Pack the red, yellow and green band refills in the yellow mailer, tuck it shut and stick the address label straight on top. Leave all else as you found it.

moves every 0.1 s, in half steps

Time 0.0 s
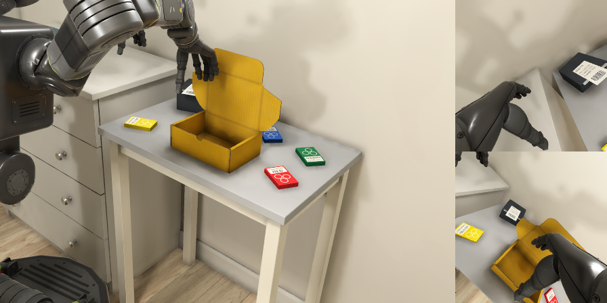C529 R484605529500600500544500590096t515488623i521606624m504606625r487607622l472604602e455543433 L432607606500600500457500410096t515512623i521394624m504394625r487393622l472396602e348570613

R498498499 L498498499
L490498504
L476496510497502501500
L454496522494506500500
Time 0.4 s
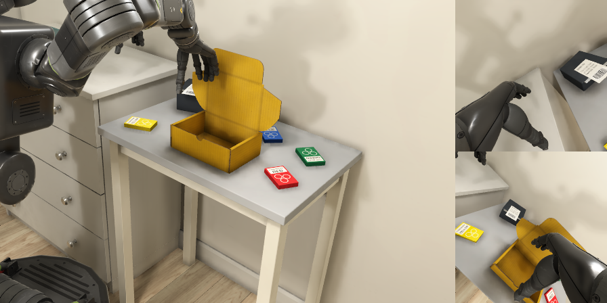C529 R484605529500600500544500590096t515488623i521606624m504606625r487607622l472604602e455543433 L429607607499600499455499410096t515512623i521394624m504394625r487393622l472396602e346570614

L430496534491508501500
L411498543491510501500
L401498545492510499500e389516523
L395500549494510500500e381516515
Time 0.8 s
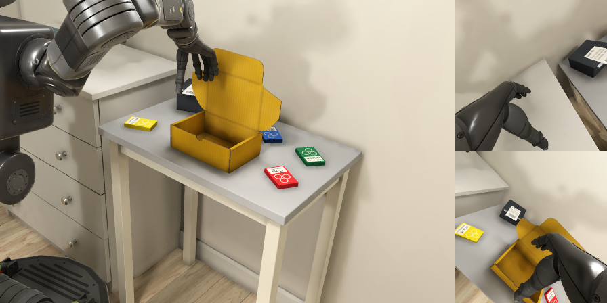C529 R484605529500600500544500590096t515488623i521606624m504606625r487607622l472604602e455543433 L411607616500600493449494414096t515512623i521394624m504394625r487393622l472396602e326574620

L397500550498510499500e385520506
L397504550501510498500e384524497
L397508550505508498500e382522488
L402508548507506499500
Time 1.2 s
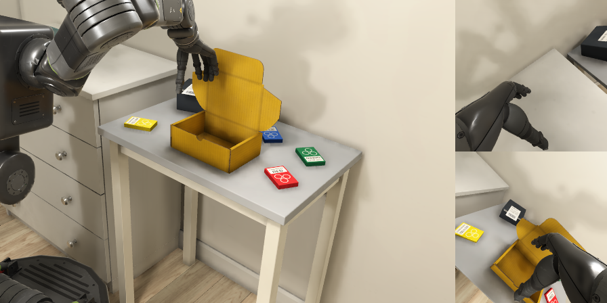C529 R484605529500600500544500590096t515488623i521606624m504606625r487607622l472604602e455544433 L389608627501600495444496417096t515512623i521394624m504394625r487393622l472396602e301578619

L411508543509506499500
L429510535508504501500
L451506525506504502500
L472502514
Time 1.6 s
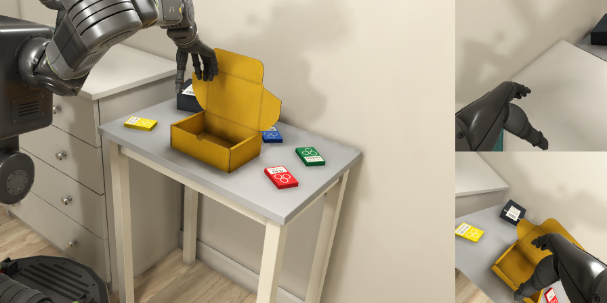C529 R484605529500600500544500590096t515488623i521606624m504606625r487607622l472604602e455543433 L376610634500600500441500419096t515512623i521394624m504394625r487393622l472396602e285582615

hold
hold
hold
hold
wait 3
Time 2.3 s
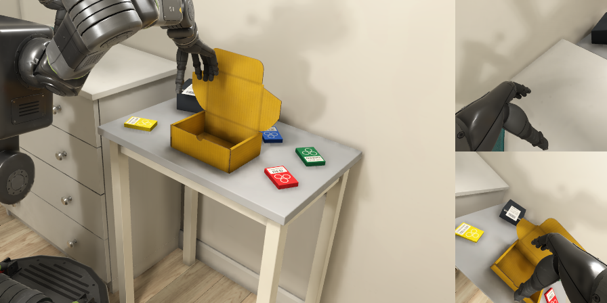C529 R484605529500600500544500590096t515488623i521606624m504606625r487607622l472604602e455543433 L375610634500600500441499419096t515512623i521394624m504394625r487393622l472396602e284582614

B500499500
B498495498
B494486495
B489476492
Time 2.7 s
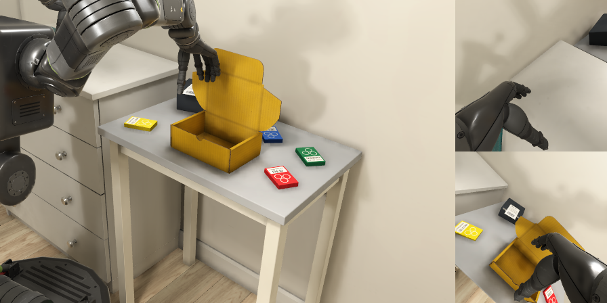C529 R486605526500600499545500590096t515488623i521606624m504606625r487607622l472604602e456543430 L378611632500600499440499420096t515512623i521394624m504394625r487393622l472396602e287582613

R505500493 L505494493 B485467490
B482459487
B479452484
B476445482
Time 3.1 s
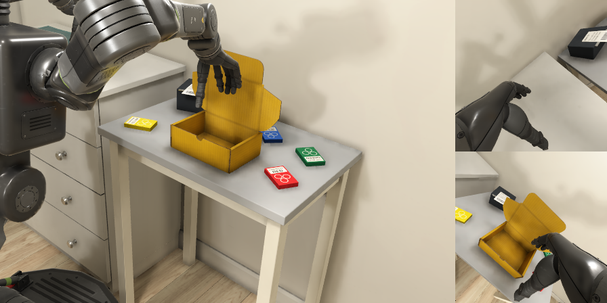C529 R500605505500600500548500588096t515488623i521606624m504606625r487607622l472604602e465543413 L397610615500600499437499422096t515512623i521394624m504394625r487393622l472396602e302582602

B474441481
B472439480
B471437479
B472437479
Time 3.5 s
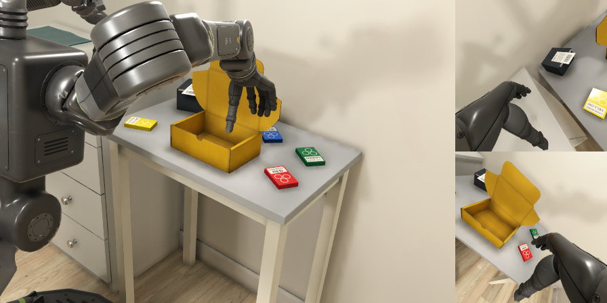C529 R518605474500600500553500585096t515488623i521606624m504606625r487607622l472604602e477543385 L422610590500600500432499426096t515512623i521394624m504394625r487393622l472396602e326582583

B472437479
B473439480
B475444481
L496498501500500498500 B477449483
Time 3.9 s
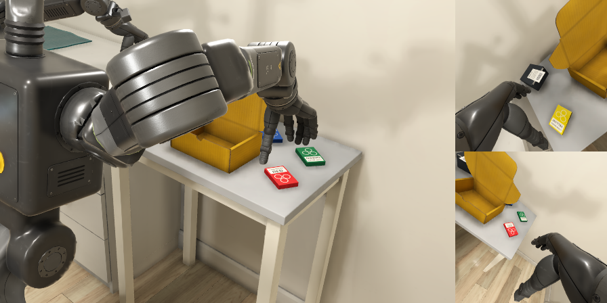C529 R534606444500600500558500581096t515488623i521606624m504606625r487607622l472604602e488543357 L445610565499600500428500430096t515512623i521394624m504394625r487393622l472396602e349582563

L495500503 B480456485
B484464488
B488473491
B492481494
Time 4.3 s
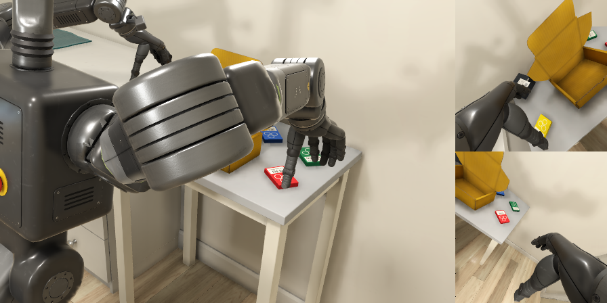C529 R542605426500600500561500579096t515488623i521606624m504606625r487607622l472604602e494543339 L456610550500600500426500433096t515512623i521394624m504394625r487393622l472396602e362582550

B496490497
hold
hold
hold
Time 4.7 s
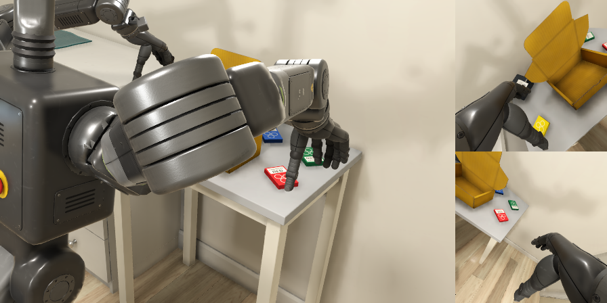C529 R542605425500600500561500579096t515488623i521606624m504606625r487607622l472604602e495543336 L457610550500600500426500433096t515512623i521394624m504394625r487393622l472396602e364582548

hold
hold
hold
hold
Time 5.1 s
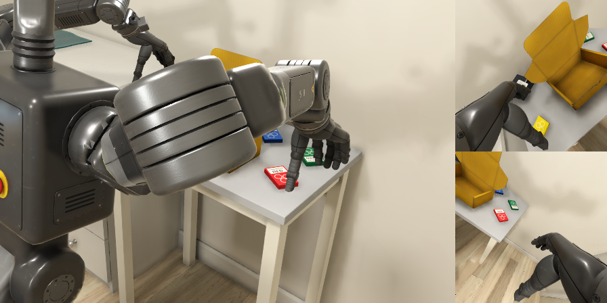C529 R543605425500600500561500579096t515488623i521606624m504606625r487607622l472604602e495543336 L458610549500600500426500433096t515512623i521394624m504394625r487393622l472396602e364582548

hold
E504500
E523498
E554494
E588490
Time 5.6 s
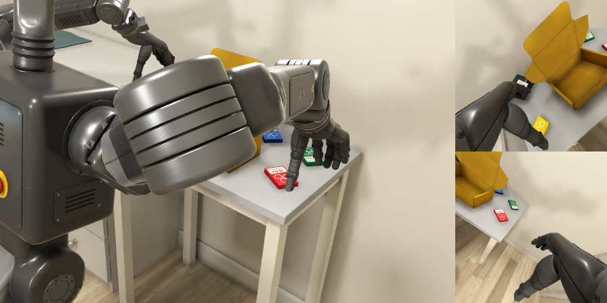C529 R543605425500600500561500579096t515488623i521606624m504606625r487607622l472604602e495543336 L458610549500600500426500433096t515512623i521394624m504394625r487393622l472396602e364582548

E613488
E622487
E612488
E584491
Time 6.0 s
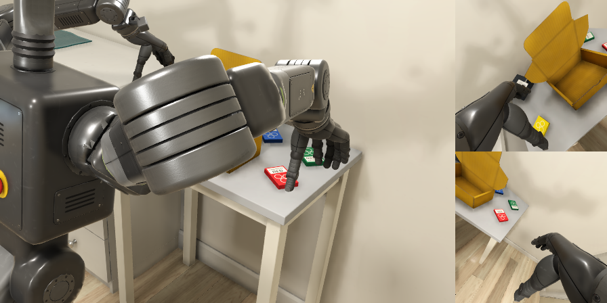C529 R543605425500600500561500579096t515488623i521606624m504606625r487607622l472604602e495543336 L458610549500600500426500433096t515512623i521394624m504394625r487393622l472396602e364582548

hold
hold
hold
hold
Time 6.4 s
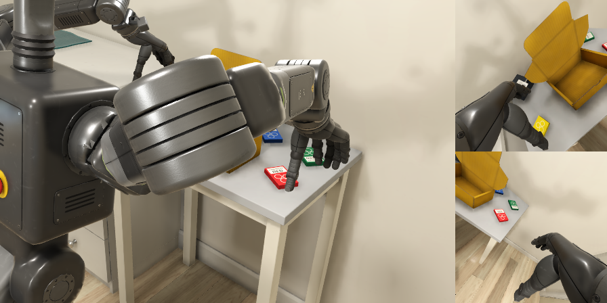C529 R543605425500600500561500579096t515488623i521606624m504606625r487607622l472604602e495543336 L458610549500600500426500433096t515512623i521394624m504394625r487393622l472396602e364582548

hold
hold
hold
R503504513503492500500 L495510506500494500500t500496501i500504501m500504500r500505500l500503502
R506512531505484504500 L488524514500488497500t500490501i500510501m500510500r500510500l500507504
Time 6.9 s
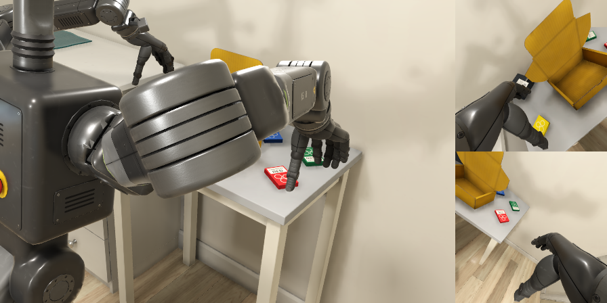C529 R543606426500600501558499581096t515488623i521606624m504606625r487607622l472604602e496544336 L457612550500600500428500431096t515510624i521397625m504396625r488396622l472397603e364583548

R512524554511472507500 L480548526500478497500t500489501i500512501m500512500r500512500l500509505
R515532575515460506500 L474566535500468497500t500494500i500505500m500510500r500505500l501508504
R515542592516452505500 L470578543500458500500t500495500i500504500m500505500r500505500l501504502
R514544600515450503500 L469580544500454500500t500495501m500501500
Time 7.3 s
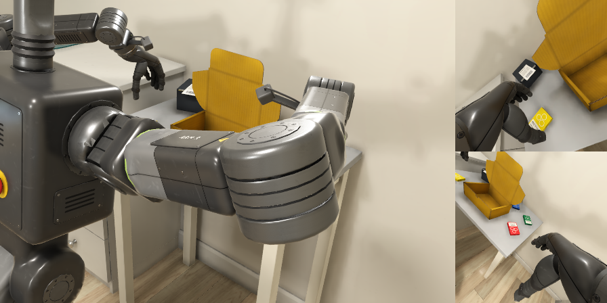C529 R546614443493599510532493595096t515488623i521606624m504606625r487607622l472604602e516557340 L451626558502600500447501415078t515500624i521406626m504407625r488405622l473406607e360588547

R510544601514454502500 L469574542498458501500t500485501i500508501m500503500
R505540592512460499500 L474562535500464503500t500498500i500501500m500501500e500516500
R500534586508464497500 L480544526500472503500t500493500i500503500m500503500
R498530582504468495500e565662601 L487528515501480502500t500507499i500497499m500499500
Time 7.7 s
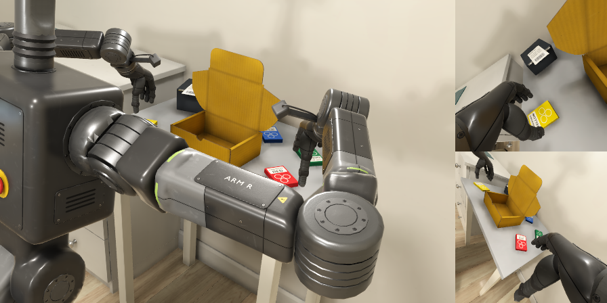C529 R547622462490599514503487599096t515488623i521606624m504606625r487607622l472604602e538587354 L447638564500600500469500405067t515492625i521411626m504409625r488407622l473406607e359592547

R498528585501468492500e548640617 L492518509500488500500
R495532598496466488500 Lm500499500
R491544606490464487500
R487552604486464485500
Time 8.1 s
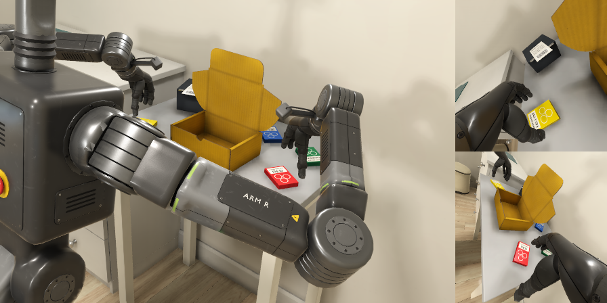C529 R547631483495600507477492597096t515488623i521606624m504606625r487607622l472604602e546612382 L446640565500600500473500404075t515498624i521408625m504408625r488407622l473406607e360594547

R489554587487468487500
R492544559491480492500
R496528531495490494500
R497512510498496497500
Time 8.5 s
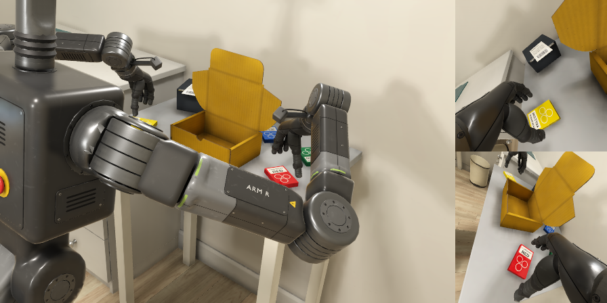C529 R546639494500600500464501593096t515488623i521606624m504606625r487607622l472604602e547618400 L446640565500600500473500404075t515498624i521408625m504408625r488407622l473406607e359594547

L499498498
hold
hold
R499498498
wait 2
R498496497 L498496497
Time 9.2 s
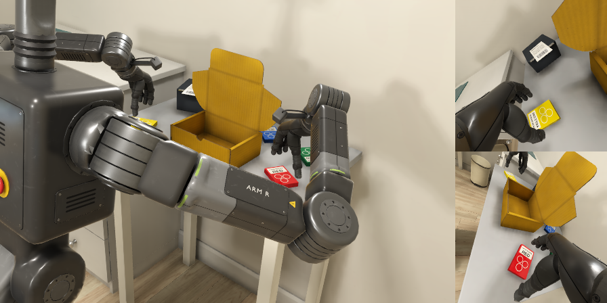C529 R546639494500600500464500593096t515488623i521606624m504606625r487607622l472604602e546618401 L446640565500600500473500404075t515498624i521408625m504408625r488407622l473406607e359594547

hold
hold
hold
R498508507
R494518515
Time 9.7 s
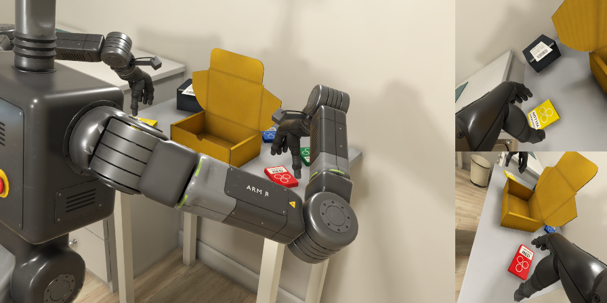C529 R546641495500600500464500593096t515488623i521606624m504606625r487607622l472604602e546618401 L446639565500600500473500404075t515498624i521408625m504408625r488407622l473406607e359593547

R490532523
R488540527
R490542520
R493536511
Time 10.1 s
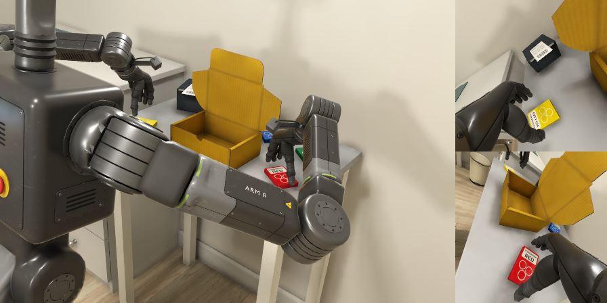C529 R544649499500600499464501593096t515488623i521606624m504606625r487607622l472604602e545622405 L446640565500600500473500404075t515498624i521408625m504408625r488407622l473406607e359594547

R497526502
R499516498
hold
hold
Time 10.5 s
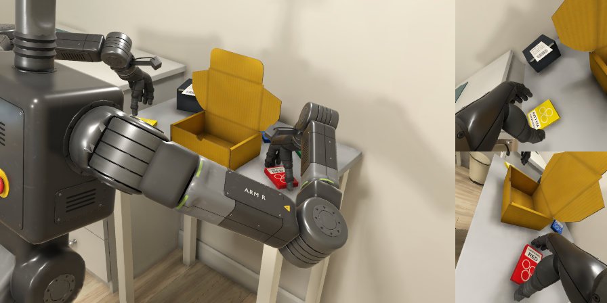C529 R544652499500600500464500593096t515488623i521606624m504606625r487607622l472604602e544623404 L446639565500600500473500404075t515498624i521408625m504408625r488407622l473406607e359593547

R500498500
hold
hold
R499500498
R499504498
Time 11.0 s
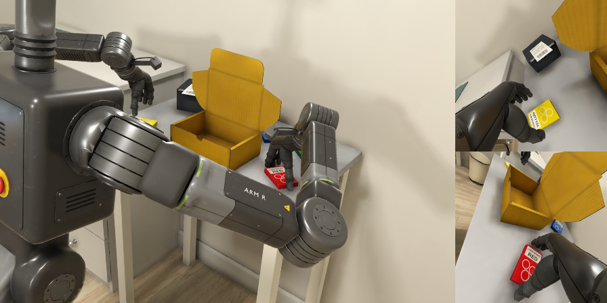C529 R544653500500600500464500593096t515488623i521606624m504606625r487607622l472604602e544623404 L446640565500600500473500404075t515498624i521408625m504408625r488407622l473406607e359593547

hold
hold
R499498498t500502501i500498501m500497500r500497500l500498501
R499496498t500508501i500492501m500491500r500492500l500494503
Rt500511501i500489501m500488500r500488500l500492504
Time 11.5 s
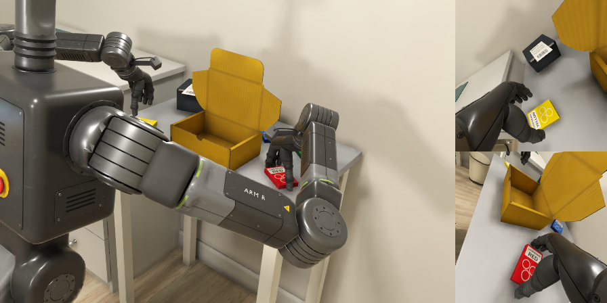C529 R544653500500600500464500593093t515493624i521600626m504601625r488601622l472600604e544624404 L446640565500600500473500404075t515498624i521408625m504408625r488407622l473406607e359594547

R499496498t500512500i500487500m500487500r500488500
Rt500512500i500489500m500488500r500488500l501496502
Rt500504501i500500501m500501500r500497500l501496502 L499498498
Rt499509502i500499501m500502500
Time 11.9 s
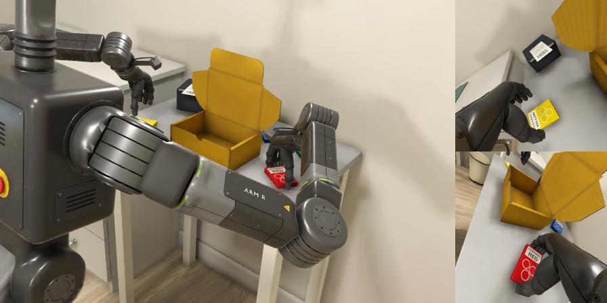C529 R544653500500600500464500593082t516497624i521594626m504594625r487593622l473594607e544624404 L446640565500600500473500404075t515498624i521408625m504408625r488407622l473406607e359594547

Rt499514502i500497501m500501500
Rt499512501m500498500
Ri500494500m500496500
hold
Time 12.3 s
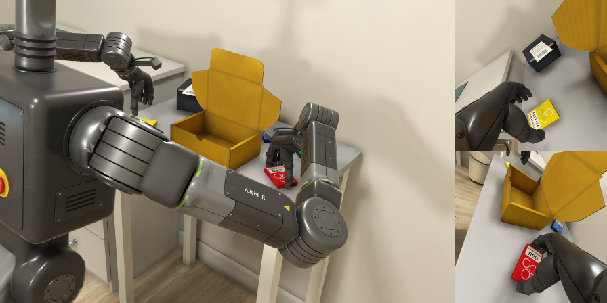C529 R544653500500600500464500593080t515500625i521595626m504595625r487595621l473593608e544623404 L446640565500600500473500404075t515498624i521408625m504408625r488407622l473406607e359594547

Ri500494501
R499496498m500497500
R499488498
R496476498502498499500
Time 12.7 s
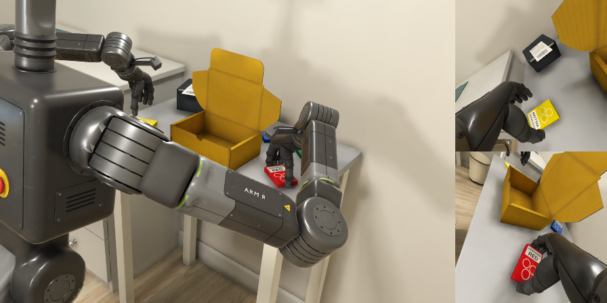C529 R544651500500600500464500593080t515500625i521595626m504595625r487595621l473593608e544623405 L446640565500600500473500404075t515498624i521408625m504408625r488407622l473406607e359594547

R490458497503496500500
R480440497503492500500
R463428501506486501500
R443424511506480501500
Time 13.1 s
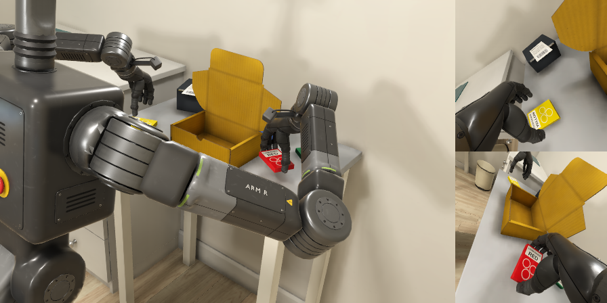C529 R538639500500600503457497590080t515500625i521594626m504595625r487595621l473593608e545620406 L446640565500600500473500404075t515498624i521408625m504408625r488407622l473406607e359594547

R426432529504474502500
R417440546503470500500
R411454561500470500500
R413464570496472501500
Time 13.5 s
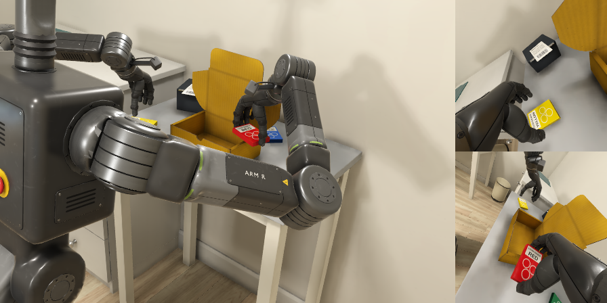C529 R521628511499600503439497579080t515500625i521594626m504595625r487595621l473593608e544617421 L446640565500600500473500404075t515498624i521408625m504408625r488407622l473406607e359594547

R413478577494472499500
R415490576496470498500
R426508567499474498500e458484583
R439520555499478498500e462490562
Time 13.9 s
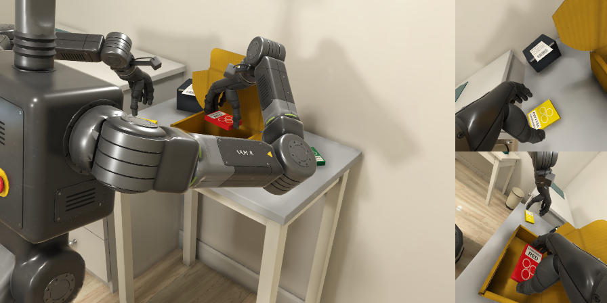C529 R504628526499600500425500566080t515500625i521594626m504595625r487595621l473593608e536613443 L446640565501600500473500404075t515498624i521408625m504408625r488407622l473406607e359593547

R461524535502486499500
R479522519502492499500
R492512506
hold
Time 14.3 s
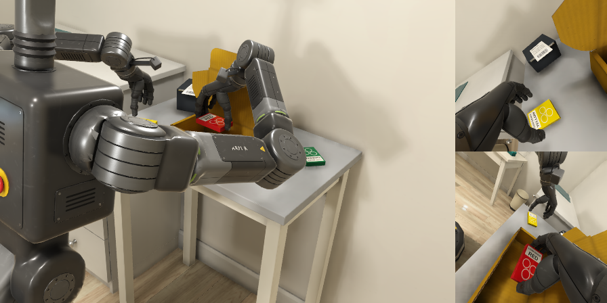C529 R500632530500600500421500561080t515500625i521594626m504595625r487595621l473593608e532613448 L446640565500600500473500404075t515498624i521408625m504408625r488407622l473406607e359593547

R500498497
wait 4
R502496496
hold
hold
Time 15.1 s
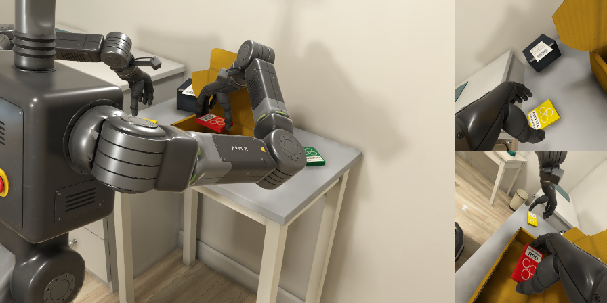C529 R500631530500600500421500561080t515500625i521594626m504595625r487595621l473593608e532613448 L446640565501600500473500404075t515498624i521408625m504408625r488407622l473406607e359593547

hold
R500512497
R500530497
R500554497500498500500
R502568499
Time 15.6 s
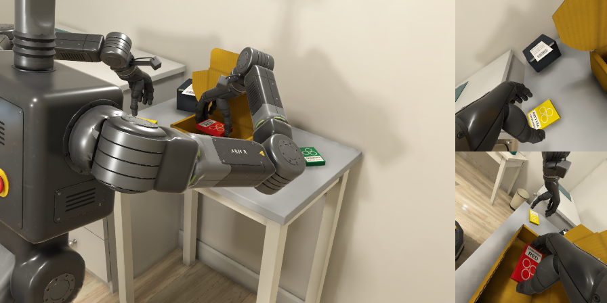C529 R500638530500600500421500561080t515500625i521594626m504595625r487595621l473593608e531616447 L446640565501600500473500404075t515498624i521408625m504408625r488407622l473406607e359593547

R502568499
R500558497
R500538497
R500522497t499508500i500496500m500498500
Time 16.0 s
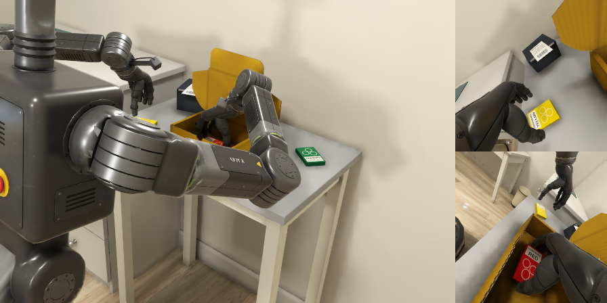C529 R500650530500600500421500561080t515500625i521594626m504595625r487595621l473593608e530622445 L446640565501600500473500404075t515498624i521408625m504408625r488407622l473406607e359593547

Rt500503500i500499500m500499500r500499500
R500500497t500499500i500501500m500501500r500501500
Ri500501500m500502500r500502500l500501499
Rt500499500i500502500m500502500r500502500l500502499
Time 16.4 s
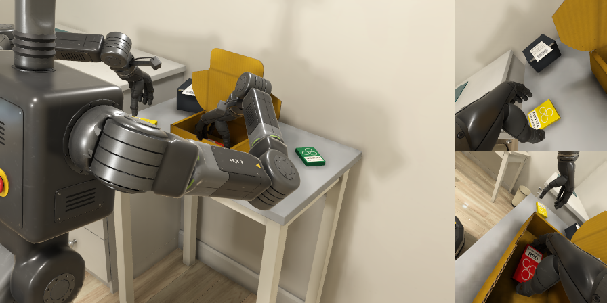C529 R500652530500600500421500561084t515497624i521596626m504596625r487596621l473593608e529623444 L446640565501600500473500404075t515498624i521408625m504408625r488407622l473406607e359593547

Rt500498500i500503500m500503500r500503500l500503499
Rt500494500i500506500m500506500r500507500l500507497
Rl499510495
hold
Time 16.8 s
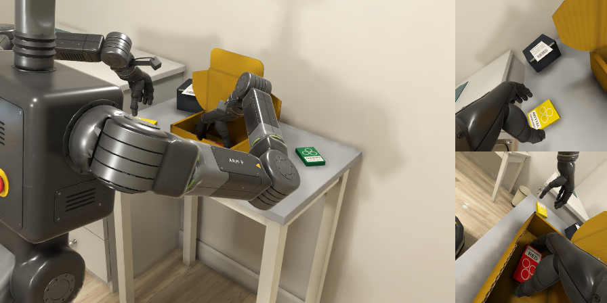C529 R500651530500600500421500561095t515492624i521602625m504602625r487602622l473597606e529623444 L446640565501600500473500404075t515498624i521408625m504408625r488407622l473406607e359593547

Rt500499500
hold
hold
R500482497 L500506497
R500462497 L500518497
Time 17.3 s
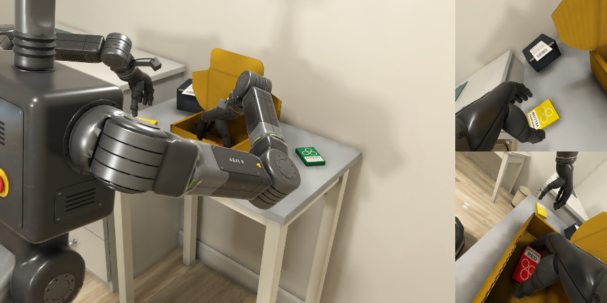C529 R500649530500600500421500561096t515491624i521602625m504602625r487603621l473599605e530623444 L446641565500600500473500404075t515498624i521408625m504408625r488407622l473406607e359594547

R504432495 L500534500500498500500
R510416487501502502500t500497499i500503499m500503500r500503500l499505497 L500542500
R528416468501508502500m500504500r500504500l499506497 L499542498
R548430445502512503500t500497499i500503499 L500536497t500497500i500504500m500503500r500503500l500502501
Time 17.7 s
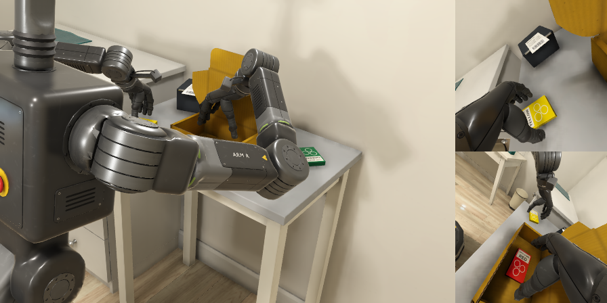C529 R504633526500600501423499564096t515489623i521605625m504606625r487606621l473602604e533617444 L446650566500600500474500404075t515498624i521408625m504408625r488407622l473406607e359597547

R573454424504514505500e549494422 L500524497t500491500i500509500m500508500r500508500l500507502
R587480413505516506500e548504402 L500512497t500487500i500513500m500512500r500512500l500511502
R597498410505518509500 L500506497t500488500i500513500m500512500r500512500l500511501
R600508417503518510500 Lt500489500i500512500m500512500r500512500l500511500
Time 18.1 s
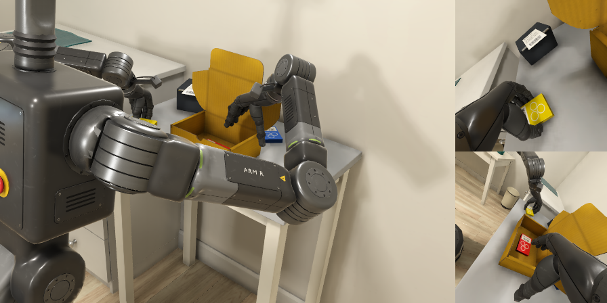C529 R523630509494600505431493572096t515488623i521606624m504606625r487607621l472605602e543617425 L446653566501600500473500404052t515487624i521421625m504420625r488420622l473418610e359599546

R608518434500520510500 Lt500501500i500501500m500499500r500506500l500505500
R616524454497524510500 Lt500495500i500501500m500498500r500501500
R616526486496528505500 Lt500489499i500502500m500498500r500501500
R611524520495530504500 Lt500487499i500504500m500501500r500500499
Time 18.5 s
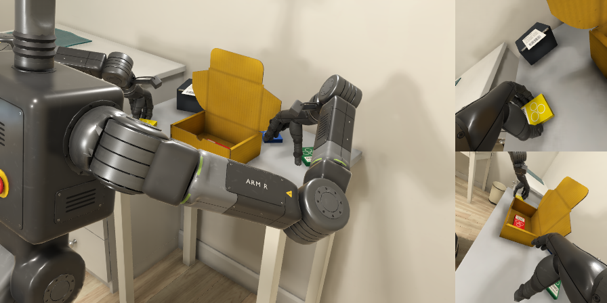C529 R547635502489599505446490584096t515488623i521606624m504606625r487607621l472605602e545618412 L446653565500600500473500404052t516487625i521421626m504420625r487422622l473422610e359599547

R598518558493532498500 Lr500501500
R583514588494534492500 Lt500488498i500508499m500504499l500503500
R563510605493534488500 Lr500501500
R546508606493530485500
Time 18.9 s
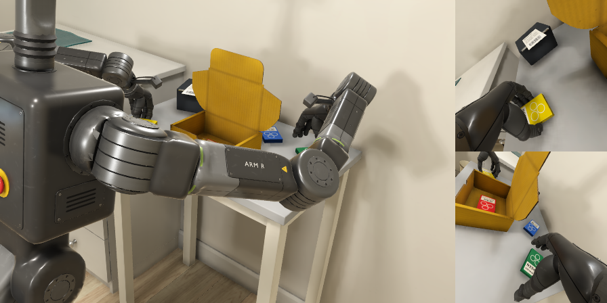C529 R564639520494600502468496595096t515488623i521606624m504606625r487607621l472605602e543612428 L446653565500600500474500404050t516486624i521421625m504421625r487421622l473425610e359599547

R529506584495524486500
R517502558497516490500
R506498528499508493500
R500496510 L499498498
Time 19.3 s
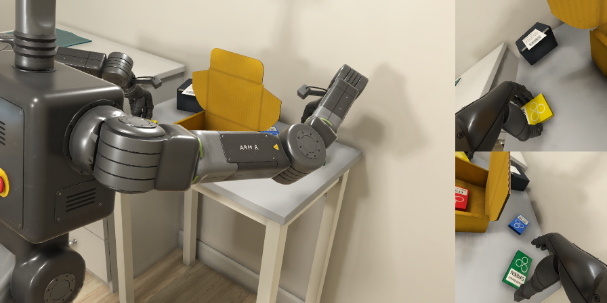C529 R567640530500600500477500597096t515488623i521606624m504606625r487607621l472605602e539606441 L446653566501600500473500404050t515486624i521421625m504421625r487421622l473425610e359599547

hold
hold
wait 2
R497498500
hold
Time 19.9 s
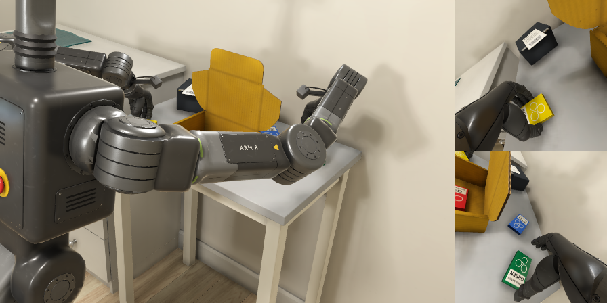C529 R567640530500600500477500597096t515488623i521606624m504606625r487607621l472605602e539606441 L446653566501600500473500404050t515486624i521421625m504421625r487421622l473425610e359599546

R497498500
hold
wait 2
L499488498
L502474496
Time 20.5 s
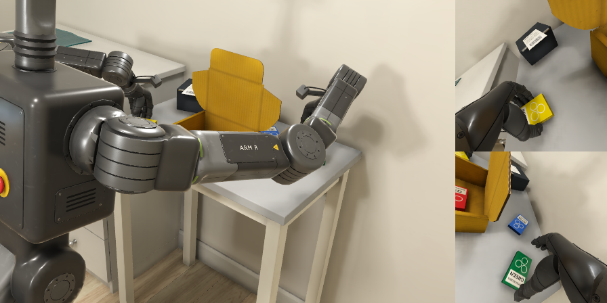C529 R567640530500600500477500597096t515488623i521606624m504606625r487607621l472605602e539606441 L446651566500600500474500404050t515486624i521421625m504421625r487421622l473425610e359599546

L514452489501502502500
L528436478502506503500e531474511
L551426461504512502500e554470514
L568428447507516502500e572472515
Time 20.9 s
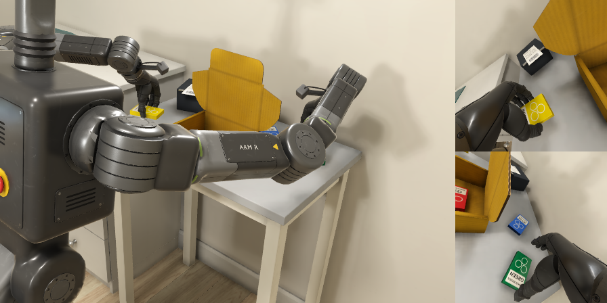C529 R567640530500600500477500597096t515488623i521606624m504606625r487607621l472605602e539606441 L453639560499600502468502405050t515486624i521421625m504421625r487421622l473425610e365594548

L585436437507518502500e594476513
L594448432504520502500e603480509
L599458429503520500500e607482501
L599468429500520500500e608484492
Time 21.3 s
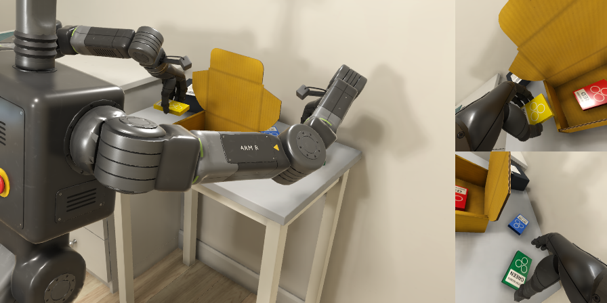C529 R567640530500600500477500597096t515488623i521606624m504606625r487607621l472605602e539606441 L473629546499600505455504411050t515486624i521421625m504421625r487421622l473425610e386590550

L603476428499520498500e607488485
L604488432496520498500e603496479
L596504444493518498500e586506477
L584518455493516498500t499488499m500503500r501502500e570514476
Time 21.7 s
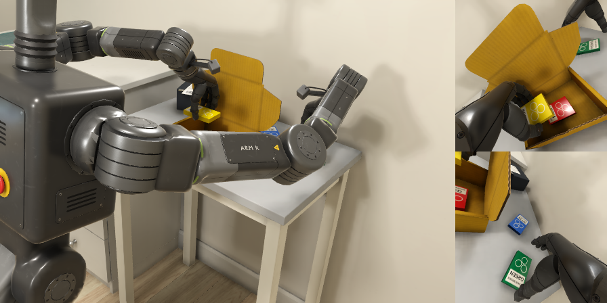C529 R568640530500600500477500597096t515488623i521606624m504606625r487607621l472605602e539606441 L495628533499600502443501418050t515486624i521421625m504421625r487421622l473425610e407588546

L556526472496512498500
L530522487497508500500
L509514495
hold
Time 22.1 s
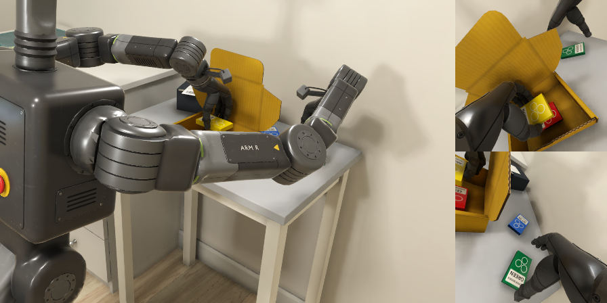C529 R567640530500600500477500597096t515488623i521606624m504606625r487607621l472605602e538606441 L501632530499600500439499421050t515486624i521422625m504421625r488421622l473425610e414591543

L497498500500500497500
hold
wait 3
Lt501488499i499507499
L496496501
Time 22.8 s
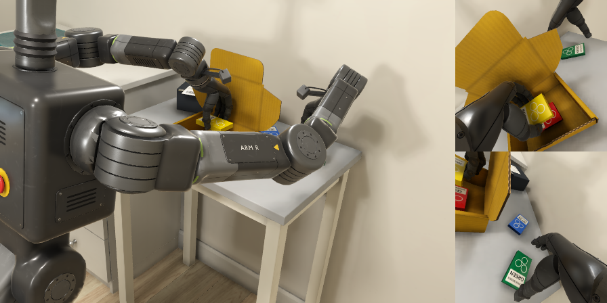C529 R567640530500600500477500597096t515488623i521606624m504606625r487607621l472605602e538606441 L501632530500600500439500421050t515486624i521422625m504421625r488421622l473425610e414591544

hold
hold
hold
L499510498
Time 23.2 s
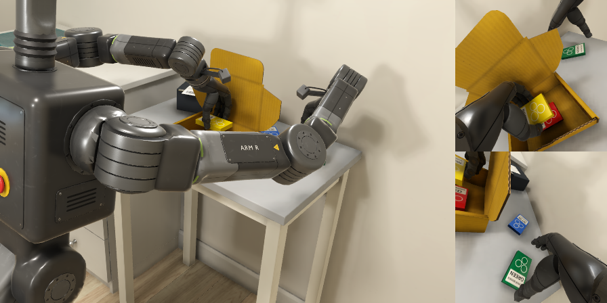C529 R567640530500600500477500597096t515488623i521606624m504606625r487607621l472605602e538606441 L501632530500600500439500421050t515486624i520422625m504421625r488421622l473425610e413591544

L499526498
L496546498
L496556498
L497556500
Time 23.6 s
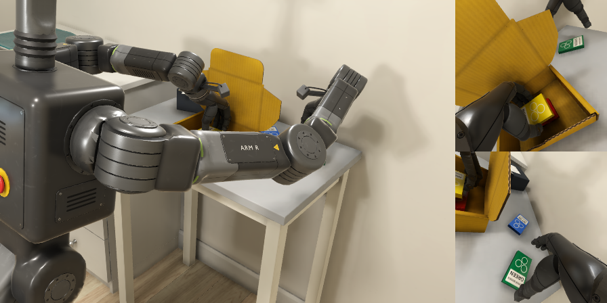C529 R567640530500600500477500597096t515488623i521606624m504606625r487607621l472605602e538606441 L501642530500600500439500421050t515486624i520422625m504421625r488421622l473425610e413596543

L497548500e499522498
L496530498
L497514500t501491500i500505500m500502500r500501500
L499504498t500497500i500502500m500501500
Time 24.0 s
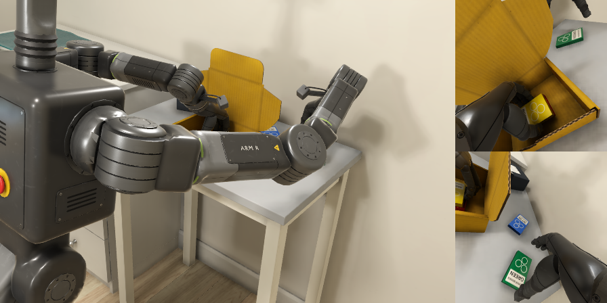C529 R567640530500600500477500597096t515488623i521606624m504606625r487607621l472605602e539606441 L501648530500600500439500421051t515487625i521421625m504421626r488421622l473425610e413599543

Lt500501500i500499500m500499500r500499500l500499500
Lt500501500i500499500m500499500r500498500l500498500
L497498500t500502500i500498500m500498500r500497500l500497500
Lt500502500i500498500m500497500r500497500l500497500
Lt500505500i500495500m500494500r500494500l500493500
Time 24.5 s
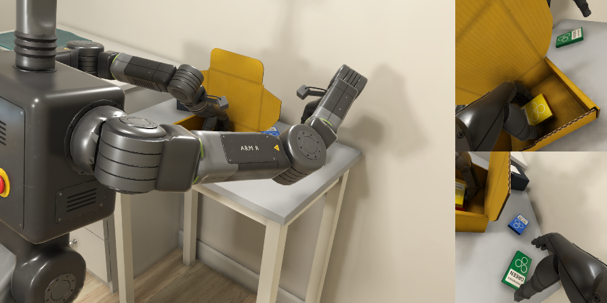C529 R567640530500600500477500597096t515488623i521606624m504606625r487607621l472605602e539606441 L501649530500600500439500421056t515490625i521419625m504418626r488418622l473422610e413600543

Lt500506500i500493500m500493500r500493500l500491500
Lt500504500m500495500l500492500
hold
Ll500497499
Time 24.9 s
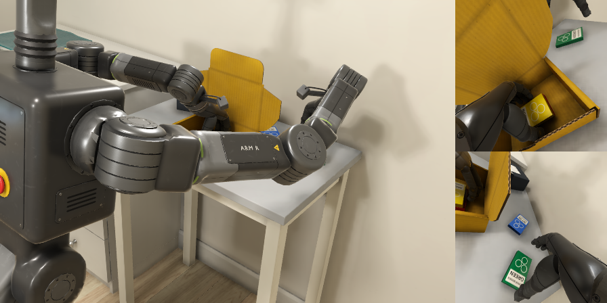C529 R567640530500600500477500597096t515488623i521606624m504606625r487607621l472605602e539606441 L501649530500600500439500421067t515494625i521412626m504412626r488412622l472412610e413600543

hold
hold
R496506498 L499482498
R496518498 L497464500
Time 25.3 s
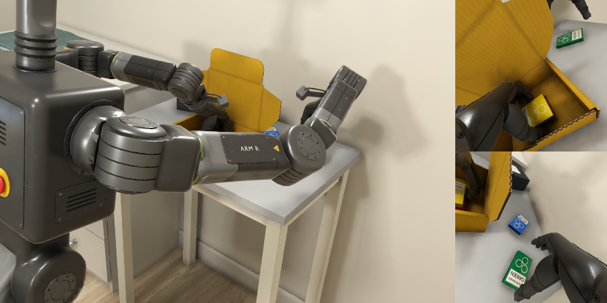C529 R567641530500600500477500597096t515488623i521606624m504606625r487607621l472605602e539606441 L501647530500600500439500421067t515494625i521412626m504412626r488412622l472410609e413599543

R498532497 L493436501502500499500
R498538497 L487416503504502495500t500498500i500502500m500503500r500502500l500504500
R498538497 L473404508509504488500t500492500i500508500m500508500r500508500l500510500e467452516
R497534500t500507501i500497501m500497500r500497500l500498501 L457402516515506483500t500489500i500511500m500512500r500512500l500513500
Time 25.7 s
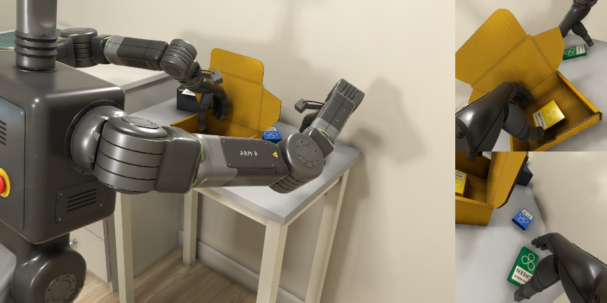C529 R568649530500600500477500597096t515488623i521606624m504606625r487607621l472605602e538610440 L498629531506600504438507422058t515490625i521417626m504417626r488416622l472418609e410592545

R497522500500498500500t500513501i500492501m500491500r500491500l500494503 L441402528522506476500t500489500i500511500m500512500r500512500l500513500
R496514498t500516501i500489501m500488500r500488500l500492504 L432410540526506472500t500490500i500512500m500512500r500512500l500506500
R497504500t500513500i500488500m500488500r500488500 L429414549531502471500t500490500i500505500m500506500r500505500l500505500
Rt500502500i500495500m500493500r500494500l500496502 L434420551533498474500t500497500i500506500m500505500r500505500e409480510
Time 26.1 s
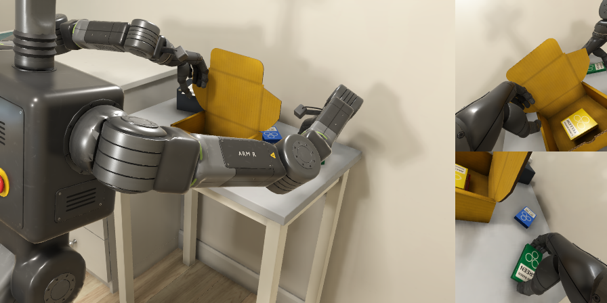C529 R567652530500600500476500597081t515500624i521596625m504596625r487595621l472597606e537611441 L485611541526594524440535428034t515478625i521429626m504430626r488428622l472427609e391586550

R499498498t500506501i500500501m500501500r500499500l500497502 L439424552534494476500t500496500e415480505
Rt500511501i500498501m500501500r500499500 L447434546531492481500t500498499m500502499
Rt500516501i500496501 L463452531523492487500t500492498i500505499m500502499
Rt500513501m500497501 L477470520515494493500t500499500i501500500m500500499
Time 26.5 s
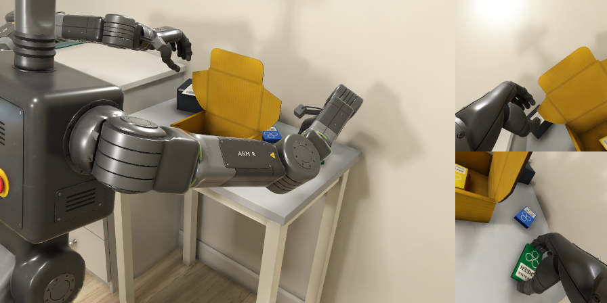C529 R567652530500600500476500597081t515502624i521597626m504597625r487596621l472593608e537611441 L476598550535583543449555434025t515473624i521433625m504432625r488431622l472429609e377583550

Rt500513500i500493501m500496500 L489486509508496497500m500499500
Rt500512500l500501500
Rr501497501 Li500499500
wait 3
Rr500499500 L500498497
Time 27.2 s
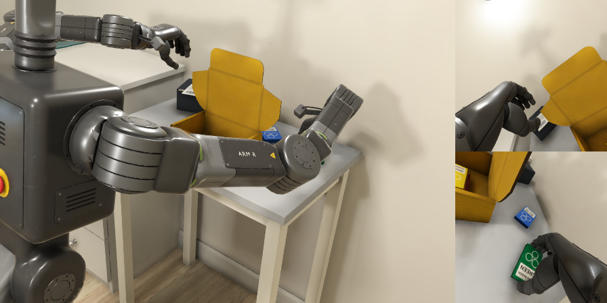C529 R567652530500600500476500597080t515502624i521596626m504597625r488596622l472593608e537611441 L475597551535582545450557435029t515475624i521431625m504431625r488431622l472429609e376583550

hold
hold
hold
R498488497
R496476495
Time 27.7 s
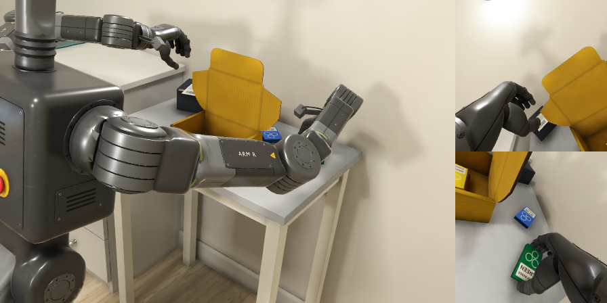C529 R567652530500600500476500597080t515502624i521597626m504597625r488597622l472593608e537611441 L475597551535582545450557435029t515475624i521431625m504431625r488431622l472429609e376583550

R495456486500496497500e515484486
R489440473500490497500e522482473
R481428449502484496500e527492454
R473424430502478496500e528498438
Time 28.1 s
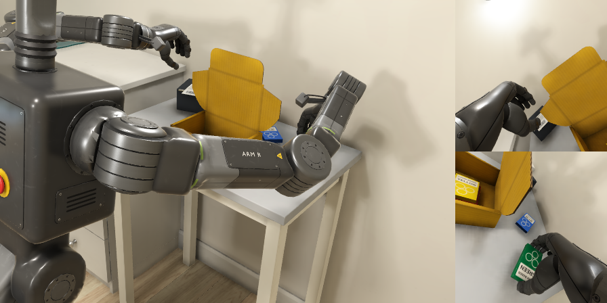C529 R565641524502600500470500595080t515502624i521597626m504597625r487597622l472593608e541609434 L475597551535582545450557435029t515475624i521431625m504431625r488431622l472429609e376583550

R462428415502474496500e529498427
R452436408502472493500
R438444416502472493500t499512500m501496500r500498500
R422448429502474493500
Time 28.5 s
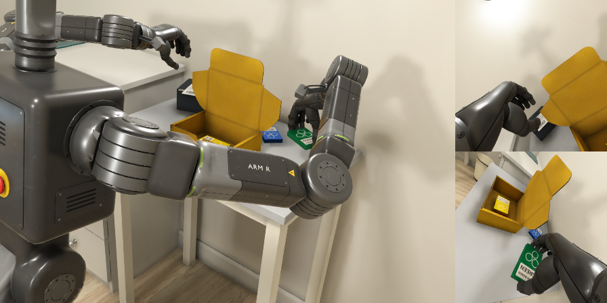C529 R556627507507600504452500588080t515502624i521597626m504597625r487597621l472593608e547610418 L475597551535582545450557435029t515475624i521431625m504431625r488431622l472429609e376583550

R405458459501476494500
R395468488499476496500
R390480522499478498500
R394488546498482501500
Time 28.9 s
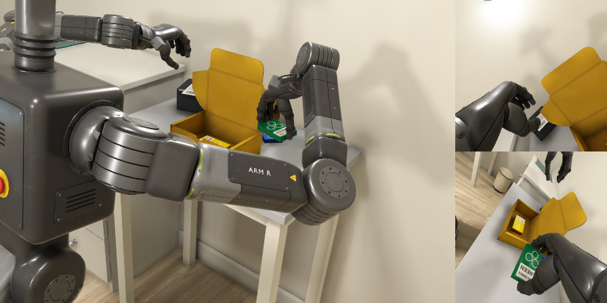C529 R535621503511599506438502579080t515502624i521596626m504597625r487597621l472593608e547610417 L475597551535582545450557435029t515475624i521431625m504431625r488431622l472429609e376583550

R400498564497484502500
R402502573496484505500 L499498498
R407512576496484505500
R412522576496482508500
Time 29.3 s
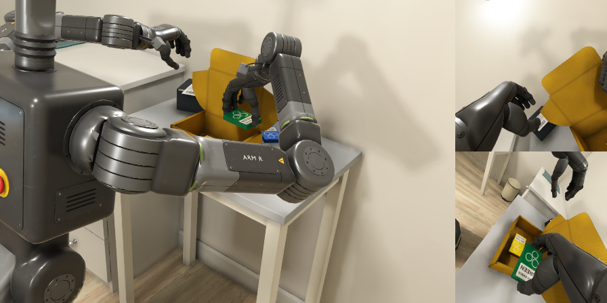C529 R515622518507600504429503571080t515502624i521596626m504597625r487597621l472593608e541610435 L475597551535582545450557435029t515475624i521431625m504431625r488431622l472429609e376583550

R422532566495482509500e457504571
R436538552495484509500e462506555
R456534531498488507500
R477526516499494506500
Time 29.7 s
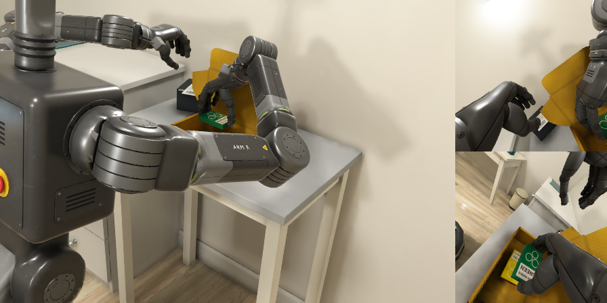C529 R501630530501600500421501562080t515502624i521596626m504597625r487597621l472593608e532612448 L475597551535582545450557435029t515475624i521431625m504431625r488431622l472429609e376583550

R491512505501498502500
R497504500
hold
hold
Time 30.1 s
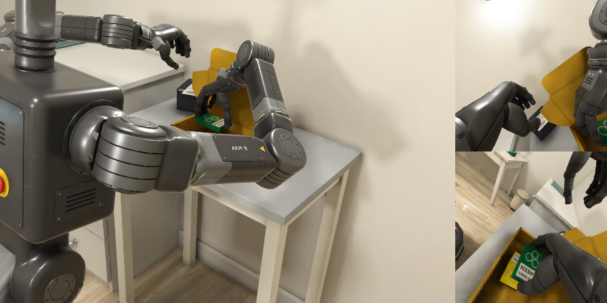C529 R500632531500600500421500561080t515502624i521596626m504597625r487597621l472593608e532613448 L475597551535582545450557435029t515475624i521431625m504431625r488431622l472429609e376583550

hold
hold
R502496496
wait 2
R500498497
Rt501512501m500497501
hold
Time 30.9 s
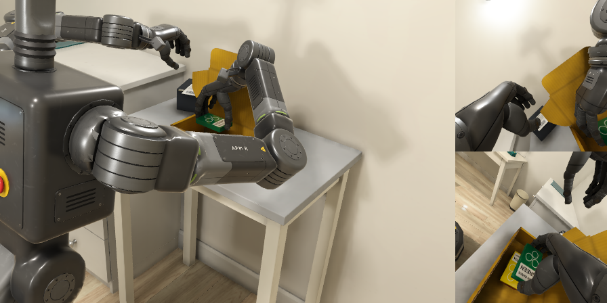C529 R500632530500600500421500561080t515502624i521596626m504597625r487597621l472593608e532613448 L475597551535582545450557435029t515475624i521431625m504431625r488431622l472429609e376583550

R500506497
R500522497
R500542497
R500556497
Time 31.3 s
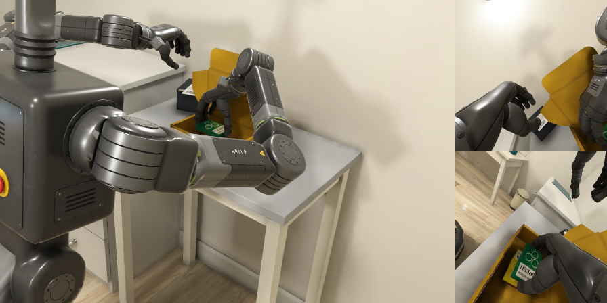C529 R500638530500600500421500561080t515502625i521597626m504597626r487597621l472593608e531615447 L475597551535582545450557435029t515475624i521431625m504431625r488431622l472429609e376583550

R500552497
R500534497
R499516498t500506501i500497501m500498500r500499500
Rt499500500i500499500m500499500r500500501
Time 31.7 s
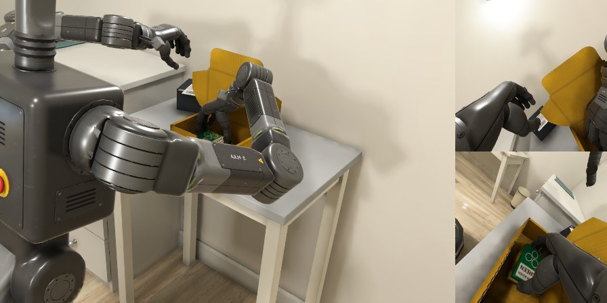C529 R500645530500600500421500561081t515501625i521597626m504597626r487597621l472593608e531620445 L475597551535582545450557435029t515475624i521431625m504431625r488431622l472429609e376583550

Rt500499500i500501500m500501500r500501500l500501500
Rt500499500i500502500m500502500r500502500l500502499
Rt500499500i500503500m500503500r500503499l500503499
Rt500498500i500503500m500503500r500503500
Rt500492500i500505499m500506500r500505500l500508496
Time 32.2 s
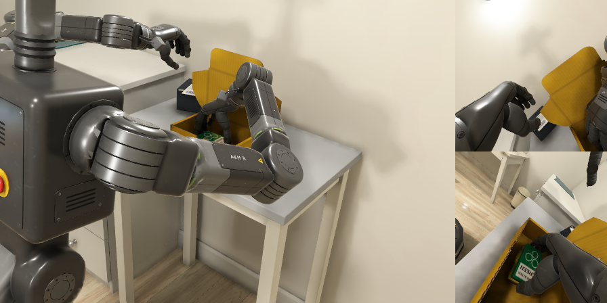C529 R500645530500600500421500561087t515499624i521600626m504600626r487600621l472595607e531620445 L475597551535582545450557435029t515475624i521431625m504431625r488431622l472429609e376583550

Ri500503500m500504500l500508496
Ri500501500m500501500
Rl499504498
Rt500499500
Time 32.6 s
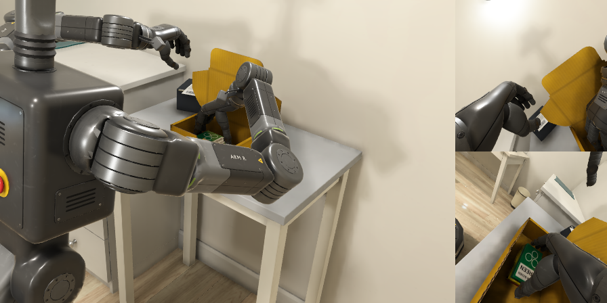C529 R500645530500600500421500561096t515491624i521603625m504603626r487603621l472603603e531620445 L475597551535582545450557435029t515475624i521431625m504431625r488431622l472429609e376583550

hold
hold
R500482497 L515490493
R500462497t500503500i500499500m500498499r500497500l500498501 L531482488
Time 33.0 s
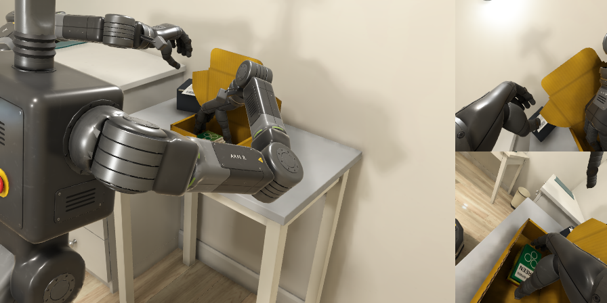C529 R500643530500600500421500561096t515491624i521603625m504602626r487603621l472603603e531619446 L477596551535582545450557435029t515475624i521431625m504431625r488431622l472429609e377583550

R502440496505504504500t500509500i500493500m500493499r500491500l501494503 L558470480502500499500
R504430492511508507500t500512501i500489500m500489500r500488500l501492504 L582458475e592470492
R509434485518518514500i500489500m500487501r500488500l500493503 L600450469e611464483
R511452481525526519500i500489499m500487500r500488500l500491503 L603446466503500500500e609460474
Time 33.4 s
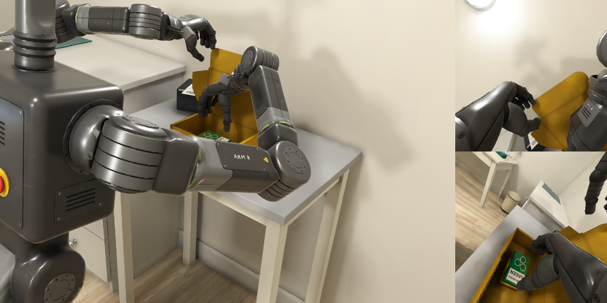C529 R501630529494599510427489568072t515503626i521591626m504590626r487590621l472594607e534617443 L494588546535582546450557435029t515475624i521431625m504431625r488431622l472429609e395577548

R514466479530534522500t500503498i500489500m500488500r500488500l500491502 L604448465
R516472478532538526500t500506499i500488500m500488500r500488500l500489501 L606452467
R514478476530540530500t500509499i500487500m500488500r500488500l500487501 L595468469499500498500
R514480476528540529500t500510500i500488500m500488500r500488500l500488500 L580486476e570488463
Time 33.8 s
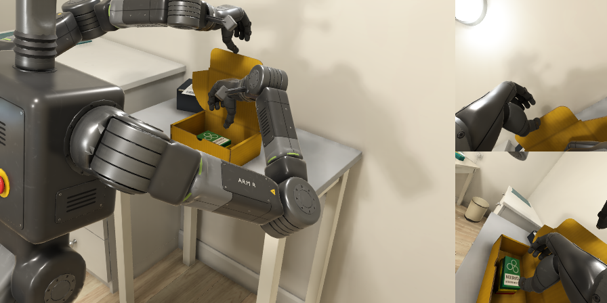C529 R504624526482592535453460579050t515510624i521575625m504575625r487575622l472579609e537627427 L516580539535582545450557435029t515475624i521431625m504431625r488431622l472429609e417571540

R517480477523542530500t500511500i500489500m500493500r500493500l500488500 L552502485
R519480475520542530500t500511500i500495500m500495500r500495500l500496500 L528508491
R522480476516542533500t500511500i500496500m500496500r500497500l500495500 L509506495
R526480475511542534500t500501500m500498500
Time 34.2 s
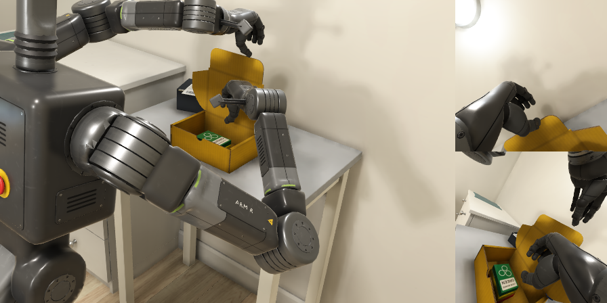C529 R509620521475581554490443581030t515523625i521567625m504567625r487568622l472571609e535636413 L522582538535582546450558435029t515475624i521431625m504431625r488431622l472429609e424571537

R533480474508542537500t500504499i500495499m500497499 L497498500500502500500
R539480472503540540500t500503500i500499500m500499500
R548480473497536542500t500504500i500499500m500499500
R556478474494534545500t500507499i500498500m500499500
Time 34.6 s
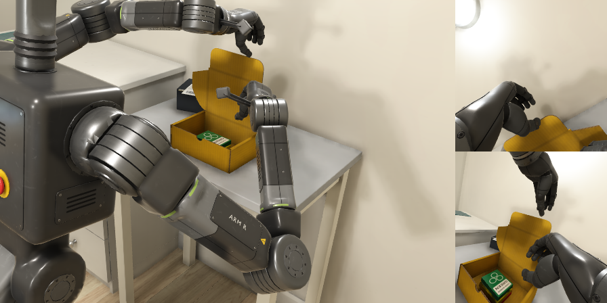C529 R518616516469572563529444578025t515526624i521565625m504566625r487567621l472569609e531642405 L522582537535582545450557435029t515475624i521431625m504431625r488431622l472429609e423571537

R564476475493530546500t499500500i500501500m500501500
R571476478489526549500t500501500m500501500 L496498501
R578478483489518551500
R578480490490512553500
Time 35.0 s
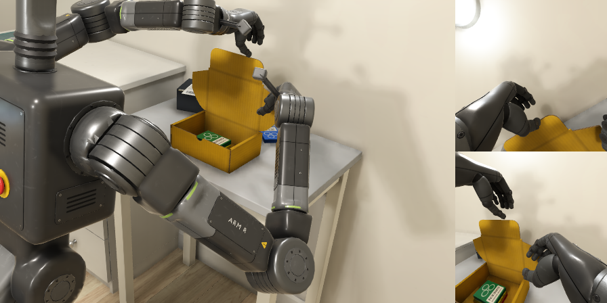C529 R534611512455562564559467574024t515527624i521566625m504567625r487567621l472569609e532641403 L522582538535582545450557435029t515475624i521431625m504431625r488431622l472429609e423571537

R580486502492506555500 L497498500
R573494512493502553500
R556502523495496546500
R536508530499494538500
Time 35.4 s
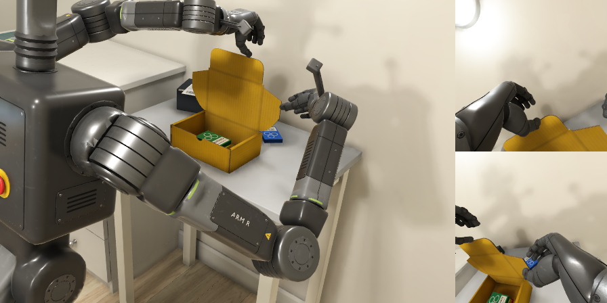C529 R547610515435545561566494575024t515528624i521566625m504567625r487567621l472569609e535638408 L522582538535582545450557435029t515475624i521431625m504431625r488431622l472429609e423571537

R515510529501496527500
R499508521501498514500
R494502512
R495498504
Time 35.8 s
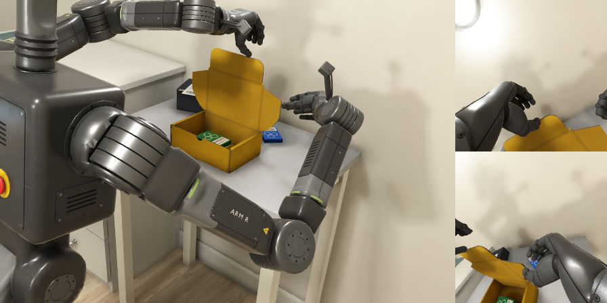C529 R548611519430537560565500576024t515528624i521566625m504567625r487567621l472569609e534638414 L522582538535582545450557435029t515475624i521431625m504431625r488431622l472429609e423571537

hold
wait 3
R496498501 L496498501
R494498502
hold
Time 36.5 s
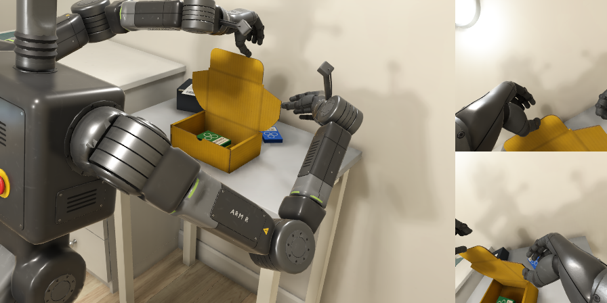C529 R548612519430538561565499576024t515528624i521566625m504567625r487567621l472569609e534638414 L522582538535582545450557435029t515475624i521431625m504431625r488431622l472429609e423571537

hold
hold
R488498507 L497508500
R478500514 L497522500
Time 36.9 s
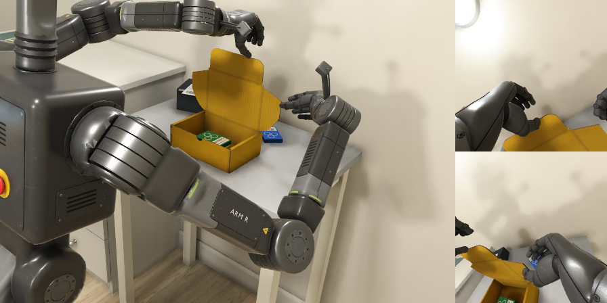C529 R546612520430538561565499576024t515528624i521566625m504567625r487567621l472569609e533638414 L522583538535582545450557435029t515475624i521431625m504431625r488431622l472429609e423571537

R467502523 L496536501
R462502527t500502500i500498500m500497500r500497500l500497500 L496542501t500497500i500503500m500502501r500504500l500503500
R466500524t500504500i500496500m500495500r500495500l500495500 L497538500t500495500i500505500m500504501r500506500l500505500
R477500516t500504500i500496500m500495500l500495500 L497524500t500495500i500505500m500505500l500505500
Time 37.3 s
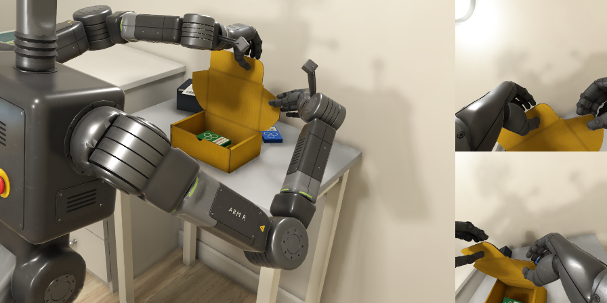C529 R540613525430538561565500576018t515530624i521563625m504563625r487564622l472565609e532640417 L522591538535582545450557435023t515472625i521435625m504434626r488435622l472432609e423576538

R486498505t500504500i500495500m500495500r500495500l500495500 L499510498t500495500i500505500m500506500r500506500l500505500
R493498501t500503500i500495500m500495500r500495500l500495500 Lt500496500i500505500m500506500r500506500l500505500
Rt500503500i500495500m500495500r500495500l500495500 L496498498t500495500i500505500m500505500r500506500l500505500
Rt500504500i500495500m500495500r500495500l501494500 Lt500495500i500506500m500506500r500506500l500505500
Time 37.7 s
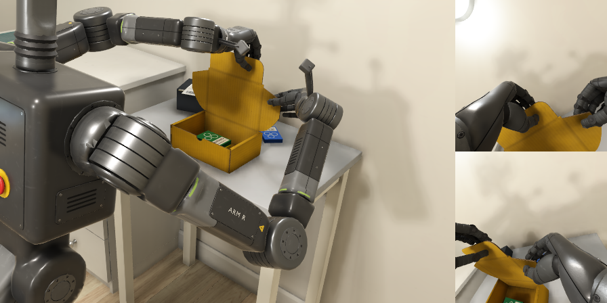C529 R539613525430538561565499576009t515534624i521558625m504557625r487558622l472559609e531640418 L522592538535582545450558435011t515467625i521441626m504441626r488442622l472438609e423577538

Ri500495500m500495500r500495500l501494500 Lt500495500i500506500m500506500r500506500l501505500
Rt500504500i500495500m500495500r500495500l500495500 L497498500t500495500i500506500m500506500r500506499l501505500
Rt499504500i500495500m500495500r500495500 Lt499500500i500506500m500506500r500501499l501500500
Rt499504500l500498500 Lt500495498i499502499m500501499r500502499l500501500
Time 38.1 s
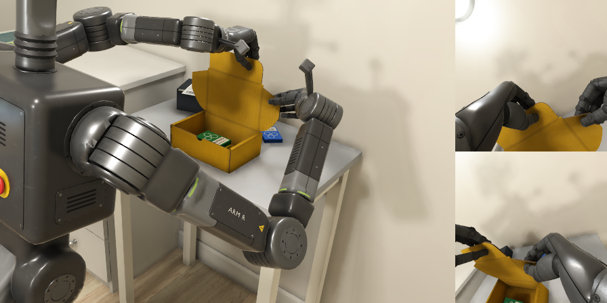C529 R539613525430538561565499576001t515537625i521552626m504552626r487553622l472554609e531640418 L522592538535582545450557436004t515466625i522446627m504447626r488445622l473441609e423577538

Rt500505498i499497499m500499499r500498499l500496500 Lt501488495i499505497m500501498r500502499
Rt501512495i499495497m500498497r500498499 Lt502481493i499508496m500502498
Rt502518493i499493496m500496497r501497499 Lm500503498r500503499
Rt502516494r501498499 Ll501502499
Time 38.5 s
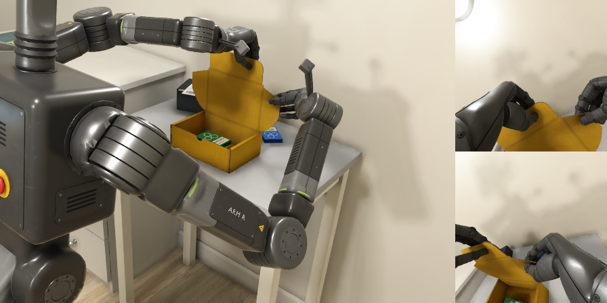C529 R539613526430538561565499576000t515539624i521552625m504552625r487552622l472550609e531640418 L522592538535582545449557435001t515463624i521447625m504447625r487445622l472441609e423577538

Rt502516494i499492497m500495498r501497499l501499500 Ll501503499
hold
L497498500502500496500l500501500
L496500498505500494500r501503499e496496501
L494502495510498490500e498504501
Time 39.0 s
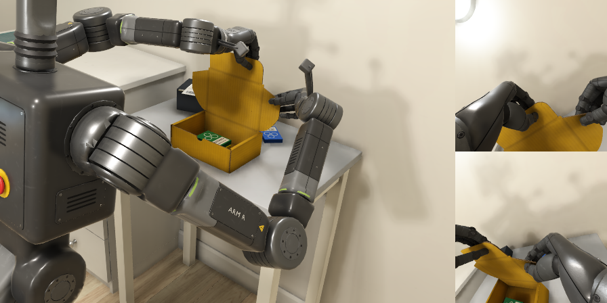C529 R539613526430538561565499576000t515539624i520552625m503552625r488552622l473549609e531640418 L522593538536581547450559437001t515463624i521447625m504447625r487446622l472441609e423577538

L491504492517498487500e495508504
L489508489522500483500
L487510490525500480500
L487512490524498479500
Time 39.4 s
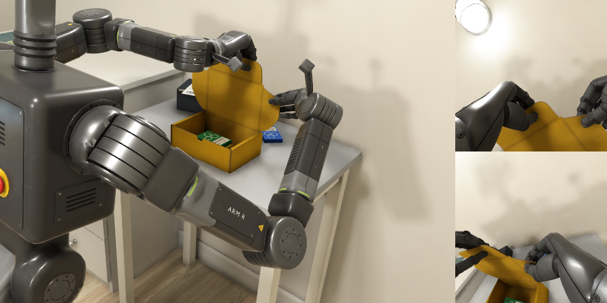C529 R539613525430538561565499576000t515539624i520552625m503552625r488552622l473549609e531640417 L520593536545568558457573446001t515462624i521447625m504447625r488445622l472440609e422579539

L489512489524498479500
L490514490524500479500
L488516491525500480500t501485495r500504498l500504499e506516498
L487518490525500480500
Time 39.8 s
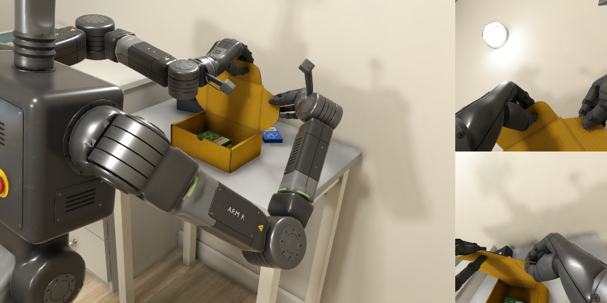C529 R539613525430538561565499576000t515539624i520552625m503552625r488552622l473549609e531640418 L519594534553550568469587461001t515462624i521446625m504446625r488445622l472440610e422583539

L487518487523498480500
L487522487523498480500
L485524487523500480500
L485528487518500484500t501493498i500504499m500502500r500502499l501502500e505544496
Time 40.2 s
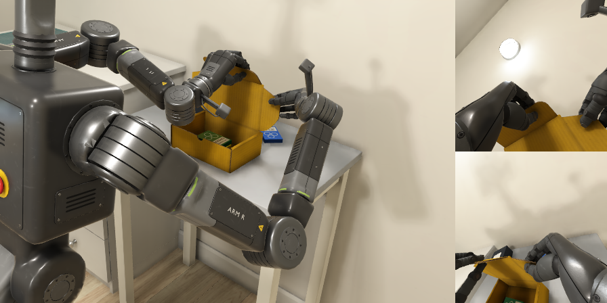C529 R539613525430538561565499576000t515538624i520552625m503552625r488552622l473549609e531640418 L517597531559529575482596477000t515461624i521447625m504446625r487445622l472441609e424587538

L487530487511500489500t500501500i500499500m500501500r500500501l500499500e500556497
L489534489507500492500t500502500m500499500r500499500l500498500e498560497
L491534492505500496500t500503500i500498499m500499499r500498500l499497500e495558496
L494534495t500501500i500501499m500501499r500501499l500499500e492558496
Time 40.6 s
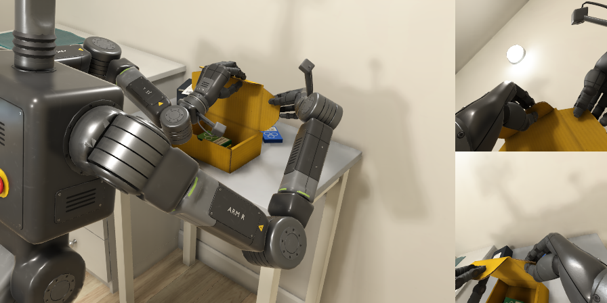C529 R539613525430538561565499576000t515538624i520551625m503552625r488552622l473549609e531640418 L515603528560521577487598484004t515462624i521443626m503443626r487443622l472439609e424598538

L495534496t500501500i500501499m500501499r500500499l500499500e491556495
L494534499t500506500i500495500m500495499r500495499l500495500e490554493
L497534502t500509501i500491500m501490499r500490499l500493500e488552491
L501528504t500507501i499491500m501491499r500489499e488546491
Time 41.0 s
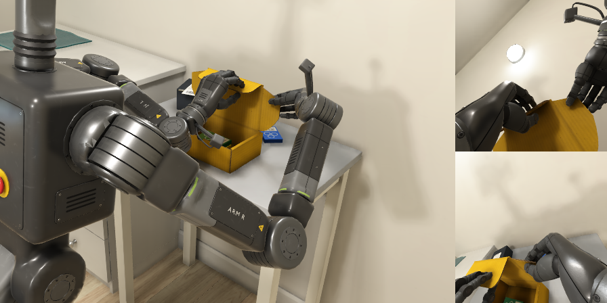C529 R539613525430538561565499576000t515538624i520551625m503552625r488552622l473549609e531640418 L514609528560521577487598484016t515467624i521437626m503437625r487438622l472435609e422609536

L501522504i499494499m501494499r501492499e491536492
L500512503t500502500r501496500e494524495
L498506504t500501500i500501499m501501500r501501501e498512497
Li500504500m501503500r500504501
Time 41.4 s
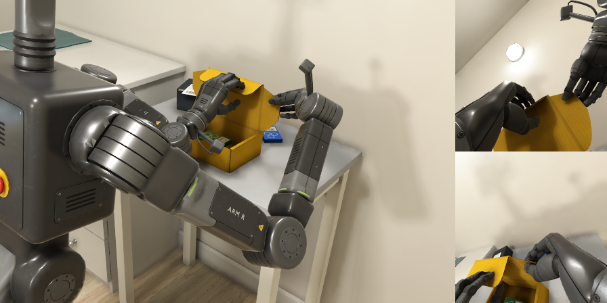C529 R539613525430538561565499576000t515539624i520552625m503552625r488552622l473549609e531640418 L514612528560521577487598484028t515471624i521429625m504429625r488430621l472432609e420614535

Li500505500m501505500
L498502501i500506500m500505500r500504500
Lm500505499
Li500505499m500505499
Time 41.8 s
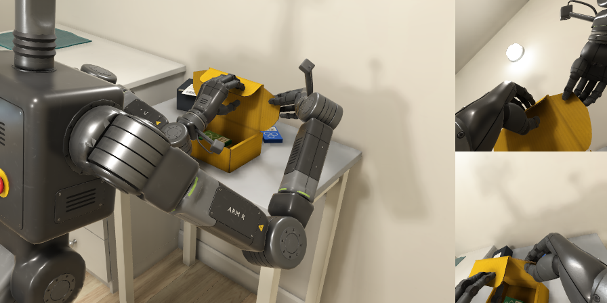C529 R539613525430538561565499576000t515539624i520552625m503552625r488552622l473549609e531640418 L514612528560520577487598484025t515472625i521432626m505432626r488434622l472432609e420614535

Rt501515494i500493497r500496498 Li500505499m500505499r500502499
Li500505499m500506499
Li500505499r500500499
Lr500499500
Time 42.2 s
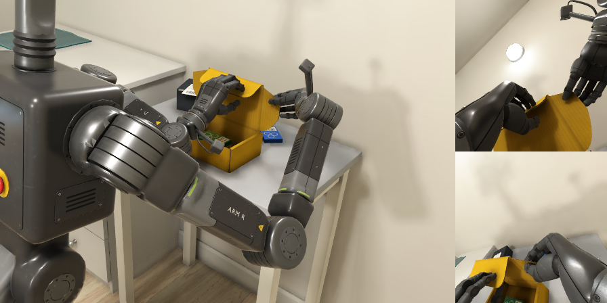C529 R539613525430538561565499576000t515538624i521551625m503552625r487552622l473549609e531640418 L514612528560520577487598484023t515472625i521434625m505434626r488436621l472432609e420614535

Li500504499m499505499
hold
L498498501t500501500i500502500m499504499r500498500l500499500
L498492501
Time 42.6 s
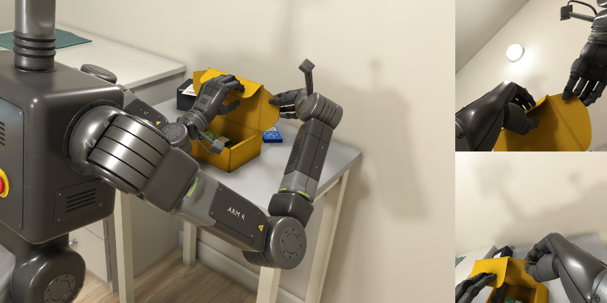C529 R539613525430538561565499576000t515538624i521551625m504552625r487552622l473549609e531640418 L514612528560520577487598484022t515472625i521436625m503435626r488434621l472432609e420614535

L498482501497500502500
L498468501495500504500i500501500
L497456500492502506500i500500499m501501499
L492452499491502507500i500499500m501500499e499470511
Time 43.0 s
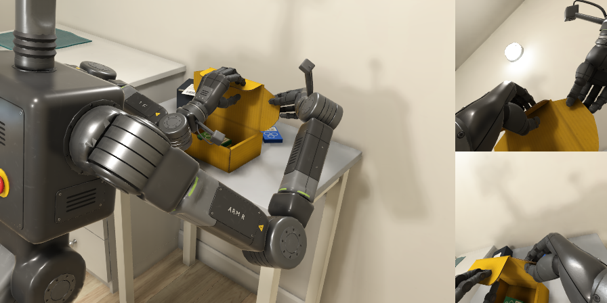C529 R539613526430538561565499576000t515538624i521552625m503552625r487551621l473549609e531640418 L515607528560525576485597481021t515473625i521436625m503437625r488433621l473431609e420612537

L482452493489500506500e497470512
L466458486488500504500i500498500m500499499
L455460481482500503500m500499500
L454462490471502505500i500499500m500498501
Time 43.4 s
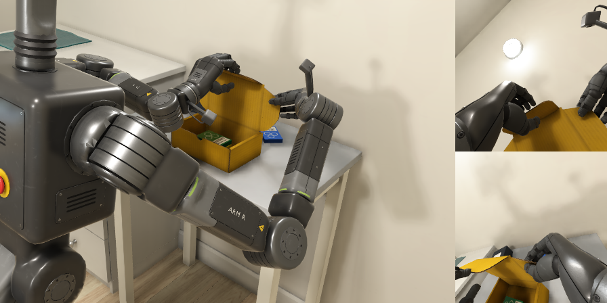C529 R539613525430538561565499576000t515538624i521552625m504552625r487551621l473549609e531640418 L509598526559534573481594471023t515473625i521434625m504435624r488433621l473431609e418607539

L461462502461502505500
L469464516451502505500e485490509
L476466524445502507500
L480468530444502506500
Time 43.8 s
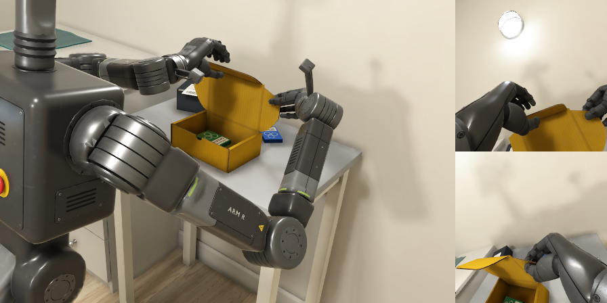C529 R539613525430538561565499576000t515538624i521552625m504552625r487551621l473549609e531640417 L503592528559559556476578442024t515473625i521434625m504434625r488433621l473431609e415606541

L480474536444504506500
L477478543444506506500
L473480546444506506500e471500512
L466484554444508503500e463502514
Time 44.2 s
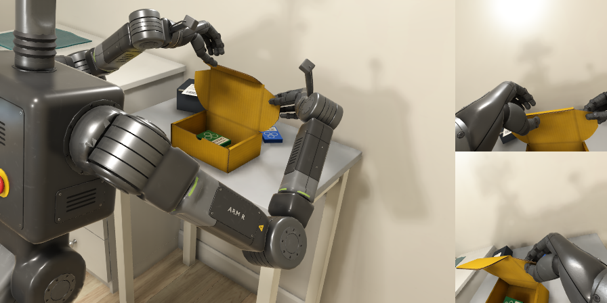C529 R539613525430538561565499576000t515539624i521552625m504552625r487551621l473549609e531640417 L498588535557578525471547417024t515473625i521434625m504434625r488433621l473431609e411607542

L459488562446512499500
L451500574447514493500
L444510581449518486500
L440528589454520480500
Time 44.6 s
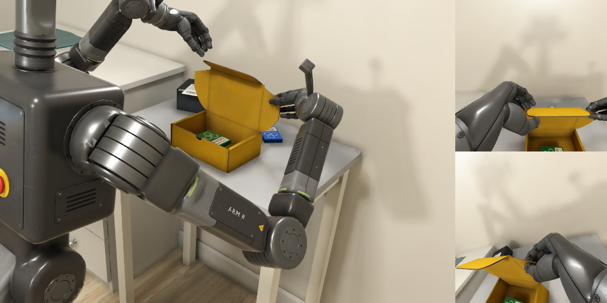C529 R539613525430538561565499576000t515539624i521552625m504552625r487551621l473549609e531640417 L489588549561578487462514408024t515473625i521434625m504434625r488433621l473431609e398612545

L441544591459522473500
L445564593463524465500
L456576587468522462500
Ri500493498m501497499 L472582575473518462500
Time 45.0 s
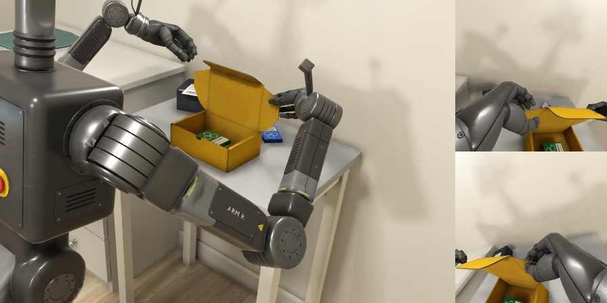C529 R539613526430538561565499576000t515539624i521552625m504552625r487551621l473549609e531640417 L479600567571555457448499414024t515473625i521434625m504434625r488433621l473431609e381628540

L487576555480514467500
L502554529488508479500
L507528509496504488500
L504508499
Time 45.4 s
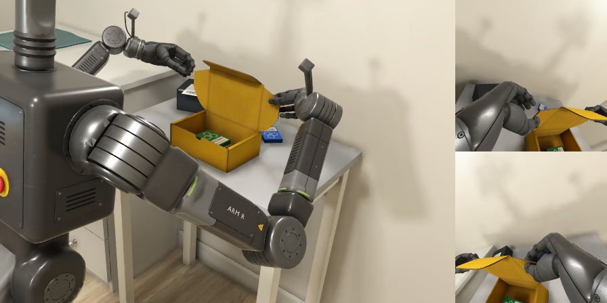C529 R539613526430538561565499576000t515539624i522552626m504552625r487551621l473549609e531640417 L478611575576537447442500418024t515473625i521434625m504434625r488433621l473431609e380637534

L502502496
hold
hold
hold
hold
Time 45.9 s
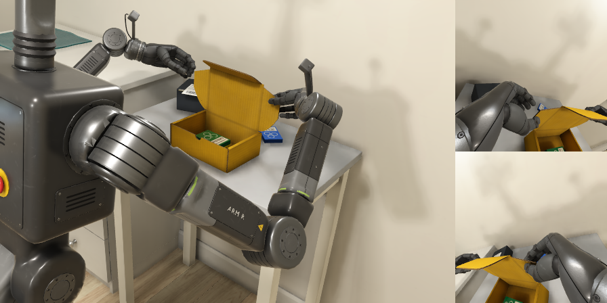C529 R539613526430538561565499576000t515539624i522552626m504552625r487551621l473549609e531640417 L478612574576537447442501418024t515473625i521434625m504434625r488433621l473431609e380638533

L500496497
L502496496
hold
hold
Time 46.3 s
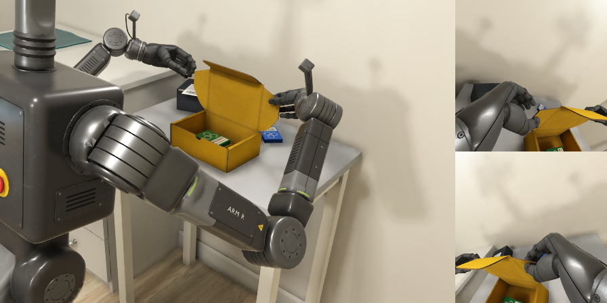C529 R539613526430538561565499576000t515539624i522552626m504552625r487551621l473549609e531640417 L479612574576537447442500418024t515473625i521434625m504434625r488433621l473431609e380637534

hold
L508498494498502501500
L520500487498504501500
L531500478498504501500
L536502475498502501500t500496500i500502500m500503500r500502500l500503500
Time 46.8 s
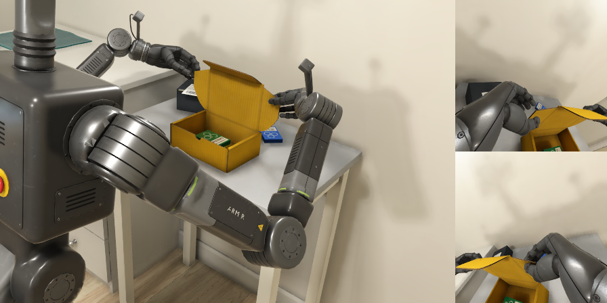C529 R539613526430538561565499576000t515539624i522552626m504552625r487551621l473549609e531640418 L482612572574537445441499420024t515473625i521434625m504434625r488433621l473431609e383637534

L530502474t500494500i500504500m500505500r500504500l500505500
L521502481i500504500m500505500l500505500
L509500488t500495500i500504500m500505500r500504500l500506500
L502498496t500495500i500504500m500505500r500504500l500506500
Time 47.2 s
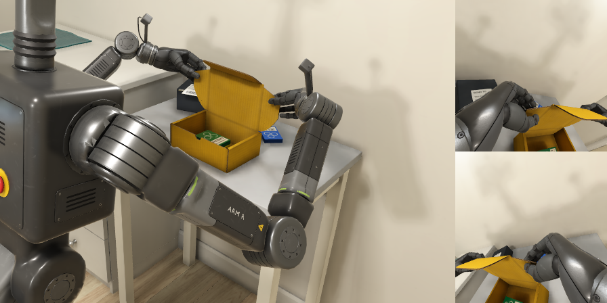C529 R539613526430538561565499576000t515539624i522552626m504552625r487551621l473549609e531640418 L487613568574537444440499420013t515467625i521438625m504439625r488437621l473436609e386638533

Lt500495500i500504500m500505500r500504500l500506500
Lt500495500i500504500m500505500r500504500l500506500
Lt500495500i500505500m500505500r500504500l500506500
Lt500495500i500505500m500505500r500504500l500505500
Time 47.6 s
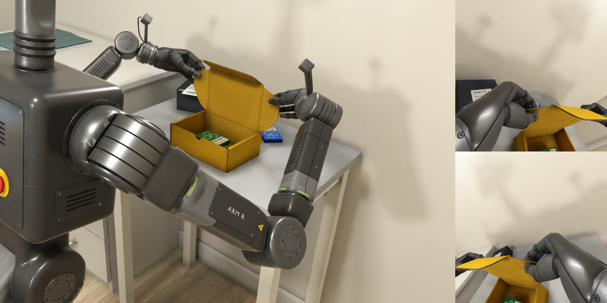C529 R539613526430538561565499576000t515539624i522552626m504552625r487551621l473549609e531640417 L487613568574537444440498420002t515461625i521443625m504445626r488442621l472444610e386638533

Lt500499500i500505500m500501500r500504500
Lt500498499i500504500m500502499r500505500
Lt500491497i500502499m500503498r500507500l500503500
Lt501485495i499504498m500504498
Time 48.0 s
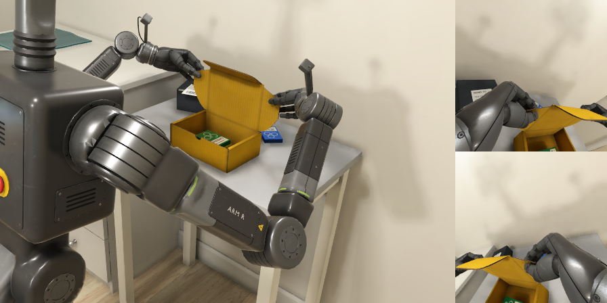C529 R539613526430538561565499576000t515539624i522552626m504552625r487551621l473549609e531640417 L487613568574537444440499420000t515461625i521447626m504446626r487447622l472448610e386638533

Lt502482494i499505497m500505498r500502499
Lr501503499
Li500506497r501504498
R498498497500504500500 L498498497500496500500t501484494i500507497r501503499
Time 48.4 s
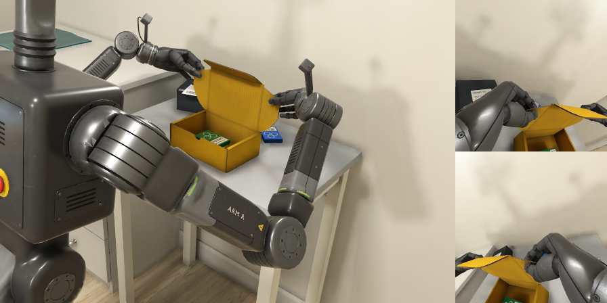C529 R539613526430538561565499576000t515539624i522552626m504552625r487551621l473549609e531640417 L487613568574537444440499420000t515459625i521446625m504446626r487447622l473450610e386638533

R495498496500508500500 L496498495500492500500r500504498
R492498493500516500500 L494498492500484500500
R490498490498524501500 L492498486500476500500
R487498487498530501500t501515495i499492497 L489498483502470499500
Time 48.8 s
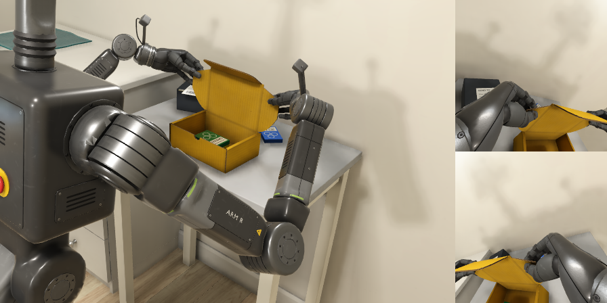C529 R538613525437538568573500568000t515539624i522552626m504552625r487551621l473549609e529642415 L487613567580538453450499414000t515459625i521446625m504446626r487447622l473450610e383641531

R485498487500534500500 L489498483502468499500
R483498488500534500500 L491500482500466500500
R481498489500534500500 L493500478500466500500
R480498490498534501500 L494500476499468498500
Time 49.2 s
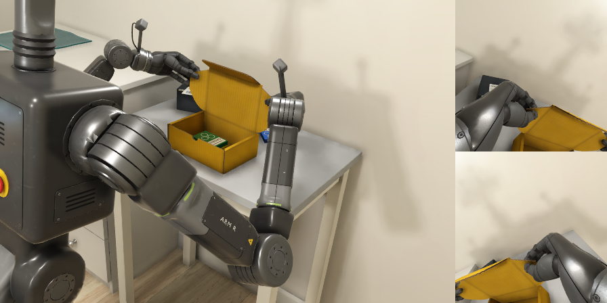C529 R536613523456538581588499548000t515539624i522552626m504552626r487552622l473549609e524648413 L485613565589538474472501404000t515459625i521446625m504446626r487447622l473450610e381646526

R475498491498534501500 L496500475497468500500
R472498494500534500500 L499500473498468501500
R472500496500534500500 L504500472498466501500
R470502500501534502500 L505500471499466498500
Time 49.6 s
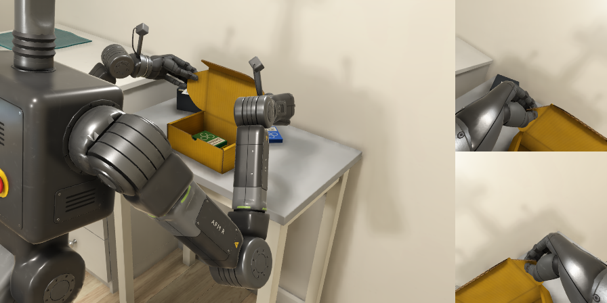C529 R533612521478538590597499524000t515539624i522552626m504553626r487553622l473549609e516653418 L484613561593538496496500400000t515459625i521446625m504446626r487448622l473450610e387652519

R468500502500532503500 L508500471499468498500
R466500506498532501500e462510542 L511502471498468501500e546514472
R468500507500532500500e479498539 L514502472498468501500e540502487
R466502508500534500500e488492537 L514502469500468500500e534498494
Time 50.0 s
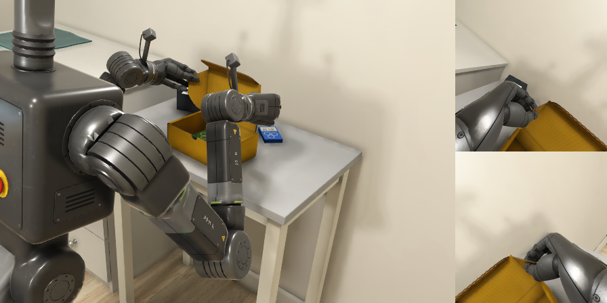C529 R528612521500537593600500500000t515539624i522553626m504552625r487551621l473549609e508656426 L485613557591537519520500402000t515459625i521445625m504447626r487449621l473450610e396655513

R466502508502534499500t501514495i498491496m500496498e491490537 L516504468502470499500e532496496
R466506506505528496500e495492526 L512508466504474495500e518498497
R463512498508522494500e501496507 L503514462508480491500e496502498
R463520488513516490500i499489495e499508483 L495522461513486487500t499485494e473512491
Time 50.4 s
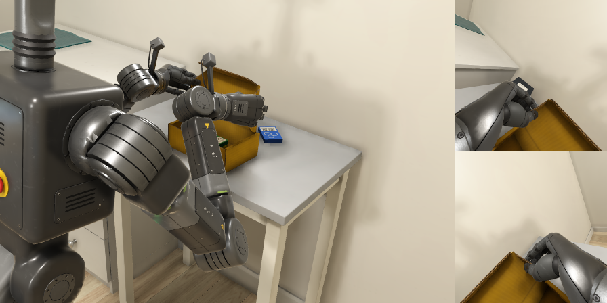C529 R523613521522533592597498478000t516539624i521554626m504552625r487549621l473549609e507654431 L485614552586532539540502409000t516459625i521444625m504446626r487449621l473450610e399655512

R464530480517508487500i500490496e494520459 L488530459516494485500e458528469
R466538476518504484500e487528444 L484538459516498485500e451538452
R469544476518504484500e475532441 L485544464517498487500
R475542481516504488500e470528448 L488542471516496488500
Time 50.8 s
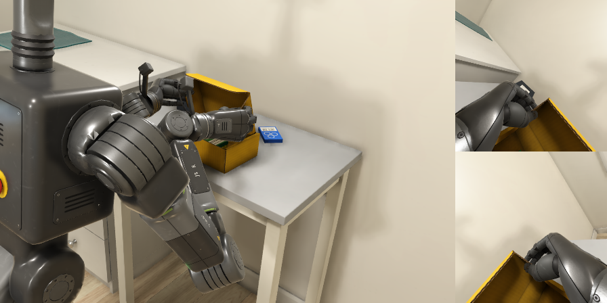C529 R517618515531516594595491470000t516539624i522554626m504553625r487549621l473549609e504660420 L481619545587516548547509412000t515459624i521444625m504445626r487449621l473450610e389661505

R480536487511502491500e476520463 L494536479510498490500i499509497m501507496r501502499
R489524496505500494500 L500524487504500495500
R494514502
Rr501500500 L508508497500502503500
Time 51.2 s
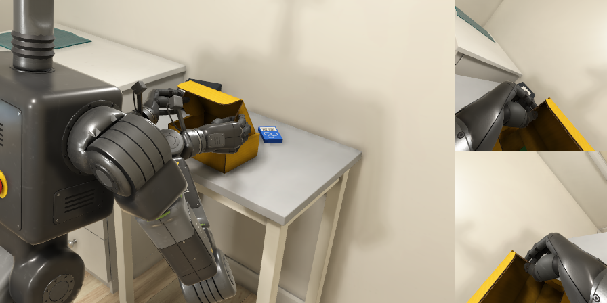C529 R515622512534507594594488467000t516539624i522554626m504553626r487549621l473549609e501662415 L479622543586507551550511414000t515459624i521444625m504445626r488449621l473450610e384663501

hold
hold
Lt500493498i500505499m500504499r500501500
Lt500501500i500501500m500501500r499500500
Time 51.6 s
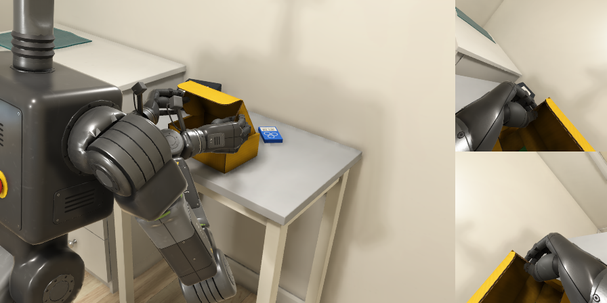C529 R515622512534508594594488467000t516539624i522554626m504553626r488550621l473549609e501662415 L479622542586507551550511414000t515459625i522443626m504445626r488449622l473450610e384663500

Li500499500m500499500r500499500l500499500
Lt500501499i500499499m500498499r500498500l500498500
Lt500501499i500498499m500498499r501497500l500497500
Ri498489495m500495497r499501500 Lt500503500i500498500m500497500r500496500l500496500
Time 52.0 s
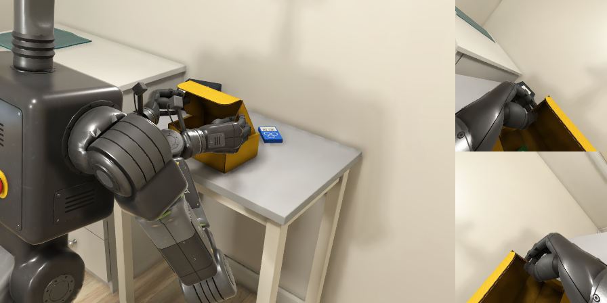C529 R515622512533508594594488468000t516539624i522554626m504553626r488550621l473549609e501662415 L479623542586508550549511414005t515461624i522440625m504442626r488446621l473447609e384663500

Lt500507501i499495500m500495500r500492500l500490500
Lt500506500m500495499l500492500
Li499497499r500495500
Lt500502500l500496500
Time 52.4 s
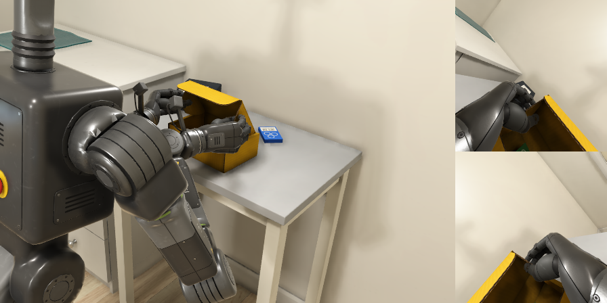C529 R515622513533508594594488468000t515539624i521553625m504552625r487551621l473549609e501662415 L480623542586509550549511413017t515467624i521434625m504436625r488439621l473439609e384663501

L498498501500504503500t500505500i500495499m500495499r500494500l500492500
L493496498500512503500t500511500i500489499m500489499r500489500l500488500
L485492497501522504500t500515500i500483499m500483499r500489500l499486500
R498506504 L475490494503534508500i500490500m500490500r500489500l500489500
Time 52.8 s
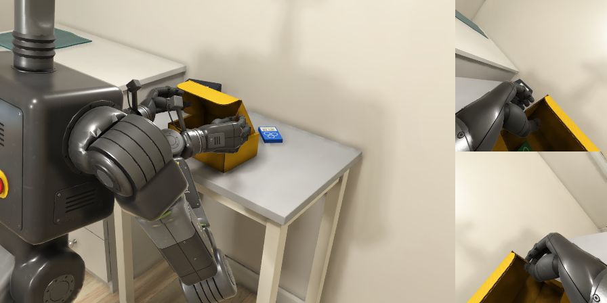C529 R515622513533508594594488468000t515539624i521553625m504552625r487551621l473549609e501662415 L478623541591511540538513409042t515479624i521421624m504423624r487428621l472425610e379662503

L468486494504542512500t500506500i500499501m500497501
L462482497505548514500i500504501m500502501e382428576
L462478504505550516500e376400585
L461476512506552518500e377374583
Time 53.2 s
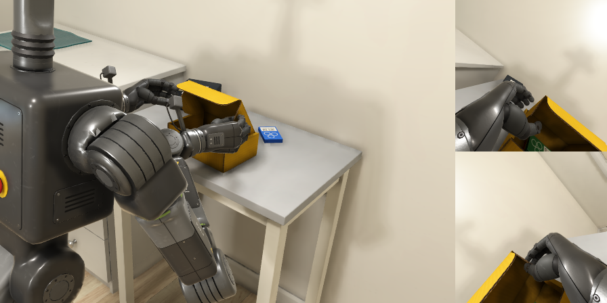C529 R515622513533508594594488468000t515539624i521553625m504552625r487551621l473549609e501662415 L471619540598520507503519402045t515483624i521423625m504423625r487423621l473421610e356649518

L463472518506550521500e388354571
L467470523506546524500e405342561
L473460524508536529500e438352548
L482452522510526535500e472378539
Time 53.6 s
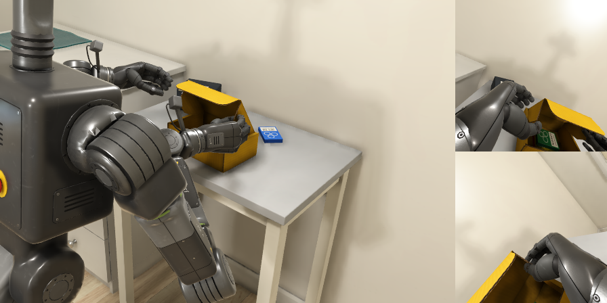C529 R515622513533508594594488468000t515539624i521553625m504552625r487551621l473549609e501662415 L464613544590539480470521407044t515483624i521423625m504423625r487423621l473421610e337618530

L496442518509516541500e511416540
L513438510508510547500e552452548
L536436497506510551500
Rt500515494i500490497m501496498 L561438488504514550500
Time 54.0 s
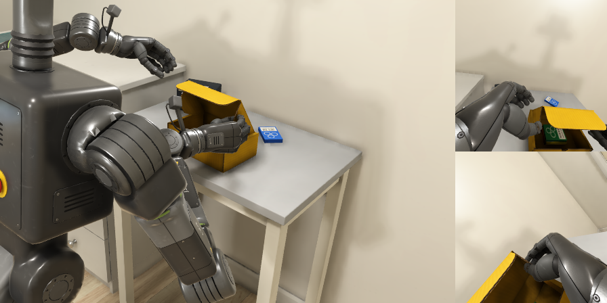C529 R514622513533508594594488468000t515539624i521553625m504552625r487551621l473549609e501662415 L467602545570567476457513411044t515483624i521423625m504423625r487423621l473421610e347606541

L583440479498516550500
L596446474495518546500
L597462465495518539500
L591486458497516532500
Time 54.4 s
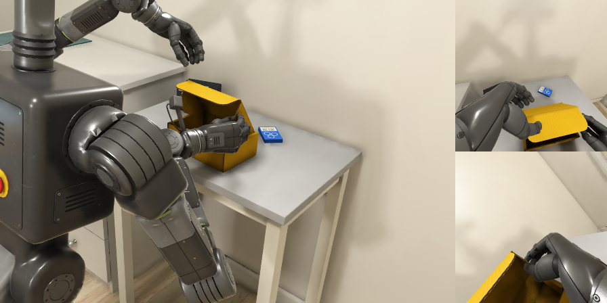C529 R515622513533508594594489468000t516538624i522553626m504552625r487551621l473549609e501662415 L486594539542584465444494417044t515483624i521423625m504423625r487423621l473421610e382595550

L582510452500514526500
L573532451502512519500
L561544455503512513500e567498486
L548548461503510510500
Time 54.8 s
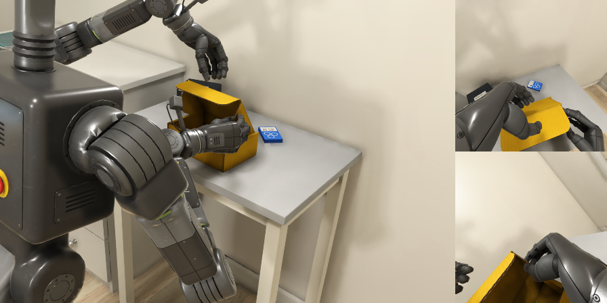C529 R515622513533508594594489468000t516538624i522553626m504552625r487551621l473549609e501662415 L500601530527589463438487423044t515483624i521423625m504423625r487423621l473421610e402591548

L532546473504506505500
L516544485503502500500
L504534492503500498500
L499522496503500498500
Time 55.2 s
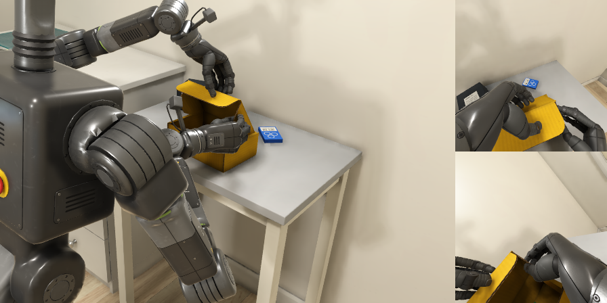C529 R515622513533508594594489468000t516538624i522552626m504552625r487551621l473549609e501662415 L503609527526590464436488424044t515483624i521423625m504423625r487423621l473421610e406595546

L498512497
Rt500516494m500497499
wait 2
Rt500508497i499495498m500499499
Rt499500500i500499500m500500499 Lt499501500
Rt500499500i500501500m500501500r500501500l500501500
Rt500499500i500502500m500502500r500502500l500502500
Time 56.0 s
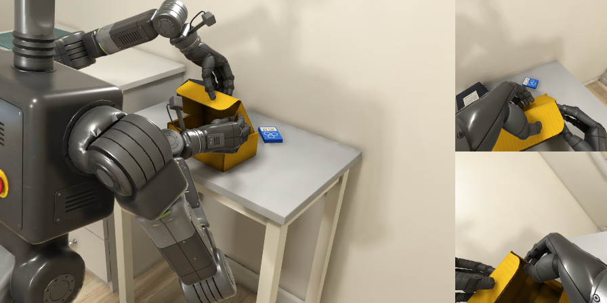C529 R515623513533508594594488468002t516536625i522553626m504552625r487551621l473549609e501662415 L503610527526590465436488424045t515483624i521423625m504423625r487423621l473421610e405596546

R501502502498500501500t500498499i500502499m500503500r500503500l500503500
R500500500t500498500i500503500m500503500r500504500l500504500
Rt499495500i500508500m500507500r500509500l500510500 L499498498
Ri499506500r500508501l500510500
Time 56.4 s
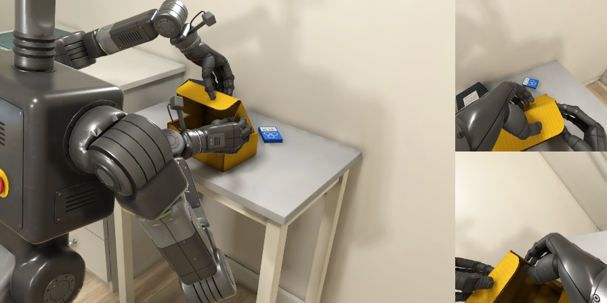C529 R515623513533509594594489468008t516534624i522557626m504556625r487556621l473554609e501662415 L503610527526590465436488424045t515483624i521423625m504423625r487423621l473421610e405596546

Rt499498500l500506500 Lt499500500
Rl500505500
R498496497499496498500t500499500i500502500m500503500r500503500l500505500
R494494489498490497500 Lt499499500
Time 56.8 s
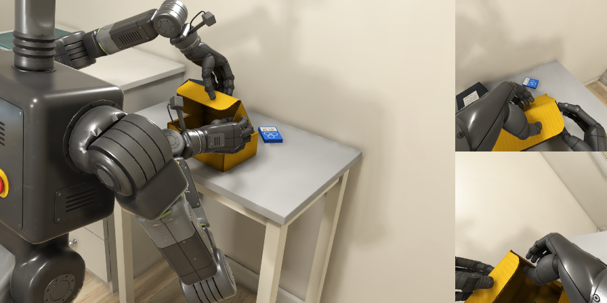C529 R515623513532509594594488469015t515532624i521562625m504561625r487562622l473563609e502662414 L503610527526590465436488424045t515483624i521423625m504423625r487423621l473421610e405596546

R490490480495480496500
R484486469490466497500
R489482463486456495500e574466423
R498482458484452492500e597442410
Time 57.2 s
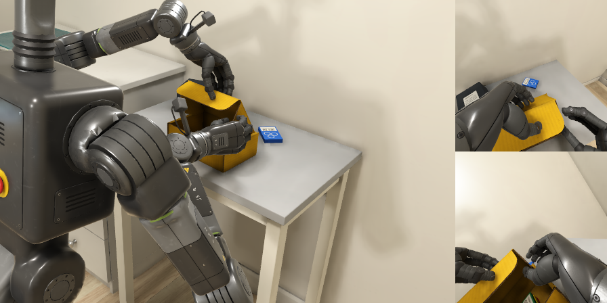C529 R512621508511515598598485491018t515531624i521563625m504563625r487564621l473565609e511659403 L503610527526590465436488424045t515483624i521423625m504423625r487423621l473421610e405596546

R513484457481450492500e610414397
R525486458480450493500e610386390
R534488466476452496500t500505500i500495500m500496500r500495500l500495500e602362396
R541490478473456498500e584352415
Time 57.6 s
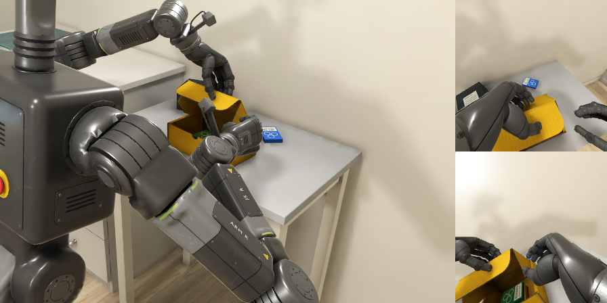C529 R515619500477530593594481529017t515531624i521562625m504563625r487563621l473565609e533637381 L503610527526590465436488424045t514483624i521423625m504423625r487423621l473421610e405596547

R549494498467462503500t500505500i500495500m500496500r500495500l500495500e566362454
R557498519462470507500t500505500i500495500m500496500r500495500l500495500e552386495
R562502538459476509500t500504500i500495500m500496500r500495500l500495500
R563506555457480510500t500504500i500495500m500496500r500495500l500495500
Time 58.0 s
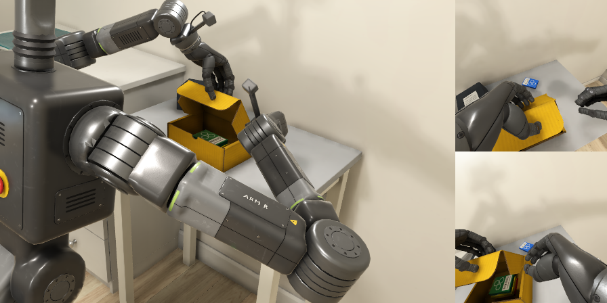C529 R526620502456551574585496553004t515538624i521556626m504557625r487556622l473558609e545613378 L503610527526590465436488424044t514483624i521423625m504423625r487423621l473421610e405596546

R558512572455480510500t500505500i500495500m500496500r500495500l500495500 Lt501499500
R547520587452480507500m500496500
R531526600453482501500t500504500m500496501
R508532605458486497500t500504499i499496499m500499500
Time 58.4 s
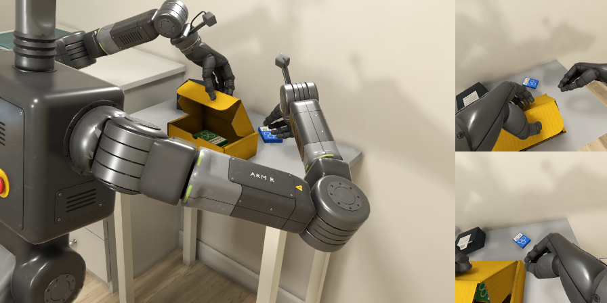C529 R537625519444568547576519562000t515541625i521552626m504553625r487551622l472553609e549609404 L503611527525590465436488424045t515483624i521423625m504423625r487423621l473421610e405596546

R485536602464490495500t501511496i499493497m500499499
R464542591472492494500t501511496m500498498
R450542576482496493500t501505499i500496499m500499500e467494598
R446538554489498496500t501504499
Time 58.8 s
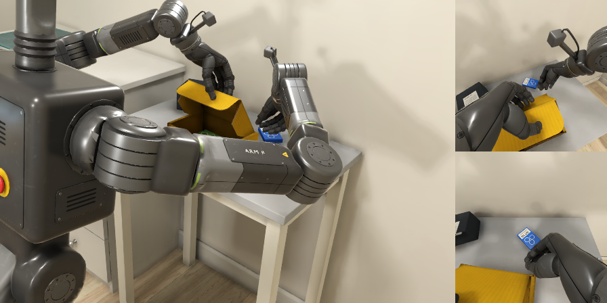C529 R531634538444578528572530562000t514544624i521552626m504552625r487551622l472553609e543607431 L503611527526590465436488424044t516483624i521423625m504423625r487423621l473421610e405596546

R450530534
R460522513t501503499i499496499m500500499
R470516500t501503499i500498499 Lt499500500
R479508496
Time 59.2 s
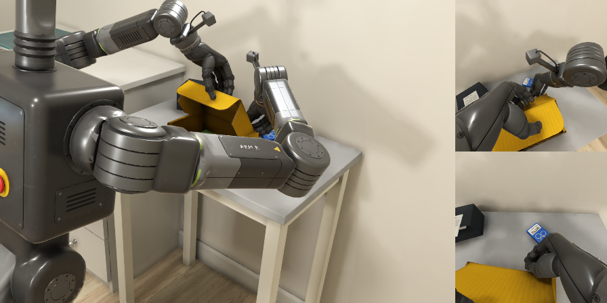C529 R522639542444579526573531561000t514542625i521552626m504552625r487551622l472553609e540609436 L503610527526590465436488424044t516482624i521423625m504423625r487423621l473421610e405596546

Rt501504498i500497498
R493500498t501504498m500499500
Ri499496499
hold
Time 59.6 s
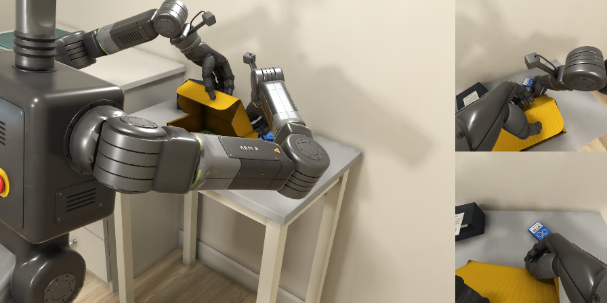C529 R521640542444579526573531561000t515544623i522553626m504552625r487551622l472553609e540609436 L503610527526590465436488424045t515483624i521423625m504423625r487423621l473421610e405596546

hold
L493502498506500495500
L486508495511500491500
Rt500503499 L482514493516500485500
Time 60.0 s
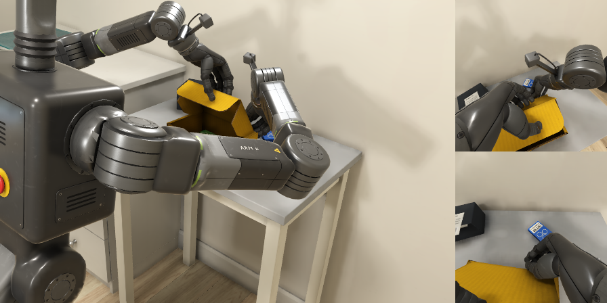C529 R521640542444579526573531561000t515544624i521553626m504552625r487551622l472553609e540609436 L502611527528591468436493423045t516483624i521423625m504423625r487423621l473421610e403597547

L481518492521500481500
Ri500496499 L484526489523500480500
Rt500503499 L487530490523500480500t498499500r500501500
L490534490523500480500
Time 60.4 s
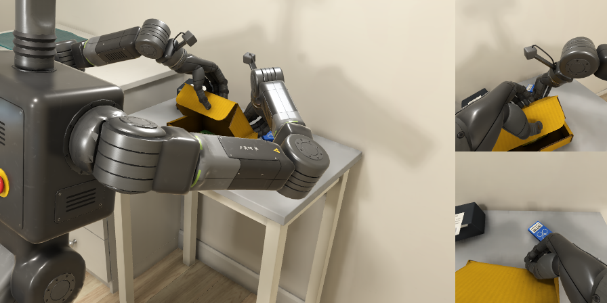C529 R521640542444579526573531561000t515544624i522553626m504552625r487551622l472553609e540610436 L500616525541590482437514424045t516483624i521423625m504423625r488422621l473421610e397602548

L493538491522500483500t497499500e475534497
Ri500497499 L493540491522500483500e476534496
Rt500502499 L494538492522500483500
L491540492521500481500t497499500
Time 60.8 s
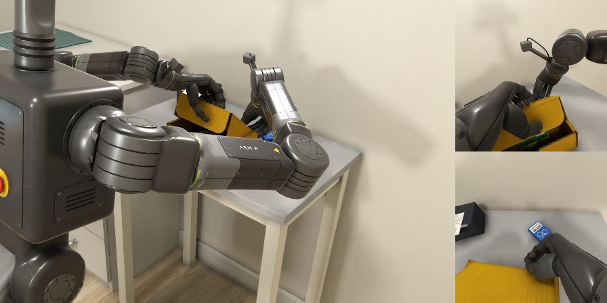C529 R521640542444579526573531561000t514544624i522552626m504552625r487551622l472553609e540609436 L499623524552585496439533428045t516483625i521423625m504423625r488423621l473421610e392610547

Rt501508497i499495498m500498499 L491538492523500480500
Rt501507497i499496498 L490534490524500479500t497498500
L490528490523500480500
Rt500502499i500500499m500500501 L491522492521500484500
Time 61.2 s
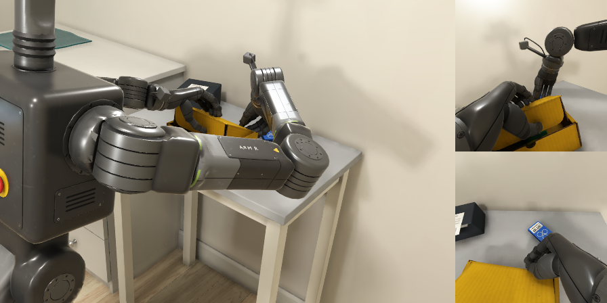C529 R521640542444579526573531561000t514544623i522551626m504551624r487551622l472553609e540609436 L497629522563577509445553435046t515484625i521423625m504423625r488423621l473421610e387619544

Rt500501499 L494516492514500489500t497497499
L496510495508498494500
Ri501500500 Lm500501500
R498498497i501501500m500500499 Lr500503500
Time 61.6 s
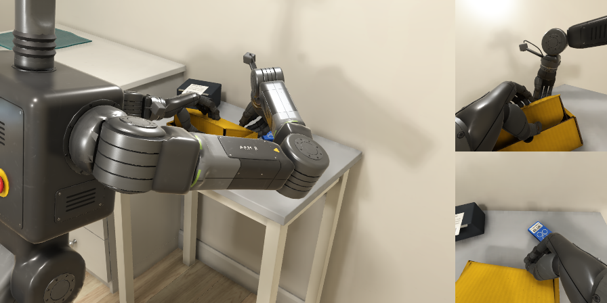C529 R521640542444579526573531561000t514543623i522550626m504552625r487551622l472553609e540609436 L497631522567573514448560439045t515483624i521423625m504423625r488421622l473421610e385623542

hold
Rt500505498i500499499m500499499 Lt497498500i500499500m500501500r500502500l500499500
Rt501511495i499496498m500497499 L500500500498500504500e505488506
L500498500492500509500
Rt500501499i500501500m501500500 L500496500487498515500t498498500
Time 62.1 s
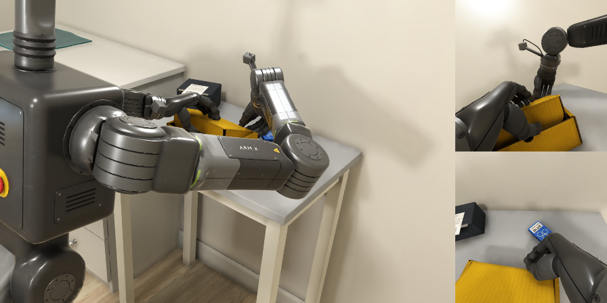C529 R521640542444579526573531561000t514544622i522550625m504551625r487551622l472553609e540610436 L497631522565575512447557437047t514484624i521423625m504423625r488421622l473420610e386621543

Rt500499499i501502500 L500496500485496519500m500501500r500503500
Ri501503500 L500498500484496522500m500501500
L500500500483498523500t499495499
Rt500506498i500500499m500498499 L500498500481498525500r499504499
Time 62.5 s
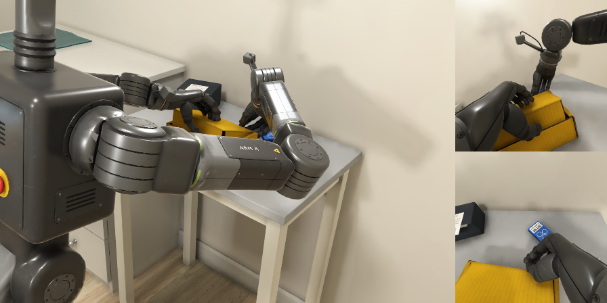C529 R521640542444579526573531561000t514543622i523550625m505552625r487551622l472553609e540610436 L496631521553584505441542431049t513486625i521422625m504422625r488420622l473420610e391617545

Rt500512496i500496498m500497499 L500500500481498525500t502495500i500501500r500502499l500503500
Rt500513495i500496498 L500500500480498523500t502492500i500504500m500502500l500505500e520472507
Rt500505498i500501500m500499500 L498502501479498522500r500501500
Rt500498500i500505501m499500500 L500502503477498520500t502494499r500501500
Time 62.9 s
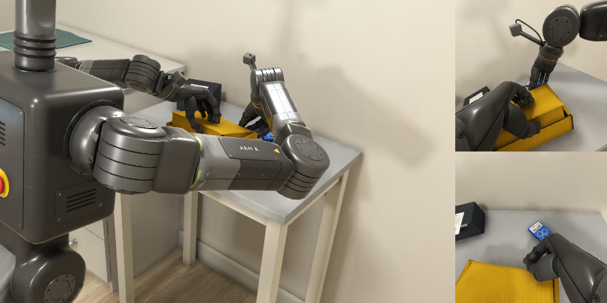C529 R521640542444579526573531561000t513544622i523548625m504551625r487551622l472553609e540610436 L496630521539592494436522426044t514482625i521425625m505421626r488420621l473424610e395611546

L501504504477500520500t501492499i500503500m499506499r500501500l500504500
L505508506478500517500t501491498i500504499
Rt500502499i501502500m501499499 L506512508483498513500t501489498
Rt500508497i500498499m501497499 L506520508494498505500t502487498i500503499m500506499
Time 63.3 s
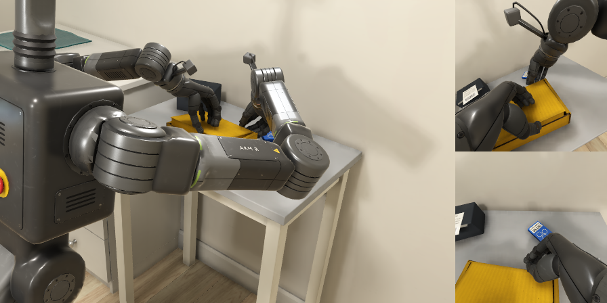C529 R521640542444579526573531561000t513543621i523550626m504552625r487551622l472553609e540610436 L497632521528594481435504424037t515480624i521430624m504426625r488421621l473428610e398609546

Rt501512495i500496498m501496498 L505518506506500495500t501493499i500501500m500502500r499500501l499498500
Ri500497498 L500516503515500486500r499500501l499502500
Rt500502499i500502500m500498499 L497514500518500484500t501493499m500501500r499500501
Rt499496501i500505501m499500500 L496510498516500485500t501491499i500501500r499501500
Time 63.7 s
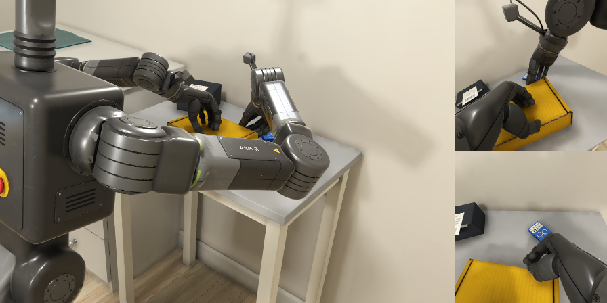C529 R521640542444579526573531561000t513546620i524549625m504552625r487551622l472553609e540610436 L497635522535593489436515425035t515479624i521430624m504428625r488422622l472429610e396612545

L498506497511500489500t500490498i500502500e489510499
Rt499502499i500501500m500498499 Lt500489498i500502500m500501500r500502500
Rt500508496i500497498m501496498 L503508500503498498500t500489498i500502500m500501500
Rt500509495i500496498 Lt499501501i500496501m500499501r500503500l500496500
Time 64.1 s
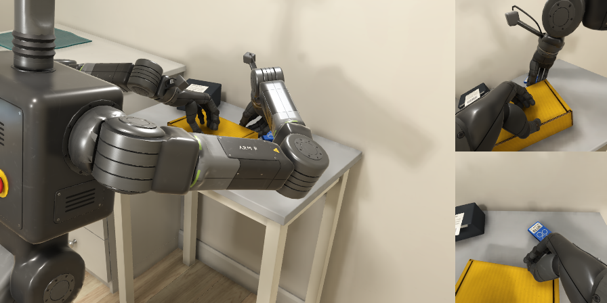C529 R521640542444579526573531561000t513546620i523550625m504552625r487551622l472553609e540610436 L497635522539592493436521426031t516477624i521433624m504429625r487424622l472430610e394613545

Rt501509496i500496498 Lt499501501i500496501m500499501r500504500
R500498500t501509497i499496498 L499498498500500500500r500504500
Rt502510497i498496498
Rt502511497i498496498
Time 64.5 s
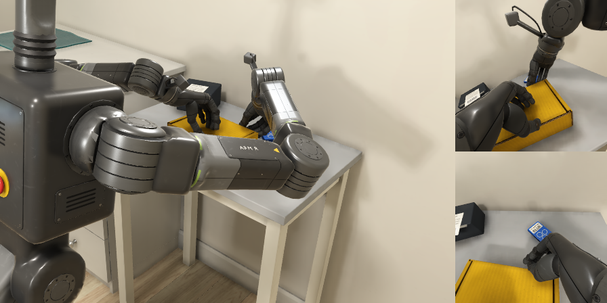C529 R521640542444579526573531561000t513547620i523547625m504552625r487551622l472553609e540610437 L497635522539592492436521426034t515477624i521429625m504428625r487428622l472426610e395613545

R498496497i498496498
Rt503512497 L499500498
Ri498495497
Rt503506498i499498499m500497498 L500504500502500499500
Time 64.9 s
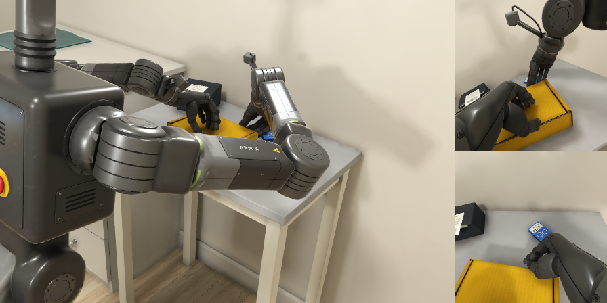C529 R521640542444579526573531561000t512548622i523548625m504553626r487551622l472553609e540610436 L497635522539592493436521426033t515477624i521429625m504428626r487428622l472426610e395613545

Rt502498501i499502501m500499500 L502508503503500498500t499502500
Rt502497501i500502501 L502510503
Rt502499500m500498499
Rt503504499i499496498m500497498
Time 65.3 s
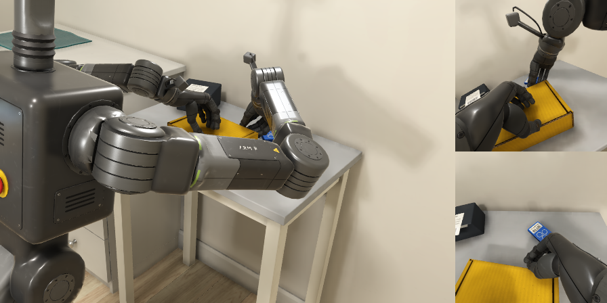C529 R521640542444579526573531561000t513547622i523551626m504554626r487551622l472553609e540609436 L497635522540591494436522426035t516479624i521429625m504428626r487428622l472426610e394613545

Rt503505499m500496498 Lt499500500
Rt502503499m500497498 Lt499499500
R500490500t503503499 L501504502t498499500
R502478503t503505499i498494498m501496498 L500494503t498500500i500501500m500502500r500501500l500501500
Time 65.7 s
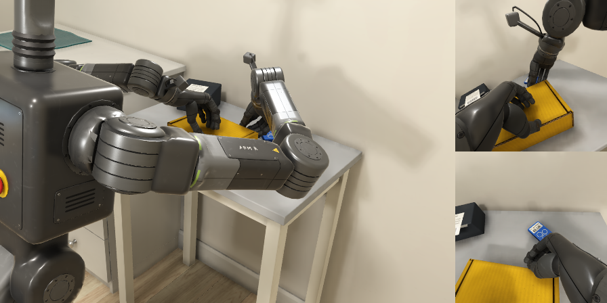C529 R521639542444579526573531561000t512548622i522551625m503554626r487551622l472553609e540609437 L497635522539592493436522426035t516479624i521429625m504428626r487428622l472426610e394613545

R506462505502496499500t504507498 L495478516508498497500t499499500m500501500r500506500l500506500
R506448505502492496500t504509497i498492497m501495498 L488458534514494492500t500494499i500503499m500502499
R503444500504482492500t504510496i499491496 L477450558521490488500t501491498i500504499m500502499r500503500l500503500
R499452496506470488500t504512496i499490496m500494497 L468458580526488488500t501491498i500504499m500502499e450480511
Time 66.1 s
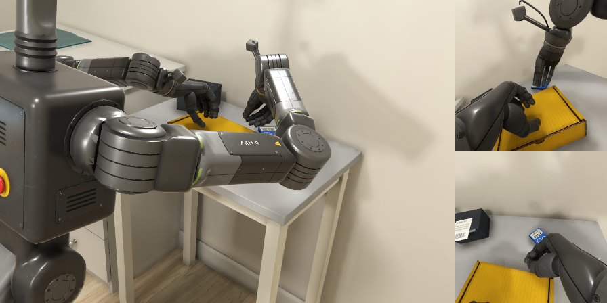C529 R522630543445580523569528567000t512549622i521551626m504554626r487551622l472553609e541605438 L495628530543590503440531426028t515474624i521432625m504430625r487434622l472431610e391611547

R498462491509458485500t504507498i499493498m500495498 L465472598531484488500t500500501i500501501m500502501e443484508
R497472490511454481500t503498501i500498500m500498499 L465482605534478492500t500502501i500499501m500500501e450494504
R496478485513450480500t502496501i500498500 L464488611535472493500t499505502i500498501e462500499
R495484484514450479500t502496500i500498499 L468494608533468497500t500499500i500501500m500501500
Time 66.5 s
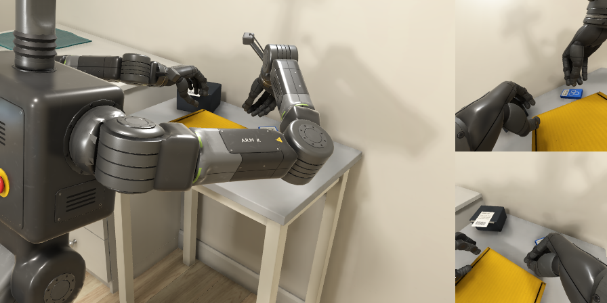C529 R522624541450586512547515587000t512547623i522551626m503554626r487551622l472553609e541603438 L488623553546583530454552428027t515473624i521432625m504431626r487433622l472431610e380609548

R495490484514452479500t502498500 L469500604533464500500t500493499i500504499m500503499
R494492482516452478500t502500500 L473504602532460503500t500499500i500501500m500501500
R494494482516452478500t502500500i500499500 L478514590528460506500m500501500e526510498
R492494483516454475500 L486524579523464507500e533510497
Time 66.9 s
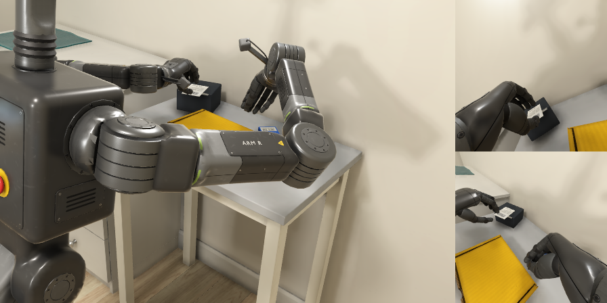C529 R521623537461592506515500599000t512547622i522551626m503554626r487551622l472553609e542603436 L481625576532574559472567431023t515472624i521434625m504433625r487433622l472431610e381611547

R491496482516454475500 L490526559518472507500
R490496480516454475500t501499500 L494524538511482504500
R490496477516452475500 L498516517506490501500
R489498473516452475500i500499500e504500489
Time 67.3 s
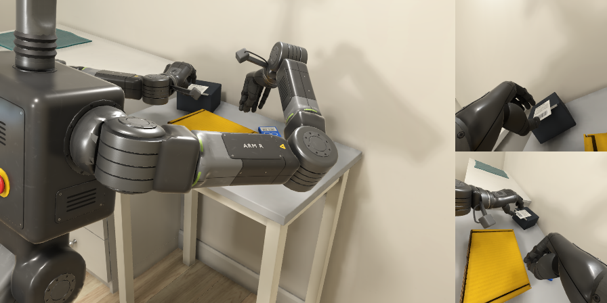C529 R520623534476597506480489597000t512546622i522551626m503554626r487551622l472553609e543604434 L480630586521569569480572434025t515473624i521433625m504433625r487433622l472431610e386613546

R490502470514454476500
R488502469513458477500
R489502473511468481500
R493502481507478487500
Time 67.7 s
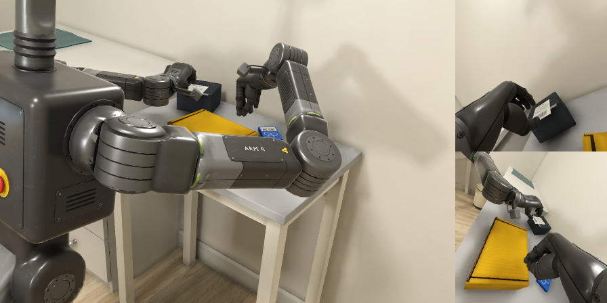C529 R519623528490599511450486586000t512545622i522550626m503553626r487551622l472553609e544605431 L480630585521569569481572434025t515473624i521433625m504433625r487433622l472431610e386613546

R495500486502486493500
hold
R499498498m500498499
Ri501500500
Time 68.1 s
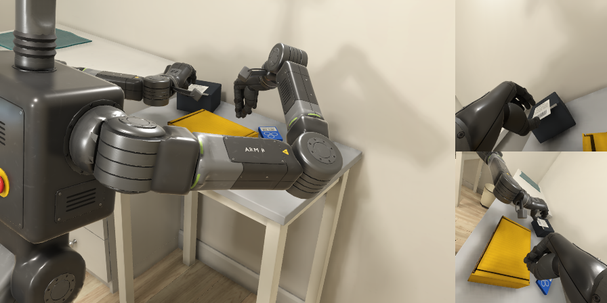C529 R518624526492599511445486582000t512545622i522550626m503553626r487551622l472553609e544605430 L480630586521569569481572434025t515473624i521433625m504433625r487433622l472431610e386613546

hold
L499502498503500500500
Ri500501500m501498499 L498510497504500499500
L499518498506500498500
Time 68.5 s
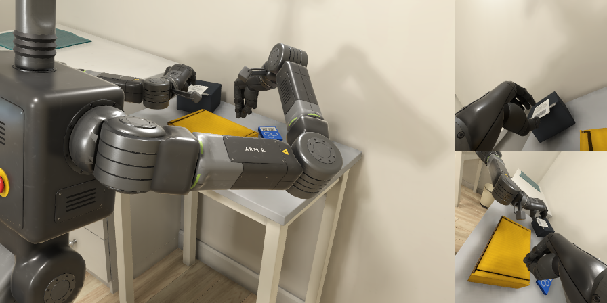C529 R518624527492599511445486582000t512545622i523549625m504553626r487551622l472553609e544605430 L480631585521568571481574435025t515473624i521433625m504433625r487433622l472431610e386614546

L501524502506498498500
L503522508504498499500
Rt501500499 L504514515t500499500i500501500m500501500r500501500l500502500
L502506516t500495500i500505500m500505500r500505500l500506500
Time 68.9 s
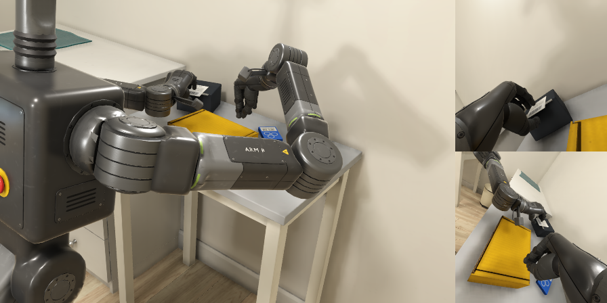C529 R518624527492599511445486582000t512544622i523549625m504553626r487551622l472553609e544605430 L481636588521565573482576437024t515473624i521434625m504434625r487433622l472432610e387617545

Rt500500499 L501500512
L502498506t500495500i500505500m500505500r500505500l500506500
Ri501503501 Lt500496500i500505500m500505500r500505500l500506500
Lt500496500i500505500m500505500r500505500l500506500
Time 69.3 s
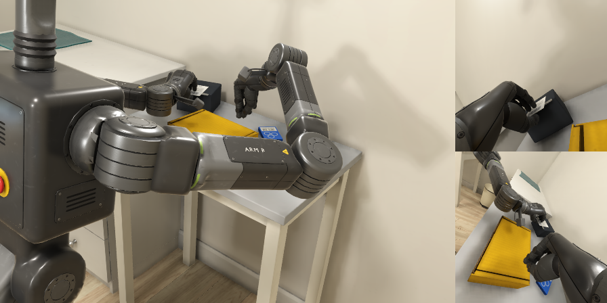C529 R518624527492599511445486582000t512544621i523549625m504552625r487551622l472553609e544605430 L481636589521566573482576437011t515467624i521440626m504441625r487440622l472440610e387617545

Lt500496500i500506500m500505500r500505500l500507500
Lt500496500i500506500m500505500r500505500l500506499
Lt500495500i500506500m500505500r500505500
Lt500495500i500505500m500505500r500505500
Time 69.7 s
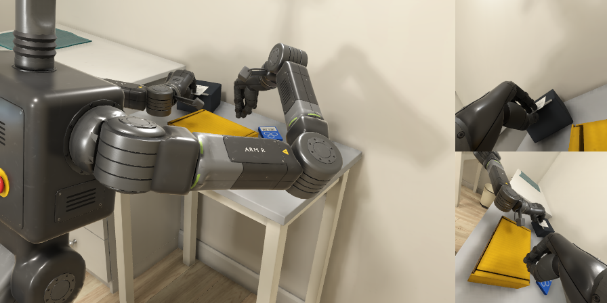C529 R518624526492599511445486582000t512544621i523550625m504552625r487551622l472553609e544605430 L481636589521565573482576437004t515464625i521445626m504445626r487446622l472447609e387617545

Lt500494499i500501499m500501499
Ri500501500 Lt500494498i500505498m500503498r500506500l500504500
Lt501488495i500508496m500505497
Lt502482493i499510496m500506498r501503499
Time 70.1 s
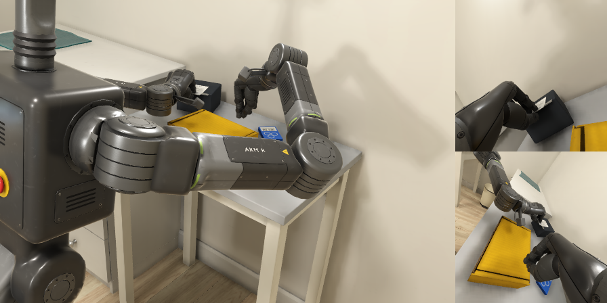C529 R518624526492599511445486582000t512544621i523548625m504552625r487551622l472553609e544605430 L481635589521565573482576437001t515463625i521449626m504447625r487450623l472450609e387617545

L498496497t502480492r501504498
L496494495t502481493i499508496
L497484492t502483494i500508496e499488506
L496470488i500508496
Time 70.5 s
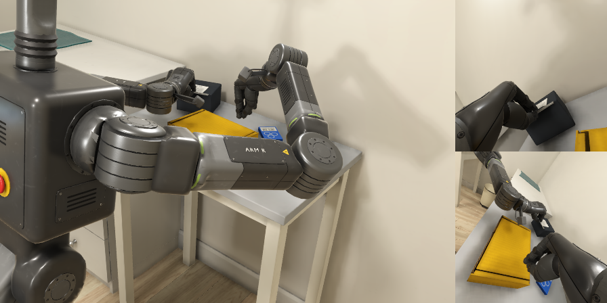C529 R518624527492599511445487582000t512544621i523548625m504552625r487551622l472553609e544605430 L481633589521565573482576437000t515460624i521449626m503448625r487451622l472451609e387616545

L494452482i500508496
L493442481m501504497
L501442472
L507448457e518480504
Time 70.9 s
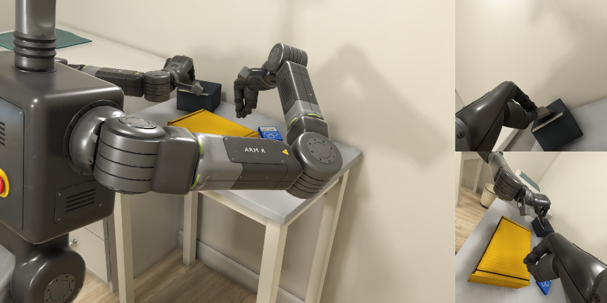C529 R518624527492599511445486582000t512544621i523548625m504552625r487551622l472553609e544605430 L480622584521566573482575437000t515459624i521450625m504447625r488454621l472451609e387612547

L517460437e533488500
L524476416e548500493
L531490403500502500500e559510488
Ri501503501 L533494399503504500500e562512485
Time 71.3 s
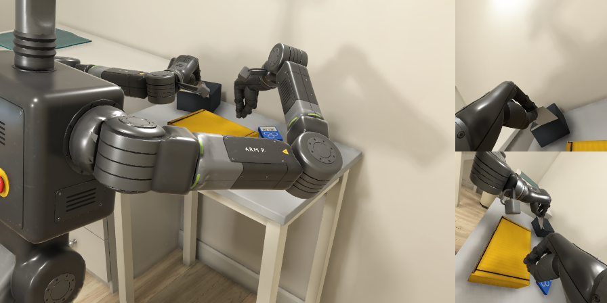C529 R518624526492599511445486582000t512544621i523548625m504552625r487551622l472553609e544605430 L486618566522565573481576437000t515459624i521450625m504447625r488454621l472451609e396611546

L531498403504510499500e549514485
L528502408508518497500e533514487
L524506413509526493500e515512491
L521510416511532494500e504514495
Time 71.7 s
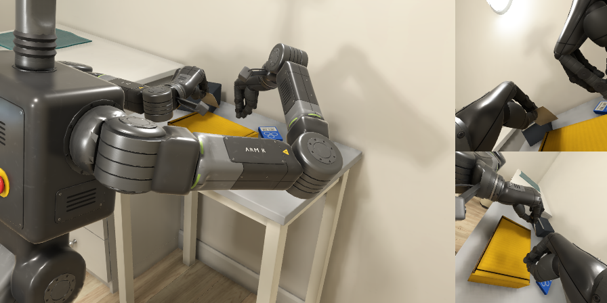C529 R518624526492599511445486582000t512544621i523549625m504552625r487551622l472553609e544605430 L492619547534560572475580445000t515459624i521450625m504447625r488454621l472451609e404614543

L520510421511534494500e500512497
L519510427511532494500e500510497
Ri500501500 L516506442509526495500e500506497
L509502460506518495500e499504498
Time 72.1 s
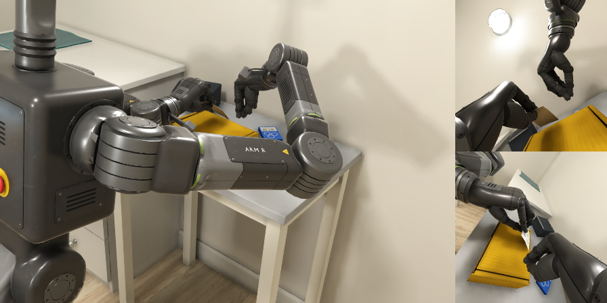C529 R519624526492599511445486582000t512544621i523549625m504552625r487551622l472553609e544605430 L497621533551554567468584457000t515459624i521450625m504447625r488454621l472451609e404616542

L503502478503510498500
hold
L499498498
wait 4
L497498502
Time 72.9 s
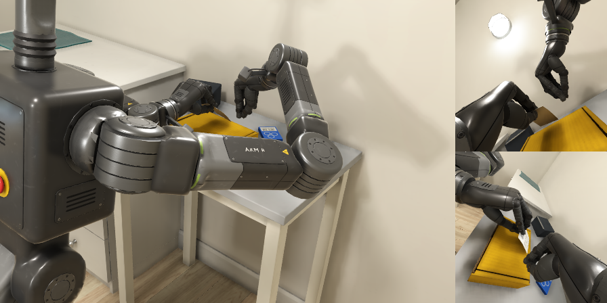C529 R518624526492599511445486582000t512544621i523548625m504552625r487551622l472553609e544605430 L498621531553553566467585459000t515459624i521450625m504447625r488454621l472451609e404616542

hold
hold
hold
R494498502 L497502500
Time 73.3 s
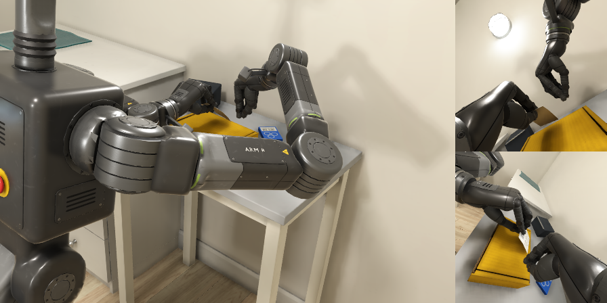C529 R518624526492599511445486582000t512544621i523548625m504552625r487551622l472553609e544605430 L497621532553553566467585459000t515459624i521450625m504447625r488454621l472451609e404616542

R489500509t499500500 L496508498500502500500
R482502516 L495516496
R477504520 L492520496
R476506521 L491520495
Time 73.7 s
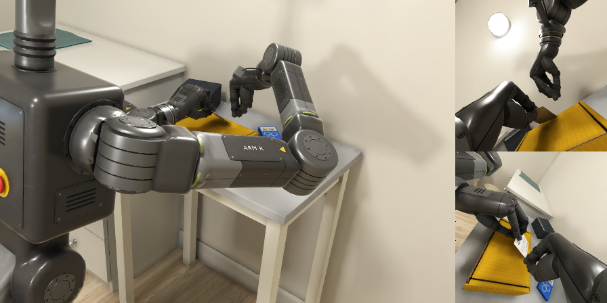C529 R515625530492599511445486582000t512543621i523548625m504552625r487551622l472553609e543606433 L497625531553553566466585459000t515459624i521450625m504447625r488454621l472451609e403618541

R476506521 L491518492
R477504520t500501500 L490520487
R475504520 L490520487
R476506521 L490520490e499508498
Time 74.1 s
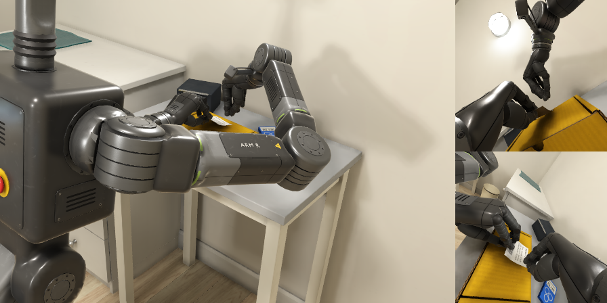C529 R510627535492599511445486582000t512544622i523548625m504552625r487551622l472553609e540606438 L495629529553553566467585459000t515459624i521450625m504447625r488454621l472451609e402621540

R476508521502502499500 L491520492e499506498
R476512518 L494516492
R474516512 L495510494
R476524506 L496504495
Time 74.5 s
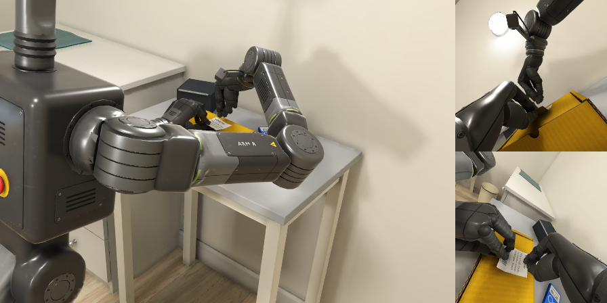C529 R505630538493599512445486583000t512544622i523548625m504552625r487551622l472553609e538607441 L494633528554553566467585459000t515459624i521450625m504447625r488454621l472451609e401623540

R481526502
R489522499
R495514496
Lt503486495i499508496m500505498
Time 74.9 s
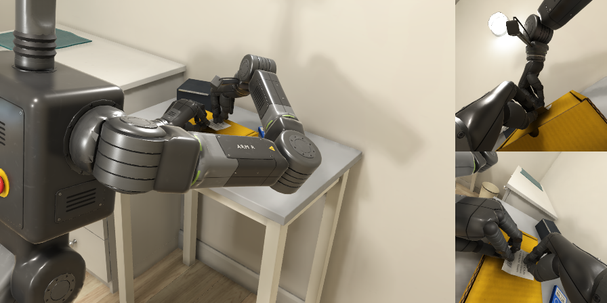C529 R504634538493599512445486583000t512544622i523548625m504552625r487551622l472553609e537610441 L494633528553553566466585459000t515459624i521450625m504447625r488454621l472451609e401623540

R499500498
hold
hold
R499500498
R497506500
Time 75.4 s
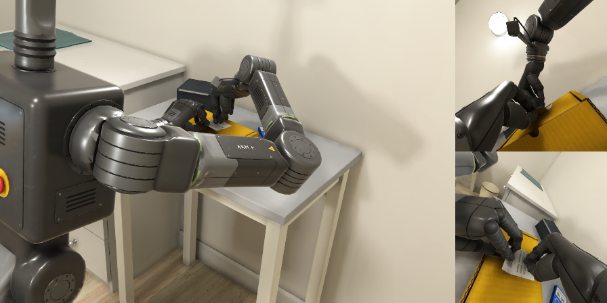C529 R503635538493599512445486583000t512544622i523548625m504552625r487551622l472553609e537610441 L494633528553553566467585459000t515460624i521450625m504447625r488454621l472451609e401623540

R497510500
R498514501
R498516501
Rt501504499i500502500
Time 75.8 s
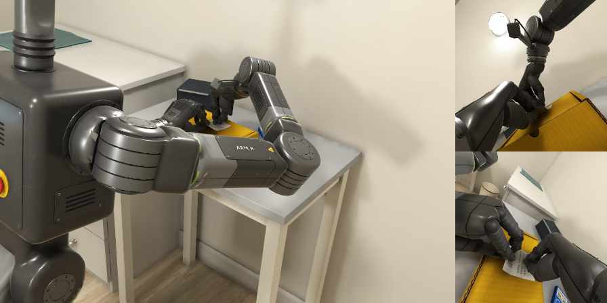C529 R503635539492599512445485583000t512543622i523547625m504551624r487551622l472553609e537611441 L494633528553553566467585459000t515460624i521450625m504448625r488454621l472451609e401623540

Rt502511497i499498499m500498500
R500514500t503515495i499495498m500497499
Rt503515495
Ri499495498
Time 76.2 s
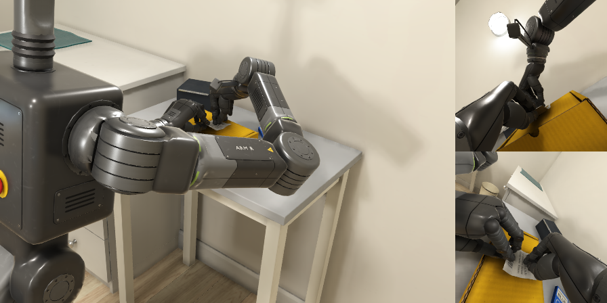C529 R503636539493599512445486583000t512546622i523547624m504551624r487551622l472553609e537611441 L494633528553553566467585459000t515460624i521450625m504448625r488454621l472451609e401623540

hold
Ri498495498
Rt504514496
Lt501492497i499504498m500501499
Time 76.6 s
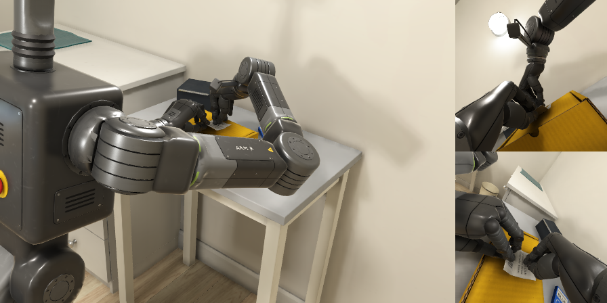C529 R503635539493599513445486583000t512546622i522547625m504551624r487551622l472553609e537611441 L494633528553553566467585459000t515460624i521450625m504448625r488454621l472451609e401623540

R500516500i498494497 Lt500499500i500499500m500501500
R500516500t504507498i498497498m500498499 Lt500501500m500499500r500499500l500499500
Rt503505498i498498499 Lt500501500i500498501m500498500r500498500l500498500
Lt500502500i500497501m500497500r500497500l500497500
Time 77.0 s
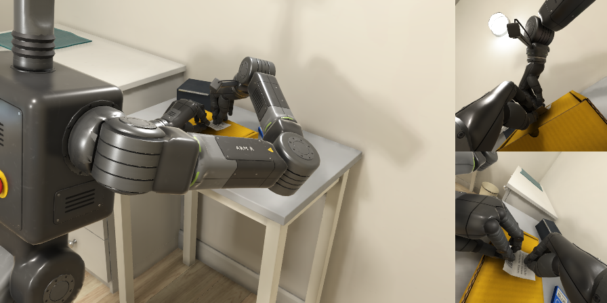C529 R503635539493599513445485583000t512547623i521548625m503553625r487551622l472553609e537611441 L494633528554553566467585459000t515463624i521450625m504448625r488453621l472450609e401623540

Rt504507498i499497498 Lt500502499i500495501m500496500r500496500l500496500
Rt504510497i499494498m501496499 Lt500508499i500487500m500492500r500489501l499491500
Rt504511496 Lt500509500i500487501r500488501l500490500
Rt504509497i499495498 Lt501509500i500489500r500490501
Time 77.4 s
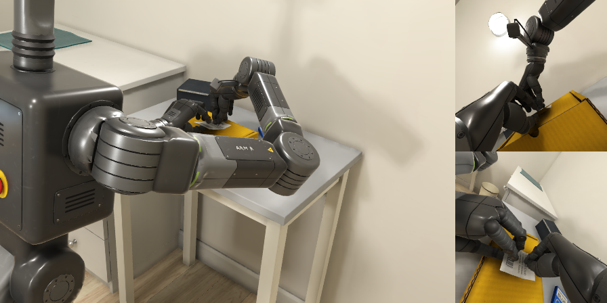C529 R503635539493599513445485583000t512547623i521549625m504553625r487551622l472553609e537611441 L494633528553553566466585459013t515469624i521441626m504440625r488443621l472441609e401623540

Rt504510496i499494497 Li500498499l500495500
L496498498
L494498495t500503501
Rt504509497i500495498 L489496489t500502501
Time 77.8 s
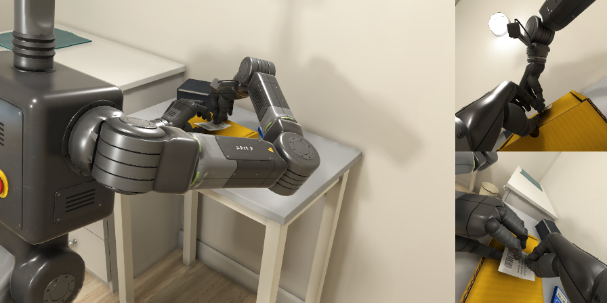C529 R503635539493599513445485583000t512547623i521548625m504552625r487551622l472553609e537611441 L494633528553553566467585459018t516472624i521439625m504439625r488438622l472437609e401623540

L485492484t499502501
Rt504508498i500497499m500497499 L477492477
R502516499497500500500t504506498 L471492472t499499500
Rt504505498i499498499 L464498477t500496500e478522494
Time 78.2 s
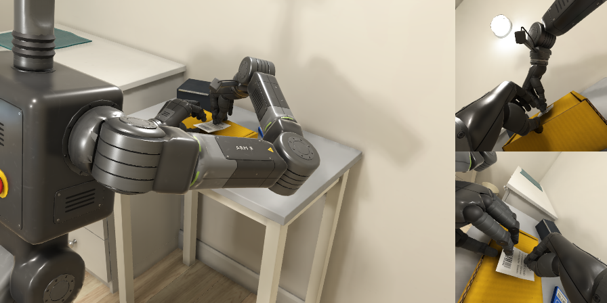C529 R503635539492599513445485582000t512547623i522548625m504553625r487551622l472553609e537611441 L489632524554553566467585459019t515473625i521439625m504439625r488438622l472436609e400624539

Rt504504499 L458502482500502500500t500495500e463534491
Rt504506498i499497498 L453510491t500496500e445536492
Rt504508498 L454518505500504500500e435524497
Rt504507498 L466520518500504500500e438506505
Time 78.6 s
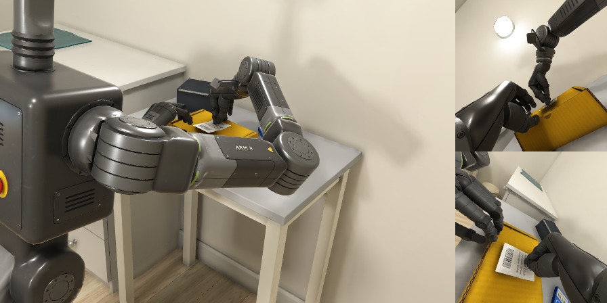C529 R503635539492599512445485582000t512547623i521548625m504553625r487551622l472553609e537611442 L480634522555553565466585460015t515468625i521439625m504439625r488438622l472436609e390630538

L480522523500504500500e455494507
Rt504504499i499498499m501497499 L494516522
L502512516
L506506508
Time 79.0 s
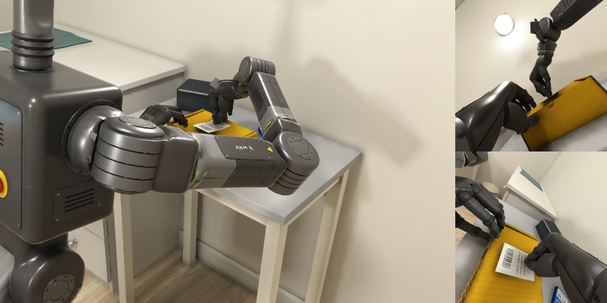C529 R503635539492599512445485582000t512547623i521548625m504553625r487551622l472553609e537611441 L478637526556553564465585461014t515468625i521439625m504439625r488438622l472436609e384629539

Rt504507498i500496499
hold
Rt504508497
Rt504506498i499496498
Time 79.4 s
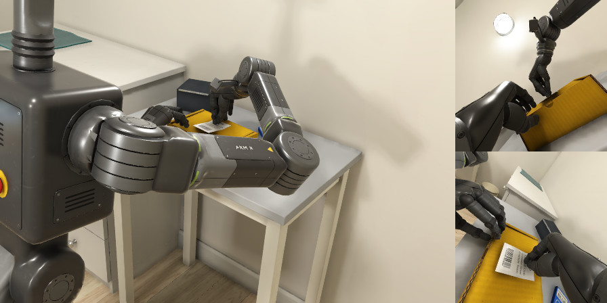C529 R503635539492599512445485582000t512547623i522549625m504553625r487551622l472553609e537611441 L479638527556553564465585460014t515468625i521439625m504439625r488438622l472436609e384629539

hold
Rt504510496i499494497m500495498
Rt505513495i499492497m500494498
hold
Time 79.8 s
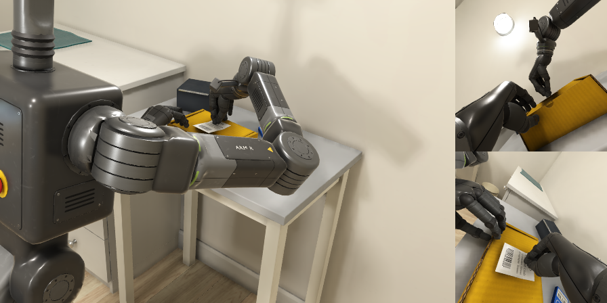C529 R503635539492599512445485582000t512548623i522549625m504553625r487551622l472553609e537611441 L479638527556553564465585460014t515468625i521439625m504439625r488438622l472436609e384629539

hold
Rt504510496i498493497m501495499
R502518499t504509496i498494497
hold
R507516502t504511495i499493497m500495498
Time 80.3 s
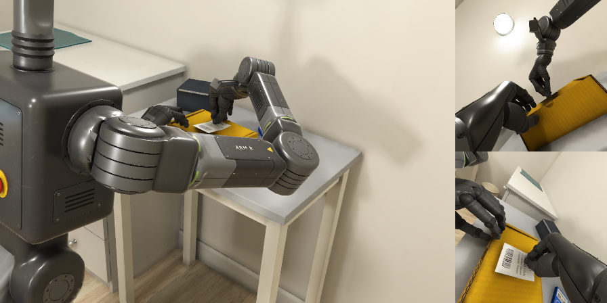C529 R503635539492599513445485582000t512548623i521549625m504553625r487551622l472553609e537611442 L479638527556553564465585460014t515468625i521439625m504439625r488438622l472436609e384629539

R510514507t505513495i499492497 L500500500
R515512509
R513512507
R503512498
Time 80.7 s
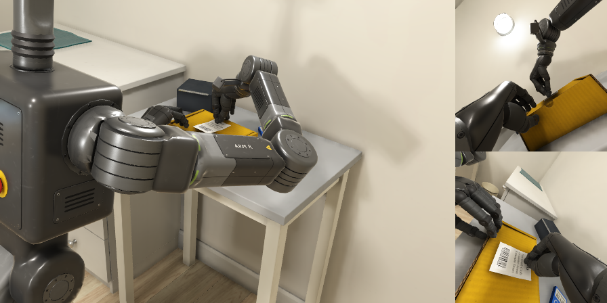C529 R504635541492599512445486582000t512549622i521549625m503553625r487551622l472553609e536611443 L479638527556553564465585460014t515468625i521439625m504439625r488438622l472436609e384630539

R491512485t504511496
R482512476i499493497
R477510470
R476512468t505510496
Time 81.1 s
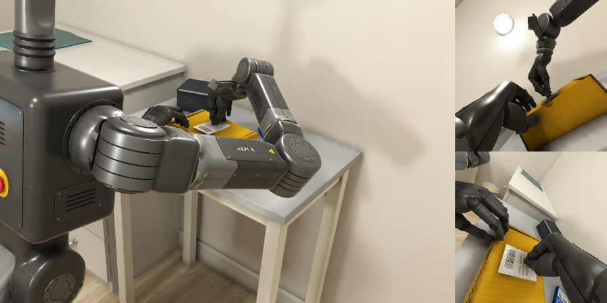C529 R501635537493599513446485583000t512549623i521548625m503554626r487551622l472553609e537612440 L479638527556553564465585460014t515468625i521439625m504439625r488438622l472436609e384630539

R474512470i499494497
R475512471t505509497m501494498
R475512471t505510496
R477512470t505511495i499493497m501494498
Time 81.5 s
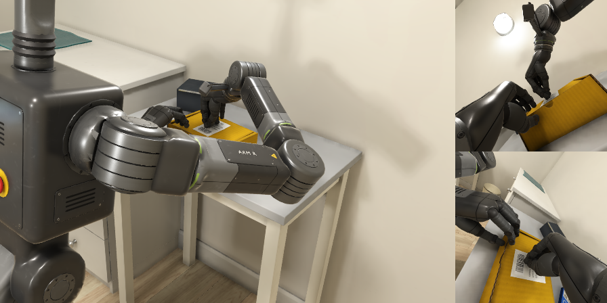C529 R497636532493599513445485583000t512549623i522549625m503554625r487551622l472553609e539613437 L479638527556553564465585460014t515468625i521439625m504439625r488438622l472436609e384630539

R477512470
R480512475i498493497
R484510482
R491510489
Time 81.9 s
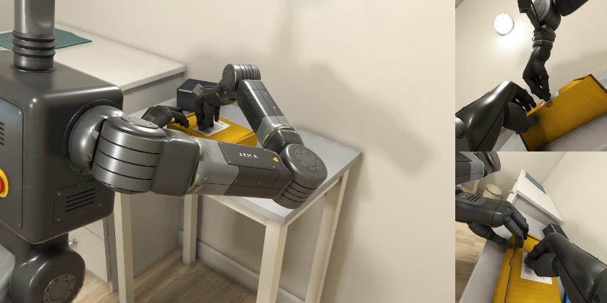C529 R493636528493599513445485583000t511549622i521549625m503554625r487551622l472553609e540614435 L479638527556553564465585460014t515468625i521439625m504439625r488438622l472436609e384630539

Rt505511495
hold
Rt504504499i500496499m501496499
Rt503498501i501500501m501498500
Rt503498500m500498500
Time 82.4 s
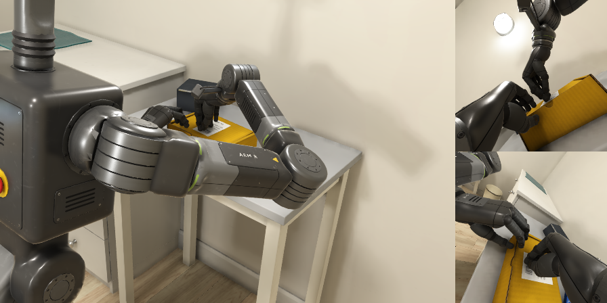C529 R493636528493599513445485582000t512548623i521549625m503554625r487551622l472553609e540614434 L479638527556553564465585460014t515468625i521439625m504439625r488438622l472436609e384630539

Rt502498500i501500500m500499500
Rt503501500i500499500m500498500 L499496498
R499502496t504509497i499496498m501496499 L496490495
R501492494t504512495i499495497m501495498 L495478494498496501500t500502500i500497500m500497501r500497500l501497500
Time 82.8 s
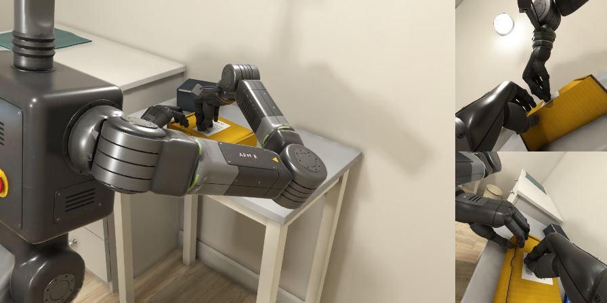C529 R493636528493599512445486583000t512547622i522549625m503554626r487551622l472553609e540614435 L478637527556553564465585460014t515468625i521439625m504439625r488438622l472436609e384629539

R510474487t504503498i500500499m500500499r500504500l499505500 L497462502492490506500t500508500i500492500m500492501r500492500l501492500
R526456478500502500500t503488502i500511501m500509500r500509500l498511501 L499448516487488510500m500492500r500492500e527478512
R548452461500504500500t503477503i499519501m500511499r500514500l500516500 L501446544481490515500e507458522
R566460449500506500500t503476503i499518501m500510500r501510500l500512500 L501454570478496517500e476446528
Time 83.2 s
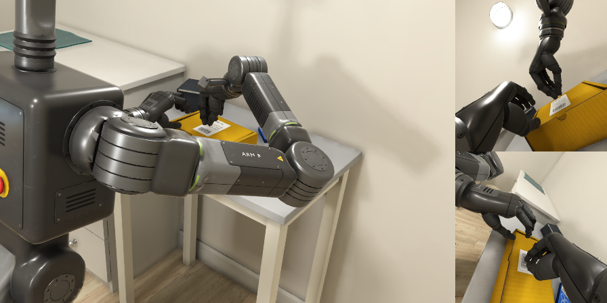C529 R499629523493599512446486583005t514540623i522557625m503561625r487559622l471563610e543611431 L478629531547562562462578450029t515475625i521431625m504431625r488431622l473429609e387625541

R581472438500506500500i499512500m501509500r500511500l501507499 L486466589483506513500e425440527
R586486431498506501500l501505499 L468480593488514507500e385442518
R587492433500508500500t500498500 L450490586499518498500e362450501
R578494440500506500500m500501500 L443498570508520491500e363460482
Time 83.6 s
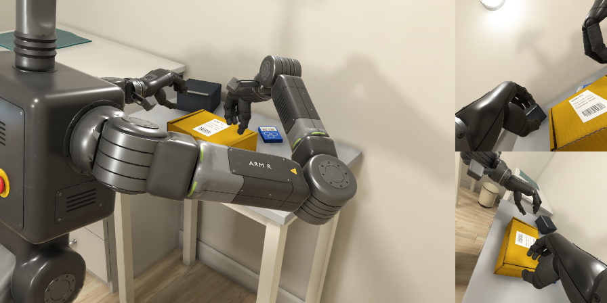C529 R517625510493599512451486586030t515524624i521569625m504569625r487570622l473571609e548608414 L473624549548570553454572447030t515476625i521431625m504430625r488430622l473429609e366613545

R557500453500504500500 L450506546511518491500
R538498471 L465506527508512494500
R519502485499502498500 L483504513505506496500
L495500504
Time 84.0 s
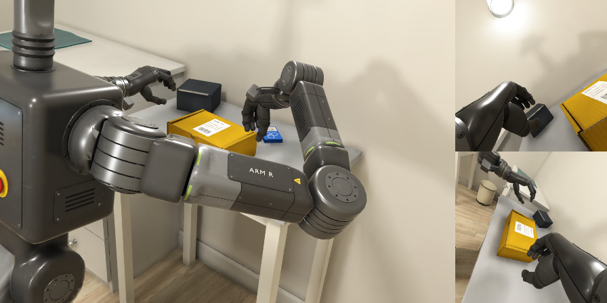C529 R526625503494599513453486587031t515524624i521569625m504570625r487570622l473572609e549608405 L465625556556564552453577456030t515476625i521431625m504430625r488430622l473429609e350609541

R499498498
hold
hold
hold
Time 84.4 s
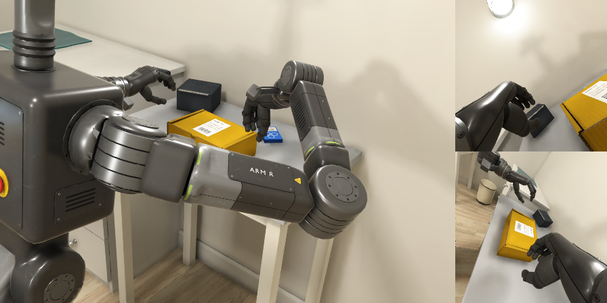C529 R526625503494599512453486587031t515524624i521569625m504570625r487570622l473572609e549608405 L465625557556564553453577456030t515476625i521431625m504430625r488430622l473429609e350609541

hold
hold
hold
hold
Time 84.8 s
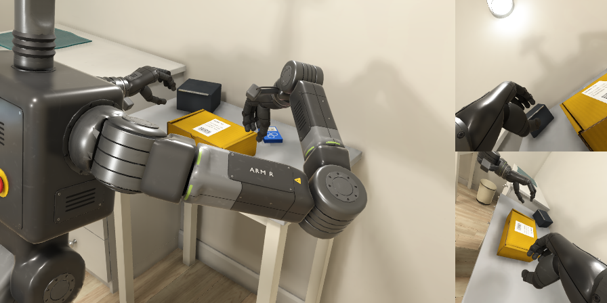C529 R526625503494599512453486587031t515524624i521569625m504570625r487570622l473572609e549608405 L465625557556564553453577456030t515476625i521431625m504430625r488430622l473429609e350609541

hold
hold
hold
hold
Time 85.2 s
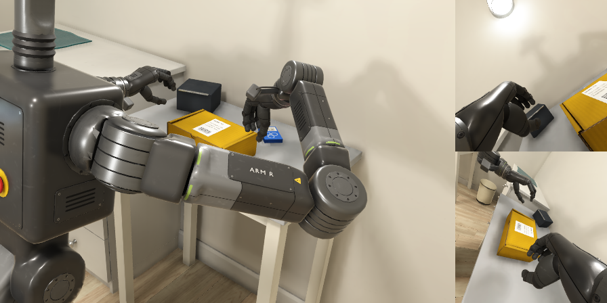C529 R526625503494599512453486587031t515524624i521569625m504570625r487570622l473572609e549608405 L465625557556564553453577456030t515476625i521431625m504430625r488430622l473429609e350609541

done
